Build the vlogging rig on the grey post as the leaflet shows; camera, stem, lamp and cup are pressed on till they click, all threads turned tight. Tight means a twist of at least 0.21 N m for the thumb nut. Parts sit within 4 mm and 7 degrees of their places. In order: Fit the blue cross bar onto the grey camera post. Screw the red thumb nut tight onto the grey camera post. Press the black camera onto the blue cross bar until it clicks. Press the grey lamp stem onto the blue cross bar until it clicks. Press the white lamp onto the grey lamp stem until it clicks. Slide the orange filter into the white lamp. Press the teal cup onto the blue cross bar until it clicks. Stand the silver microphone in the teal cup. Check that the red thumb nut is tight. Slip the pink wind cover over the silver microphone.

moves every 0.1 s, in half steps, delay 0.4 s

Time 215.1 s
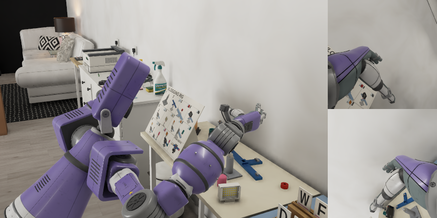C519 R565589512493492599600504507096t515488623i521606624m504606625r487607622e490629425 L474600644573483434443539428096t515512623i521394624m504394625r487393622e384679640

hold
R500496500 L500496500
R498488499e498490499 L498488499e502492499
R498478499e499478498 L498478499e505482497
R499468498e497466497 L499468498e505472497
R499462498e499462498 L499462498e502464499
R498452499e502458499 L498452499e502456501
R500448500501500498500e504456499 L499448502e501450502
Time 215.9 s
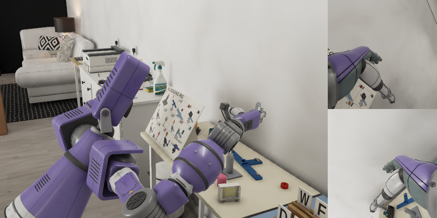C519 R565587512493492599600504507096t515488623i521606624m504606625r487607622e490628425 L474598644573483434443539428096t515512623i521394624m504394625r487393622e384678640

R500450500e502454499 L500450500501500498500e501452502
R500458500e501460498 L500460500e501460498
R500462500e501462498 L500462500500500500500e501462498
R500460500e502462499 L502460501e502460499
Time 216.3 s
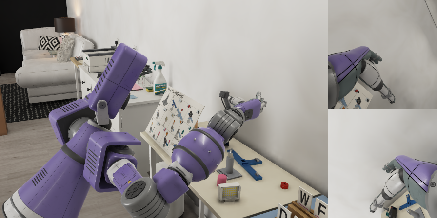C519 R564576512493492599600503508096t515488623i521606624m504606625r487607622e490618424 L473588644573483434443539428096t515512623i521394624m504394625r487393622e385668640

R500458500e502458499 L500456500e502458499
R500458500e502458499 L500458500e502458499
R500456500e502458501 L500456500e502458501
R502460501e502460501 L500460500e502462501
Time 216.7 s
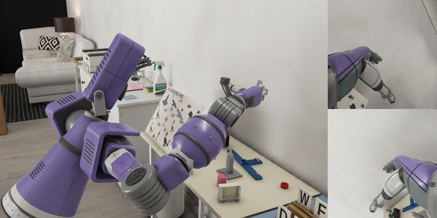C519 R564568511493492599600503507096t515488623i521606624m504606625r487607622e490611424 L473579643573483434444540428096t515512623i521394624m504394625r487393622e385661640

R500462500e502464501 L500462500e501464498
R500460500e502464499 L500462500e501462498
R500456500e502460501 L500456500e502458499
R500458500e501458498 L500456500e502458499
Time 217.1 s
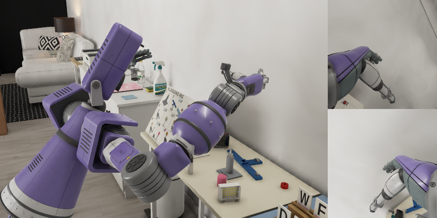C519 R564559512493492599600503507096t515488623i521606624m504606625r487607622e491602424 L473570643573483434444540428096t515512623i521394624m504394625r487393622e386652640

R500456500e501458498 L500456500e502458499
R500456500e502458501 L500458500e502458499
R500458500e501460498 L500458500e502458499
R500462500e501460498 L500460500e501460496
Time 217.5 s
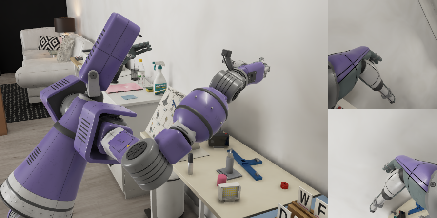C519 R564549512493492599600503508096t515488623i521606624m504606625r487607622e492592424 L473560643573483434444540428096t515512623i521394624m504394625r487393622e387641640

R500458500e501458498 L500460500e503460497
R502460501e501458498 L501460502e504460495
R501470502e497458497 L501470502e503466490
R501480502e495462496 L502480501e504476487
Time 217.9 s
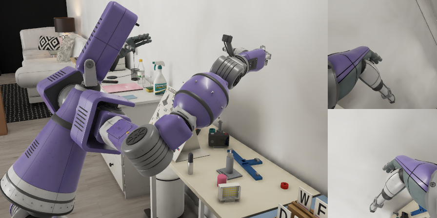C519 R564539512493492599600503508096t515488623i521606624m504606625r487607622e492583424 L473551643573483434444540428096t515512623i521394624m504394625r487393622e387632639

R503492503499500502500e497476497 L504492501e503488490
R504498501 L504500501499500502500e503496497
hold
R498498499 L498496499
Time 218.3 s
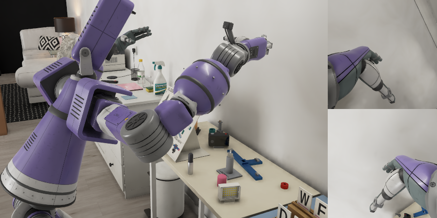C519 R565533512493491599600503507096t515488623i521606624m504606625r487607622e492576423 L474544644573483434444540428096t515512623i521394624m504394625r487393622e388626638

hold
hold
B502501499
B508506496
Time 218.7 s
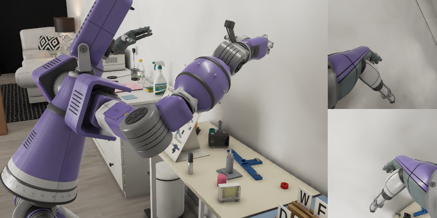C519 R565533512493492599600504507096t515488623i521606624m504606625r487607622e492573423 L474544644573484434443539428096t515512623i521394624m504394625r487393622e388624637

B516512491
B525518486
B534524481
B541529478
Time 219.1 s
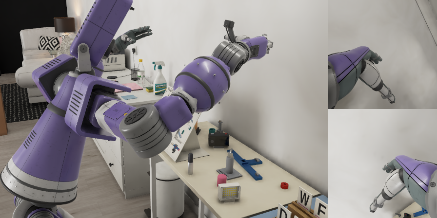C519 R565533512493491599600504507096t515488623i521606624m504606625r487607622e492573423 L475544644573484434443539428096t515512623i521394624m504394625r487393622e389624637

B545532475
B546533474
B547533474
B545531476
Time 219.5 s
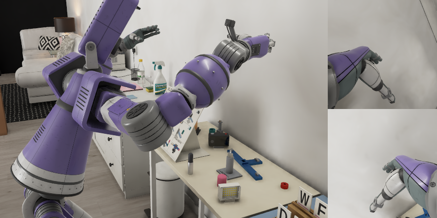C519 R570533519498491600600504503096t515488623i521606624m504606625r487607622e492573432 L485544655570484430440539431096t515512623i521394624m504394625r487393622e397624650

B541528478
B535525480
B528520484
B520515488
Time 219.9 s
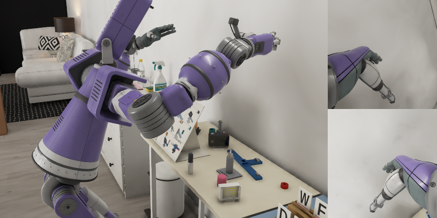C519 R579533532506492599600504494096t515488623i521606624m504606625r487607622e494573454 L507544675563484424434539436096t515512623i521394624m504394625r487393622e421624679

B511508494
hold
hold
hold
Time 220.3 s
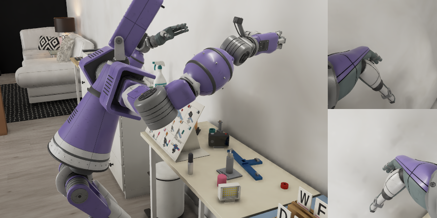C519 R585533539511492599599504489096t515488623i521606624m504606625r487607622e496573465 L520544685560484421431539439096t515512623i521394624m504394625r487393622e434624694

hold
hold
hold
hold
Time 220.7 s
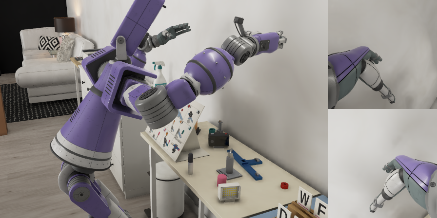C519 R585533538512491599599504489096t515488623i521606624m504606625r487607622e496573465 L521544685559484421431539440096t515512623i521394624m504394625r487393622e435624695

hold
R500500504504498502500
R501498512511494507500
R502494524523490514500
R503492536534484525500
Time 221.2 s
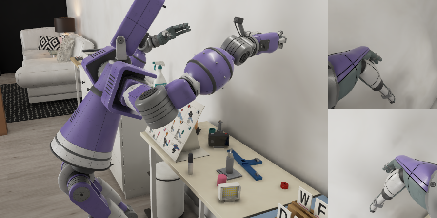C519 R585533539512492599599504489096t515488623i521606624m504606625r487607622e496573465 L521544685559484421431539440096t515512623i521394624m504394625r487393622e435624695

R504492547547478536500
R508492553560474547500
R511494559569468560500
R517502560576464571500
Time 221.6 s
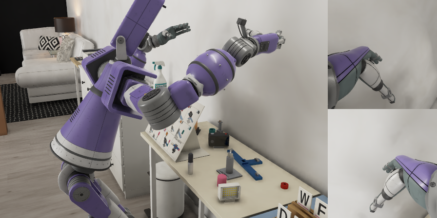C519 R585531544506477597599516498096t515488623i521606624m504606625r487607622e500574466 L521544685559484421431539440096t515512623i521394624m504394625r487393622e435624695

R527514558581460583500
R535530561586458598500
R541546560583458607500
R545568560582458617500
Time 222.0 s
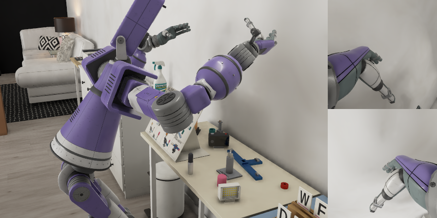C519 R588528555506434575580548536096t515488623i521606624m504606625r487607622e510579470 L521544685559484421431539440096t515512623i521394624m504394625r487393622e435624695

R545588560582462623500
R541608562579464629500e539546539
R531622559575470629500e531540537
R517630558571476628500e525538534
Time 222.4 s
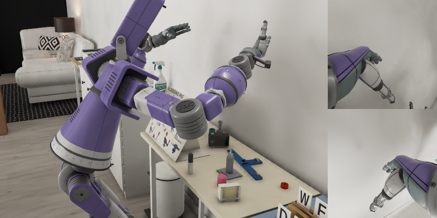C519 R597535565544418537526551582096t515488623i521606624m504606625r487607622e519586476 L521544685559484421431539440096t515512623i521394624m504394625r487393622e435624695

R501632556565482628500e520538530
R487634555561488628500e516538529
R471630554556494623500e512536527
R457620553550498617500e508536527
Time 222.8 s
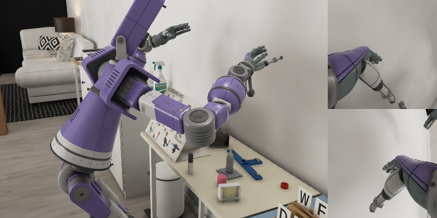C519 R607561578595474519479493597096t515488623i521606624m504606625r487607622e528596484 L521544685559484421431539440096t515512623i521394624m504394625r487393622e435624695

R446610550545502614500e506536525
R438596547537504608500e504532522
R434582541530506597500e502530520
R435568537525508588500e500528520
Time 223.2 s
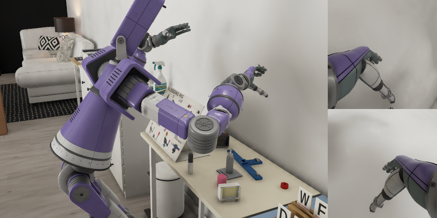C519 R601596592574557534512438577096t515488623i521606624m504606625r487607622e532606492 L521544685559484421431539440096t515512623i521394624m504394625r487393622e435624695

R439556529518508576500
R446542524513506563500
R452536520509506555500
R465524513507504541500
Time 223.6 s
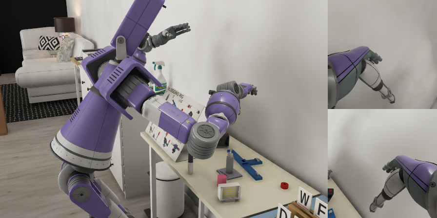C519 R585616601520584550561449561096t515488623i521606624m504606625r487607622e532613497 L521544685559484421431539440096t515512623i521394624m504394625r487393622e435624695

R475516508504502528500
R488508505503502514500
R496502502502502504500
hold
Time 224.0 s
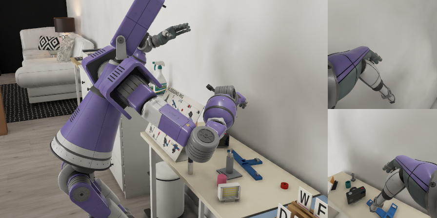C519 R574624606490582556579472555096t515488623i521606624m504606625r487607622e532617500 L521544685559484421431539440096t515512623i521394624m504394625r487393622e435624695

hold
hold
hold
Ri501500500r500489501
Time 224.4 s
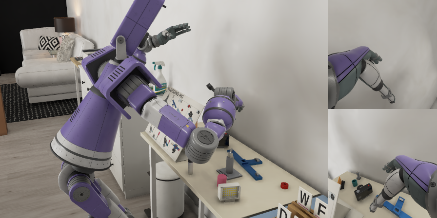C519 R571625607483580558582479553096t515488623i521606624m504606625r487607622e532618500 L521544685559484421431539440096t515512623i521394624m504394625r487393622e435624695

Ri502500500m501500500r500458494
Rm502500500r502436467
Ri502500500m502500500r503447447
Rr502475456
Rr501495477
Rr500499493
Ri500498501r500500495
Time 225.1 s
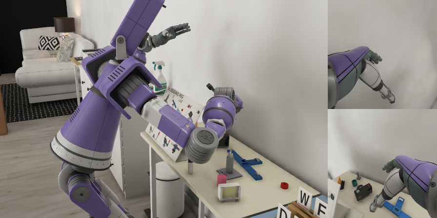C519 R571625607483580558582479553096t515488623i523605624m505606625r488565615e532618500 L521544685559484421431539440096t515512623i521394624m504394625r487393622e435624695

R502504500498506502500t500506501i500491501m500494500r500501496
R506510499496516502500t500511501i500486501m500488500
R510520499492528501500t500511501i500488500m500488500
R516528497490538503500t500512500i500490499m500488500
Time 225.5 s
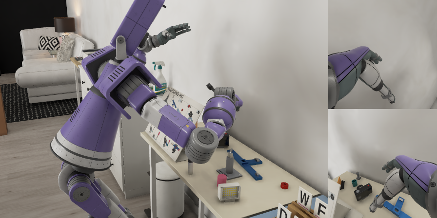C519 R571625607483580558582479553096t515488623i524605624m506606625r490539569e532618500 L521544685559484421431539440096t515512623i521394624m504394625r487393622e435624695

R520532498488544505500t500513500i500489500m500488500
R520534498488548505500t500512500i500495500m500488500
R520532498488550503500t500506500i500495500m500495500
R520534498486552503500t499500500i500499500
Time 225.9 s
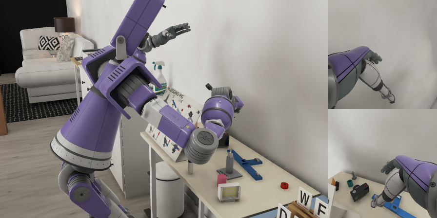C519 R573627606489582557588481544082t515497624i524592626m506596625r490540566e532620502 L521544685559484421431539440096t515512623i521394624m504394625r487393622e435624695

R522534498486552503500t501514499i499491500m500494499r500500498
R522534500488548505500t500502500i500499500m500498500r501500500e511518563
R522534500487548507500t501513499i500493500m500493499r500500499e511514565
R522534498489550507500t500495500i501503500m500501500r500500501e508512567
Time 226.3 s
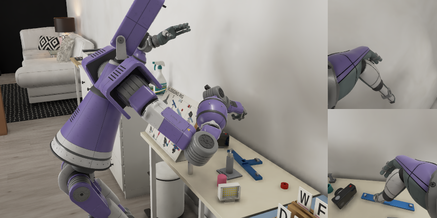C519 R578635605505586551598487513058t515510624i524584625m506583625r490540566e532626510 L521544685559484421431539440096t515512623i521394624m504394625r487393622e435624695

R522536500489550507500i500502500
R524536500491550509500
R524534498493550511500
R524536498493550511500
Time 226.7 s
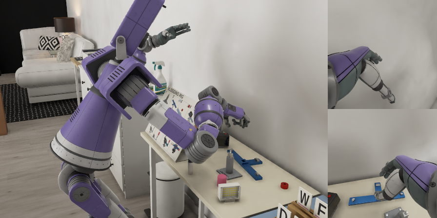C519 R584643604519591536595491472045t515519624i524578625m506579625r490540565e535631528 L521544685559484421431539440096t515512623i521394624m504394625r487393622e435624695

R524536498495548512500
R526534498495548512500e505486563
R526536500495550514500e524458554
R524538500497548514500e534438545
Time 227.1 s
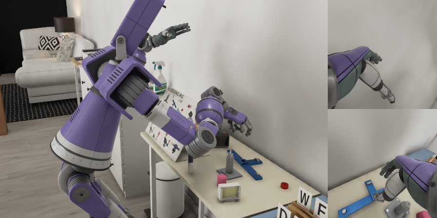C519 R589651603523595522578495438053t515513624i524581625m506581625r490540566e535632543 L521544685559484421431539440096t515512623i521394624m504394625r487393622e435624695

R527546494497548512500e520448552
R529560494497544510500
R518564498497530508500
R508554499498514504500
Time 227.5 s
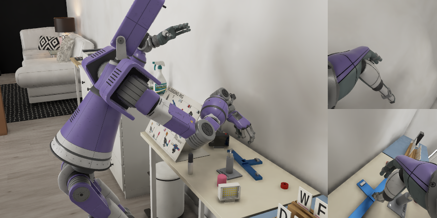C519 R594659603520597511551499414053t515513624i523581625m506581625r490540566e539625555 L521544685559484421431539440096t515512623i521394624m504394625r487393622e435624695

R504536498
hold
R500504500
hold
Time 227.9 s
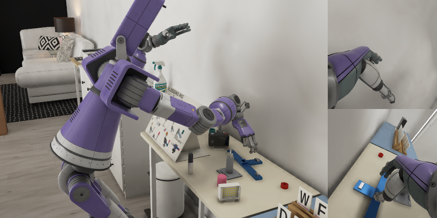C519 R599671602515599504526500404053t515513624i523581625m506581625r490540566e537620567 L521544685559484421431539440096t515512623i521394624m504394625r487393622e435624695

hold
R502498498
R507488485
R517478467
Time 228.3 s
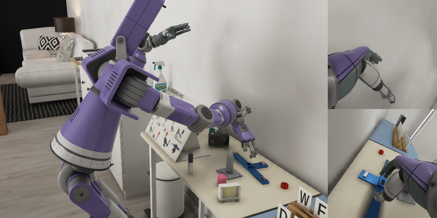C519 R599674602515599503526499403053t515513624i523581625m506581625r490540566e537620568 L521544685559484421431539440096t515512623i521394624m504394625r487393622e435624695

R524484452502498500500
R528494448
R521514464
R511528485
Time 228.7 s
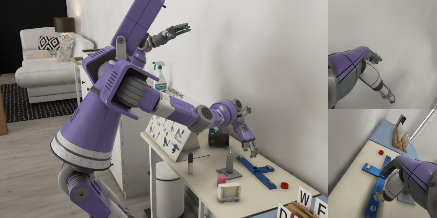C519 R600673600515599503526499403053t515513624i523581625m506581625r490540566e538620564 L521544685559484421431539440096t515512623i521394624m504394625r487393622e435624695

R502522498
hold
hold
hold
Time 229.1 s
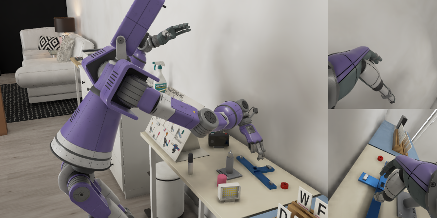C519 R605673591515599504527500404053t515513624i523581625m506581625r490540566e539622559 L521544685559484421431539440096t515512623i521394624m504394625r487393622e435624695

R505488490500498504500
R511476483498498506500
R516482475497498508500
R518496471497500510500
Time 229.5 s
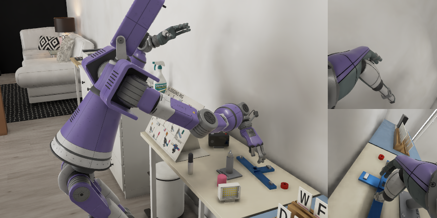C519 R605675591515599504527500404053t515513624i523581625m506581625r490540566e539622559 L521544685559484421431539440096t515512623i521394624m504394625r487393622e435624695

R514512479
R504522494500500502500
R500518500
hold
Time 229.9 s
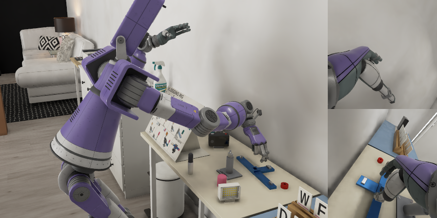C519 R608672586509600503528500404053t515513624i523581625m506581625r490540566e541619558 L521544685559484421431539440096t515512623i521394624m504394625r487393622e435624695

hold
hold
R502518498
R504534496
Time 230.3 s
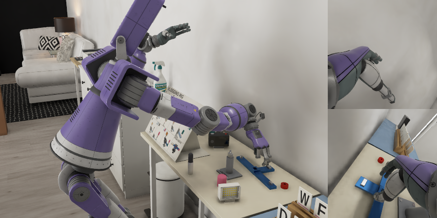C519 R609675585508600503528500404053t515513624i523581625m506581625r490540566e541619559 L521544685559484421431539440096t515512623i521394624m504394625r487393622e435624695

R502542496
R502542498
R502534500
R502524500
R500516500
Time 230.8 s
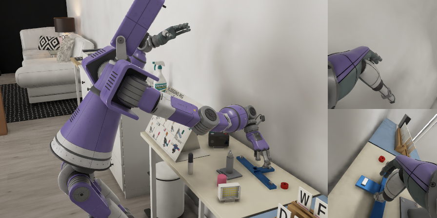C519 R609679585508600503528500404053t515513624i523581625m506581625r490540566e540619561 L521544685559484421431539440096t515512623i521394624m504394625r487393622e435624695

Rm500501501
hold
hold
R500500500t500506500i500495500m500495500
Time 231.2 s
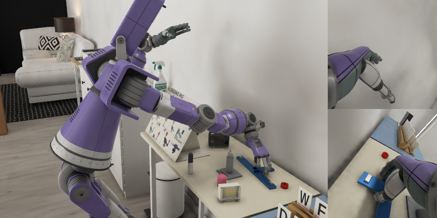C519 R610687584508600503528500404053t515513624i523581625m506581625r490540566e539619566 L521544685559484421431539440096t515512623i521394624m504394625r487393622e435624695

hold
Ri500495500m500495500
Rt500504500i500495500m500495500
Rt500499500i500495500m500495500
Ri500495500m500495500
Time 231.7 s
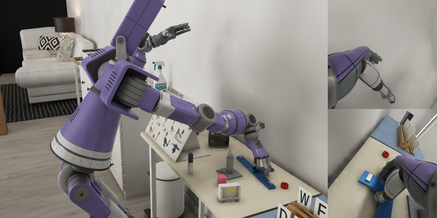C519 R610687584509600503528500404053t515513624i523580625m506581625r490540566e539619566 L521544685559484421431539440096t515512623i521394624m504394625r487393622e435624695

Ri500495500m500495500
Ri500495500m500495500
Ri500495500m500495500
Ri500495500m500495500
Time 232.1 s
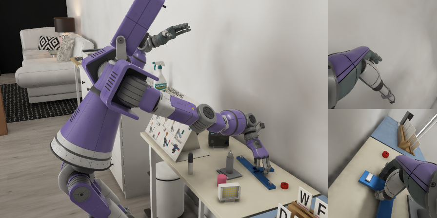C519 R610687584509600503528500404041t515518624i523573625m506574625r490540566e539619566 L521544685559484421431539440096t515512623i521394624m504394625r487393622e435624695

Ri500497500m500495500
Ri500501500m500495500
Ri500501500m500495500
Rt501516498i499493498m500494497r500500499
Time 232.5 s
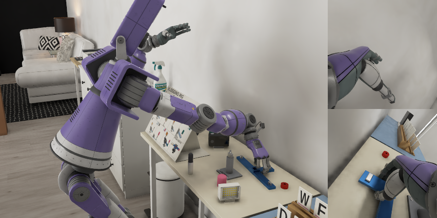C519 R610687584508600503528500404037t515516624i523567625m506568625r490540566e539619566 L521544685559484421431539440096t515512623i521394624m504394625r487393622e435624695

Rt502530493i498485495m499488494r500500497
Rt503541487i498480493m499483491
Rt503539487r500500497
R500500500i497481493m499482491r500500497
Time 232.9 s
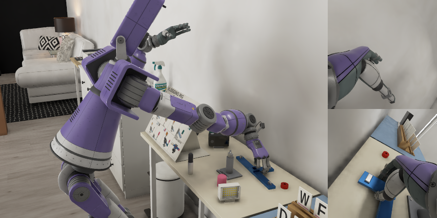C519 R610687584508600503528500404034t515516624i523565625m506564626r490540566e539619566 L521544685559484421431539440096t515512623i521394624m504394625r487393622e435624695

hold
Rr500500497
hold
R500488500i499480493r500501497
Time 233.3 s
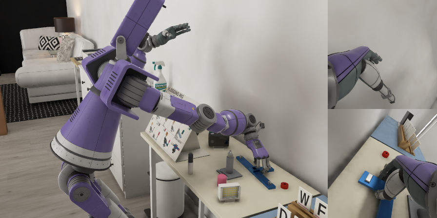C519 R610687584509600503528500404030t515519624i524564625m506564625r490540562e539619566 L521544685559484421431539440096t515512623i521394624m504394625r487393622e435624695

R498464500500498500500
R496438500500490500500e517506439
R490424497500478500500r500501498
R486426499500468502500
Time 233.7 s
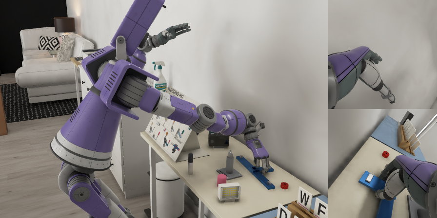C519 R610686584508600503528500404030t515519624i522564625m504564625r490540559e539619565 L521544685559484421431539440096t515512623i521394624m504394625r487393622e435624695

R484440499500464502500
R484454499500462502500r500501499
R484462499500462500500
R484464501500462500500
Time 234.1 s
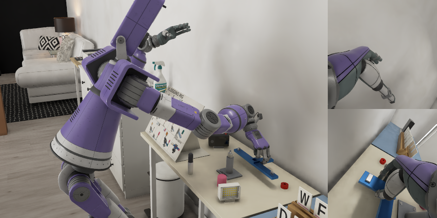C519 R608673584509600504538500408030t514519624i524564625m504564625r490542557e541620554 L521544685559484421431539440096t515512623i521394624m504394625r487393622e435624695

R484466501500462502500
R484464499500464502500
R484464499500464500500
R484464501500462500500e504484454
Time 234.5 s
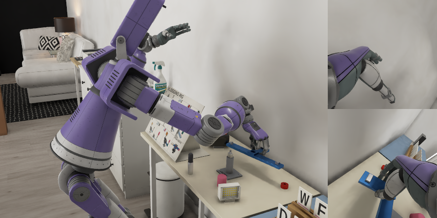C519 R604663584507600506566500424030t514519624i524564625m504564625r490543556e542622538 L521544685559484421431539440096t515512623i521394624m504394625r487393622e435624695

R484464501500462502500e504480456
R486464499500464502500
R486464499500464500500
R482468500500462500500
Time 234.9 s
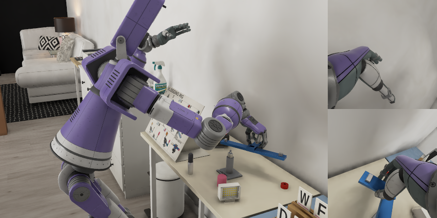C519 R601655584505600507584500446030t514519624i524563625m504564625r490543556e543619528 L521544685559484421431539440096t515512623i521394624m504394625r487393622e435624695

R482468500500462500500
R480470498500462502500
R478474496500464502500
R476478496500464500500
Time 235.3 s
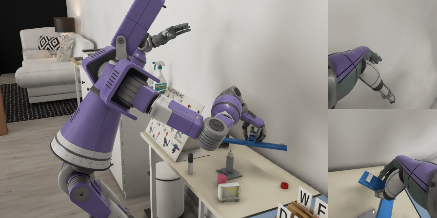C519 R597648584503600508596500471030t514519624i524563625m504564625r490543556e542616519 L521544685559484421431539440096t515512623i521394624m504394625r487393622e435624695

R474482496500464500500
R472486496500464500500e489482461
R470488495500462500500
R466490495500462502500
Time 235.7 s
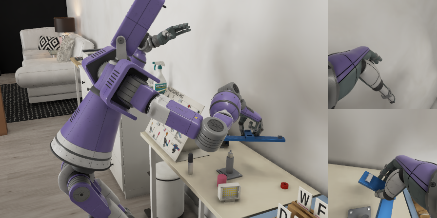C519 R593643584500600508600500496030t514519624i524563625m504564625r490543556e541614513 L521544685559484421431539440096t515512623i521394624m504394625r487393622e435624695

R464494495500464502500
R464496495500464500500
R464498493500462500500
R462500493500462500500
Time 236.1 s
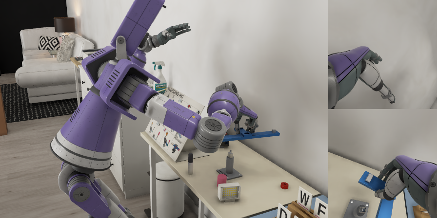C519 R586640583498600508596500527030t514519624i524563625m504564625r490543556e538610503 L521544685559484421431539440096t515512623i521394624m504394625r487393622e435624695

R464500493500464500500
R464498495500464500500t504539486i497480492m501482492
R462498493500464502500
R462498493500462502500
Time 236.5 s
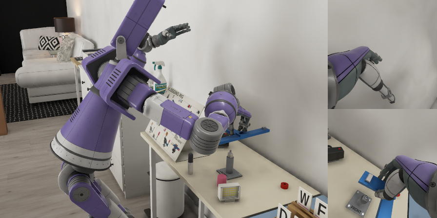C519 R579640582496600507587500550030t514519624i524563625m504564625r490543556e535608497 L521544685559484421431539440096t515512623i521394624m504394625r487393622e435624695

R462500495500462500500
R462500495500464500500
R462500493498464500500
R464498493500462500500
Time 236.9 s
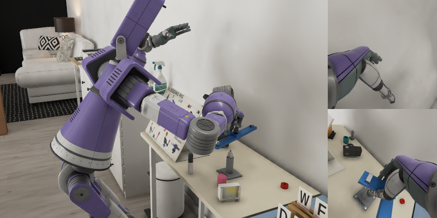C519 R569640580494600505567500574030t514519624i524563625m506564626r490543556e530605490 L521544685559484421431539440096t515512623i521394624m504394625r487393622e435624695

R466500493500462500500
R470502495500464500500
R478504496500464500500t506539486
R488506495500462500500
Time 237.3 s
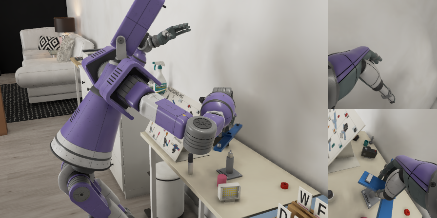C519 R561640579493600503544500590030t514519624i524563625m506564626r490543556e528603486 L521544685559484421431539440096t515512623i521394624m504394625r487393622e435624695

R496508496498462500500e511502511
R504510498498462500500
R512514499500464500500
R520518498500464500500
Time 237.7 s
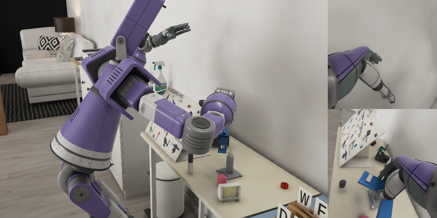C519 R556641577493600501517500599030t515519624i524563625m506564626r490543556e528603486 L521544685559484421431539440096t515512623i521394624m504394625r487393622e435624695

R528520498500464500500
R532526501500464500500
R532534501498464498500
R524542498498470498500
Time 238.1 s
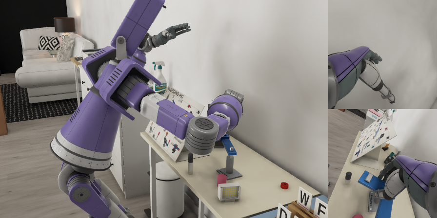C519 R559644577493600499489500599030t516519624i524564625m506564625r490543556e531605491 L521544685559484421431539440096t515512623i521394624m504394625r487393622e435624695

R514544499500482498500
R506534499500492500500
R502516500
hold
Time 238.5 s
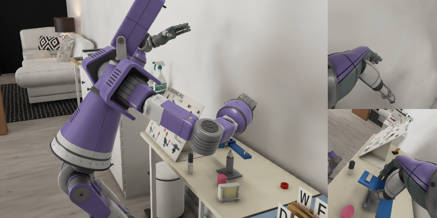C519 R565650577493600497466500594030t516519624i524563625m506564625r490543556e535609498 L521544685559484421431539440096t515512623i521394624m504394625r487393622e435624695

R500498500500500498500
hold
R500498504500500498500
R497498512500498496500
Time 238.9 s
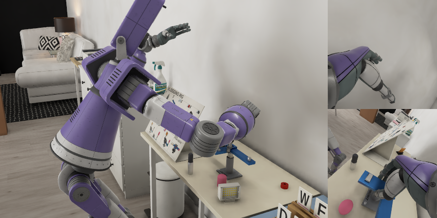C519 R566656577493600497460500592030t516519624i524563625m506564625r490543556e536612501 L521544685559484421431539440096t515512623i521394624m504394625r487393622e435624695

R495498516
hold
R500498502
hold
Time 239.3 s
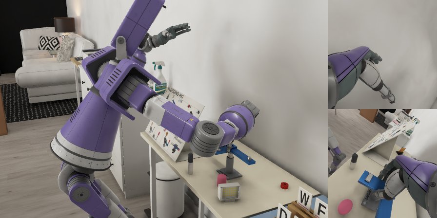C519 R566656578495600497460501592030t516519624i524563625m506564625r490543556e536612501 L521544685559484421431539440096t515512623i521394624m504394625r487393622e435624695

hold
R500506500
R500514500
R500516500
R500512500
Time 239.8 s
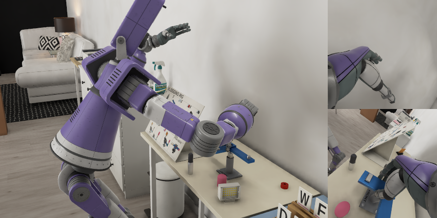C519 R565656579496600497460501591030t516519624i524563625m506564625r490543556e536613502 L521544685559484421431539440096t515512623i521394624m504394625r487393622e435624695

R500508500
hold
hold
hold
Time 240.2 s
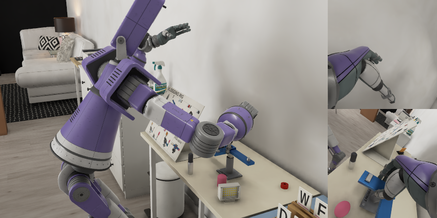C519 R565659579495600497459501591030t516519624i524563625m506564625r490543556e536614502 L521544685559484421431539440096t515512623i521394624m504394625r487393622e435624695

hold
R500500500502498500500
R500504500
R498508500
R498510500
R500510500
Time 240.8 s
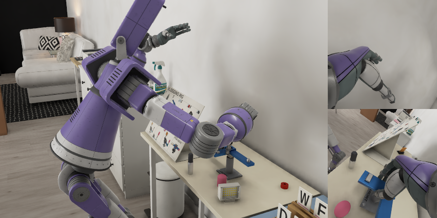C519 R565659579496600497459501591030t516519624i524564625m506564625r490543556e536614502 L521544685559484421431539440096t515512623i521394624m504394625r487393622e435624695

R502510500
R500510500
R498510502
R500508502
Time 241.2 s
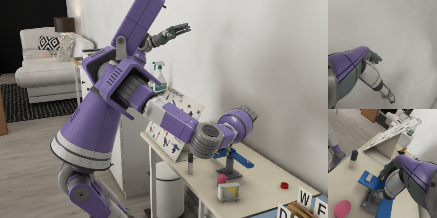C519 R565661579495600498459500591030t516519624i524563625m506564625r490543556e535615502 L521544685559484421431539440096t515512623i521394624m504394625r487393622e435624695

R500510500
R498510500
R498508500
hold
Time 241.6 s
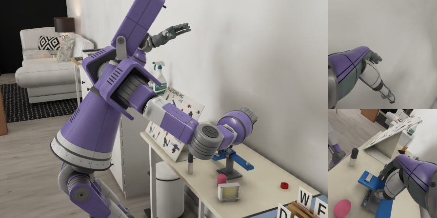C519 R566664579495600498459500591030t516519624i524563625m506563625r490543556e535616503 L521544685559484421431539440096t515512623i521394624m504394625r487393622e435624695

hold
hold
Rt502521496i498489497m500491497
Rt501500500i500499500m500499500
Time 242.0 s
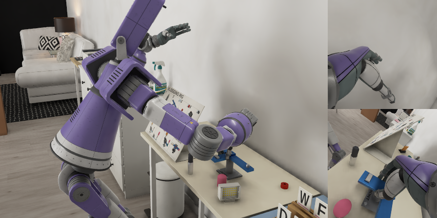C519 R565666579495600498459500591030t516519624i524563625m506563625r490543556e535616503 L521544685559484421431539440096t515512623i521394624m504394625r487393622e435624695

Rt500499500i500501500m500501500
R500500500t500499500i500502500m500502500
Rt500499500i500502500m500502500
R500498500t500499500i500503500m500503500
Rt500495500i500510500m500511500r500499504
R500494500t500494500i500513500m500513500r500497506
R500474500t499497500r500498508
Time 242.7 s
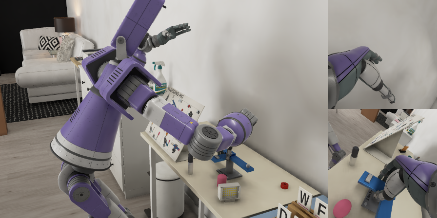C519 R565666579495600498459500591034t516516625i524565625m506565626r490543556e535616503 L521544685559484421431539440096t515512623i521394624m504394625r487393622e435624695

R504450498500502500500t499501500e508476495
R527432488500516500500t499503500r500500504e509466489
R554426474500532500500t500503500e506464482
R575436464500542498500r500500502
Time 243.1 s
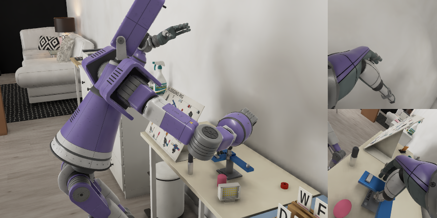C519 R565665579495600498459500591047t516512625i524574626m507574626r490541559e535616503 L521544685559484421431539440096t515512623i521394624m504394625r487393622e435624695

R586454459500548498500
R592472458500552498500
R596484456500552496500
R596494456500552496500
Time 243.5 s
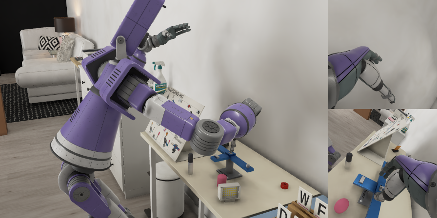C519 R573650575496600499474500597051t515513625i524579626m507579626r490540565e536608499 L521544685559484421431539440096t515512623i521394624m504394625r487393622e435624695

R596502456500552496500
R590522457498552496500
R581542463498552496500
R577562466498552496500
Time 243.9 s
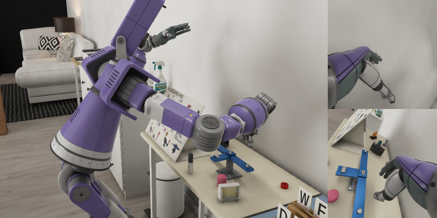C519 R593644566497600500512500599050t515514625i524579626m507579626r490540566e537606499 L521544685559484421431539440096t515512623i521394624m504394625r487393622e435624695

R571576470498550496500e506516523
R560588473498544498500
R548590478498536498500
R527580488498522498500
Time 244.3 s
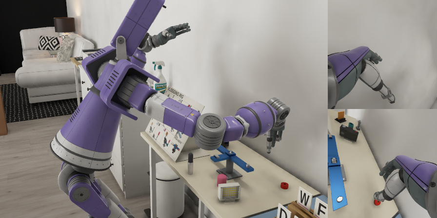C519 R613650557499600501549500587050t515514625i524579626m507579626r490540566e538607502 L521544685559484421431539440096t515512623i521394624m504394625r487393622e435624695

R510558497
R502532500498502498500
R500512500
hold
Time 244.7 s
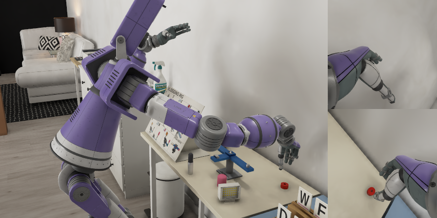C519 R625668552499600501573500568050t515514625i524579626m507579626r490540566e540612509 L521544685559484421431539440096t515512623i521394624m504394625r487393622e435624695

hold
R498518504t500503500i500497500m500497500
R498538504t500505500i499497500m500496499
R498548504t501517497i499491499m499491497r500500498
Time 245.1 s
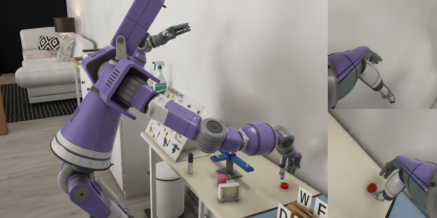C519 R625673551500600500575500567050t515514625i524579626m507579626r490540566e540614510 L521544685559484421431539440096t515512623i521394624m504394625r487393622e435624695

R500546500t500504499i499497499m500497499r500499500
R500538500t500498500i500501500m500502500r500500501
R500526500r500500501
R500514500m500503501
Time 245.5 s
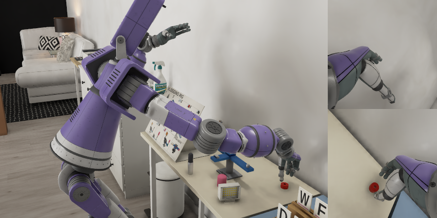C519 R625677552501600500574500567046t515516625i524577626m507577626r490540566e540616512 L521544685559484421431539440096t515512623i521394624m504394625r487393622e435624695

R500506500
Rt500499500
hold
Rt500503500i500497500m500497500
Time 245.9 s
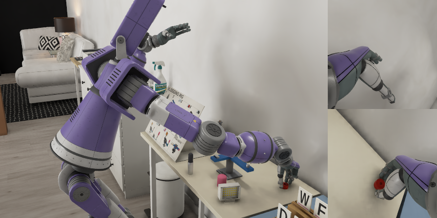C519 R625686552501600500574500567042t515519624i523576625m506576625r490540566e540619516 L521544685559484421431539440096t515512623i521394624m504394625r487393622e435624695

Rt500505500i500495500m500495500
Rm500495500
Rt500504500i500495500m500495500
Rt500504500i500495500m500495500
Ri500495500m500495500
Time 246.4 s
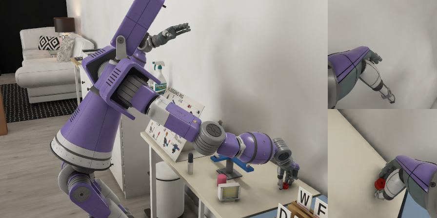C519 R625686552501600500574500567039t515520624i523574625m506574625r490540566e540619516 L521544685559484421431539440096t515512623i521394624m504394625r487393622e435624695

Rt500504500i500495500m500495500
Rt500504500i500495500m500495500
Rt500504500i500495500m500495500
Rt500503499i500498499m500498499
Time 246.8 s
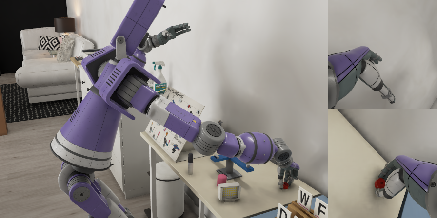C519 R625686552501600500574500567028t515525624i523568625m506568625r490540566e540619516 L521544685559484421431539440096t515512623i521394624m504394625r487393622e435624695

Rt500510498i499496499m500497498r500500498
Rt501517495i499494498m500494497r500500497
Rt501518495i499493498m500493497
Rt502518495i499491497m500491497r500500497
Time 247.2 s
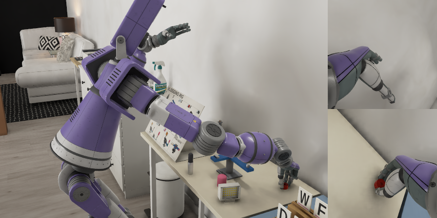C519 R625686552501600500574500567024t515525625i524564626m506564626r490540566e540619516 L521544685559484421431539440096t515512623i521394624m504394625r487393622e435624695

Rt501516495r500500497
hold
Rm499491497r500500497
R500496500
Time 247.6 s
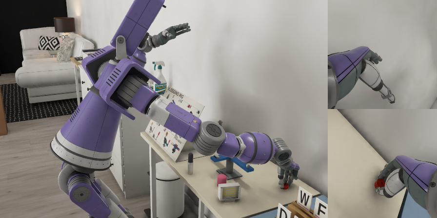C519 R625686552501600500574500567022t515528624i524564625m507565625r490540563e540619516 L521544685559484421431539440096t515512623i521394624m504394625r487393622e435624695

R498476502500498500500
R494454503500496500500r500501497
R479436510500486500500
R462432519500474500500
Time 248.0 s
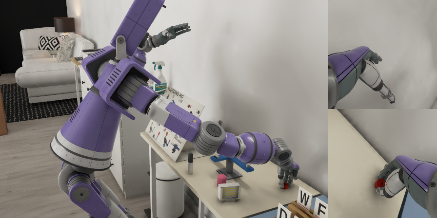C519 R625686552501600500574500567022t515528624i524564625m506564625r490540559e540619516 L521544685559484421431539440096t515512623i521394624m504394625r487393622e435624695

R452440526502466500500r500501499e492478457
R447458528502464502500
R447468528500464502500
R447472528500464502500
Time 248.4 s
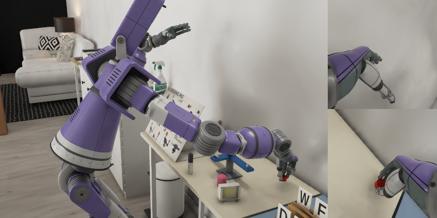C519 R622675554501600500569500572022t515528624i524564625m506564625r490541557e539616511 L521544685559484421431539440096t515512623i521394624m504394625r487393622e435624695

R445474528502464502500
R447474528502464500500
R449474528502464500500
R447474530500462500500
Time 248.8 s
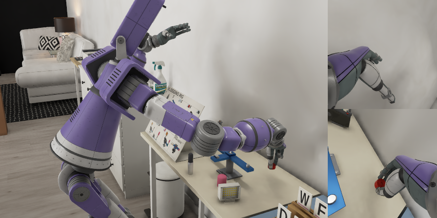C519 R609666561501600500545500590022t515528624i524564625m506564625r490542556e536612502 L521544685559484421431539440096t515512623i521394624m504394625r487393622e435624695

R447474528500464502500
R447474530500464502500
R449474528502464502500
R449474528502464500500
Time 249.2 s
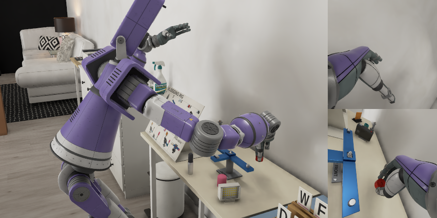C519 R598660567501600501519499598022t515528624i524564625m506564625r490542556e535612500 L521544685559484421431539440096t515512623i521394624m504394625r487393622e435624695

R447474530500464500500
R447478530500464502500
R449488528500464502500e509496511
R452498526500468500500
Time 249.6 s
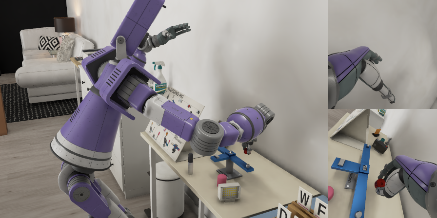C519 R588655572500600502495498600021t515528624i524564625m506564625r490542556e536611501 L521544685559484421431539440096t515512623i521394624m504394625r487393622e435624695

R466514517500478500500
R481524510502488502500
R492522503502494502500
hold
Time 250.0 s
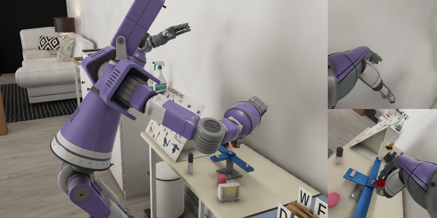C519 R577652578500600501468499595021t515528624i524564625m506564625r490542556e537611503 L521544685559484421431539440096t515512623i521394624m504394625r487393622e435624695

hold
hold
R502500502
R504502502500500498500
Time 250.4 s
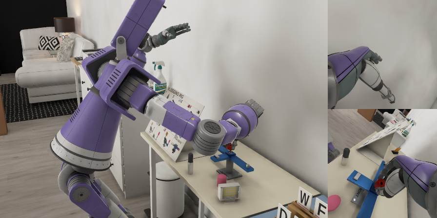C519 R573655580499600502460498592021t515528624i524564625m506564625r490542556e537613504 L521544685559484421431539440096t515512623i521394624m504394625r487393622e435624695

R504506502
R502510500
R500510500
R500510500
R500512500
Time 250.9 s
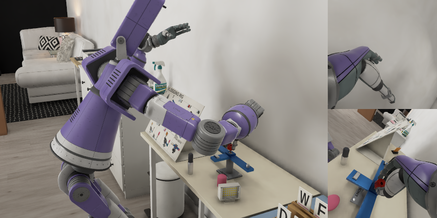C519 R573656581500600502460498592021t515528624i524564625m506564625r490542556e538613504 L521544685559484421431539440096t515512623i521394624m504394625r487393622e435624695

R500512498
R500508498
R500504500
hold
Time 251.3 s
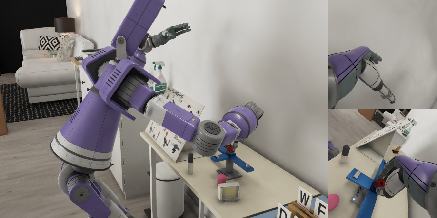C519 R573658581500600502460498592021t515528624i524564625m506564625r490542556e537614505 L521544685559484421431539440096t515512623i521394624m504394625r487393622e435624695

R500500500
hold
hold
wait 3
R500500496496516500500t502520494i498490497m500490495r500501500
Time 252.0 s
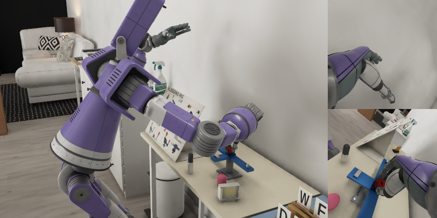C519 R573659581500600502460498592021t515528624i524564625m506564625r490542556e537614505 L521544685559484421431539440096t515512623i521394624m504394625r487393622e435624695

R502500494494536499500t503526491i497486496m500486494
R502502494496568502500t504527491
R501502494498594500500i497485495m500485494
R501502494500600500500t503525491i498484495
R498502496500600500500i498483494e464522471
R498502496500602500500e468544493
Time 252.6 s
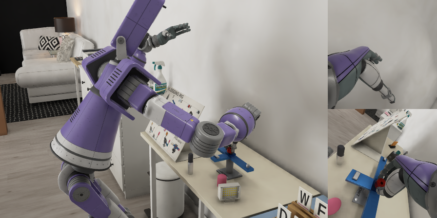C519 R573659580500600499487501599021t516529624i524565626m506565625r490543556e534613499 L521544686559484421431539440096t515512623i521394624m504394625r487393622e435624695

R498502496500604498500
R500502496500606498500
R500502498500606500500
R500500498500576500500
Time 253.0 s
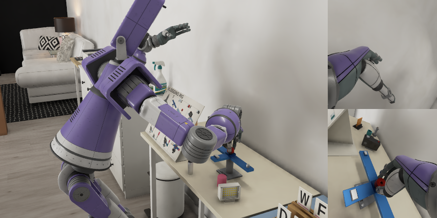C519 R573659580500600499557501582020t516530624i525565625m506565625r490543556e527617493 L521544685559484421431539440096t515512623i521394624m504394625r487393622e435624695

R500500498498534500500
hold
hold
R500500500500500500500
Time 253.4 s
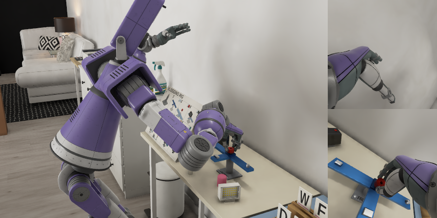C519 R573659580500600500596500530020t516529624i525564625m506564625r490543556e527625500 L521544685559484421431539440096t515512623i521394624m504394625r487393622e435624695

hold
hold
hold
hold
R500500498500494500500t500513496i498492498m500493497
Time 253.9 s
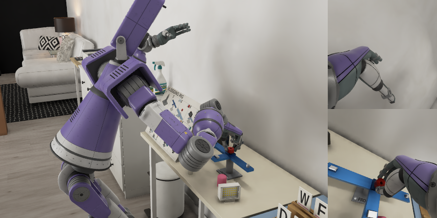C519 R573659580500600500598500522020t517529624i525564625m506564625r490543556e528627504 L521544685559484421431539440096t515512623i521394624m504394625r487393622e435624695

R500500496500488500500t500501500i500499500m500499500
R500500498500482500500t500499500i500501500m500501500
R498502498500472500500t499499500i500501500m500502500
R498502498500448500500t499499500i500502500m500502500
R500502500500426502500t499498500i500502500m500503500
R500498500500418502500t499492500i499507500m500508500r500499504
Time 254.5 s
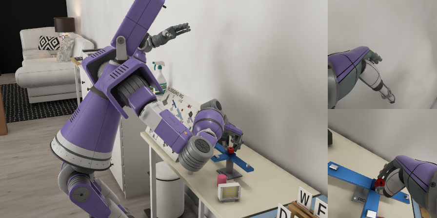C519 R573659580500600500596500527023t518528624i526565626m506565626r490543556e527626502 L521544685559484421431539440096t515512623i521394624m504394625r487393622e435624695

R500494502502420500500t499493500i498508499r500498506
R503496514502448500500t499495500i498506499m500505500r500497507
R504498526502480500500t499499500i499501500r500499505
R499500530500494500500r500499504
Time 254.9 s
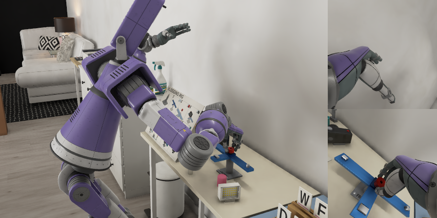C519 R573659580500600499581501558027t517526624i526568626m506567626r490543556e527621496 L521544685559484421431539440096t515512623i521394624m504394625r487393622e435624695

R496500528500492500500
R499500530500490500500i500499500
R508500529500492500500t501507500r500500501
R518500524502492500500t500510499
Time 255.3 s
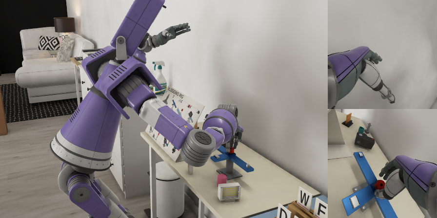C519 R574659582500600500553500585040t516519625i524575625m506574626r490540563e529618495 L521544685559484421431539440096t515512623i521394624m504394625r487393622e435624695

R527500512502492498500t497512499
R530500501500492498500t494512498
R531500489500490498500t489509499
R524500478500490500500t487502499
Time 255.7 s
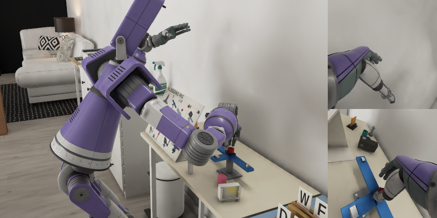C519 R573659588500600499547501588047t518512625i524574626m506574626r490540566e531620500 L521544685559484421431539440096t515512623i521394624m504394625r487393622e435624695

R514502473500490500500t490496500
R502502472500490500500t493492501
R490500475500492500500t499492501
R482500480500492500500t503493501
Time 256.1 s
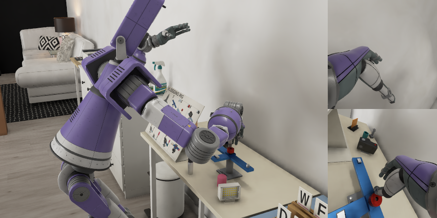C519 R579658589500600500541500591029t518530623i524574626m506574626r490540566e533619503 L521544686559484421431539440096t515512623i521394624m504394625r487393622e435624695

R477502486498490500500t505496501
R472502498500490500500t505497501
R471500508500492500500t505499501
R477500516500492500500t504501500
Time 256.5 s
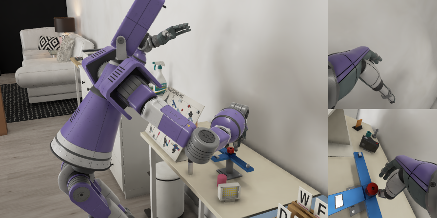C519 R579659584500600500535500594035t509524623i524574626m506574626r490540566e532618500 L521544685559484421431539440096t515512623i521394624m504394625r487393622e435624695

R484500523500490500500t504503500
R494500526500490500500
R502500528500492500500t501506500
R512500525500492500500t499507499
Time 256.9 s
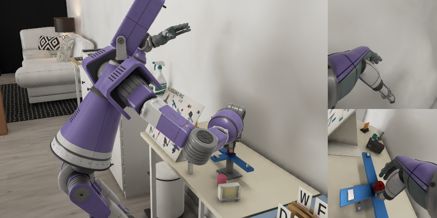C519 R573659583500600500528500596042t515517625i524574626m506574626r490540566e530618497 L521544685559484421431539440096t515512623i521394624m504394625r487393622e435624695

R523500518500490500500t497509499
R527500508500490500500t494508499
R530498499500490498500t490507499
R529500486500490498500t487502500
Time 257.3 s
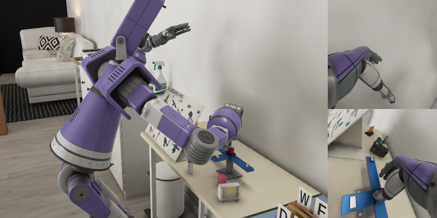C519 R571659588500600499521501598044t520515625i524574626m506574626r490540566e532619502 L521544685559484421431539440096t515512623i521394624m504394625r487393622e435624695

R522502476500490500500t488496500
R511504469500492500500t491492501e499488486
R501502468500492500500t495489501
R490502473500490500500t499488501
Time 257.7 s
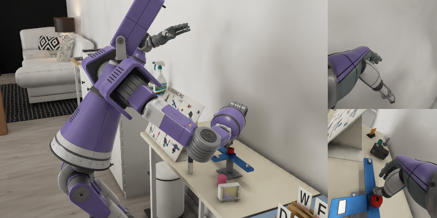C519 R575659591500600500515500599032t522527623i524574626m506574626r490540566e534619505 L520544686559484421431539440096t515512623i521394624m504394625r487393622e435624695

R482502480500490500500t502492501
R475500490500492500500t505497501
R472500498498492500500t505501501
R475500508500490500500t504502500
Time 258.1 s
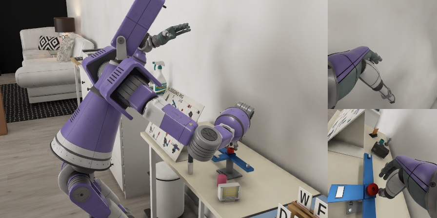C519 R577659585500600500508500600034t509525623i524574626m506574626r490540566e534617503 L521544685559484421431539440096t515512623i521394624m504394625r487393622e435624695

R479500516500490500500t504504500
R486500523500492502500
R493500530500492502500t502506500
R506500529500490500500t500508499
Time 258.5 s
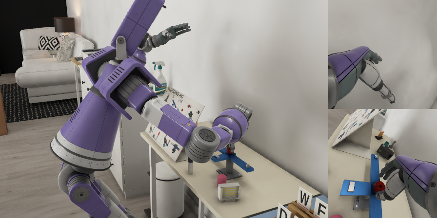C519 R572659583500600499501501600042t513517625i524574626m506574626r490540566e532617499 L521544685559484421431539440096t515512623i521394624m504394625r487393622e435624695

R514500523500490500500t498509499
R525500516500490498500t495509499
R532500507500490498500t491507499
R531500495500490498500t488502499
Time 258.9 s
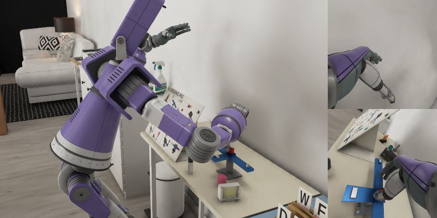C519 R569659587500600499494501600044t519515625i524574626m506574626r490540566e534619504 L521544685559484421431539440096t515512623i521394624m504394625r487393622e435624695

R526502482500492500500t488496500
R518502475500492500500t491492501
R509502471500490500500t495488502
R497502470500490500500t498487502
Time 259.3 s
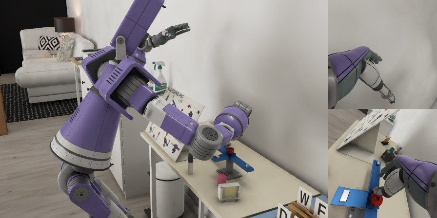C519 R572659591500600499487501599031t522528623i524574626m506574626r490540566e536619508 L520544685559484421431539440096t515512623i521394624m504394625r487393622e435624695

R488502471500492500500t502487502
R488500473500492500500t504492501
R492500475500492500500t505497500
R497500484500494500500t504502500
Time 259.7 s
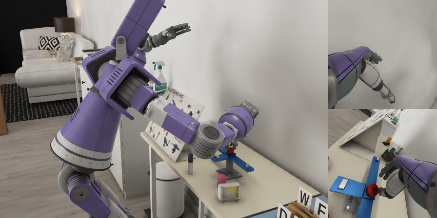C519 R576659586500600500480500598034t508525623i524574626m506574626r490540566e536618507 L521544685559484421431539440096t515512623i521394624m504394625r487393622e435624695

Rt503504500
Rt502504500
hold
R498500502
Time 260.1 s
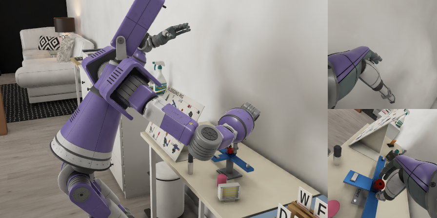C519 R573659580500600500474500597043t512516624i524574626m506574626r490540566e535617503 L521544685559484421431539440096t515512623i521394624m504394625r487393622e435624695

R491500507
R483500515
R475500516500496500500
R473502516500492500500
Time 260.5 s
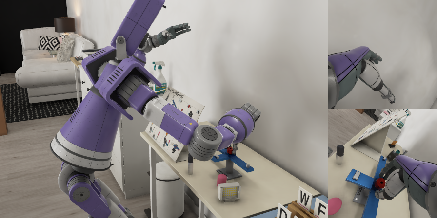C519 R573659580500600500473500596039t515520624i524574626m506574626r490540566e535617503 L521544685559484421431539440096t515512623i521394624m504394625r487393622e435624695

R478502520500490500500
R486500525500488500500t500503500
R498498528500488500500
R510500527500490500500t497504500
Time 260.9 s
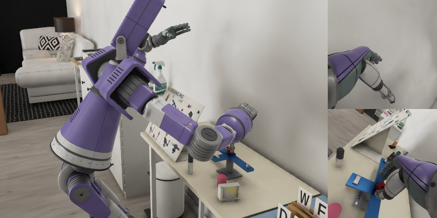C519 R569659583500600500471500596041t515518625i524574626m506574626r490540566e534618503 L521544685559484421431539440096t515512623i521394624m504394625r487393622e435624695

R520500524500490500500t495505499
R527500516500490500500t490505499
R534500505500488500500t487502499
R533502491500488500500t487496500
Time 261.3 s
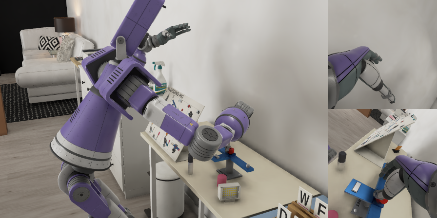C519 R567659587500600499464501593042t521517625i524574626m506574626r490540566e536619509 L521544685559484421431539440096t515512623i521394624m504394625r487393622e435624695

R526502478500488498500t491493501
R514502471500488500500t495490501
R505500468500488500500t499492501
R494500471500490500500t504496501e496490480
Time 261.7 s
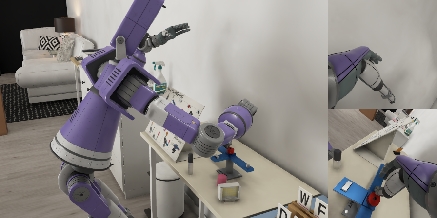C519 R572659590500600499457500590030t515529623i524574626m506574626r490540566e539618515 L521544686559484421431539440096t515512623i521394624m504394625r487393622e435624695

R484500477500490500500t506499501
R477500482500490500500t505501500
R471500491500490500500t504502500
R470500501500490500500
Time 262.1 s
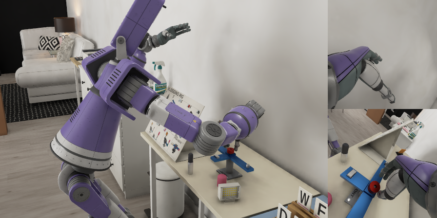C519 R574659584500600499449500586040t509519624i524574626m506574626r490540566e539617512 L521544685559484421431539440096t515512623i521394624m504394625r487393622e435624695

R473500512500490500500
R478500520500490500500t500503500
R488500527500488502500t499504499
R500500528500488502500t498504499
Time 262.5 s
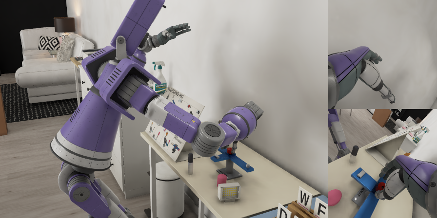C519 R570659581500600500444501583041t514518625i524574626m506574626r490540566e538617509 L521544685559484421431539440096t515512623i521394624m504394625r487393622e435624695

R512500525500490500500t496503499
R520500522500490498500
R529500514500488498500t490499500
R534502501500488500500t489494501
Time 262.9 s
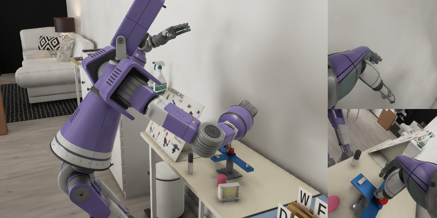C519 R565659585500600499437501578040t518519625i524574626m506574626r490540566e538618511 L521544685559484421431539440096t515512623i521394624m504394625r487393622e435624695

R531504487500490500500t491491501
R524504478500490500500t495489502
R515502469500490500500t499489501
R505500468500490500500t502491501
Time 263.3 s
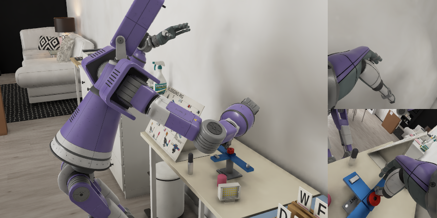C519 R568659589500600499431500572030t517529623i524574626m506574626r490540566e542617520 L520544685559484421431539440096t515512623i521394624m504394625r487393622e435624695

R492500471500490500500t504498500
R484500475500488500500t505502500
R475500482500488500500t504504500
R470500493500490500500
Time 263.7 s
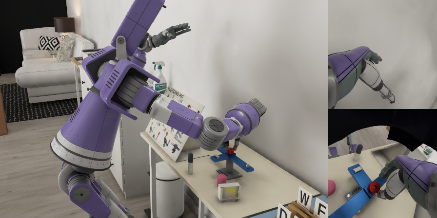C519 R573660584500600500425500567041t509518624i524574626m506574626r490540566e542616520 L521544685559484421431539440096t515512623i521394624m504394625r487393622e435624695

R472500504500490500500
R475500512500490500500t501504500
R482500521500490500500
R490500527500490500500t499504500
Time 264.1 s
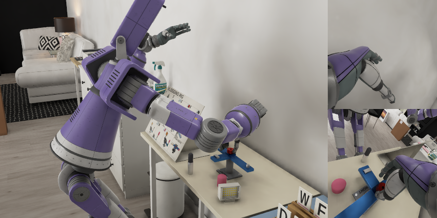C519 R569660580500600500421500561041t514518624i524574626m506574626r490540566e541616516 L521544685559484421431539440096t515512623i521394624m504394625r487393622e435624695

R502500528500490500500t496504500
R512502527500488500500t493504499
R522502522500488500500t490500499
R531502513500488500500t489495500
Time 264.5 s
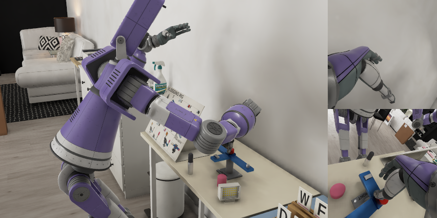C519 R564660582500600500416500555041t518518625i524574626m506574626r490540566e540617516 L521544685559484421431539440096t515512623i521394624m504394625r487393622e435624695

R532502499500490500500t491491501
R529502484500490500500t494488501
R522502474500490500500t498488501
R513502469500490500500t502490501e505486490
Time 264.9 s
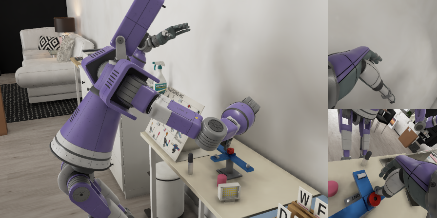C519 R566659587500600500412500547029t517530623i524574626m506574626r490540566e543617525 L520544685559484421431539440096t515512623i521394624m504394625r487393622e435624695

R503500470500490500500t504495501e504482480
R492498471500488500500t505499501e502482474
R482500476498488500500t504503500
R477500484498490500500t503505500
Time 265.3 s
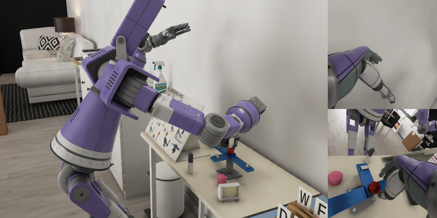C519 R571660584500600500408500540041t508518624i524574626m506574626r490540566e545614526 L521544685559484421431539440096t515512623i521394624m504394625r487393622e435624695

R472500494500490500500
R472500504502490500500t501504500
R477500514500490500500t500504500
R482500523500490500500
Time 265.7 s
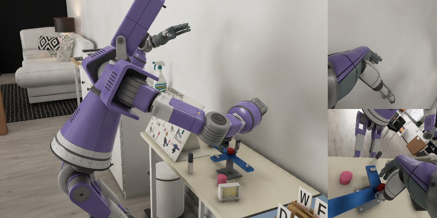C519 R569660578500600499406500533043t513516625i524574626m506574626r490540566e545612522 L521544685559484421431539440096t515512623i521394624m504394625r487393622e435624695

R492500527500490500500t497504499e508496525
R503500530500488500500t494503499e513488531
R516500527500488500500t492500499e515486537
R524500520500488500500t490496500e513484537
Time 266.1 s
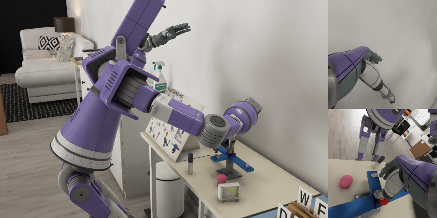C519 R563660579500600499403501525040t519519625i524574626m506574626r490540566e544613521 L521544685559484421431539440096t515512623i521394624m504394625r487393622e435624695

R531502509500490500500t492491501e514478529
R532502497500490500500t495488502e512476521
R530502482500490500500t498487502e509480511
R524502476500490500500t501489502e506480504
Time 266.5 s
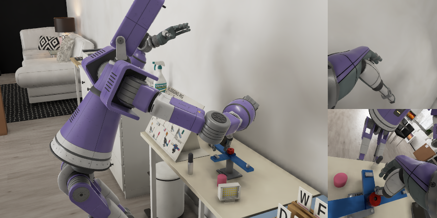C519 R563660584500600499402500518030t519529623i524574626m506574626r490540566e546612526 L520544685559484421431539440096t515512623i521394624m504394625r487393622e435624695

R522502476500490500500t505493501e506482503
R520500482500490500500t505499501e506484504
R513498491t504503500
R504498498t503505500
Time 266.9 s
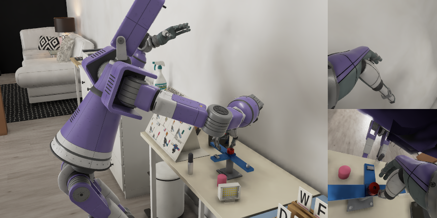C519 R570660583500600500400500509040t508519624i524574626m506574626r490540566e548606530 L521544685559484421431539440096t515512623i521394624m504394625r487393622e435624695

hold
hold
R502500500t500504500i500497500m500497500
R504500500500504500500t500506500i500494500m500494500
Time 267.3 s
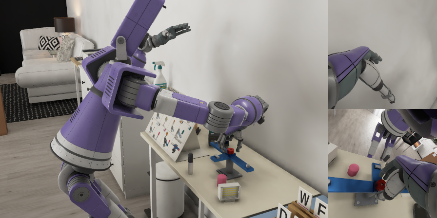C519 R573660580500600500400500504043t513516625i524574626m506574626r490540566e549604531 L521544685559484421431539440096t515512623i521394624m504394625r487393622e435624695

R504500500500506500500t500506500
R502500498500510500500t500506500i500494500m500494500
R500500498500518500500t500506500i500494500m500494500
R500500500500530500500t500506500i500494500m500499500
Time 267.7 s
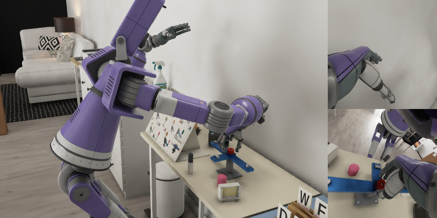C519 R573660580500600500400500504036t515521625i524572626m506573626r490540566e549604531 L521544685559484421431539440096t515512623i521394624m504394625r487393622e435624695

R500502500500558498500t500506499i500494499m500500499
R500502500500588498500t501507498i499497499m500494498
R500500498500600500500t502517494i498492497m499488496r500500497e472504407
R502500498502604500500t503526490i497487496m499483494
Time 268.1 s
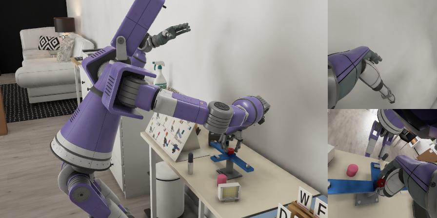C519 R574660580500600499401500515023t515528625i524565626m507568626r490540566e549605528 L521544685559484421431539440096t515512623i521394624m504394625r487393622e435624695

R502500498502604498500t503527489i498485495m499483493r500500497
R502500498502606498500r500500497
R502500498502602498500r500500497e460480424
R504500498500594500500t502525490i497485495m499483493
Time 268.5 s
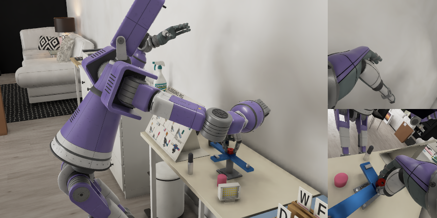C519 R573660580500600499430501571021t515531624i524564626m506568626r490540565e543606510 L521544685559484421431539440096t515512623i521394624m504394625r487393622e435624695

R504498498502572500500r500500497
R504498498502546498500
R504500498500530498500
R504500496498528498500r500501498
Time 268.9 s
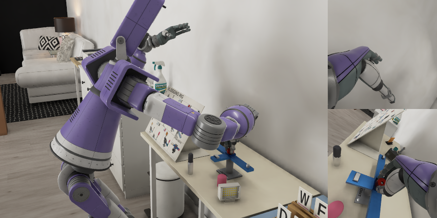C519 R573660580500600499498501600019t516532624i525564626m506568626r490540561e535603494 L521544685559484421431539440096t515512623i521394624m504394625r487393622e435624695

R504500496498528498500
R504500496498528500500
R500500500500498500500t500526490r500501499
hold
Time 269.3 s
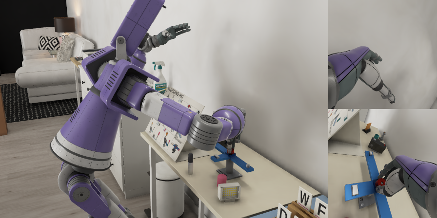C519 R573660580499600500532500595019t517531624i524564626m506567626r490540558e533603491 L521544685559484421431539440096t515512623i521394624m504394625r487393622e435624695

hold
Rr500501499
hold
R502500498t500523491i498487495m500486494
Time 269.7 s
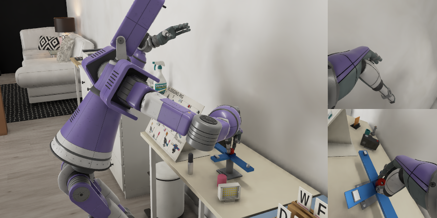C519 R573660580499600500542500591019t517531624i524564625m506567626r490541557e532603491 L521544685559484421431539440096t515512623i521394624m504394625r487393622e435624695

R504500496t500511497i499494498m500493498
R506500495498496500500t500499500i500501500m500501500r500499501
R507500493498492500500
R504500494500490498500t499498500i499501500m500502500
R502500496500484500500t499498500i499501500m500502500
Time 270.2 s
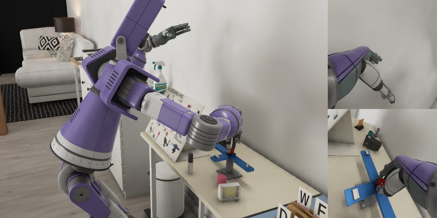C519 R573660580500600500539500592019t516531624i524564625m506567626r490543556e532603491 L521544685559484421431539440096t515512623i521394624m504394625r487393622e435624695

R502502496498480500500t499496500i499502500m500503500
R502502498500474500500t499491500i499507499m500507499r500499504
R500500500500470500500m500505499r500499505
R500500500500478500500t499495500i499506499m500502499r500498506
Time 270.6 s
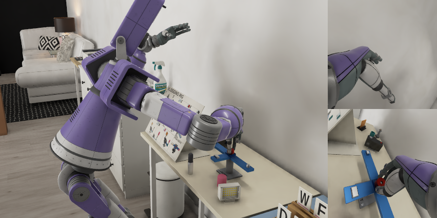C519 R573660580500600500533500594025t517529624i525568626m506569626r490542557e533602491 L521544685559484421431539440096t515512623i521394624m504394625r487393622e435624695

Ri500501500r500499506
R500500500500498500500i500499500
hold
Rt499502500
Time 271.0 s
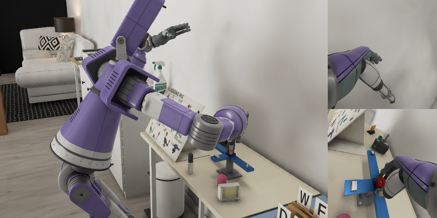C519 R573660579500600500516500599037t516522624i524573625m506575625r490541560e534603493 L521544685559484421431539440096t515512623i521394624m504394625r487393622e435624695

Rt499505500i500496500m500496500
R498500502
Rt500505500i500496500m500496500
Rt500504500i500496500m500496500
Rt500504500i500496500m500496500
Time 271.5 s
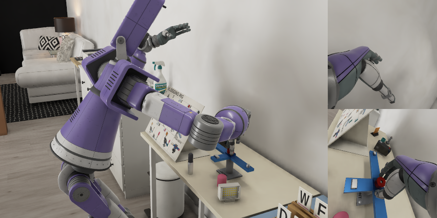C519 R574660579500600500512500599038t515521624i524574625m506574625r490540566e534603493 L521544685559484421431539440096t515512623i521394624m504394625r487393622e435624695

Rt500504500i500496500m501496500
Rt500504500i500501500m501500500
Rt500501500i500499500m500499500
R500502498500508500500t501515495i499492498m499492497r500501499
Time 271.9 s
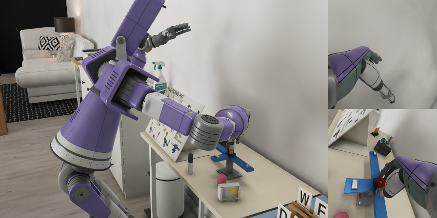C519 R573660579500600500512500599029t515526624i524570625m506570625r490540566e534603493 L521544685559484421431539440096t515512623i521394624m504394625r487393622e435624695

R500502500500520500500t503526490i498485496m499486495r500500497
R500500500500528500500
R500500500500528500500t504525490i498486496m500486495r500500497
R500500500500528500500t506529488i498484495m500484493r500500497
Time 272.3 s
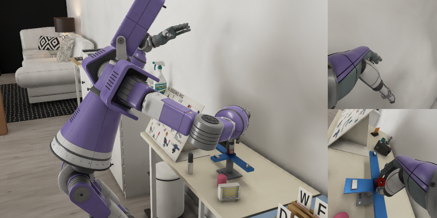C519 R573660579500600500514500599023t515530624i524568625m506568625r490540565e534603493 L521544685559484421431539440096t515512623i521394624m504394625r487393622e435624695

R502500498500530500500t508532486i497483495m499482493
R502500498500530500500t509534484i497483494m499481492r500500497
R502500498500530500500t510534484r500501497
R502500498500532500500
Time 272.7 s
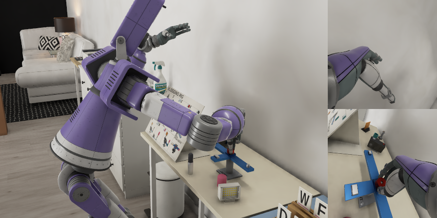C519 R573660580500600500534500594021t511531624i525566625m507567625r490540562e532603491 L521544685559484421431539440096t515512623i521394624m504394625r487393622e435624695

R502500498500530500500t511534484m498480491r500501498
R504500498498530500500e502500502
R504500496498530500500
R504500496500526500500t511534484r500501499
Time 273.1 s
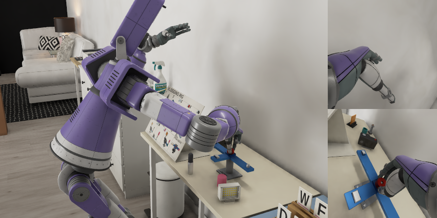C519 R573660580500600500551500586020t511531624i525565625m507568625r490541558e532603491 L521544685559484421431539440096t515512623i521394624m504394625r487393622e435624695

R504500496500518500500
R504500496498512500500
R504500496498510500500
R504500496500512500500
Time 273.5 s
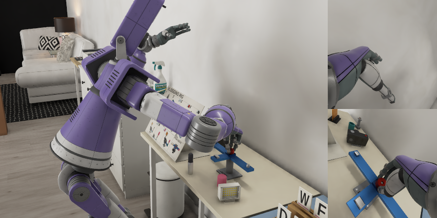C519 R573660580500600500568500573020t513532624i525565625m507568625r490541557e532604491 L521544685559484421431539440096t515512623i521394624m504394625r487393622e435624695

R504500496500512500500
R504500496498516500500
R504500496498524500500
R504500496498530500500
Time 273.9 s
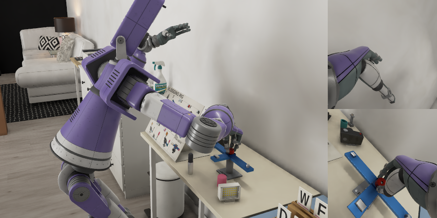C519 R573660580500600501575500566020t515531624i525565625m506567625r490542556e532605492 L521544685559484421431539440096t515512623i521394624m504394625r487393622e435624695

R504500496498530500500
R504498496500522498500
hold
R504500494498504500500
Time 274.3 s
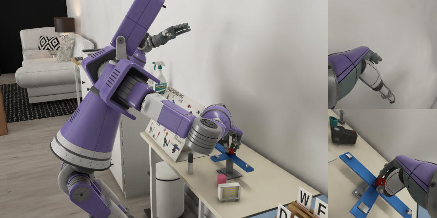C519 R573660580499600500583500556020t515532624i525565625m506567625r490542556e532606493 L521544685559484421431539440096t515512623i521394624m504394625r487393622e435624695

Rt510534483r500501499
R500500500500500500500
hold
hold
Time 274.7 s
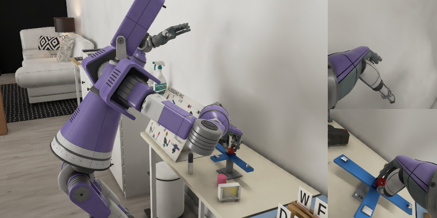C519 R573660580500600501589500547019t514532624i525564625m506567625r490542556e533608494 L521544685559484421431539440096t515512623i521394624m504394625r487393622e435624695

hold
hold
R504500496500500500500t504518494i498492498m499489496
R504500494498498500500t499500500i500499500m500499500
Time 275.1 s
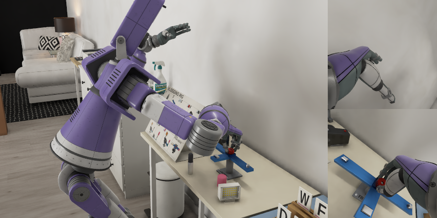C519 R572660580500600501588500547019t516532624i525564625m506567625r490543555e533608494 L521544685559484421431539440096t515512623i521394624m504394625r487393622e435624695

R504498494498494500500t500499500i500501500m500501500
R504500494498490500500t500499500i500502500m500502500
R502500496500486500500t500499500i500502500m500502500
R500500498500476500500t499499500i500502500m500503500
R500502498500450502500t499491500i499507500m500507500r500498504
R500502498500426502500t498490500i498509500m500505500r500497506e499466484
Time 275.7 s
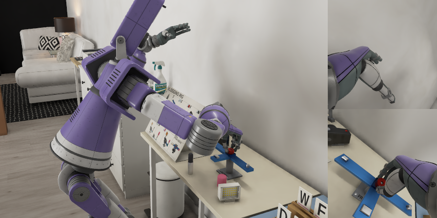C519 R573660580500600500587500550023t516529624i525566625m506568625r490543555e533608494 L521544686559484421431539440096t515512623i521394624m504394625r487393622e435624695

R500500498500414500500t499493500i498507500m500502500r500498508
R502498500500414500500i499501500
R502498500502418500500i500498500r500500504
R502498502502446500500t500501500r500500503
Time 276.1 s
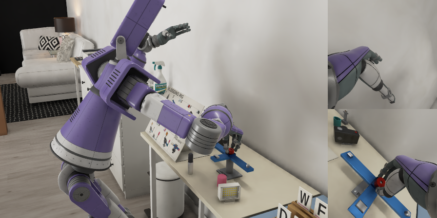C519 R573660579499600499569501573033t516524624i525571625m506573625r490542557e532603491 L521544685559484421431539440096t515512623i521394624m504394625r487393622e435624695

hold
Ri500499500
R498500500500500500500
Rt500502500i500498500m500498500
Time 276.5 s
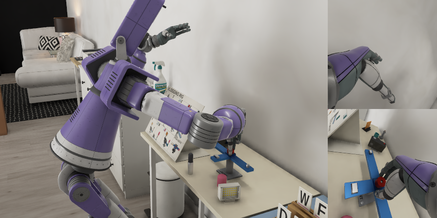C519 R573660579500600499521501598040t515519624i524575625m506574625r490541564e534601492 L521544685559484421431539440096t515512623i521394624m504394625r487393622e435624695

Rt500504500i500496500m500495500
R500500500502500500500t500504500i500496500
Rt500504500i500495500m500495500
Rt500504500i500495500m500495500
Rt500504500i500495500m500499500
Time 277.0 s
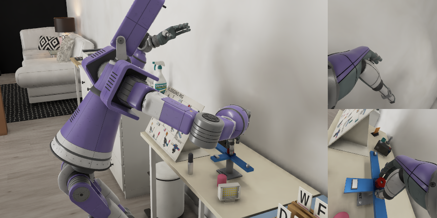C519 R573660579500600500512500599038t515520624i524573625m506574625r490541566e534602493 L521544685559484421431539440096t515512623i521394624m504394625r487393622e435624695

Rt500504500i500501500
Rt500504500m500501500
Rt500504500
R498500500500502500500t500504500
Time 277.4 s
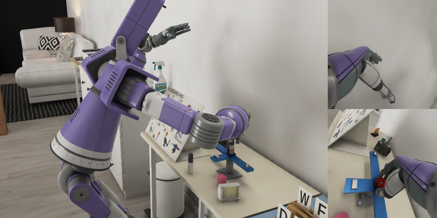C519 R573660580500600501512499599028t515526624i524568626m506568626r490541566e534602493 L521544685559484421431539440096t515512623i521394624m504394625r487393622e435624695

R498500500500512500500t500505498i499496499m500496498
R500500500500522500500t502518494i499489498m500489496r500500498
R500500500500528500500t503531487i498483495m499482493r500500497
R500500500500530500500t504534484i498482494m499481492
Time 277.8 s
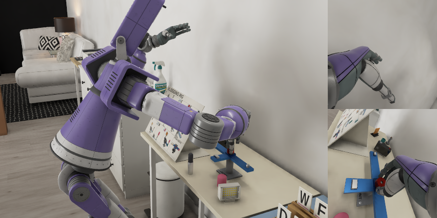C519 R573660579500600501512499599025t515530625i524570626m506570626r490541566e534602493 L521544685559484421431539440096t515512623i521394624m504394625r487393622e435624695

R502498500500530500500t505534484m499480492r500500497
R502498498500528500500t507534484r500500497
R502498498500528500500
R504498498500530500500m499479491r500500497
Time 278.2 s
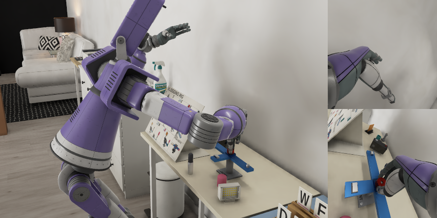C519 R573660580500600500526500597021t514532624i524567625m506568625r490541564e533602492 L521544685559484421431539440096t515512623i521394624m504394625r487393622e435624695

R504498500500532500500
R504498498500530498500t511533484r500501497
R504498498500530498500
R506498499498530500500t515533484i495485495r500501498
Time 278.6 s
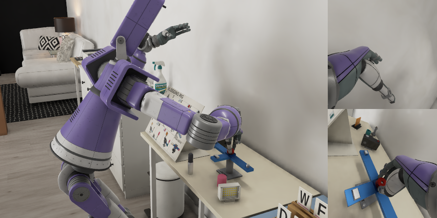C519 R573660580499600501548500588019t511533623i526565625m506568625r490541561e532602490 L521544685559484421431539440096t515512623i521394624m504394625r487393622e435624695

R506498497498522500500
R506498497500516500500t517534484r500501499
R506498497500514500500e504496502
R506498497498512500500
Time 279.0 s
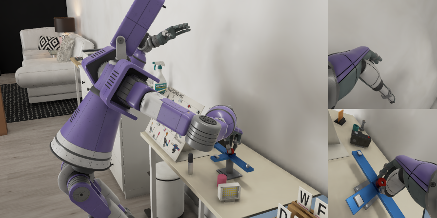C519 R572660580500600501566499575018t508533623i526564624m507568625r490542557e532604491 L521544685559484421431539440096t515512623i521394624m504394625r487393622e435624695

R506498497498512500500t518534483r500501499
R506498497498512498500
R506498495500512498500t520535483i495484495
R506498495500512500500
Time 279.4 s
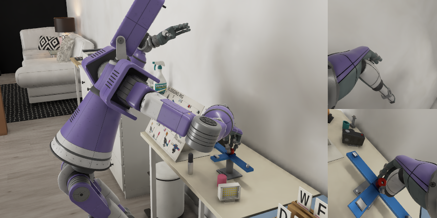C519 R572660580499600501573500568018t508533623i526564625m507568625r490543556e532604491 L521544685559484421431539440096t515512623i521394624m504394625r487393622e435624695

R500500500500496500500
R500502500498494500500t519535482i495484494
hold
hold
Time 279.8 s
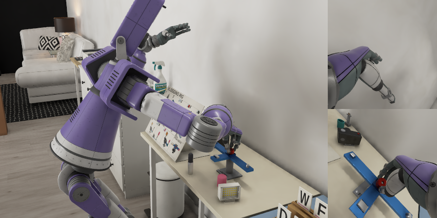C519 R572660580500600501577499564019t510533623i526564625m507568625r490543556e532604492 L521544685559484421431539440096t515512623i521394624m504394625r487393622e435624695

R502500498500502500500
Rt510519493i497492497m499489496
Rt499500500i500499500m500499500
R502498500t499499500i500501500m500501500
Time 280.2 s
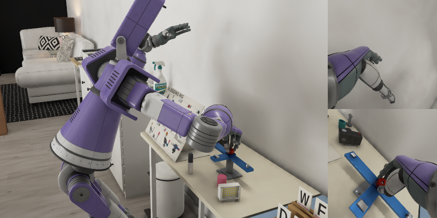C519 R572660580500600501575499566019t513532624i525564625m506568625r490543555e532604492 L521544685559484421431539440096t515512623i521394624m504394625r487393622e435624695

Rt500499500i500502500m501501500
Rt501499500i500502500m500502500
Rt501498500i500502500m500503500
Rt502489500i499508500m500508500r500498504
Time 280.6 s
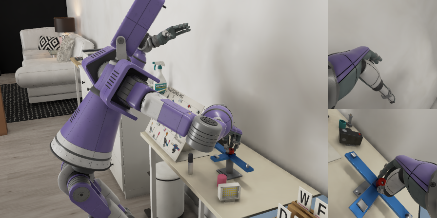C519 R572660580500600501575499566022t512531624i525565625m506570626r490543555e532604491 L521544685559484421431539440096t515512623i521394624m504394625r487393622e435624695

Rt502483500i499515500m500512500r500497506
R498486500t502483500i498516500m500514500r500498507
R498464500i499509500m500508500r500499506
R502450518500494500500m500502499r500500505
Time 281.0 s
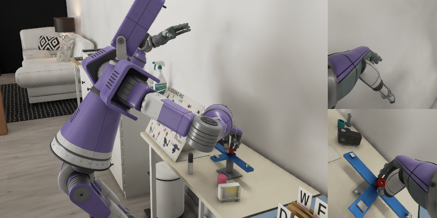C519 R572660580500600501576499565027t513528624i526568625m506572626r490543556e532604492 L521544685559484421431539440096t515512623i521394624m504394625r487393622e435624695

R505450555500482500500t500499500m500498499
R511466587500472500500i500499500
R513486607500464500500m500499500
R512502613500460500500e548510598
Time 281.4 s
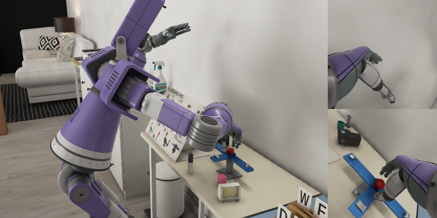C519 R572656580500600501576499565058t515511624i524584626m506586626r490541563e532603491 L521544685559484421431539440096t515512623i521394624m504394625r487393622e435624695

R514506618500460500500
R514506618500462500500
R512506615500462498500
R512508617500460498500
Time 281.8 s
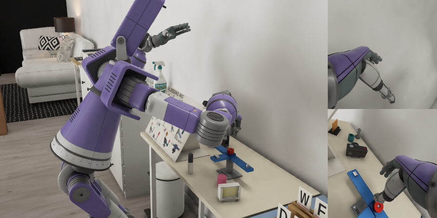C519 R574649597500600501562500578058t515510624i524583626m506584625r490541566e541604504 L521544685559484421431539440096t515512623i521394624m504394625r487393622e435624695

R514512618500460498500
R513522609500464498500
R510534595502470498500
R508544569502478498500
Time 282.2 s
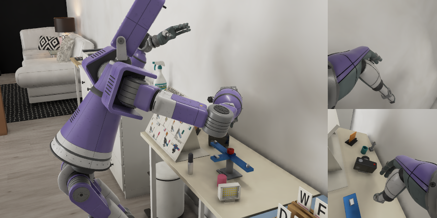C519 R577651625499600500533500595058t515510624i524583626m506583625r490541566e549606535 L521544685559484421431539440096t515512623i521394624m504394625r487393622e435624695

R505548535500488500500
R503536508
R502518500
hold
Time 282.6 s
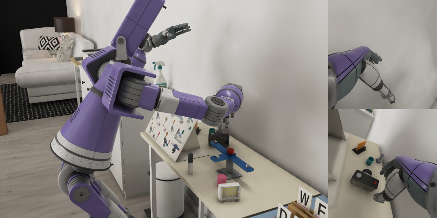C519 R580656648499600500507500600058t515510624i524583626m506583625r490541566e546607560 L521544685559484421431539440096t515512623i521394624m504394625r487393622e435624695

hold
hold
R498518502500498498500
R494536501
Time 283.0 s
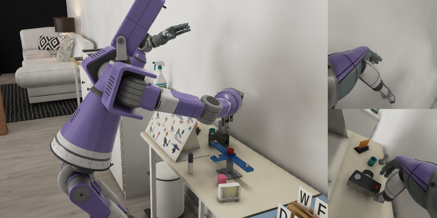C519 R580662650499600500504500600058t515510624i524583626m506583625r490541566e544609563 L521544685559484421431539440096t515512623i521394624m504394625r487393622e435624695

R496544502
R498544500502500500500
R500534500
R500526500
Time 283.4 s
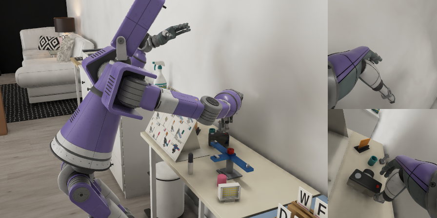C519 R580666651500600500503500600058t515510624i524583626m506583625r490541566e544611564 L521544685559484421431539440096t515512623i521394624m504394625r487393622e435624695

R500514502
hold
hold
hold
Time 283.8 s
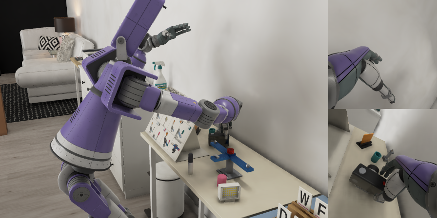C519 R580674651500600501503499600058t515510624i524583626m506583625r490541566e542614565 L521544685559484421431539440096t515512623i521394624m504394625r487393622e435624695

Rt500505500i500495500m500495500
hold
Rt500505500i500495500m500495500
Rt500504500i500495500m500495500
Rt500504500i500495500m500495500
Rt500504500i500495500m500495500
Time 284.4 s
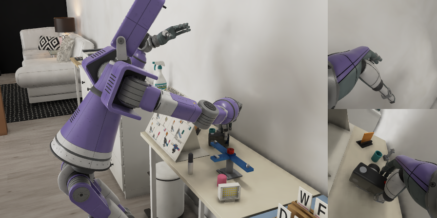C519 R579674651500600501503499600057t515511624i524582626m506583625r490541566e541615566 L521544685559484421431539440096t515512623i521394624m504394625r487393622e435624695

Rt500504500i500494500m500495500
Rt500504500i499500500m500495500
Rt500504500i500501500m500495500
Rt500506499i499495499m500498499
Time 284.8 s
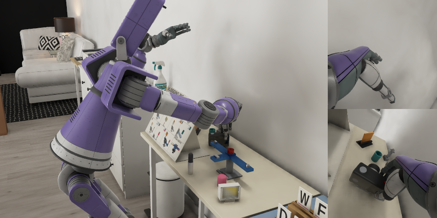C519 R579674651500600501503499600044t515517624i524576626m506576625r490541566e541615566 L521544685559484421431539440096t515512623i521394624m504394625r487393622e435624695

Rt502521495i499487497m500491497r500500498
Rt503535489i498480495m499484494r500500497
Rt504538486i498480494m499482493
Rt504539485i498479494m499481493r500500497
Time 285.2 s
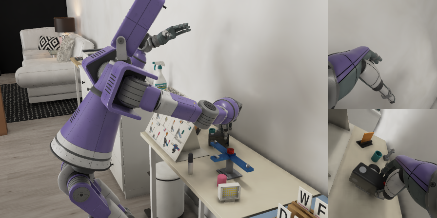C519 R579674651500600501503499600038t515520625i524573626m506571626r490541566e541615566 L521544685559484421431539440096t515512623i521394624m504394625r487393622e435624695

Rr500500497
hold
Rr500500497
R500486500500498500500e506486495
R498462498
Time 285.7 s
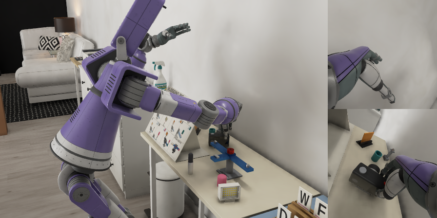C519 R580674651500600501503499600034t514522624i523570625m506570625r490541563e541615566 L521544685559484421431539440096t515512623i521394624m504394625r487393622e435624695

R497436490500490500500t505538485r500501497
R492418477500478500500
R491418469500468500500
R489434465500464500500r500501499
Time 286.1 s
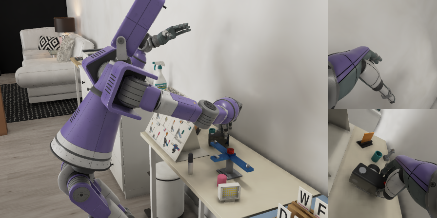C519 R579672651500600500503500600034t514522624i524571626m506571625r490541559e543612564 L521544685559484421431539440096t515512623i521394624m504394625r487393622e435624695

R487448465500462502500
R487454463500462502500
R485458465500462502500
R485460463500462502500
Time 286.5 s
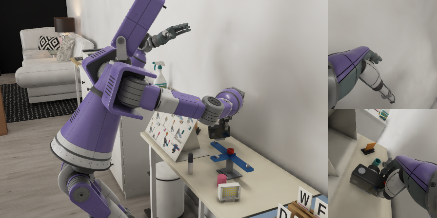C519 R578657646501600500485500599034t515522624i524571626m506571625r490542556e547607558 L521544685559484421431539440096t515512623i521394624m504394625r487393622e435624695

R487464461498462500500
R487468461498462500500
R485472459500462502500e507482489
R484476456500462502500e505484486
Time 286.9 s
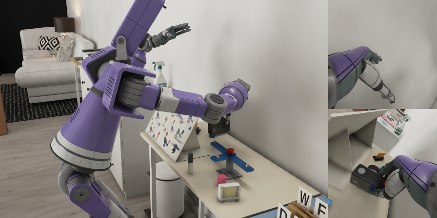C519 R575649639501600501461500592034t515522624i524571626m506571625r490543556e548604556 L521544685559484421431539440096t515512623i521394624m504394625r487393622e435624695

R484480454498462502500e503488486
R482482454498462502500e503492486
R482488450498462502500e502496482
R482490450500462500500e502498480
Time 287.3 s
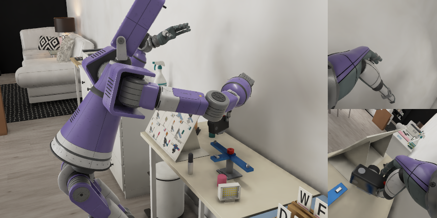C519 R572642630501600501436500577034t515522624i524571626m506571625r490543556e549601553 L521544685559484421431539440096t515512623i521394624m504394625r487393622e435624695

R482496448500462500500e502500478
R480500448498462502500e502502478
R480498448498462502500e502500476
R480498448498462500500e504490472
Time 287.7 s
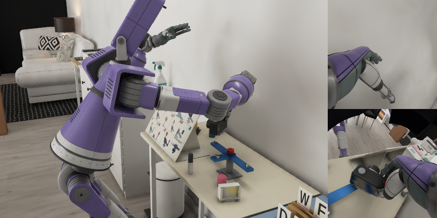C519 R568638619501600501415500553034t515522624i524571626m506571625r490543556e550599548 L521544685559484421431539440096t515512623i521394624m504394625r487393622e435624695

R482498448498464500500e505476468
R480498446498462502500e505470468
R480498448498462502500e503470468
R482498448498464500500e503466468
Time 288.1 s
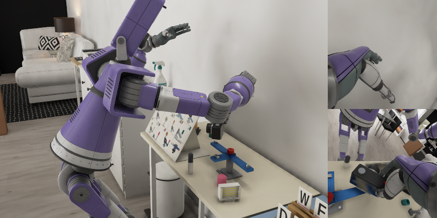C519 R564638608501600501404500527034t515522624i524571626m506571625r490543556e551599542 L521544685559484421431539440096t515512623i521394624m504394625r487393622e435624695

R482498450498464500500e503462470
R480500448498462500500e501462470
R480506450500464502500e499468470
R482512450500464502500e498474474
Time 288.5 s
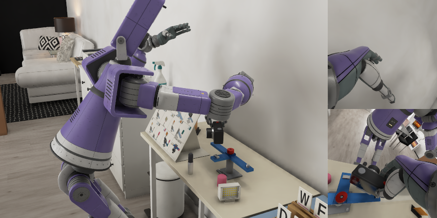C519 R560638597501600501400501502034t515522624i524571626m506571625r490543556e552594536 L521544685559484421431539440096t515512623i521394624m504394625r487393622e435624695

R485524459498470500500e498484480
R492534473498482500500e499496490
R497530488498492500500e500504500
R498516496e500504502
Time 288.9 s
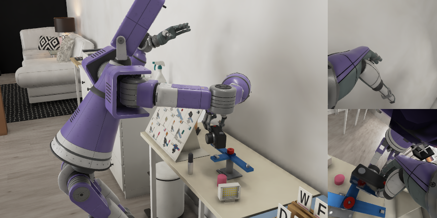C519 R555639585500600501404501471034t515522624i524571626m506571625r490543556e552586528 L521544685559484421431539440096t515512623i521394624m504394625r487393622e435624695

hold
hold
hold
R500498504494500499500
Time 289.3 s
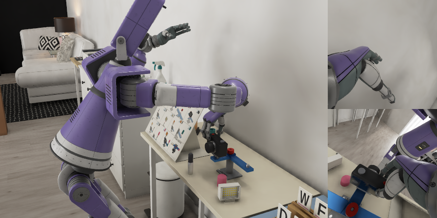C519 R554646580500600501409501460034t515522624i524571626m506571625r490543556e551586526 L521544685559484421431539440096t515512623i521394624m504394625r487393622e435624695

R499498506488500499500
R499498506488500497500
R502498504490500497500
R500498502
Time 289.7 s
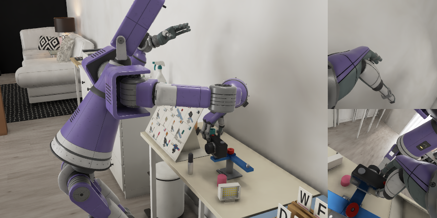C519 R554646580500600500409501460034t515522624i524571626m506571625r490543556e551586526 L521544685559484421431539440096t515512623i521394624m504394625r487393622e435624695

hold
R500498500498500500500
hold
Rt506538485i497478493r500501500
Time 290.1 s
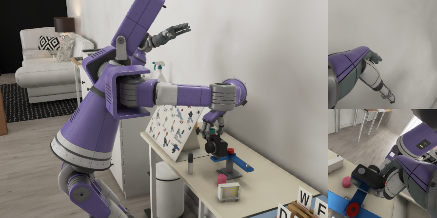C519 R554646581502600492409499460034t515522624i524571626m506571625r490543556e552586531 L521544685559484421431539440096t515512623i521394624m504394625r487393622e435624695

hold
R500500500500500498500
R500502502500500496500
R498504500
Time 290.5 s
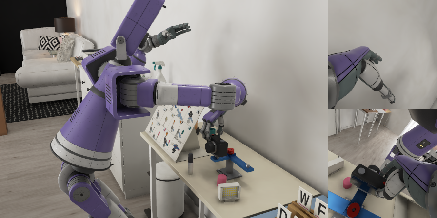C519 R554646580502600492409498460034t515522624i524571626m506571625r490543556e552586531 L521544685559484421431539440096t515512623i521394624m504394625r487393622e435624695

R498506500
R500508500
R500506500
R500506500t503538485
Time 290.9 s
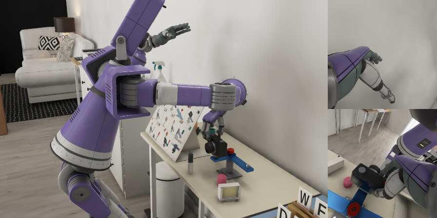C519 R554647581503600492409500460034t516522624i522571626m506570625r490543556e552586531 L521544685559484421431539440096t515512623i521394624m504394625r487393622e435624695

R500506500
R500504500
hold
hold
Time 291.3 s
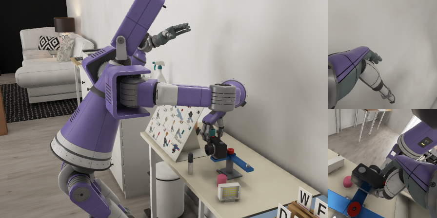C519 R554648581503600492409500460034t516522624i522571626m506570625r490543556e552587531 L521544685559484421431539440096t515512623i521394624m504394625r487393622e435624695

hold
R500504498t503540484i499477493m500481492
R500508496
R500510496
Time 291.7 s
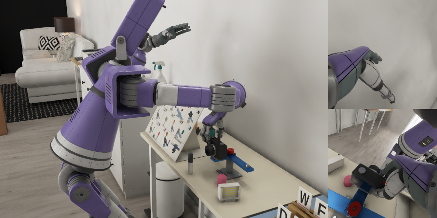C519 R554649581504600492409500459034t515522624i522571626m506570625r490543556e552587531 L521544685559484421431539440096t515512623i521394624m504394625r487393622e435624695

R502516494
R502520494
R504522494
R505526492t506541484
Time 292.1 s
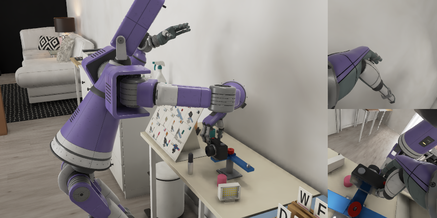C519 R554650580504600492409500459034t515522624i524570626m507570625r490543556e552588531 L521544685559484421431539440096t515512623i521394624m504394625r487393622e435624695

R507530489
hold
hold
hold
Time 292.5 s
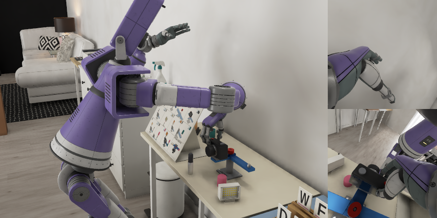C519 R554651580503600492409500459033t513522624i524570625m507571624r490543556e552588531 L520544686559483421431539440096t515512623i521394624m504394625r487393622e435624695

hold
R504514500500500500500t504532489i498483495m499485495
R501498506t501511498i499494499m500495499e501492506
R499494506t500499500i500501500m500500501
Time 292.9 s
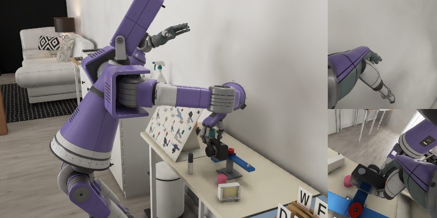C519 R554651580503600492409500460033t513522624i524570625m507570624r490543556e552588530 L520544685559484421431539440096t515512623i521394624m504394625r487393622e435624695

R499494506m500501500
R499494506t499498500i500501500
Rt499498500i500501500m500501499
Rt500493500i499505500m500505500r500499501
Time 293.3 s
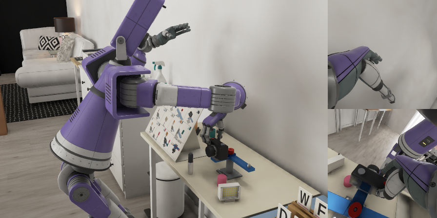C519 R554650580503600492408500460036t514521624i524572626m507572625r490543556e552587531 L521544685559484421431539440096t515512623i521394624m504394625r487393622e435624695

R500496500t501491500i499510500m499511500r500498505
R500476502t501493500i499509499m499511500r500499505
R498450502t501497500i500504499m499505500r500499505
R492424501t501500500m500499500r500499505e499444494
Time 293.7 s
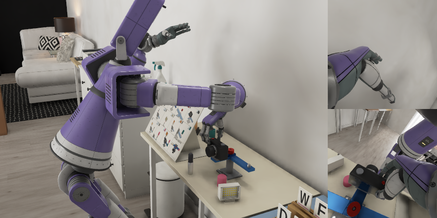C519 R554649581503600492409500460040t513519624i525574626m507574625r490543556e552587531 L521544685559484421431539440096t515512623i521394624m504394625r487393622e435624695

R488408499i500499500r500499504e496418498
R484398497r500499504e491418491
R480398494e489438487
R479400492e489450487
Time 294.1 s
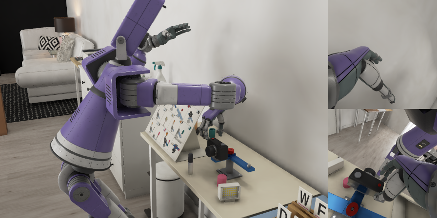C519 R553639581504600493409500460056t514511624i524582625m506583625r490541562e552581530 L521544685559484421431539440096t515512623i521394624m504394625r487393622e435624695

R479404492e487454489
R485426493
R490450495
R496476498
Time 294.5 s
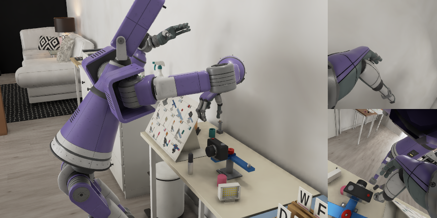C519 R549617580504600493409501460055t515512624i524581625m506582625r490540566e550566528 L521544685559484421431539440096t515512623i521394624m504394625r487393622e435624695

R498492500
hold
hold
hold
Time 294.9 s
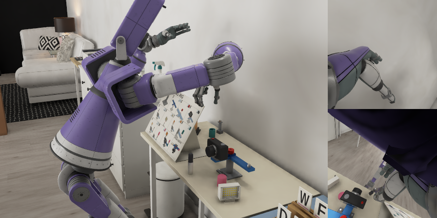C519 R547605579504600493409500460055t515512624i524581625m506582625r490540566e548560527 L521544685559484421431539440096t515512623i521394624m504394625r487393622e435624695

B502501506
B507503516
B512506528
B516509539
B520511549
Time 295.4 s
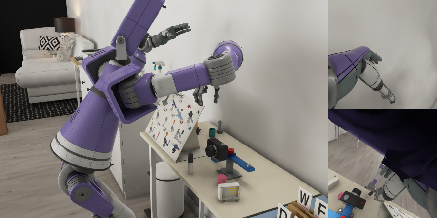C519 R547605580504600493409500459055t515512624i524581625m506582625r490540566e549560528 L520544686560484422431539439096t515512623i521394624m504394625r487393622e435624695

B523512558
B526514565
B528516571
B530517575
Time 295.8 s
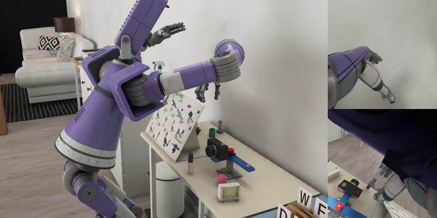C519 R550605594504600493413500451055t515512624i524581625m506582625r490540566e555560539 L514544697567484427437539433096t515512623i521394624m504394625r487393622e429624698

B530517577
B530517578
B530517576
B529517574
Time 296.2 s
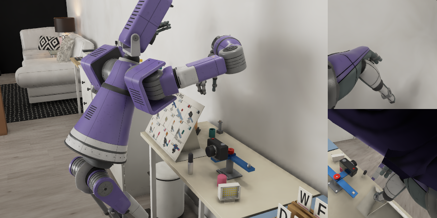C519 R552605626505600494425500434055t515512624i524581625m506582625r490540566e568560572 L496544720580484442452539422096t515512623i521394624m504394625r487393622e414624704

B528515570
B525513562
B522512556
B518510546
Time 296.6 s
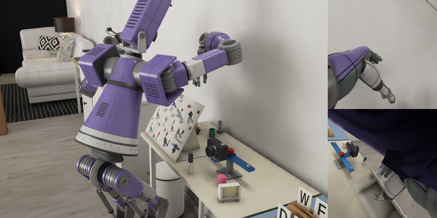C519 R546605663507600495442500419055t515512624i524581625m506582625r490540566e574560614 L470544742591484463471539413096t515512623i521394624m504394625r487393622e394624706

B515508536
B510505525
B505502513
hold
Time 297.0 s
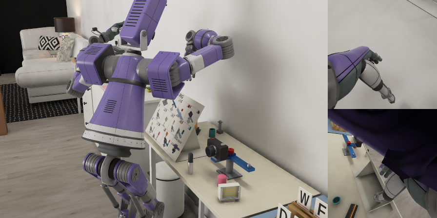C519 R536605691508600496458500409055t515512624i524581625m506582625r490540566e572560649 L447544754597484480487539409096t515512623i521394624m504394625r487393622e378624705

hold
hold
hold
hold
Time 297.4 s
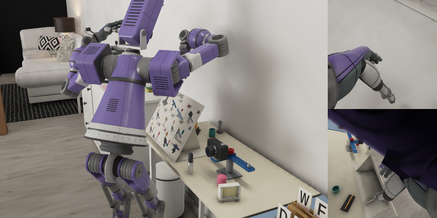C519 R531605700508600497464500407055t515512624i524581625m506582625r490540566e569560664 L438544757598484486493539408096t515512623i521394624m504394625r487393622e371624704

hold
hold
E491502
E467509
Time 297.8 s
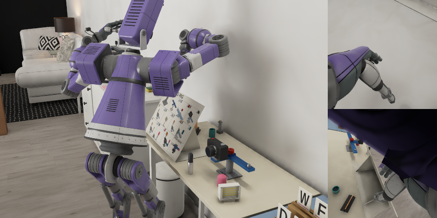C519 R531605700508600497463500407055t515512624i524581625m506582625r490540566e569560664 L438544757598484486493539408096t515512623i521394624m504394625r487393622e371624704

E435519
E407527
E397530
E407527
E436518
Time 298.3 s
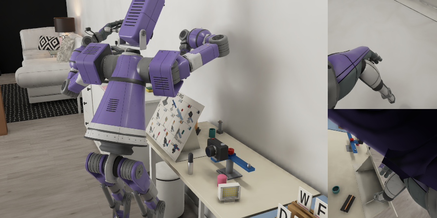C519 R531605700508600497463500407055t515512624i524581625m506582625r490540566e569560664 L438544757598484486493539408096t515512623i521394624m504394625r487393622e371624704

hold
hold
hold
hold
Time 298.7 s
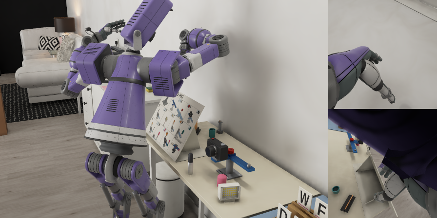C519 R531605700508600497463500407055t515512624i524581625m506582625r490540566e569560664 L438544757598484486493539408096t515512623i521394624m504394625r487393622e371624704

hold
hold
R491500482503510503500t500502500i500498500m500499500
R480500462504522508500t500505500i500495500m500495500
R474500443507534511500
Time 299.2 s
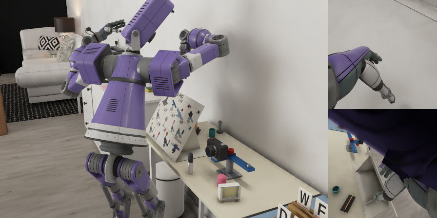C519 R531605700508600497463500407055t515512624i524581625m506582625r490540566e569560664 L438544757598484486493539408096t515512623i521394624m504394625r487393622e371624704

R473500433510544516500t500505500i500495500m500495500e546510414
R483498434512548516500t500500499i500500501m500500501e545510397
R502500440512548516500t501510499i500495500m500496500r500500499
R534502452514548515500t500501500i500498500m500498500r500499500
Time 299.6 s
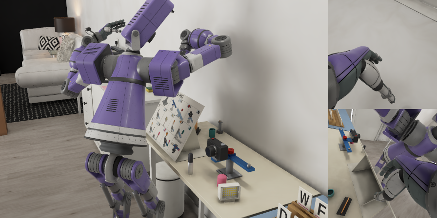C519 R528605693503600500450501414048t515515624i524577625m506578625r490540566e574562656 L438544757598484486493539408096t515512623i521394624m504394625r487393622e371624704

R563506467514550515500t500510499i500494499m500494499r500500499
R574520484515550513500t499498501i500501500m500499500r500500501
R572538498516548509500
R565558508517550505500
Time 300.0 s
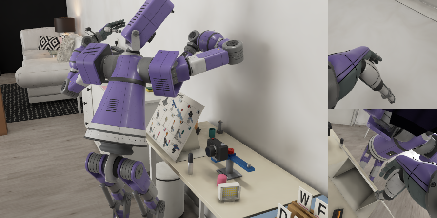C519 R528605680493599511422502437038t516522624i524573625m506575625r490540566e583567631 L438544757598484486493539408096t515512623i521394624m504394625r487393622e371624704

R556570516518548502500m500501500
R553576517521548498500m500501500
R551576516520550496500
R551576516521550494500
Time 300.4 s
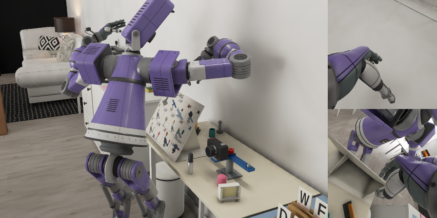C519 R542611679492597524406500466038t515521625i524574625m506573625r490540566e585575613 L438544757598484486493539408096t515512623i521394624m504394625r487393622e371624704

R551578518521550494500
R550578520521550494500e477520453
R548578519521548494500e482518465
R550580520521548494500
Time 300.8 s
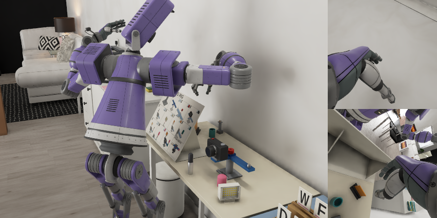C519 R555629684507591540400504508040t515520625i524574625m506574625r490540567e581584593 L438544757598484486493539408096t515512623i521394624m504394625r487393622e371624704

R550580522521548494500
R542576520516540495500
R536572520514530496500
R528564517509522497500
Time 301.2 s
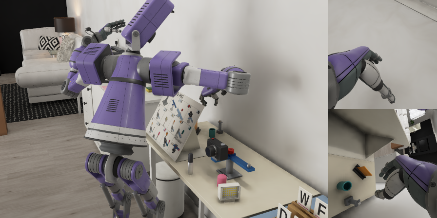C519 R566644688525585547409504540040t515520625i524574625m506574625r490540567e578587587 L438544757598484486493539408096t515512623i521394624m504394625r487393622e371624704

R520558515507512498500
R511544512504504499500
R504524508
hold
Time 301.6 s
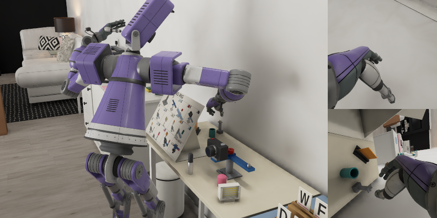C519 R576660692540579547423501564040t515520625i524574625m506574625r490540567e579587589 L438544757598484486493539408096t515512623i521394624m504394625r487393622e371624704

hold
hold
R503514503
R506530506
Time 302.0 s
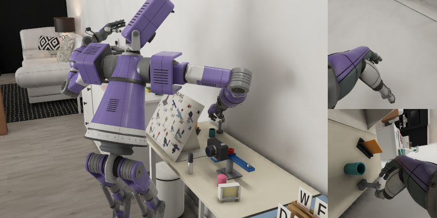C519 R578668694542577547426500567040t515520625i524574625m506574625r490540567e582588595 L438544757598484486493539408096t515512623i521394624m504394625r487393622e371624704

R508536507
R506534508e505516523 Le499500502
R502528507e502512521
R502538507e503516524
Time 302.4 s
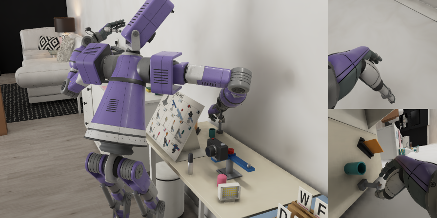C519 R579671694542577547425500567040t515520625i524574625m506574625r490540567e582588598 L438544757598484486493539408096t515512623i521394624m504394625r487393622e371624704

R499558502e502532520
R500530500e499522508
Re499506502
R500498500500500500500
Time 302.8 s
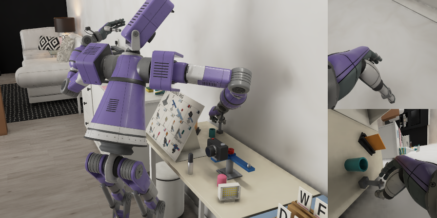C519 R580676696543577548426500567040t515520625i524574625m506574625r490540567e583590602 L438544757598484486493539408096t515512623i521394624m504394625r487393622e371624704

hold
hold
Rt500504500i500497500m500497500
Rt500506500i500495500m500495500
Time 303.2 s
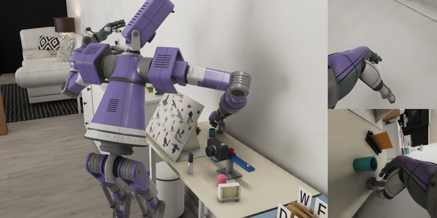C519 R580679696542577547426500567040t515520625i524574625m506574625r490540567e583593602 L438544757598484486493539408096t515512623i521394624m504394625r487393622e371624704

Rt500506500
Rt500506500i500495500m500495500
Rt500505500i500495500m500495500
Rt500505500i500495500m500495500
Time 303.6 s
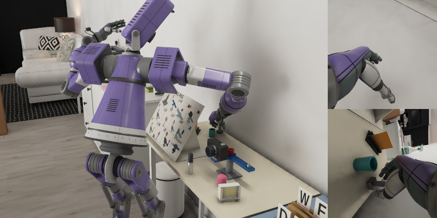C519 R580680696542577547426500567034t515523625i524572625m506572625r490540567e583593603 L438544757598484486493539408096t515512623i521394624m504394625r487393622e371624704

Rt500505500i500495500m500495500
Rt500505500i500495500m500495500
Rt500505500i500495500m500495500
Rt500505500i500495500m500495500
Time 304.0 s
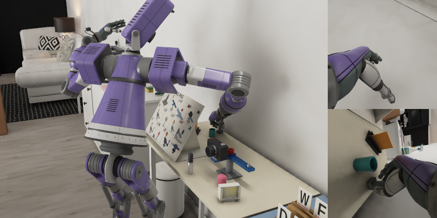C519 R580680696542577547426500567023t515529625i524567625m506567625r490540567e583593603 L438544757598484486493539408096t515512623i521394624m504394625r487393622e371624704

Rt500501500i500495500m500498500
Ri500495500m500500499
Rt500505498i500499499m500498499r500500499
Rt501511497i499498499m500496499r500500498
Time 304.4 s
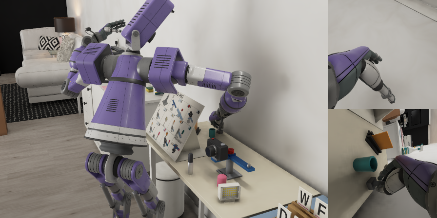C519 R580680696542577547426500567012t515534625i524560625m506561626r490540567e583593603 L438544757598484486493539408096t515512623i521394624m504394625r487393622e371624704

Rt501513497m500495499r500500497
Rt501511497i499497499r500500497
Ri499496498r500500497
Rm499494497r500500497
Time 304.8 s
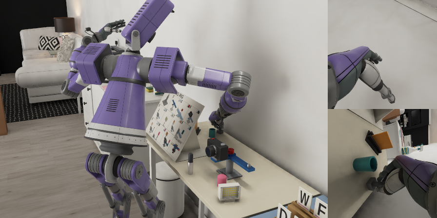C519 R580680696542577547426500567011t515534625i524558626m506561625r490540566e583593603 L438544757598484486493539408096t515512623i521394624m504394625r487393622e371624704

Rr500500497
R499498502r500500497
R496490505t501510497r500501497
R494480511m500494498r500501497
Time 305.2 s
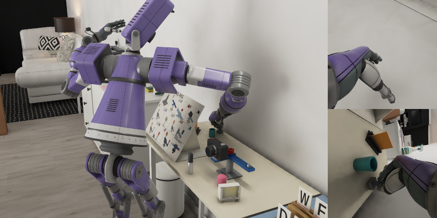C519 R580680696542577547426500567009t515536625i523559625m506561626r490540562e583593603 L438544757598484486493539408096t515512623i521394624m504394625r487393622e371624704

R494476511
R494476511t500511496i500496499r500501498
R492472512m500493497
R491468516500498500500r500501499
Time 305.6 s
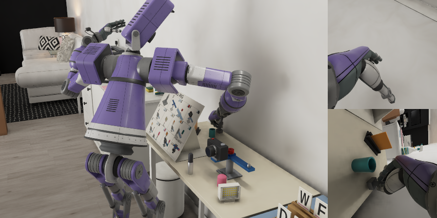C519 R580678697542577547426500567009t515536625i523558625m506561625r490541558e584591603 L438544757598484486493539408096t515512623i521394624m504394625r487393622e371624704

R491468516r500501499
R490468518500498500500i499496499
R488468517t500512497e500492500
R480458523500496500500e499498496
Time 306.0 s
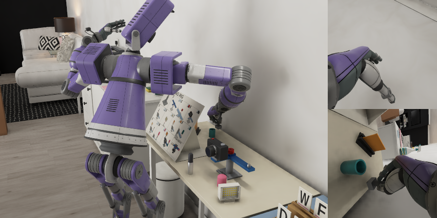C519 R578672700542577547425500566009t515536624i524558625m506561626r490542556e584586606 L438544757598484486493539408096t515512623i521394624m504394625r487393622e371624704

R464434533500492500500e501492503
R453408548500488500500e501480511
R449418547498486499500e502486521
R449420549500486500500e502488528
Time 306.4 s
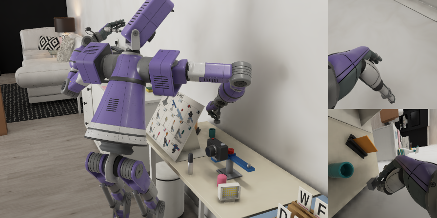C519 R575666704542578548425500566009t515536625i524558625m506561626r490543556e585584607 L438544757598484486493539408096t515512623i521394624m504394625r487393622e371624704

R451420548500488500500e502486532
R451420548499488502500e502484539
R451422548499488502500e501478544
R451420548502488501500e501468551
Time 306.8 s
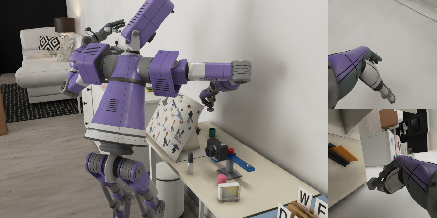C519 R566649713538577551419501559009t515536625i524558625m506561626r490543556e585581609 L438544757598484486493539408096t515512623i521394624m504394625r487393622e371624704

R455424544502488501500e495462549
R458432539500490500500e494464544
R468446530500492500500e492470537
R481468519
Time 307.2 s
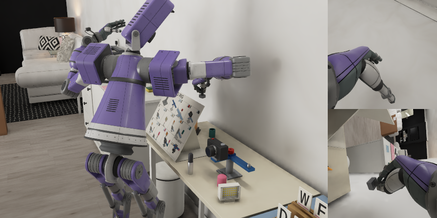C519 R554629725532578554414500550009t515536625i524558625m506561626r490543556e586575620 L438544757598484486493539408096t515512623i521394624m504394625r487393622e371624704

R493486508502498501500
hold
hold
hold
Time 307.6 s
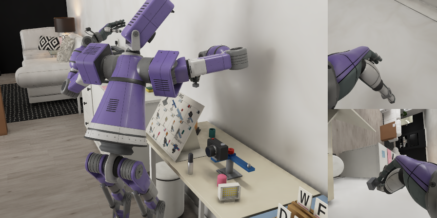C519 R547618731529578556411500545009t515536625i524558625m506561626r490543556e584569628 L438544757598484486493539408096t515512623i521394624m504394625r487393622e371624704

B499500498
B494499491
B488498479
R499498496 B481497468
B474496457
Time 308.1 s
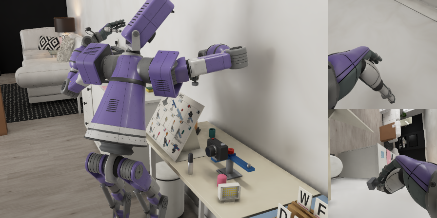C519 R547617732528577557411500545009t515536625i524558625m506561626r490543556e584569628 L438544757598484486493539408096t515512623i521394624m504394625r487393622e371624704

B469495448
B464495439
B461494434
Rt499512496m500492497 B457494428
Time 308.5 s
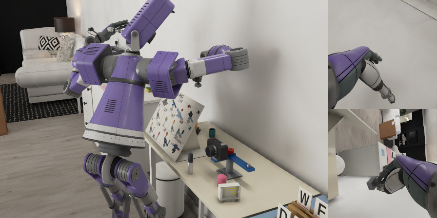C519 R553618719532577554414500551009t515536625i524558625m506561626r490543556e582569609 L447544752596484479487539409096t515512623i521394624m504394625r487393622e376624704

B455494423
B453495422
B454495423
B456494425
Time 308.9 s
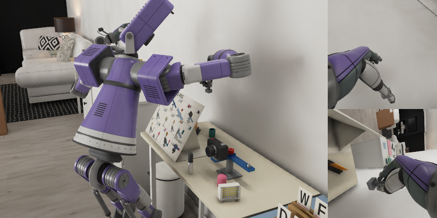C519 R563617689541577549423500564009t515536625i524558625m506561626r490543556e576569580 L464544739592484464472539412096t515512623i521394624m504394625r487393622e385624703

B457494426
B459495431
B463495438
B469496448
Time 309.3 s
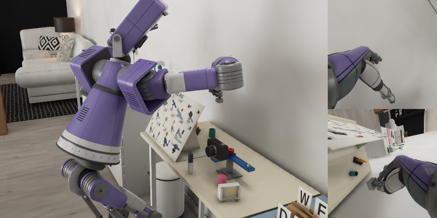C519 R569617638552577537443500582009t515536625i524558625m506561626r490543556e550569524 L486544712579484441450540423096t515512623i521394624m504394625r487393622e403624696

B475496457
R504502505498500501500 B480497465
B487498477
B493499488
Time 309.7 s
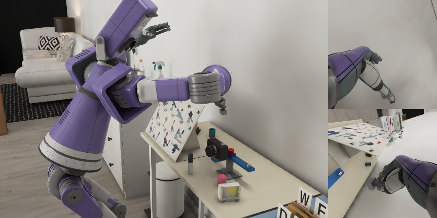C519 R564617598558577526460499592009t515536625i524558625m506561626r490543556e524569492 L497543687566484426436540434096t515512623i521394624m504394625r487393622e413624690

hold
hold
hold
hold
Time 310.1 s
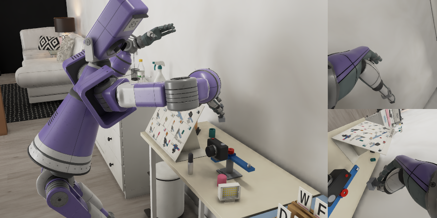C519 R559617581560577520469500595009t515536625i524558625m506561626r490543556e513569482 L501544676558484421430540440096t515512623i521394624m504394625r487393622e416624687

R498502501
R499516516500492500500
R500532534499484503500
R500550552497476504500
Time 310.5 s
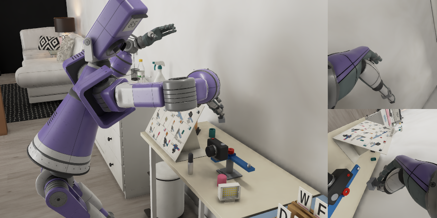C519 R560618581560578519469500595009t515536625i524558625m506561626r490543556e513569482 L502544676559484421430539440096t515512623i521394624m504394625r487393622e416624687

R501562563497470504500
R500570568498466505500
R499572566498468505500
R499576562497470504500
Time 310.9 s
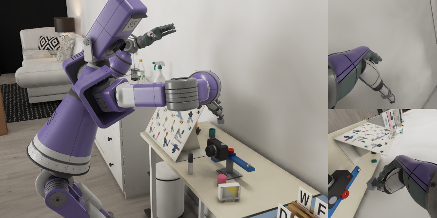C519 R560622586557578524462500592009t515536625i524558625m506561626r490543556e517570488 L502544676558484421430539440096t515512623i521394624m504394625r487393622e416624687

R500574552498474501500e525554559
R501562531500484500500e514542540
R500546513500492500500e506528520
R499524503
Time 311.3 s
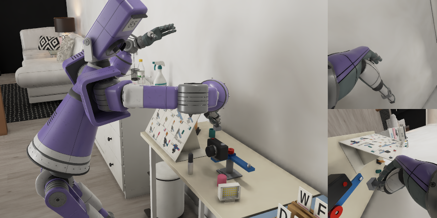C519 R559638601547581535441500581008t515536625i524558625m506561626r490543556e526581502 L502544676559484421430539440096t515512623i521394624m504394625r487393622e416624687

R500506500
hold
hold
R500502500
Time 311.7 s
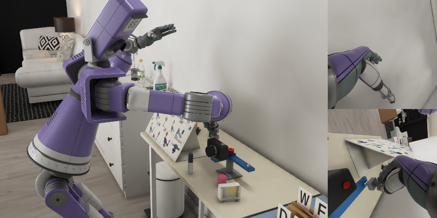C519 R559650607542582539432500574008t515536625i524558625m506561626r490543556e528588508 L502544676558484421430539440096t515512623i521394624m504394625r487393622e416624687

R501506502
R501508502
R503508501
R502508499
R500508500
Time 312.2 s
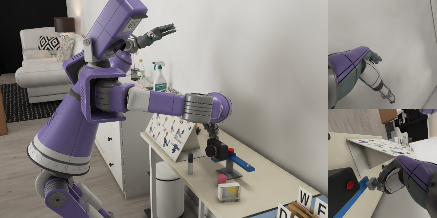C519 R559651607542582539432500574008t515536625i524558625m506561626r490543556e529589509 L502544676558484421430539440096t515512623i521394624m504394625r487393622e416624687

R500508500
R500508500
R500508500m500491496
R500510500
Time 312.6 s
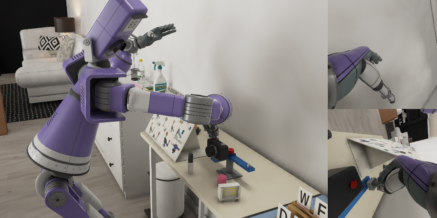C519 R559652607542582539432500574008t515536625i524558625m506561626r490543556e529589509 L502544676558484421430539440096t515512623i521394624m504394625r487393622e416624687

hold
R500502500
hold
hold
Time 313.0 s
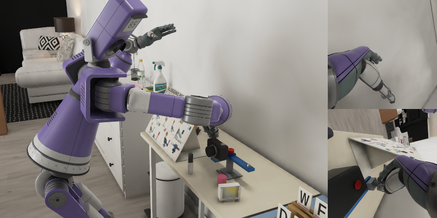C519 R559655608542582539432500574009t515536625i524558625m507561626r490543556e528591509 L502544676558484421430539440096t515512623i521394624m504394625r487393622e416624687

R500504500t502522491i498492497m499487493r500500501
R500506500t504534483i497485494m498481490
R503508501t505540478i496482492m498478487
R504512503m499478487
R504514503i497484493m502477487
R504518503m500477487r500500499
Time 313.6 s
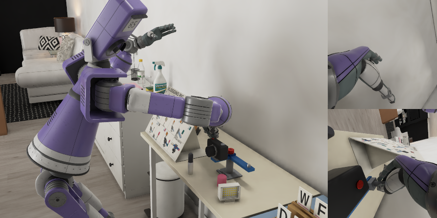C519 R559655608543582539432500574008t515536625i524557625m507560625r490543556e528591509 L502544676558484421430539440096t515512623i521394624m504394625r487393622e416624687

R505522502
R505526502
R504530503t507539478i497483492m500479489
R501534502
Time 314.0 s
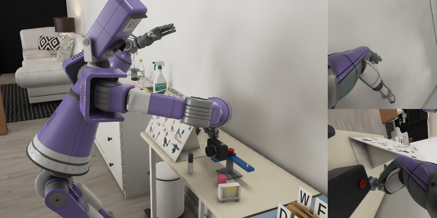C519 R560656608543581539432500574006t513537624i522556624m505560625r490543557e528592510 L501544676558484421430539440096t515512623i521394624m504394625r487393622e416624687

R502534504496500502500
R504530503
hold
hold
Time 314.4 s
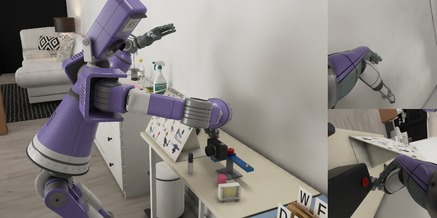C519 R560656608543581540433499574006t512537624i521556624m505561625r490543556e528593510 L501544676558484421430540440096t515512623i521394624m504394625r487393622e416624687

R502510504t507531486i501486494m500484493e502494508
R501496502t502511497i501495499m500494498e502486504
R502492504t500499500i499500500m499500500e501488502
R501492502t498499500i499502500m499501500
R501492502t499499499i499503500m500502499
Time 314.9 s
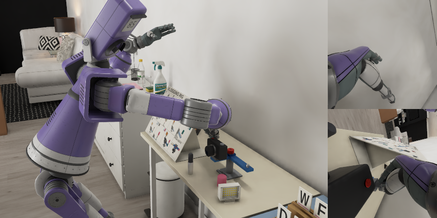C519 R560657607543581540433499574006t510537624i519556624m506561625r490543556e528593510 L501544676558484421430540440096t515512623i521394624m504394625r487393622e416624687

Rt499499499i499503500m500502499
Rt500494499i499506500m500505499r500499502
R500496500t502487500i501515501m500510500r500499505
R495474496t503482500i503521500m500515500r500499505
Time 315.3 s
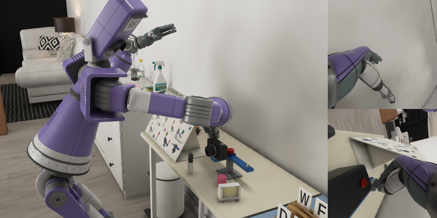C519 R560656607542582539433500574011t511534625i520557625m505562626r490543556e529591510 L502544676558484421430539440096t515512623i521394624m504394625r487393622e416624687

R491450487t503487500i503515500m501511500r500499505
R489430463i503505500m501505500r500499505
R491424435t501499500r500499505e475460432
R493436406e462470416
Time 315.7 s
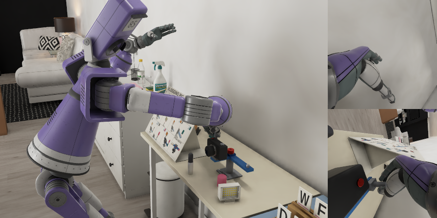C519 R560654608542582539433500574022t511529624i520564625m506567625r490542558e529591510 L502544676558484421430539440096t515512623i521394624m504394625r487393622e416624687

R496454389e452486410
R501468377e443496408
R500484376499502503500e436504414
R499494374499514503500e429504417
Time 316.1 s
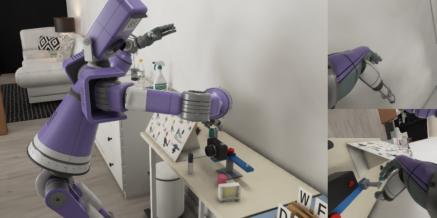C519 R558639597543582539433500574046t514516624i523577625m507577625r490541565e523582495 L502544676558484421430539440096t515512623i521394624m504394625r487393622e416624687

R497506375497528504500e423504423
R499526383497538506500
R499550392497544506500
R500574401497546506500
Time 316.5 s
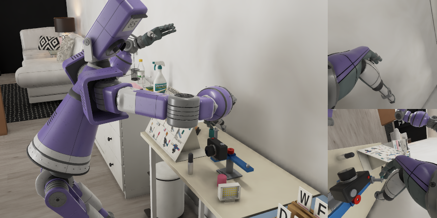C519 R558633571543582538434500575046t514516624i524577625m507577625r490541566e509582476 L502544676558484421430539440096t515512623i521394624m504394625r487393622e416624687

R502582413497544506500
R505592427497538506500
R509588448497528504500
R509574470499516503500
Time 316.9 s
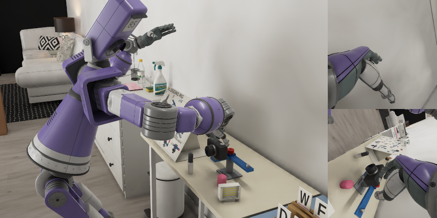C519 R557640546549584523459499591046t514516624i524577625m507577625r490541566e493585463 L502544676558484421430539440096t515512623i521394624m504394625r487393622e416624687

R510556488498508501500
R507530496
hold
hold
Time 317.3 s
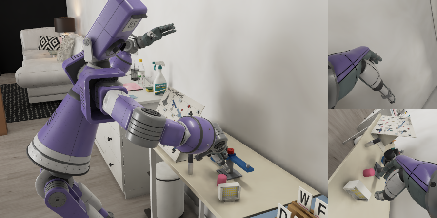C519 R559660531549587509483499599046t514516624i524577625m507577625r490541566e490587462 L502544676558484421430539440096t515512623i521394624m504394625r487393622e416624687

hold
hold
hold
R499500503
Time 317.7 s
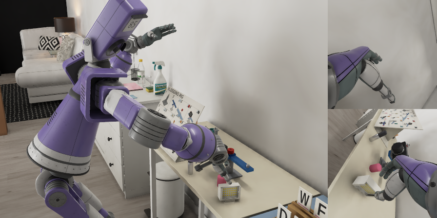C519 R560665530550587507485500599046t514516624i524577625m507577625r490541566e492587463 L502544676558484421430539440096t515512623i521394624m504394625r487393622e416624687

R500498504
hold
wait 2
R504518498
R508536498
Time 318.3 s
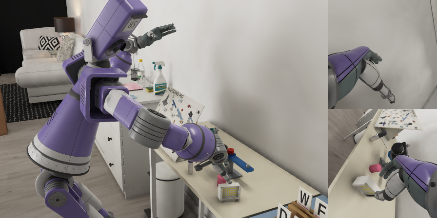C519 R560665531550587507485500599046t514516624i524577625m507577625r490541566e492587463 L502544676558484421430539440096t515512623i521394624m504394625r487393622e416624687

R511544499
R511542499
R509534500
R505524502
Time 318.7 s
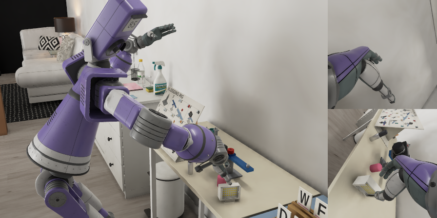C519 R560669531549587507485500599046t514516624i524577625m507577625r490541566e494588464 L502544676558484421430539440096t515512623i521394624m504394625r487393622e416624687

R503514501
hold
hold
hold
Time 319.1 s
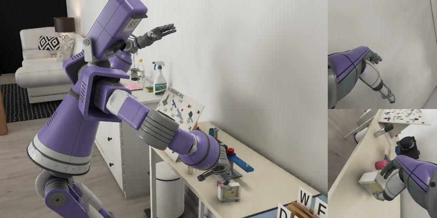C519 R562675531549587507485500599046t514516624i524577625m507577625r490541566e497590466 L502544676558484421430539440096t515512623i521394624m504394625r487393622e416624687

Rt501505500i500495500m500495500
hold
Ri500495500m500495500
Rt500504500i500495500m500495500
Ri500495500m500495500
Rt500503500i500495500m500495500
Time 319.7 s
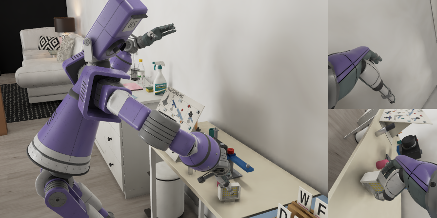C519 R562677531550587507485500599044t515517624i524576625m507576625r490541566e498590467 L502544676558484421430539440096t515512623i521394624m504394625r487393622e416624687

Rt500503500i500495500m500495500
Rt500504500i500495500m500495500
Ri500495500m500495500
Rt500504500i500495500m500495500
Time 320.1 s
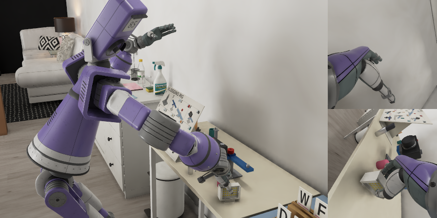C519 R562677531550587507485500599031t515523624i524568625m507569625r490541566e498590467 L502544676558484421430539440096t515512623i521394624m504394625r487393622e416624687

Rt500499500i500499500m500499500
Rt501511497i499495498m499495497r500500499
Rt502523493i498490496m499491495r500500497
Rt503531488i498486494m499487493
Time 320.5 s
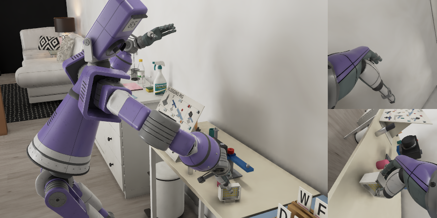C519 R562677531550587507485500599022t515526624i524563626m507563626r490541566e498590467 L502544676558484421430539440096t515512623i521394624m504394625r487393622e416624687

Ri498486495r500500497
Rt503529489i498485495m500486494r500500497
hold
Rm499486494r500500497
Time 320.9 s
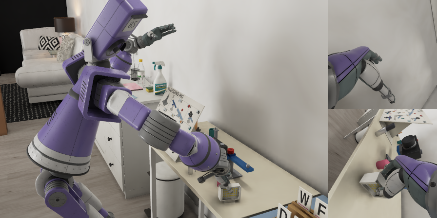C519 R562677531549587507485500599019t515528624i523562625m506562625r490541563e498590467 L502544676558484421430539440096t515512623i521394624m504394625r487393622e416624687

hold
R500486500r500501497
R499462503
R500434509502506499500
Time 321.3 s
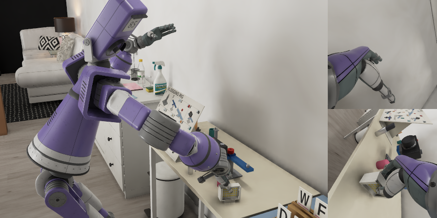C519 R563677531550587507485500599018t516528624i524561625m507562625r490541561e498590467 L502544676558484421430539440096t515512623i521394624m504394625r487393622e416624687

R499410519502514499500t502529489r500501498
R497402529501520502500
R499402537501528502500
R499404541500532500500
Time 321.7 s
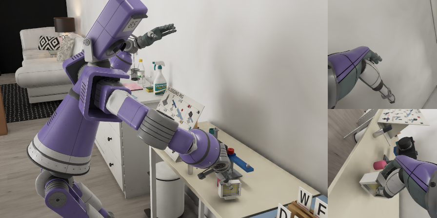C519 R562671531550587507486500599018t516528624i524562625m506562625r490542558e497589466 L502544676558484421430539440096t515512623i521394624m504394625r487393622e416624687

R502402546500536500500
R501402549500540500500
R500402552501540497500e542478523
R501410554501538497500e552468534
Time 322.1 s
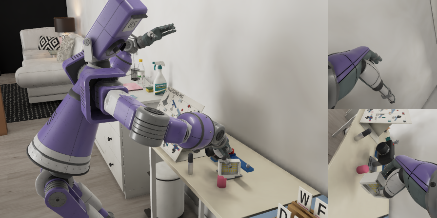C519 R562648539550587498505500600018t515528624i524561625m506562625r490542556e491585463 L502544676558484421430539440096t515512623i521394624m504394625r487393622e416624687

R502418560502538499500
R501432570500540500500
R499444580500540500500
R500460590502538499500
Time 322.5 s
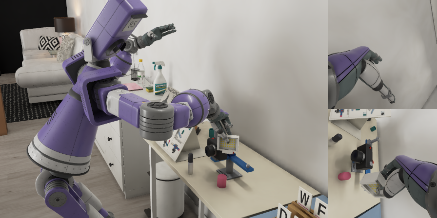C519 R562627549549586483533499594018t515528624i524561625m506562625r490542556e499581467 L502544676558484421430539440096t515512623i521394624m504394625r487393622e416624687

R499480600502538499500e581458624
R500496606500538500500e570462642
R499506609499538498500e557472651
R500516611499538498500e542490657
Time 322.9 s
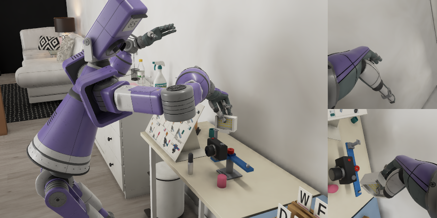C519 R562615565542586471559499581018t515528624i524561625m506562625r490542556e516572485 L502544676558484421430539440096t515512623i521394624m504394625r487393622e416624687

R499522609500536500500e526500652
R499532605500536500500e511510646
R499548593499532498500
R500552572501524497500
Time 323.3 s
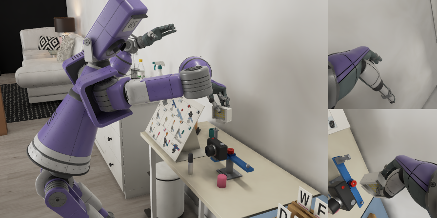C519 R562616588532585459580499560018t515528624i524561625m506562625r490542556e529567517 L502544676558484421430539440096t515512623i521394624m504394625r487393622e416624687

R500552543501514497500
R499538516
R499518503500500500500
hold
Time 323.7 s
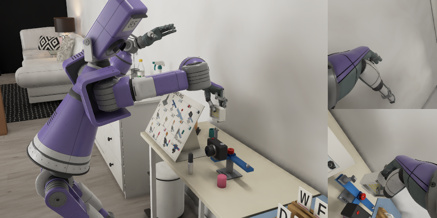C519 R561625608521585452592499539018t515528624i524561625m506562625r490542556e530572546 L502544676558484421430539440096t515512623i521394624m504394625r487393622e416624687

hold
hold
R501502502504498503500
R502506504505496504500
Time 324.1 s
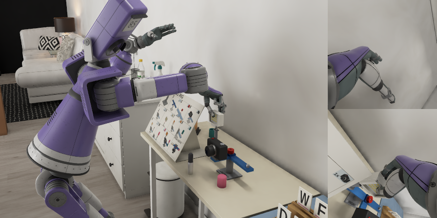C519 R561630610520585452593499537018t515528624i524561625m506562625r490542556e529575549 L502544676558484421430539440096t515512623i521394624m504394625r487393622e416624687

R502508504
R501510502503498501500
R500510500
R500510500
R500510500
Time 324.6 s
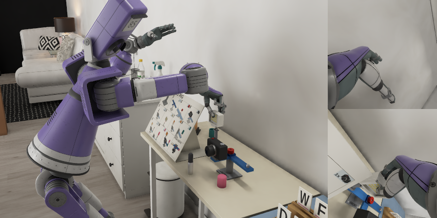C519 R561631610520586454592500538018t515528624i524561625m506562625r490542556e530576548 L502544676558484421430539440096t515512623i521394624m504394625r487393622e416624687

R500510500
R500506500
R500502500
hold
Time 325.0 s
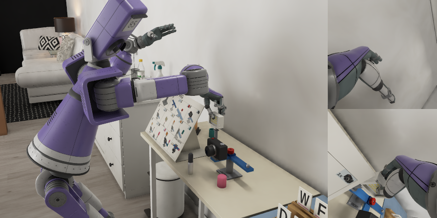C519 R562633611520587455592499539018t515528624i524561625m506562625r490542556e530577548 L502544676558484421430539440096t515512623i521394624m504394625r487393622e416624687

R500500500
hold
hold
hold
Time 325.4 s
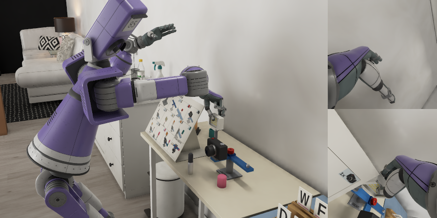C519 R562634611520587455592499539018t515528624i524561625m506562625r490542556e530578548 L502544676558484421430539440096t515512623i521394624m504394625r487393622e416624687

hold
R499500498i497484494m500487495r500501500
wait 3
R500504500t504536484i498480492m498483492
R500510500t504538482i498479491m498482491
R498514501t504540482i497478491m498480491
R497518499499500503500e499502507
R499522498
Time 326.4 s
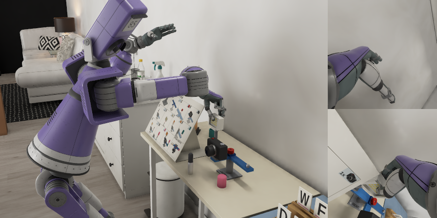C519 R562634610520587455592499539018t515529624i523562625m507562625r490543556e530578548 L502544676558484421430539440096t515512623i521394624m504394625r487393622e416624687

R500526496t508540481m503480490
R499530494
R499532494
R499532494
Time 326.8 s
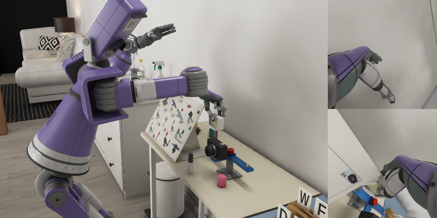C519 R562635611520587455592499539018t512528624i525560625m501561625r490543556e530577549 L501544676558484421430539440096t515512623i521394624m504394625r487393622e416624687

hold
hold
R500512491t505522493i498490496m504489495
R501496493t500499500i500499500m500499500
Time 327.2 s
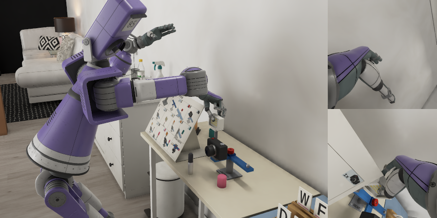C519 R562636611521587455592498539017t510528624i525560625m499561625r490543556e530578549 L501544676558484421430539440096t515512623i521394624m504394625r487393622e416624687

R501494493i500501500m499500500
R499492494t499498500i500501500m499501500
Rt499499500i500501500m499501500
R499494498t499498499i500502499m500502499
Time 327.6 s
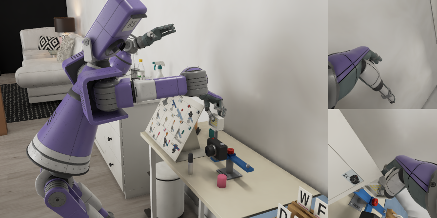C519 R561636611520587455592499539018t511528624i525561625m501561625r490543556e530578549 L502544676558484421430539440096t515512623i521394624m504394625r487393622e416624687

R497482504t502494500i499509499m502509499r500498504
R495466507t503494500i499512499m505512499r500497506
R490448507t504496501i499509500m504509500r500498507
R485436506i499503501m504502501r500499506e494462506
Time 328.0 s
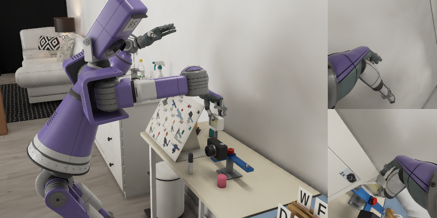C519 R561634610519587455592500539024t511526624i525564626m499564626r490543556e530577548 L502544676558484421430539440096t515512623i521394624m504394625r487393622e416624687

R475434500m503499501r500500504e493456504
R468440494r500500503
R471454493i500499500
R481470494
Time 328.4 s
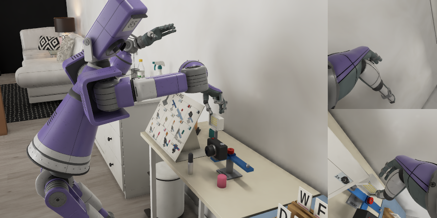C519 R559624612519587455592500539040t514520624i524575625m503575625r490541563e529572549 L502544676558484421430539440096t515512623i521394624m504394625r487393622e416624687

R491486496m501500500
R497496499
hold
hold
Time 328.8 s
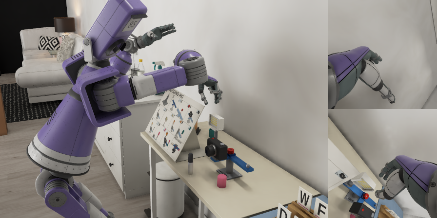C519 R554613611520587455592500539039t514520624i524574626m506574626r490541566e528566547 L502544676558484421430539440096t515512623i521394624m504394625r487393622e416624687

B501500501
B504497507
B511491517
B519485530
B527479542
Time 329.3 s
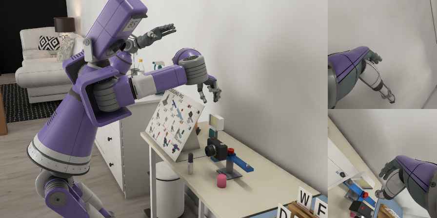C519 R553613611519587455592500539039t514520624i524574626m507574626r490541566e528565547 L502544676558484421430539440096t515512623i521394624m504394625r487393622e416624687

B534475552
B539471560
B542470565
B544469567
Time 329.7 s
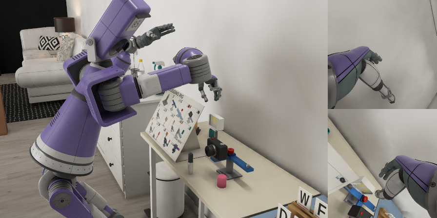C519 R556613616522587456590500543039t514520624i524574626m507574626r490541566e534565551 L501544679562483424433540437096t515512623i521394624m504394625r487393622e416624685

B545468569
B542469565
R500500500 B538472560
B534475554
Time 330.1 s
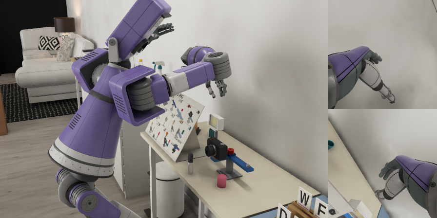C519 R567613637530587461580500560039t514520624i524574626m507574626r490541566e561565573 L501544688576484437447539425096t515512623i521394624m504394625r487393622e416624676

B529479545
B522484534
B513489521
B505495509
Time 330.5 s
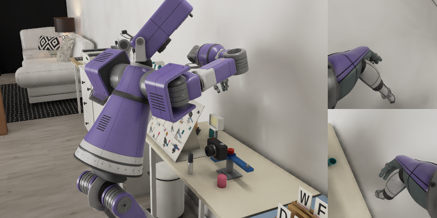C519 R573613657536587466568500573039t514520624i524574626m507574626r490541566e576565590 L499544696586484452461539417096t515512623i521394624m504394625r487393622e417624671

hold
hold
hold
hold
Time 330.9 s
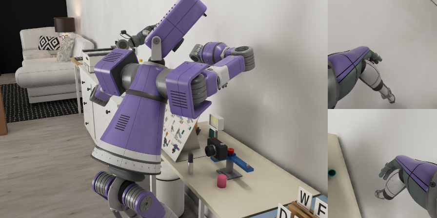C519 R575613671540587470559500580039t514520624i524574626m507574626r490541566e585565604 L498544701591484461470539413096t515512623i521394624m504394625r487393622e418624667

hold
hold
hold
hold
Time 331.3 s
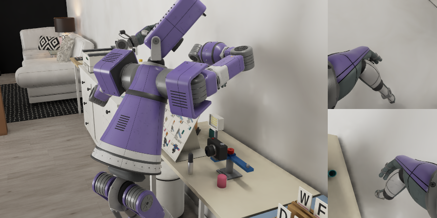C519 R575613671540587471559500580039t514520624i524574626m507574626r490541566e585565604 L497544701591484461470539413096t515512623i521394624m504394625r487393622e418624667

R494508504500488500500t501502500i500497500m500497500
R486518509500476502500t501505500i500494500m500494500
R477528515500464502500i500494500
R473534519500454502500t500504500i500494500m500494500
R471536521502448504500t500504500
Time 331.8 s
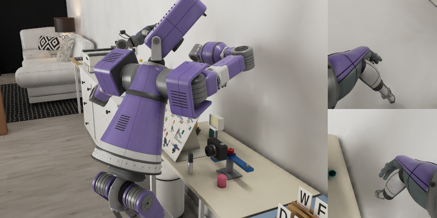C519 R575613671540587471559500580039t514520624i524574626m507574626r490541566e585565604 L497544701591484461470539413096t515512623i521394624m504394625r487393622e418624667

R471538521502446504500t500501500i500499500m500499500e521516479
R471538521500448502500t501510498i499495498m500495498r500500499
R471538521500448504500t500501500i500500499m500500499r500499500
R471540521500446504500t500507499i500496499m500496499r500500499
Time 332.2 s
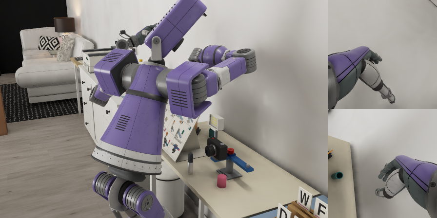C519 R571618674545587481537501593028t515524624i524567626m507568626r490541566e588568602 L497544701591484461470539413096t515512623i521394624m504394625r487393622e418624667

R473538521502446504500t499498501i500502501m500502501r500500501
R473538521500446504500
R473538521500446504500e508520490
R475538523500446504500t500498500e502512498
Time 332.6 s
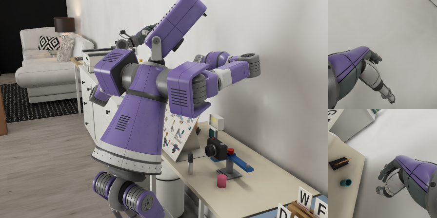C519 R564627680547588500498501600018t516531623i523563624m507563624r490540565e591573598 L497544701591484461470539413096t515512623i521394624m504394625r487393622e418624667

R475540523498446504500e498516504
R473540521498446502500e494516510
R473538523498446502500
R475538523498448502500
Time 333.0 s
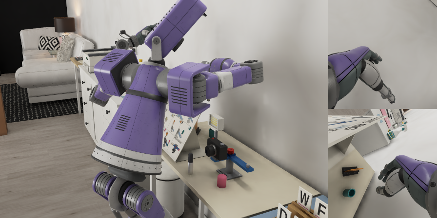C519 R558635685541589518459501591021t515529624i523565625m507565625r490540566e594579596 L497544701591484461470539413096t515512623i521394624m504394625r487393622e418624667

R477542525500448502500
R479552527500450502500
R481564525500454502500
R487564519500470502500
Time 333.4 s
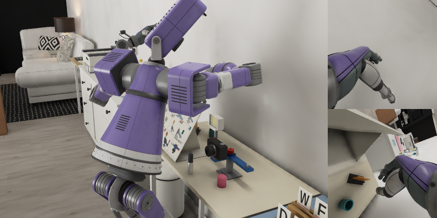C519 R551645691527591532423501563022t515528624i523565625m507565625r490540566e591583599 L497544701591484461470539413096t515512623i521394624m504394625r487393622e418624667

R495552512500486500500
R500528506
hold
hold
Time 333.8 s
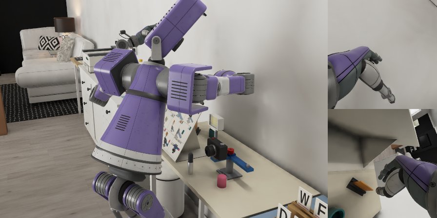C519 R546657697513591538406500533022t515528624i523565625m507565625r490540566e585598605 L497544701591484461470539413096t515512623i521394624m504394625r487393622e418624667

hold
R502518502
R504534504
R504544506
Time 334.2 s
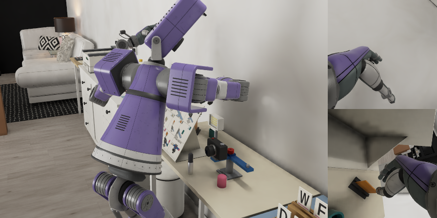C519 R545662698512591539405500530022t515528624i523565625m507565625r490540566e583601606 L497544701591484461470539413096t515512623i521394624m504394625r487393622e418624667

R502542508e484522509
R502536506e486516507
R502524504
R500512502
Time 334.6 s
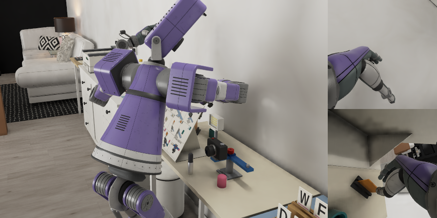C519 R546667698512591539405500530022t515528624i523565625m507565625r490540566e582604606 L497544701591484461470539413096t515512623i521394624m504394625r487393622e418624667

R500506502
hold
hold
Rt500503500i500497500m500497500
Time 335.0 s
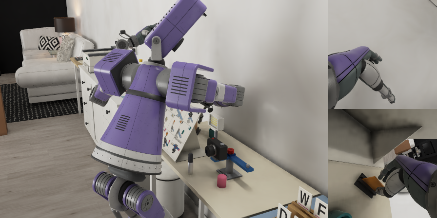C519 R546674700512591539405500530022t515528624i523565625m507565625r490540566e578608608 L497544701591484461470539413096t515512623i521394624m504394625r487393622e418624667

Rt500505500i500495500m500495500
Rm500495500
Rt500504500i500495500m500495500
Rt500504500i500495500m500495500
Ri500495500m500495500
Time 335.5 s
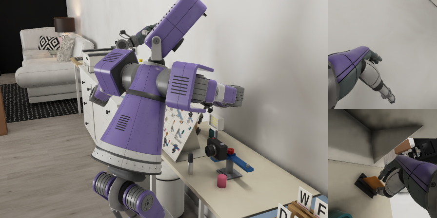C519 R546674700512591539405500530018t515530624i523562625m507563625r490540566e578608608 L497544701591484461470539413096t515512623i521394624m504394625r487393622e418624667

Rt500504500i500495500m500495500
Rt500504500i500495500m500495500
Rt500504500i500495500m500495500
Rt500501499i500498499m500499499
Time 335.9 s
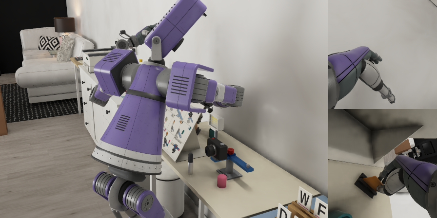C519 R546674700512591539405500530007t515535624i523556626m507557625r490540566e578608608 L497544701591484461470539413096t515512623i521394624m504394625r487393622e418624667

Rt501506498i499497498m499498498r500500498
Rt501511496i499496498m499496497r500500497
Rt501513496i499495498
Rm500495498r500500497
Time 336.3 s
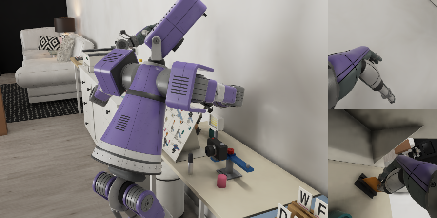C519 R546674700512591539405500530002t515536625i524553626m507553626r490540566e578608608 L497544701591484461470539413096t515512623i521394624m504394625r487393622e418624667

Ri499494498r500500497
Rm500494497
Rr500500497
R500496500
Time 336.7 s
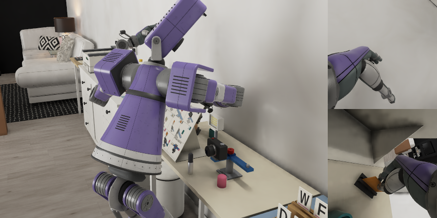C519 R546674700512591539405500530000t515538624i524553625m506553625r490540563e578608608 L497544701591484461470539413096t515512623i521394624m504394625r487393622e418624667

R500474500
R502448498r500501497
R503422488
R503406474e543438478
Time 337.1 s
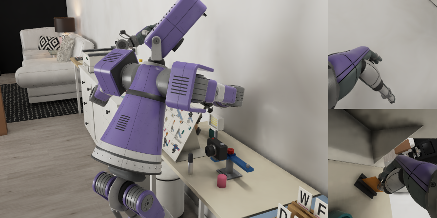C519 R546674700512591539405500530000t515538624i524553626m507553625r490540560e578608608 L497544701591484461470539413096t515512623i521394624m504394625r487393622e418624667

R506398464500498500500r500501499e547432470
R506402456e544438464
R504404452e540442460
R506404452500498502500e534444460
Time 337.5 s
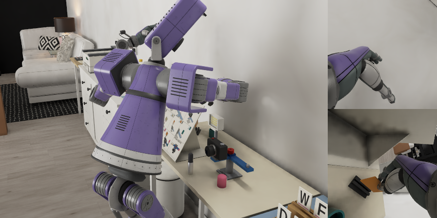C519 R547658697513591539405500530000t515538624i524553626m507553625r490541557e585598605 L497544701591484461470539413096t515512623i521394624m504394625r487393622e418624667

R506402450498496502500e530446457
R507402448498496500500e526448457
R507410442498494500500e524456453
R509418432500490500500e525462447
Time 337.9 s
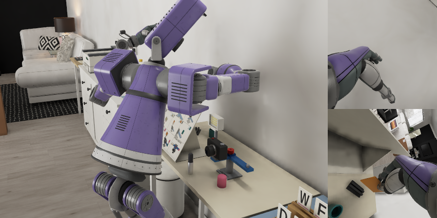C519 R548639689512591539404500529000t515538624i524552626m507553625r490542556e592588599 L497544701591484461470539413096t515512623i521394624m504394625r487393622e418624667

R512426420500486502500
R514444411498482502500
R515458403498476500500
R515476397498472500500
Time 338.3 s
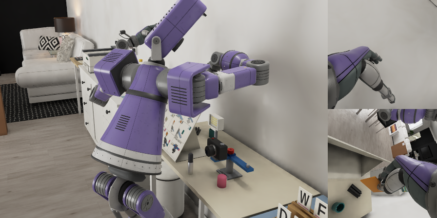C519 R549619677511591540403500525000t515538624i524552626m507553625r490542556e598577589 L497544701591484461470539413096t515512623i521394624m504394625r487393622e418624667

R517488393498468502500e520510419
R517496393498468502500e516514417
R515500393500468502500e510516418
R515502391498466500500t502511496i498494497m499495498r500501499e506514418
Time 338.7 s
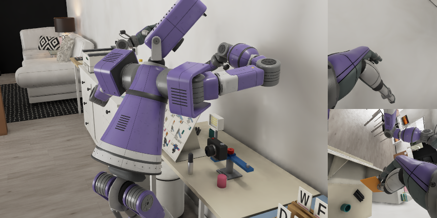C519 R552607654504591541400500508000t515538624i524552626m507553625r490542556e605574570 L497544701591484461470539413096t515512623i521394624m504394625r487393622e418624667

R517502393498466500500e500512424
R517504395498468502500e496514420
R515508403498470502500e491510428
R512518414498474500500
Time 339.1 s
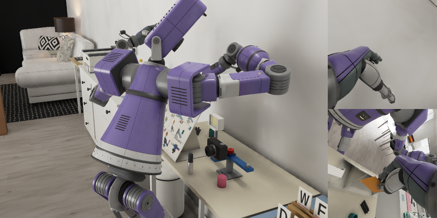C519 R555607633495591541401500488000t515538624i524552625m507553625r490542556e607577556 L497544701591484461470539413096t515512623i521394624m504394625r487393622e418624667

R509532448498484500500
R503542480498492502500
R500530498
hold
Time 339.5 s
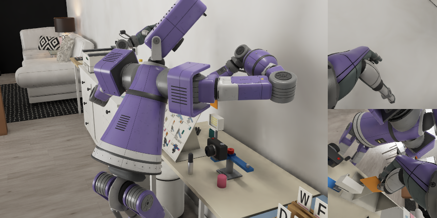C519 R558609609485591538407500464000t516538624i524553625m507553625r490543555e606580535 L497544701591484461470539413096t515512623i521394624m504394625r487393622e418624667

hold
hold
R500502502502500502500
R502506504502500506500
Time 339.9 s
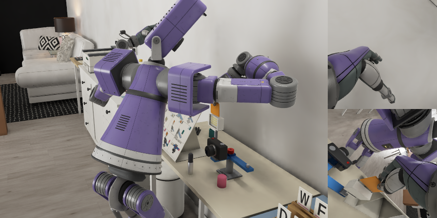C519 R558614606483591537408499461000t516538624i524553625m507553625r490543555e605582532 L497544701591484461470539413096t515512623i521394624m504394625r487393622e418624667

R502508502502500508500
R500510500
R500512500
R500512500
R500510500
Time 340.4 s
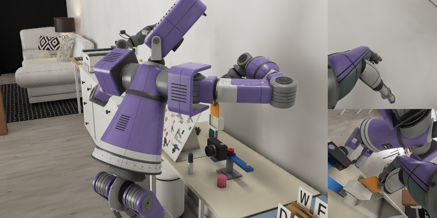C519 R558615607480590538408496461000t516538624i524553625m507553625r490543555e605582532 L497544701591484461470539413096t515512623i521394624m504394625r487393622e418624667

R500510500
R500510500
R500510500
R500512500
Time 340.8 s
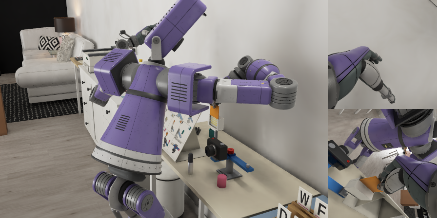C519 R558618607479590538408496461000t516538624i524553625m507553625r490543555e605583532 L497544701591484461470539413096t515512623i521394624m504394625r487393622e418624667

R500512500
R500512500
R500510500
R500510500
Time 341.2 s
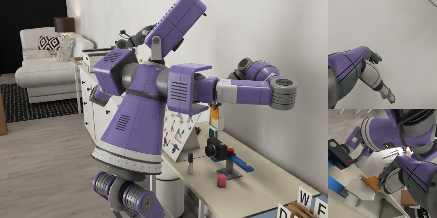C519 R558620607479590538408496461000t516538624i524553625m507553625r490543555e605584531 L497544701591484461470539413096t515512623i521394624m504394625r487393622e418624667

R500510500
R500512500
R500512500
R500512500
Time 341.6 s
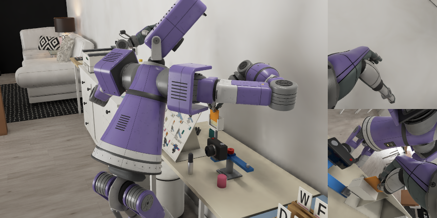C519 R558622607479590538408496461000t516538624i524553625m507553625r490543555e605585531 L497544701591484461470539413096t515512623i521394624m504394625r487393622e418624667

R500510500
R500510500
R500510500
R500510500
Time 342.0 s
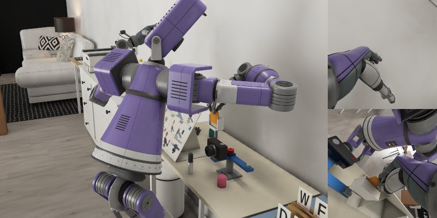C519 R558625607479590538408496461000t516538624i524553625m507553625r490543555e605585531 L497544701591484461470539413096t515512623i521394624m504394625r487393622e418624667

R500512500
R500512500
R500510500m499494497
R500500500
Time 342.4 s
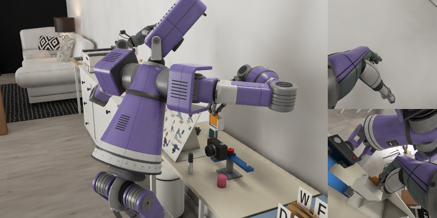C519 R558628607479590538408496461000t515538624i524553625m507553625r490543555e605586531 L497544701591484461470539413096t515512623i521394624m504394625r487393622e418624667

hold
hold
hold
hold
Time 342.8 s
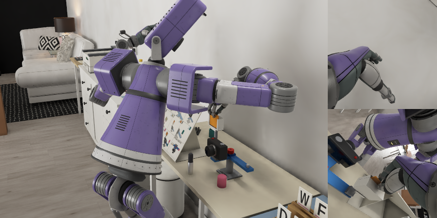C519 R558629607480590538408496461000t515539624i524553625m506553625r490543555e605586531 L497544701591484461470539413096t515512623i521394624m504394625r487393622e418624667

hold
Rt501508498i499495499m500495498
R500498500t500503499i500498499m500498499
Rt500499500i500501500m500501500
Rt500499500m500502500
Rt500499500i500502500m500502500
R500494498t500498500i500503500m500503500
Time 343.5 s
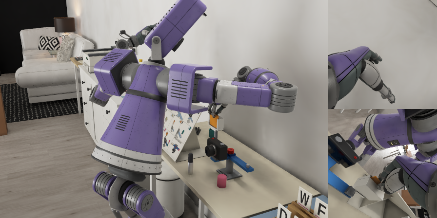C519 R558629607479590538408496461000t515538624i524553625m506553625r490543555e605586531 L497544701591484461470539413096t515512623i521394624m504394625r487393622e418624667

R502474494t500494500i500507500m500507500r500499502
R506454498502502500500t500489500i500513500m500512500r500499505
R511446529504508500500t500484500i500517500m500516500r500499505
R513454567506514500500t500482500i500519500m500518500r500499505
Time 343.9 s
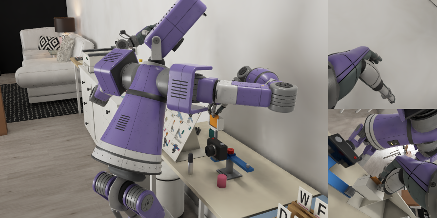C519 R558628607479590538408496461004t515536624i524554625m506555626r490543555e605586531 L497544701591484461470539413096t515512623i521394624m504394625r487393622e418624667

R511474597506518502500t500485500i500515500m500515500r500499505
R510492615508522502500t500492500r500499505e512498579
R510500619510524500500r500499504e508498578
R510504621512524501500t500499500e502504578
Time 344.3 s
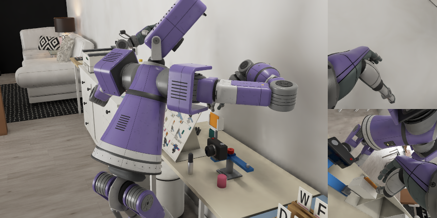C519 R560620609481589540407497463025t515527624i524566625m506566625r490542560e605585532 L497544701591484461470539413096t515512623i521394624m504394625r487393622e418624667

R508520617512524499500e498510574
R509540611512526499500e495516564
R507568596512526499500e494530550
R506586580514526497500e492538536
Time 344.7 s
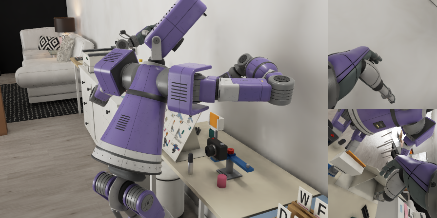C519 R563617635487587548402497479053t515513624i524581625m506581626r490541566e608585553 L497544701591484461470539413096t515512623i521394624m504394625r487393622e418624667

R505602566512526497500e491544530
R503608556512524497500e489548525
R503616552510522496500e487552527
R504616550510520498500e483554529
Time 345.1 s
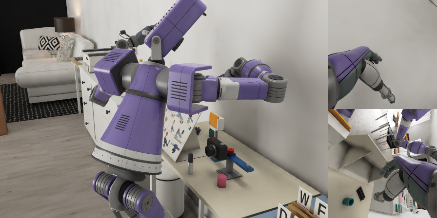C519 R565627659497582557400499498054t515512624i524581625m506581626r490540566e606590565 L497544701591484461470539413096t515512623i521394624m504394625r487393622e418624666

R504610544508518498500e478554531
R504602538508514496500e475552529
R503580526504508498500
R503556516
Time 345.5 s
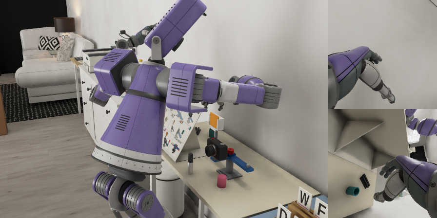C519 R566650671509578562401500514054t515512624i524581625m506581626r490540566e603601571 L497544701591484461470539413096t515512623i521394624m504394625r487393622e418624667

R502532508
hold
hold
hold
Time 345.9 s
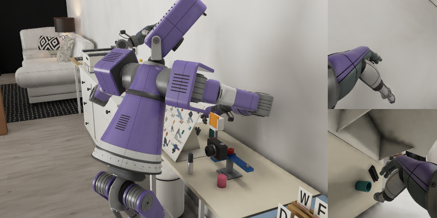C519 R567669679515576564403500523054t515512624i524581625m506581626r490540566e598611577 L497544701591484461470539413096t515512623i521394624m504394625r487393622e418624666

R502518504
R504534510
R503542512
R503540512
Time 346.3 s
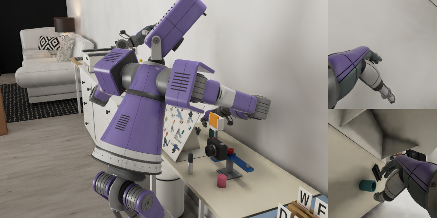C519 R567671680515575564403500523054t515512624i524581625m506581626r490540566e598611577 L497544701591484461470539413096t515512623i521394624m504394625r487393622e418624666

R502534508
R502526508
R502514504
hold
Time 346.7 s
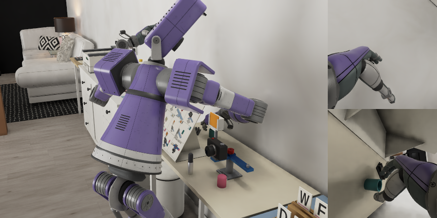C519 R568679682515575564403500523054t515512624i524581625m506581626r490540566e594617579 L497544701591484461470539413096t515512623i521394624m504394625r487393622e418624666

hold
Rt500503500i500497500m500497500
Rt500506500i500495500m500495500
Rm500495500
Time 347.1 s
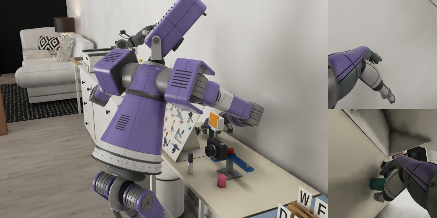C519 R568683683515575564403500523054t515512624i524581625m506581626r490540566e592620581 L497544701591484461470539413096t515512623i521394624m504394625r487393622e418624666

Rt500505500i500495500m500495500
Rt500504500i500495500m500495500
Ri500495500m500495500
Rt500504500i500495500m500495500
Rt500504500i500496500m500495500
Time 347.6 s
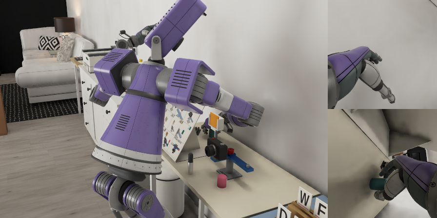C519 R568683683515575564403500523045t515517624i524577625m506577625r490540566e592620581 L497544701591484461470539413096t515512623i521394624m504394625r487393622e418624666

Rt500504500i500496500m500495500
Rt500499500i500496500m500499500
Ri500495500
Rt500501500i499500500m500498499
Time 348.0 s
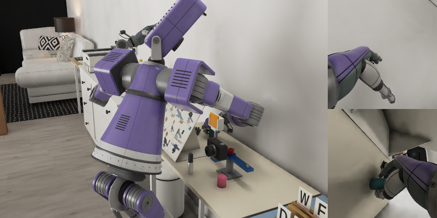C519 R568683683515575564403500523034t515522624i524570625m506570626r490540566e592620581 L497544701591484461470539413096t515512623i521394624m504394625r487393622e418624666

Rt501513498i499497499m500493498r500500499
Rt502523495i499493498m500490497r500500497
Rt501519495i499493498
Rt501520495i499491498m499489496r500500497
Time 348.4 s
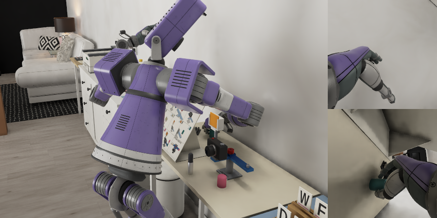C519 R568682683515575564403500523033t515520625i524566625m506569626r490540566e592620581 L497544701591484461470539413096t515512623i521394624m504394625r487393622e418624666

Rt501519495r500500497
hold
Rt501520494i499491497m500488495r500500497
R500496500
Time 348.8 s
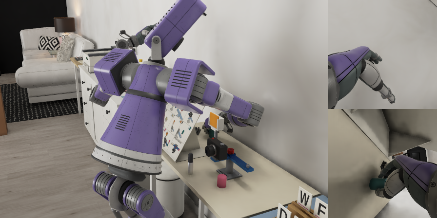C519 R568682683515575564403500523029t515524624i524567625m506569626r490540563e592620581 L497544701591484461470539413096t515512623i521394624m504394625r487393622e418624666

R500478500r500501497e512480499
R500456500e520466497
R498432494500498500500t501521494i499491498r500501498e527456489
R499414488t501522494r500501498e531448483
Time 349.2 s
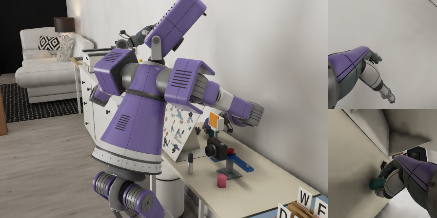C519 R568682683515575564403500523029t515524624i524567625m506568625r490540560e592620581 L497544701591484461470539413096t515512623i521394624m504394625r487393622e418624666

R497406482500496500500m500488496e529444479
R495404478500494500500t501523493i499490497r500501499e527446477
R495404476500494500500t501525493i498489497m499487495e523448475
R493408474500492500500t501527491i498488496m499485494e519452475
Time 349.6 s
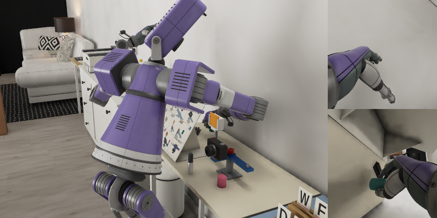C519 R568671682515575564403500522029t516524624i524567625m506568625r490542558e596613580 L497544701591484461470539413096t515512623i521394624m504394625r487393622e418624667

R493402474500492500500
R493406472500494500500
R495410474500494500500
R495416476500494502500e509460482
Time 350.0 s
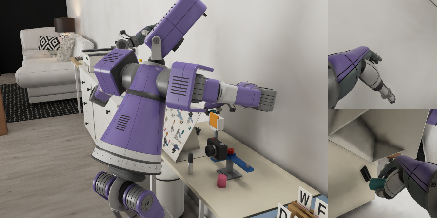C519 R567648677512575565402500518028t515524624i523566625m506568625r490543556e603599573 L497544701591484461470539413096t515512623i521394624m504394625r487393622e418624667

R497432482500494502500
R499452486
R498478494
hold
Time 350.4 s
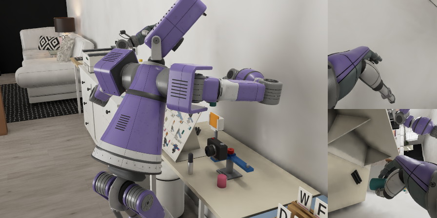C519 R565628671509575566401500513028t515524624i523566625m506568625r490543556e605590568 L497544701591484461470539413096t515512623i521394624m504394625r487393622e418624667

hold
hold
R500500500 B498498497
B491494488
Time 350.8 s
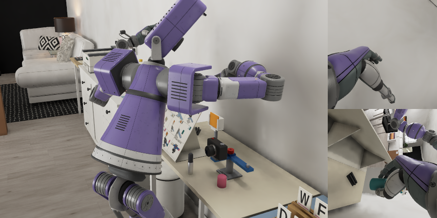C519 R565622669508575566401500512028t515524624i523566625m506568625r490543556e606587567 L497544701591484461470539413096t515512623i521394624m504394625r487393622e418624667

B481488475
B470482462
B461477450
B455473442
B450470436
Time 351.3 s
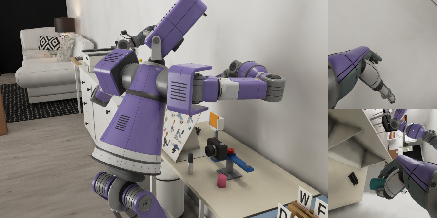C519 R568622663510575565401500516028t515524624i523566625m506568625r490543556e606587558 L501544697589484458467539414096t515512623i521394624m504394625r487393622e421624664

B447469432
B447469432
B448470433
B452472438
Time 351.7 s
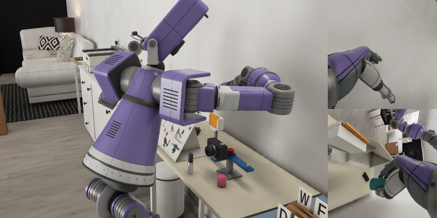C519 R580622624521575563405500532028t515524624i523566625m506568625r490543556e599587515 L520544669581484443453539421096t515512623i521394624m504394625r487393622e436624651

B457475444
B464479453
B474484465
R501502506497500499500 B484490479
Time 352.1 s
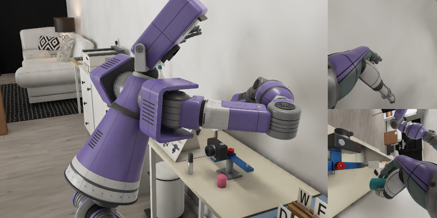C519 R585622577533575558414500550028t515524624i523566625m506568625r490543556e582587467 L535544633568484429438540432096t515512623i521394624m504394625r487393622e449624633

B494496491
R503502505
hold
hold
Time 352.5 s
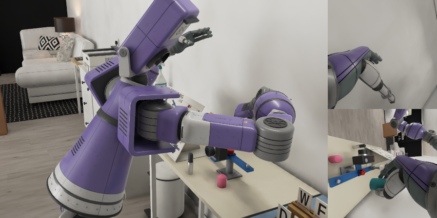C519 R583622551540575553420500560028t515524624i524566625m506568625r490543556e569587442 L540543612560484421431540439096t515512623i521394624m504394625r487393622e455624622

hold
hold
hold
hold
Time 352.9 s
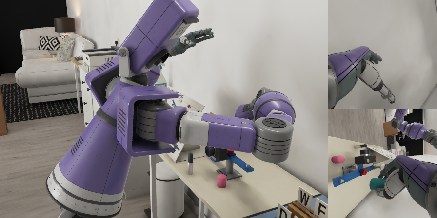C519 R584622551540575552420501560028t515524624i523566625m506568625r490543556e569587442 L541544613559484421431539439096t515512623i521394624m504394625r487393622e455624622

E507508
E524529
E545552
E555564
E546553
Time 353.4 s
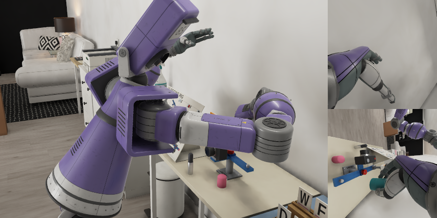C519 R584622551540575553420501560028t515524624i523566625m506568625r490543556e569587442 L541544613559484421431539440096t515512623i521394624m504394625r487393622e455624622

hold
hold
hold
hold
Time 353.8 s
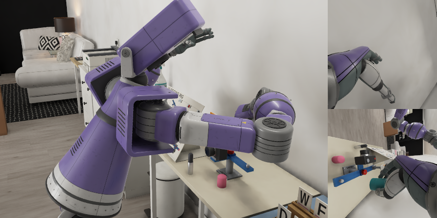C519 R584622551540575553420501560028t515524624i523566625m506568625r490543556e569587442 L541544613559484421431539440096t515512623i521394624m504394625r487393622e455624622

hold
hold
R500504500
R500522500
R502546500499498502500
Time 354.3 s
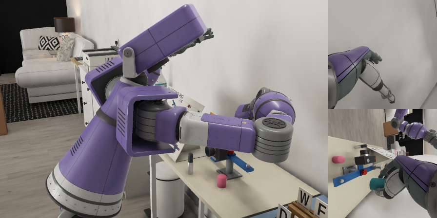C519 R584622551540575553420501560028t515524624i523566625m506568625r490543556e569587442 L541544613559484421431539440096t515512623i521394624m504394625r487393622e455624622

R503572497
R501588498499498502500t500526492
R501594498499498502500e496540507
R502590500499498502500e496536509
R502574500499500502500
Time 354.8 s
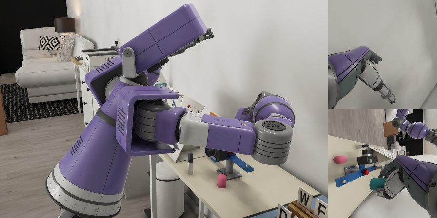C519 R584627551539576552420500559028t515524624i523566625m506568625r490543556e568590442 L541544612559484421431539440096t515512623i521394624m504394625r487393622e455624622

R500552498
R500526498
hold
hold
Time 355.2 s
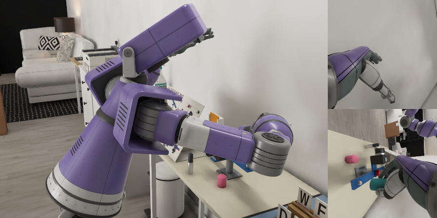C519 R584646551537577552419499558028t514524624i523566625m506568625r490543556e568599444 L541544612559484421431539440096t515512623i521394624m504394625r487393622e455624622

Rt503526492i499489497m499484493
hold
R500502500
R500504500502500501500
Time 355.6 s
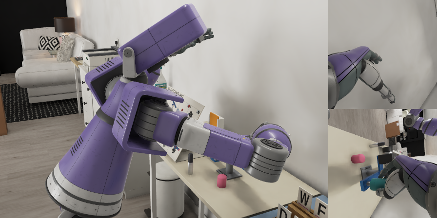C519 R584653550536577552419499558028t514524624i523566625m506568625r490543556e567602444 L541544612559484421431539440096t515512623i521394624m504394625r487393622e455624622

R500506500
R500508500
R500508500
R500510500
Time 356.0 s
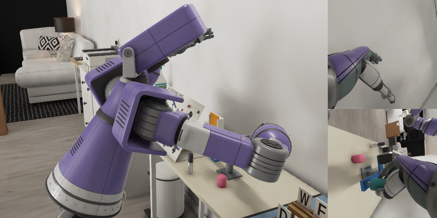C519 R584654550536577552419499558028t515524624i524566625m505568625r490543556e567602444 L541544613559484421431539440096t515512623i521394624m504394625r487393622e455624622

R500510500
R500508500
R500508500
R500510502
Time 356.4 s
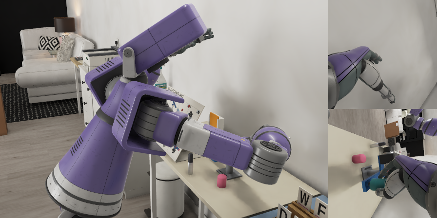C519 R584656550536577553419498558028t515524624i524566625m505568625r490543556e566604444 L541544613559484421431539440096t515512623i521394624m504394625r487393622e455624622

hold
hold
hold
R500504500t503536486i498485495m500480491
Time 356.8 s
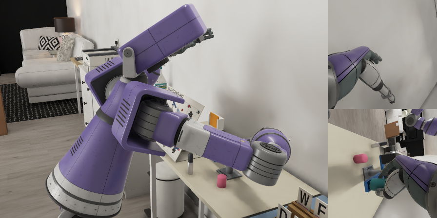C519 R584658550536577553419498558028t515524624i524566625m505568625r490543556e566605445 L541544612559484421431539440096t515512623i521394624m504394625r487393622e455624622

R500510500t503539484i498483494m500479490
R500514500t504541483i497481494m500477490
R500518500
R500522500
R500526500
R502530500
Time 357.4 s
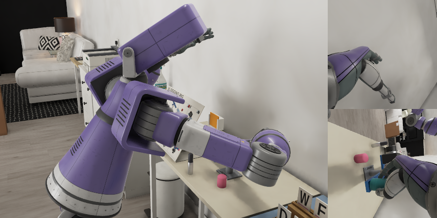C519 R584658550536577553419498558027t514524624i524565625m506568625r490543556e566606445 L541544612559484421431539440096t515512623i521394624m504394625r487393622e455624622

R502532500t509542482i497482493m499478491
hold
R501528504
hold
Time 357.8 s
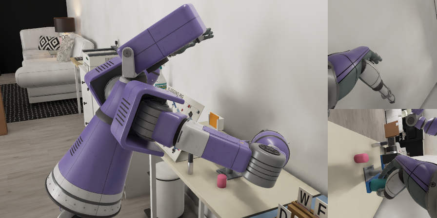C519 R584659550536576553419498559027t511524624i523564625m507568625r490543556e566606445 L540544612559484421431539440096t515512623i521394624m504394625r487393622e455624622

hold
R502508501t508533489i499487496m498484494e505492505
R502492501t503512498i500496499m499494498
R503488503t500499500i500501500m500500499
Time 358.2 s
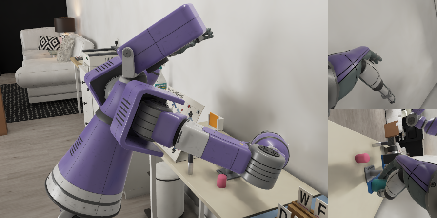C519 R584660550536576554419497559026t508524624i522563624m507567625r490543556e565607445 L540544612559484421431539440096t515512623i521394624m504394625r487393622e455624622

R500488502t499499500i499501500m501501500
Rt498499500i499501500m500501500
Rt499499499i500502500m500502500
Rt500495499i500506500m500505500r500499501
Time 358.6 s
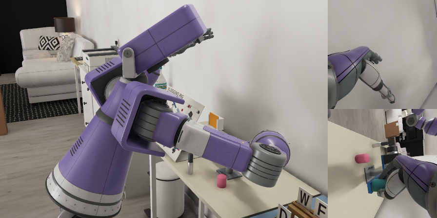C519 R584659550536577553419498558028t510523624i523564624m507568625r490543556e566605445 L541544613559484421431539440096t515512623i521394624m504394625r487393622e455624622

R500496500t504491499i501515500m500510499r500499505
R496474493t505493500i501513501m499509500r500498506
R488454484t505497501i501508501r500498506
R461448472500498500500r500499505
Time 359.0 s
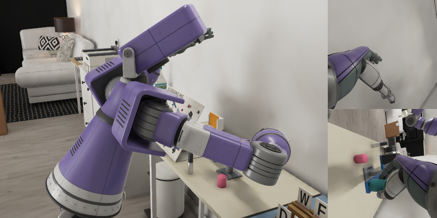C519 R584658550536577553419498558033t509520624i522566624m507570625r490543556e566605445 L541544613559484421431539440096t515512623i521394624m504394625r487393622e455624622

R430454463t502501500r500500504e488464447
R402474476500496500500t501501500e489470462
R387492500500494500500
R380500524500494500500
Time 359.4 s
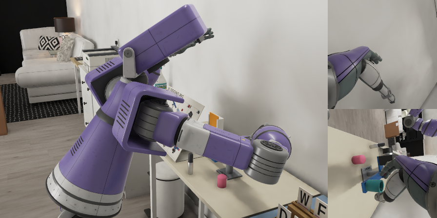C519 R582651548536577553419498558052t514513624i523580625m506579625r490540563e566601440 L541544613559484421431539440096t515512623i521394624m504394625r487393622e455624622

R382502540498494500500
R389502553498494500500
R392504563500494500500
R404508574502496500500
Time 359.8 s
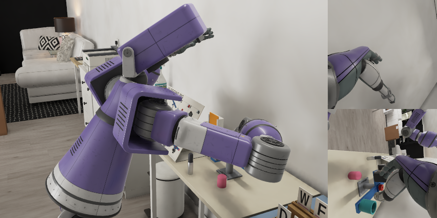C519 R564646544535577554417499556051t515514624i524579626m506579625r490540566e564596435 L541544612559484421431539440096t515512623i521394624m504394625r487393622e455624622

R419514585500496500500
R450532586500496500500
R478548579
R496552552502498500500
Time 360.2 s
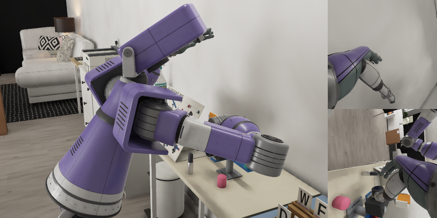C519 R536647557533577555415500552051t515514624i524579626m506579625r490540566e569604455 L541544612559484421431539440096t515512623i521394624m504394625r487393622e455624622

R503548528
R506528509
hold
R502502500
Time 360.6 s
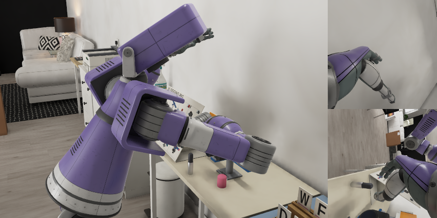C519 R527655575532577555414500550051t515514624i524579626m506579625r490540566e566613473 L541544613559484421431539440096t515512623i521394624m504394625r487393622e455624622

hold
R502504500t500503500i500497500m500497500
R503518503t500505500i500495500m500495500
R506532509i500495500m500495500
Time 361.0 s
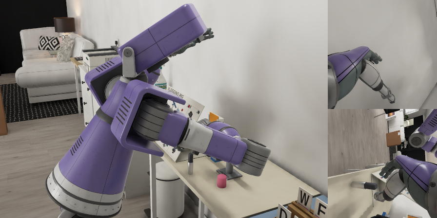C519 R527659577532576556413499550051t515514624i524579626m506579625r490540566e565615473 L541544612559484421431539440096t515512623i521394624m504394625r487393622e455624622

R507540513i500498500m500498500
R507540513t501516497i499492498m500493498r500500498
R504534509t500502500i500498500m500499500r500499500
R503526505t501513497i500492498m500493498r500500499
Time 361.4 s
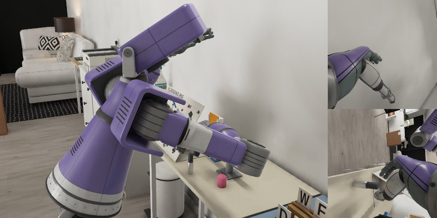C519 R528662578532577556413500550044t515517624i524576626m506576625r490540566e565616473 L541544612559484421431539440096t515512623i521394624m504394625r487393622e455624622

R503514503t500493501i501504501m500503501r500500501
hold
Ri500505501
hold
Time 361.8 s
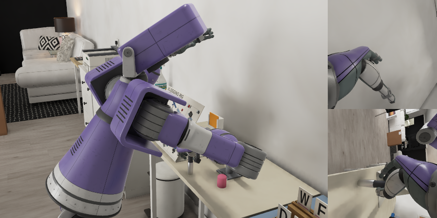C519 R529671580532576556413499550031t515525623i523570625m506571624r490540565e563619475 L541544613559484421431539440096t515512623i521394624m504394625r487393622e455624622

Rt500502500i500497500m500497500
Rt500505500i500495500m500495500
Ri500495500
Rt500504500i500495500m500495500
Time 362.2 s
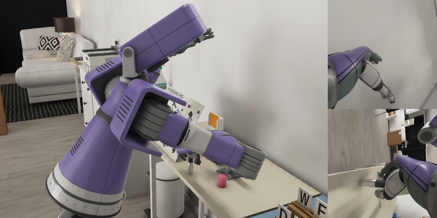C519 R530671580532576556413499550039t515520624i524573625m506574625r490540566e563619476 L541544613559484421431539440096t515512623i521394624m504394625r487393622e455624622

Rt500503500i500495500m500495500
Rt500503500i500495500m500495500
Ri500495500m500495500
Rt499503500i500495500m500495500
Rt499503500i500495500m500495500
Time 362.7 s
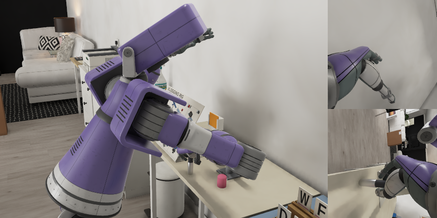C519 R530671580532576556413499550029t515525624i524568625m506568625r490540566e563619476 L541544613559484421431539440096t515512623i521394624m504394625r487393622e455624622

Rt500503500i500495500m500495500
Rt500499500i500494500m500500499
Rt500504499i500498499m500498499
Rt501509498i499498498m500497498r500500498
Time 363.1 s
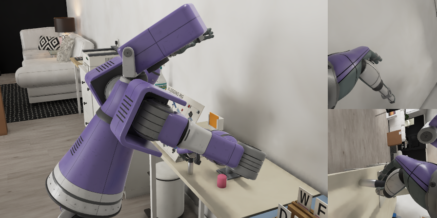C519 R530671580532576556413499550019t515528624i524561626m506562625r490540566e563619476 L541544613559484421431539440096t515512623i521394624m504394625r487393622e455624622

Rt501509498i499500499r500500497
Ri499498499
Rm500496499r500500497
Rr500500497
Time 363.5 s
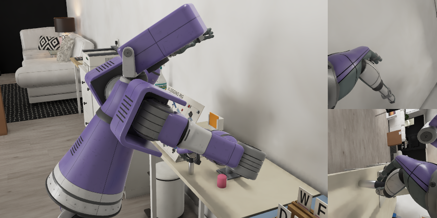C519 R530671580532576556413499550017t515527624i524558626m506560625r490540566e563619476 L541544613559484421431539440096t515512623i521394624m504394625r487393622e455624622

hold
Rr500501497
R500496500
R500476498
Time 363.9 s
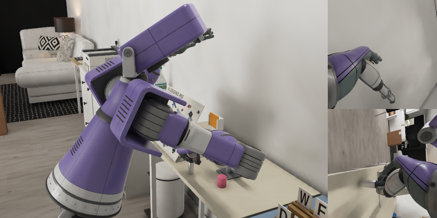C519 R530671580532576556413499550016t515529624i524559625m507560625r490540562e563619476 L541544613559484421431539440096t515512623i521394624m504394625r487393622e455624622

R500452498
R502426491
R504408483498502500500
R506400474t500508498i500497499m499495497r500501499e527438483
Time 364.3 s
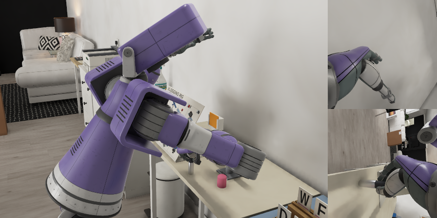C519 R530670580532577556413499550016t515529624i524559625m507560626r490541559e563619475 L541544613559484421431539440096t515512623i521394624m504394625r487393622e455624622

R507400468498504500500i500496499r500501498e526434478
R510402463t500509498m499494498
R511404460500504500500m500495498
R519408459500504500500r499501499
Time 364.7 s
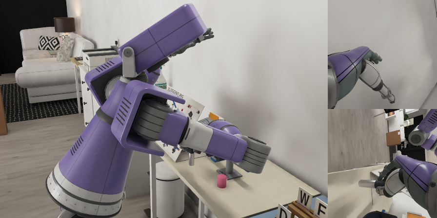C519 R530653578532577555414500551016t516529624i524559625m507560626r490541559e568609473 L541544613559484421431539440096t515512623i521394624m504394625r487393622e455624622

R528412454498504499500
R544424451498504499500
R560444449498504500500
R579468451498504500500
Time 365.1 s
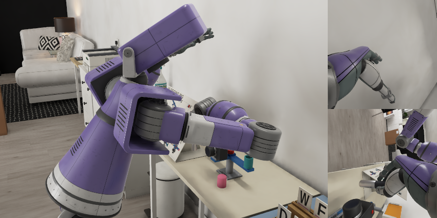C519 R532632569534577554415500553015t516529624i524558625m506560625r490542557e572595465 L541544613559484421431539440096t515512623i521394624m504394625r487393622e455624622

R591494458500504500500
R599510466500504500500
R599518476498504500500
R602524486498506500500e494512485
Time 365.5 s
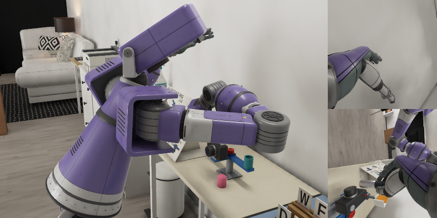C519 R543618558536577552417501556015t516529624i524558625m506560625r489543556e571586451 L541544613559484421431539440096t515512623i521394624m504394625r487393622e455624622

R601530494e497514497
R590540497500504498500e499520506
R580546498
R551548498
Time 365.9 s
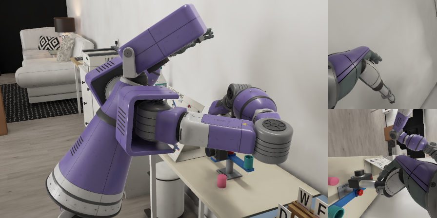C519 R564620552537578551418501558015t516529624i524558625m506560625r489543556e568589442 L541544612559484421431539440096t515512623i521394624m504394625r487393622e455624622

R525540500500502500500
R508526500
hold
hold
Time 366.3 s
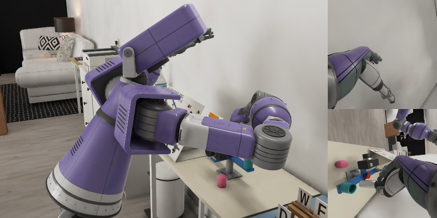C519 R583629551538578550420501560015t516529624i524558625m506560625r489543556e568595444 L541544613559484421431539440096t515512623i521394624m504394625r487393622e455624622

hold
R498500500496500501500
R499500502493500504500
R499502504493500504500t499509498i499498500m500494498
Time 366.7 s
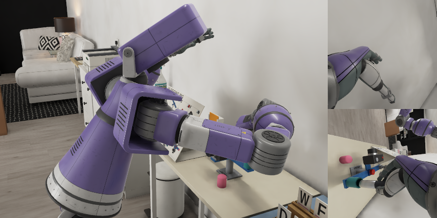C519 R585633551538578549420501560015t516529624i524558625m506560625r489543556e568596444 L541544613559484421431539440096t515512623i521394624m504394625r487393622e455624622

R500508502
R500510500
R500510500
R500510500
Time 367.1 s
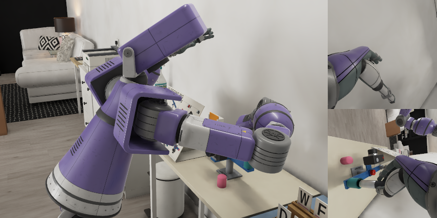C519 R585634551537581546420502560015t515529624i524558625m506560625r489543556e569596446 L541544613559484421431539440096t515512623i521394624m504394625r487393622e455624622

R500510500
R500510500
R500510500
R500512500
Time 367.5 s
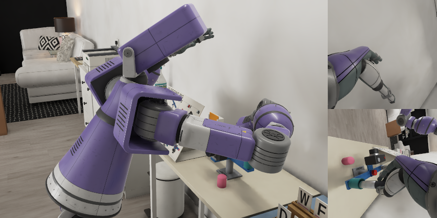C519 R585636551537581546420502560015t515529624i524559626m507560625r489543556e569597446 L541544612559484421431539440096t515512623i521394624m504394625r487393622e455624622

R500512500
R500510500
R500508500
R500510500
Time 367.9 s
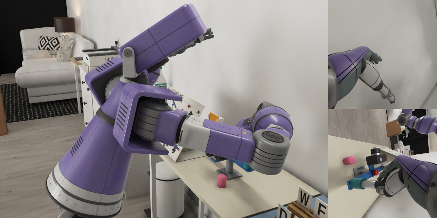C519 R585638551537581546420502560015t515529624i524559626m507560625r489543556e568598446 L541544613559484421431539440096t515512623i521394624m504394625r487393622e455624622

R500510500
R500508500
hold
R500500500
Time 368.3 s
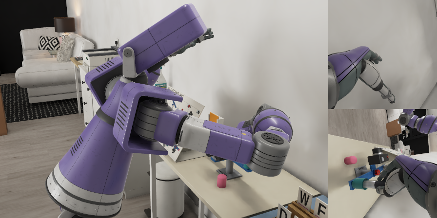C519 R585641551537581546420502560015t515529624i524559626m507560625r489543556e568599446 L541544613559484421431539440096t515512623i521394624m504394625r487393622e455624622

hold
hold
hold
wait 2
R500498500t500508498
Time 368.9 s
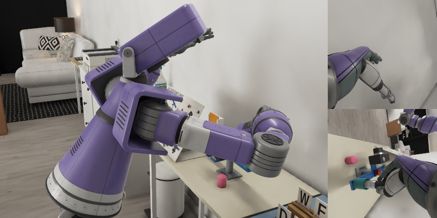C519 R585641551537581546420502560015t515529624i524559626m507560625r489543556e568600446 L541544613559484421431539440096t515512623i521394624m504394625r487393622e455624622

Rt500504499i500499500m500497499
Rt500499500i500501500m500501500
R500498500i500501500
Rt500498500i500502500m500502500
R498494499t500498500i500503500m500502500
R495474495t500496500i500504500m500504500
R491454498499502502500t500492500i500512500m500510500r500498504
R483444525488506509500t500491500i500512500m500511500r500499505
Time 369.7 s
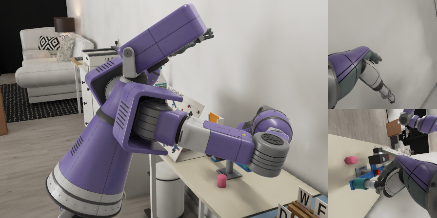C519 R585641551537581546420502560018t515528624i524560626m507562626r489543556e568599446 L541544613559484421431539440096t515512623i521394624m504394625r487393622e455624622

R475452557478508520500t500495500r501499505
R472472589470510528500t500499500m499504500r501499505e523458624
R473500603465514533500r501499505e511468650
R476534596463516533500r500499504e494490649
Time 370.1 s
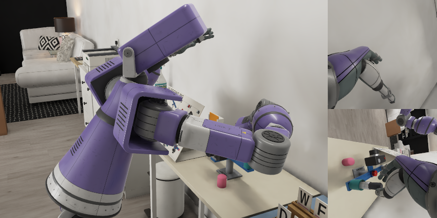C519 R583634551536582544421501561031t515522625i524567626m507568626r489542558e568597446 L541544612559484421431539440096t515512623i521394624m504394625r487393622e455624622

R482564578465514535500e479514637
R487586557472512529500
R491592539480508521500
R497580521488506511500
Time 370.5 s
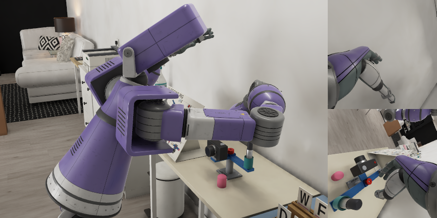C519 R576633571517597517427500569040t515519624i524574626m506574626r490541565e572589478 L541544613559484421431539440096t515512623i521394624m504394625r487393622e455624622

R502556508
R502528500
R500510498
R502500500500500500500
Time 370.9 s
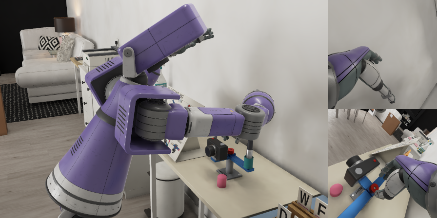C519 R573651580500600500432500573040t515519624i524574626m506574626r490541566e565597497 L541544613559484421431539440096t515512623i521394624m504394625r487393622e455624622

hold
hold
R500510500
R500522500
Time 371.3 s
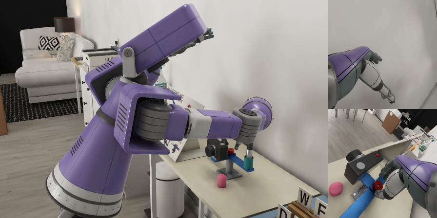C519 R573655580500600500432500574040t515519625i524574626m506574626r490541566e564599498 L541544612559484421431539440096t515512623i521394624m504394625r487393622e455624622

R500526500
R500522500
R500514500
hold
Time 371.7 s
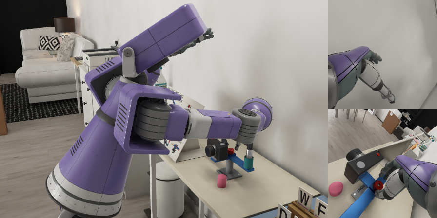C519 R573656580500600500432500573040t515519625i524574626m506574626r490541566e564600498 L541544612559484421431539440096t515512623i521394624m504394625r487393622e455624622

hold
hold
Rt500505500i500493500m500494500
hold
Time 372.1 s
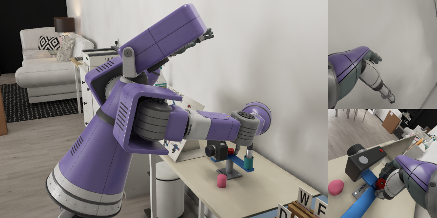C519 R573660580500600500432500573040t515519625i524574626m506574626r490541566e563602499 L541544613559484421431539440096t515512623i521394624m504394625r487393622e455624622

Rt500505500i500493500m500494500
Rt500505500i500493500m500494500
Rt500504500i500493500m500494500
Rt500504500i500495500m500494500
Rt500507498i499494498m500496498
Rt502522493i498488496m500490495r500500498
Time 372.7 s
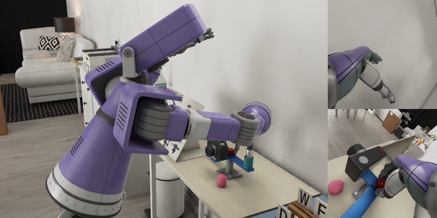C519 R573660580500600500432500573028t515524624i524567626m506568626r490541566e563602499 L541544613559484421431539440096t515512623i521394624m504394625r487393622e455624622

Rt504534486i497482493m499484492r500500497
Rt504537484i497480492m499482491
Ri496479491m499481491r500500497
Rr500500497
Ri496479492
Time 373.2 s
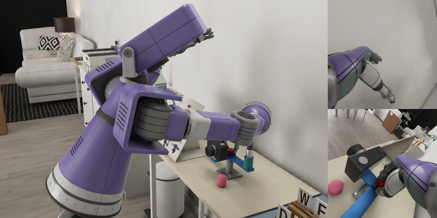C519 R573660580500600500432500573023t515527624i524564626m506565626r490541565e563602499 L541544613559484421431539440096t515512623i521394624m504394625r487393622e455624622

Rr500500497
hold
R502498501500508500500t503533486i498480492m501483492r500501497
R502498500500520500500t503534485e513494476
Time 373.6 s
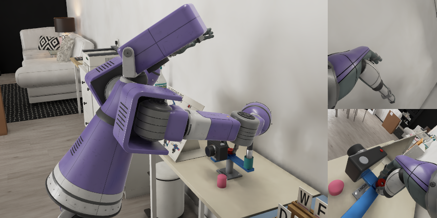C519 R573660580500600500432500573020t516528624i523563626m505564625r490541561e563602498 L541544612559484421431539440096t515512623i521394624m504394625r487393622e455624622

R502498500502528500500t503536484i497479492m500482492r500501498
R500498500502532500500r500501499
R502498500500534500500m499481491r500501499
R504498501500534500500
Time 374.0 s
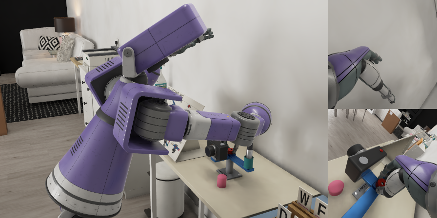C519 R573660580500600499435500576020t515528624i524563626m506564625r490541558e564602496 L541544613559484421431539440096t515512623i521394624m504394625r487393622e455624622

R504498501500534500500
R504498501500534500500t508535484i497483493m498480491e509480479
R506498501502534500500
R506498501502534500500t512535484m498479490
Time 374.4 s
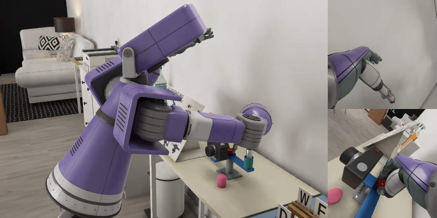C519 R572660580500600500452500588019t513529624i524561625m506565626r490542556e567602491 L541544612559484421431539440096t515512623i521394624m504394625r487393622e455624622

R506498501500534500500
R508498500500534498500t514535484m500477489
R508498500500532498500
R504496501500522500500
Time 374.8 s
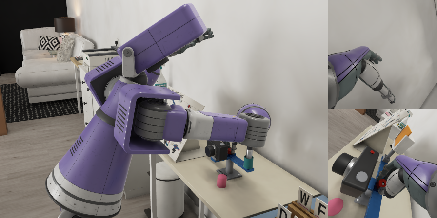C519 R572661580499600500477500597018t509530623i525559625m505566626r490543556e569598485 L540544613559484421431539440096t515512623i521394624m504394625r487393622e455624622

R507496503500516500500t516533485i494484493e502484501
R507496503500514500500
R506496501500514498500
R506496501500514498500t518534485
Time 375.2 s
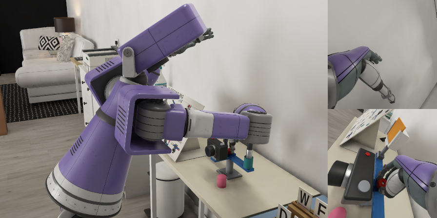C519 R572661580500600500498500600015t508532623i527558625m502566626r490543556e570595484 L541544612559484421431539440096t515512623i521394624m504394625r487393622e455624622

R502500500500500500500
Rt519534484
R502500500
Rt519534484i495483492
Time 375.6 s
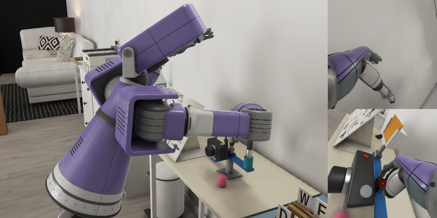C519 R572661580499600500506500600016t508531623i526558625m502566626r490543556e570593484 L540544612559484421431539440096t515512623i521394624m504394625r487393622e455624622

hold
Rt517532486i495484493
Rt508515496i498493498m502490497
R502498500t499500500i501500500m500500501
Rt500499500i501501500m500501500
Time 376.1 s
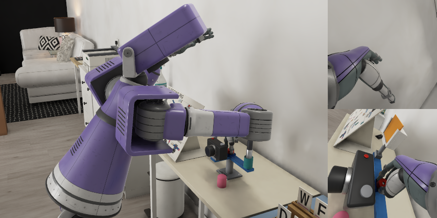C519 R572661580499600500504500600017t510531623i525558625m502566626r490543556e570593484 L541544613559484421431539440096t515512623i521394624m504394625r487393622e455624622

Rt500499499i500502499m500501499
Rt500498500i499502500m500501499
Rt500497500i499503500m499503500
Rt503491500i500512500m501510499r500498504
R500498502t504487501i498520500m503514500r500499505
R500480502t505486501i498523499m504513499r500499505
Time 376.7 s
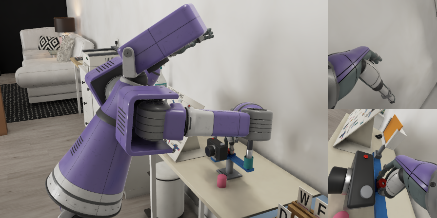C519 R572660580499600500505500600021t509528623i526561625m501568626r490543556e570593484 L541544613559484421431539440096t515512623i521394624m504394625r487393622e455624622

R498454500t503491501i498511500m503506500r500499506
R493426489501490494500i499502500m502501499r500499505
R484408475502476483500m501499500e509442469
R476408460502466475500m501499500r500500502e508438455
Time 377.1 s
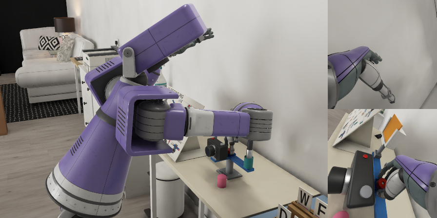C519 R572660580500600500506500600045t512518624i525576625m503579626r490541560e570592484 L541544612559484421431539440096t515512623i521394624m504394625r487393622e455624622

R472418451503460470500t501500500e506446445
R465440440505456470500e503460436
R461460431507456470500
R462488425510456471500
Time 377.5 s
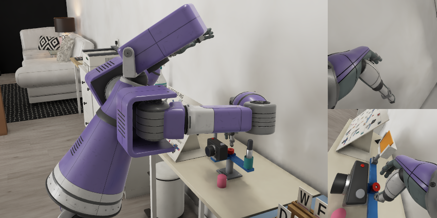C519 R571646578505600501498499600056t514512624i524583625m506583625r490540565e572585480 L541544613559484421431539440096t515512623i521394624m504394625r487393622e455624622

R462518427512456472500
R465546430516456474500
R470564443517458475500
R477586454517458477500
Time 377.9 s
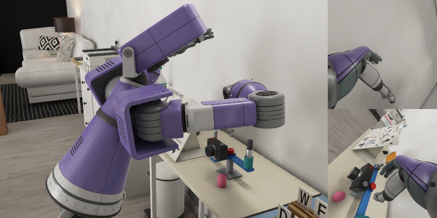C519 R564631564529595512463499593056t515512624i524582625m506582625r490540566e572576461 L541544613559484421431539440096t515512623i521394624m504394625r487393622e455624622

R482602465518460479500e486550460
R493610487515470484500
R507608511508484492500
R511590522
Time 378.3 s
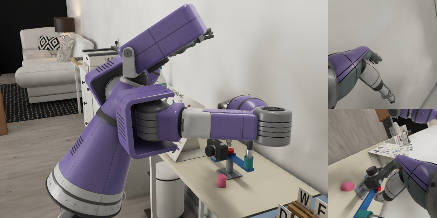C519 R557641551540585535435499576056t515512624i524582625m506582625r490540566e569586445 L541544612559484421431539440096t515512623i521394624m504394625r487393622e455624622

R511564520
R507536511
R503512503
hold
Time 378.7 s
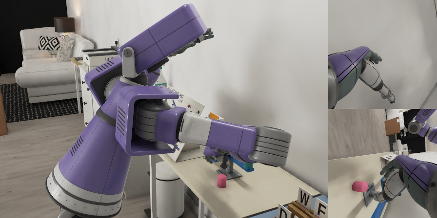C519 R557664550540577550422500563056t515512624i524582625m506582625r490540566e569597447 L541544612559484421431539440096t515512623i521394624m504394625r487393622e455624622

hold
R505516503500498498500
R508532506
R508542508
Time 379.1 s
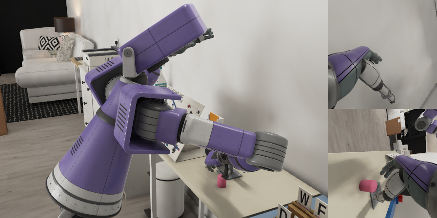C519 R558671552540577550422500563056t515512624i524582625m506582625r490540566e569599450 L541544612559484421431539440096t515512623i521394624m504394625r487393622e455624622

R508542508
R506532509
R506522507
R503514503
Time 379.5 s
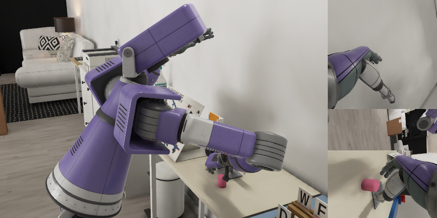C519 R559674553540577550422500562056t515512624i524582625m506582625r490540566e569600452 L541544612559484421431539440096t515512623i521394624m504394625r487393622e455624622

hold
hold
hold
Rt500503500i500497500m500497500
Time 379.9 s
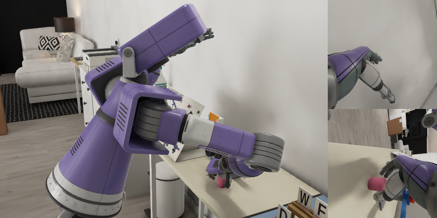C519 R560682555540577550422500562056t515512624i524582625m506582625r490540566e569603456 L541544613559484421431539440096t515512623i521394624m504394625r487393622e455624622

Rt500505500i500495500m500495500
hold
Rt500504500i500495500m500495500
Rt500504500i500495500m500495500
Rt500504500m500495500
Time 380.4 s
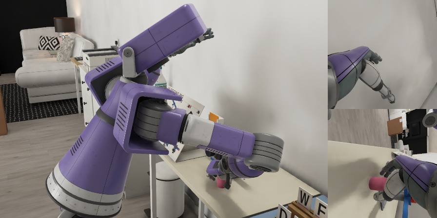C519 R560682555540577550422500562051t515514624i524580625m506580625r490540566e569603456 L541544613559484421431539440096t515512623i521394624m504394625r487393622e455624622

Rt500504500i500496500m500495500
Rt500504500i500496500m500495500
Rt500504500i500496500m500495500
Rt500499500i500496500m501500500
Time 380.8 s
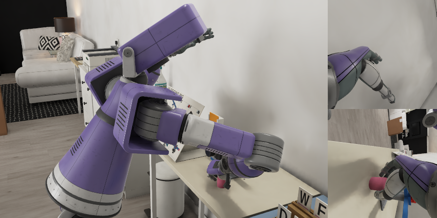C519 R560682555540577550422500562042t515518624i524575625m506574625r490540566e569603456 L541544613559484421431539440096t515512623i521394624m504394625r487393622e455624622

Ri500496500m500501500
Rt500502499i500501500m500499499
Rt500509499i500500499m500496499r500500499
Rt501512498i500498499m500494498r500500497
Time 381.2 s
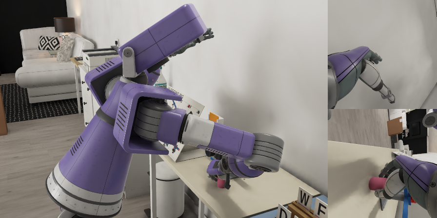C519 R560682555540577550422500562034t515521625i524570625m506570626r490540566e569603456 L541544613559484421431539440096t515512623i521394624m504394625r487393622e455624622

Rm500495499
Rt500508499i499496500r500500497
Rr500500497
hold
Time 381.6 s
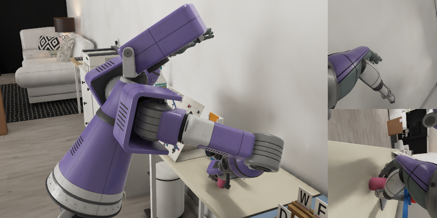C519 R560682555540577550422500562033t515522624i524570625m507570625r490540565e569603456 L541544613559484421431539440096t515512623i521394624m504394625r487393622e455624622

Rr500500497
R500496498
R495478489i500497499r500501497
R489456480
R482432469
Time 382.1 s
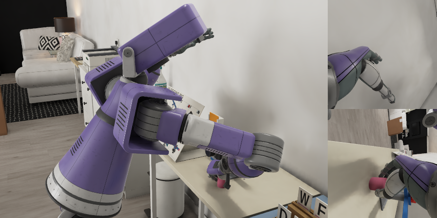C519 R560682555540577550422500562033t515522624i523569625m507570625r490540561e569603456 L541544613559484421431539440096t515512623i521394624m504394625r487393622e455624622

R477412464r500501498
R476402467500498500500
R481398472
R502400483
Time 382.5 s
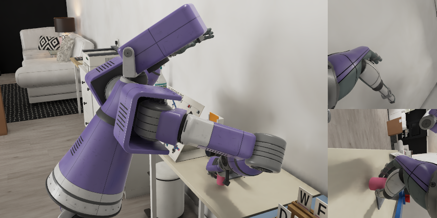C519 R558673551540577550422500562033t515522624i524569625m507570625r490541558e569600449 L541544613559484421431539440096t515512623i521394624m504394625r487393622e455624622

R525402492498498500500
R546404503
R560412510
R572418516
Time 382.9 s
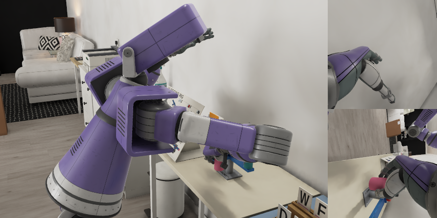C519 R555652544540577550421501561033t515522624i524569625m507570625r490542556e568586439 L541544612559484421431539440096t515512623i521394624m504394625r487393622e455624622

R576428519
R583440521500498502500
R581456522
R559490517e511510528
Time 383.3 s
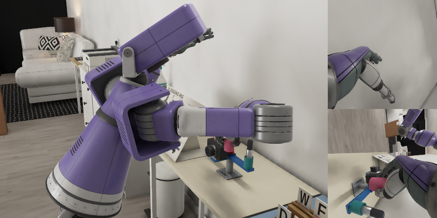C519 R567632546539577550421501561033t515522624i524569625m507570625r490542556e567574438 L541544613559484421431539440096t515512623i521394624m504394625r487393622e455624622

R531520509e506508517
R513520503
R504506501
hold
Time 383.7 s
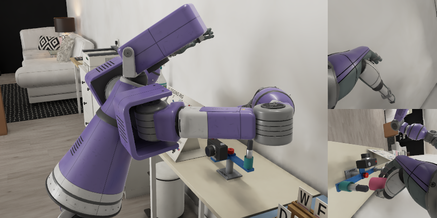C519 R582623550538577551420500560033t515522624i524569625m507570625r490542556e568576442 L541544613559484421431539440096t515512623i521394624m504394625r487393622e455624622

hold
hold
R500504500498500499500
R502506501
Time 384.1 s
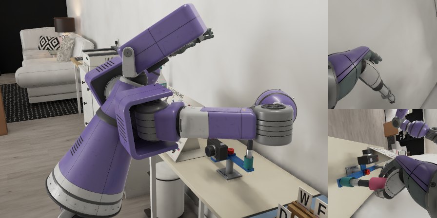C519 R585626551538577551420500560033t515522624i524569625m507570625r490542556e569578444 L541544612559484421431539440096t515512623i521394624m504394625r487393622e455624622

R500508502498502499500
R500510500
R500510500
R500512500
R500512500
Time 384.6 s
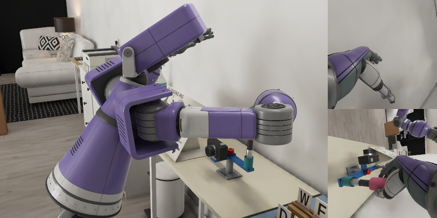C519 R585626551539578550420502560033t515522624i524569625m507570625r490542556e569577444 L541544612559484421431539440096t515512623i521394624m504394625r487393622e455624622

R500512500
R500510500
R500510500t501509498m499495498r500501499
R500512500
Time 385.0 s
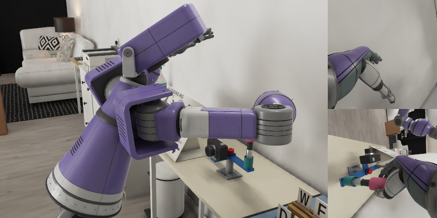C519 R585629551540578549421502561033t515522624i524569625m507570625r490542556e569578445 L541544612559484421431539440096t515512623i521394624m504394625r487393622e455624622

R500512500
R500510500
R500510500
R500512500
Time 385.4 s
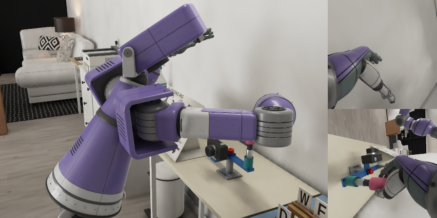C519 R585631551540578549421502561033t515522624i524569625m506569625r490543556e569580445 L541544613559484421431539440096t515512623i521394624m504394625r487393622e455624622

R500512500
R500512500
R500512500
R500510500
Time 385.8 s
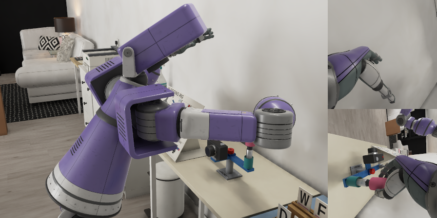C519 R585634551540578549421502561033t516522624i524570625m506569625r490543555e569581445 L541544613559484421431539440096t515512623i521394624m504394625r487393622e455624622

R500508500
R500506500
hold
R500500500
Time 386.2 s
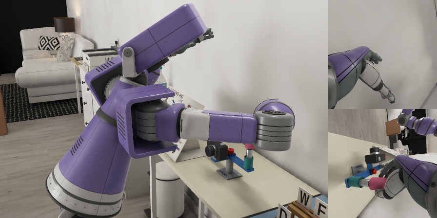C519 R585637551540578549420502561033t516522624i524570625m506569625r490543555e570582445 L541544613559484421431539440096t515512623i521394624m504394625r487393622e455624622

hold
hold
hold
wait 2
R500500500t500505500i500498500m500497500
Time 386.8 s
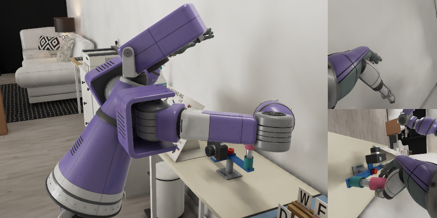C519 R585637551540578549421502561032t515522624i523569625m506569625r490543555e570583445 L541544613559484421431539440096t515512623i521394624m504394625r487393622e455624622

R500498500t500501500i500499500m500499500
Rt500499500i500501500m500501500
Rt500499500i500502500m500502500
Rt500498500i500503500m500502500
R498496499t500498500i500503500m500503500
R495480495t500493500i500507500m500508500r500499503
R491460488t500488500i500513500m500513500r500499505
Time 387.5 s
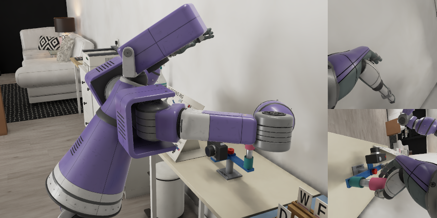C519 R585637551540578549421502561036t515520625i524571625m506571625r490543555e570583445 L541544613559484421431539440096t515512623i521394624m504394625r487393622e455624622

R481446472t500485500i500516500m500517500r500499505
R471442455r500499505
R464452443i500507500r500499505e474476442
R463466439m501502500r500499505e468480436
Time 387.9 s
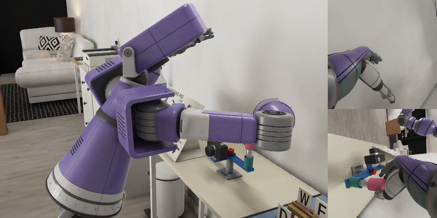C519 R584634550540578549421502561045t515516625i524576625m506576625r490542557e569582444 L541544613559484421431539440096t515512623i521394624m504394625r487393622e455624622

R469478448
R477486462r500499502
R488494482
hold
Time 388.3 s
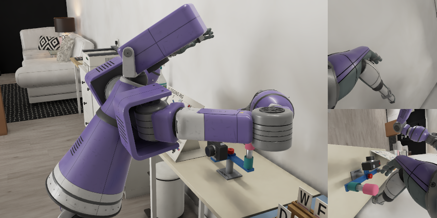C519 R577622538540578549421502561073t515503625i524590625m506591625r490541564e563575431 L541544612559484421431539440096t515512623i521394624m504394625r487393622e455624622

hold
hold
hold
hold
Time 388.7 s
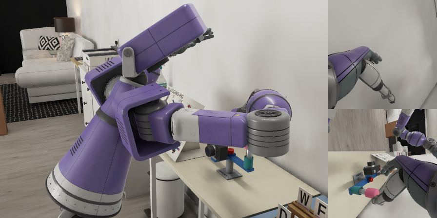C519 R573620533540578549421502561073t515503625i524591625m507591625r490540566e560575425 L541544613559484421431539440096t515512623i521394624m504394625r487393622e455624622

hold
hold
hold
hold
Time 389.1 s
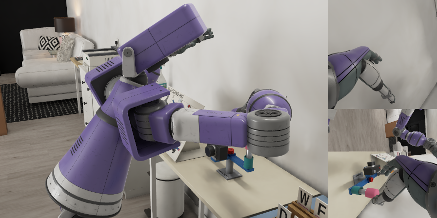C519 R573620533540578549421502561073t515503625i524591625m507591625r490540566e560575426 L541544612559484421431539440096t515512623i521394624m504394625r487393622e455624622

hold
hold
hold
hold
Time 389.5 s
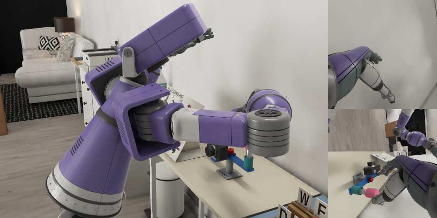C519 R574620533540578549421502561073t515503625i524591625m507591625r490540566e560575426 L541544613559484421431539440096t515512623i521394624m504394625r487393622e455624622

done
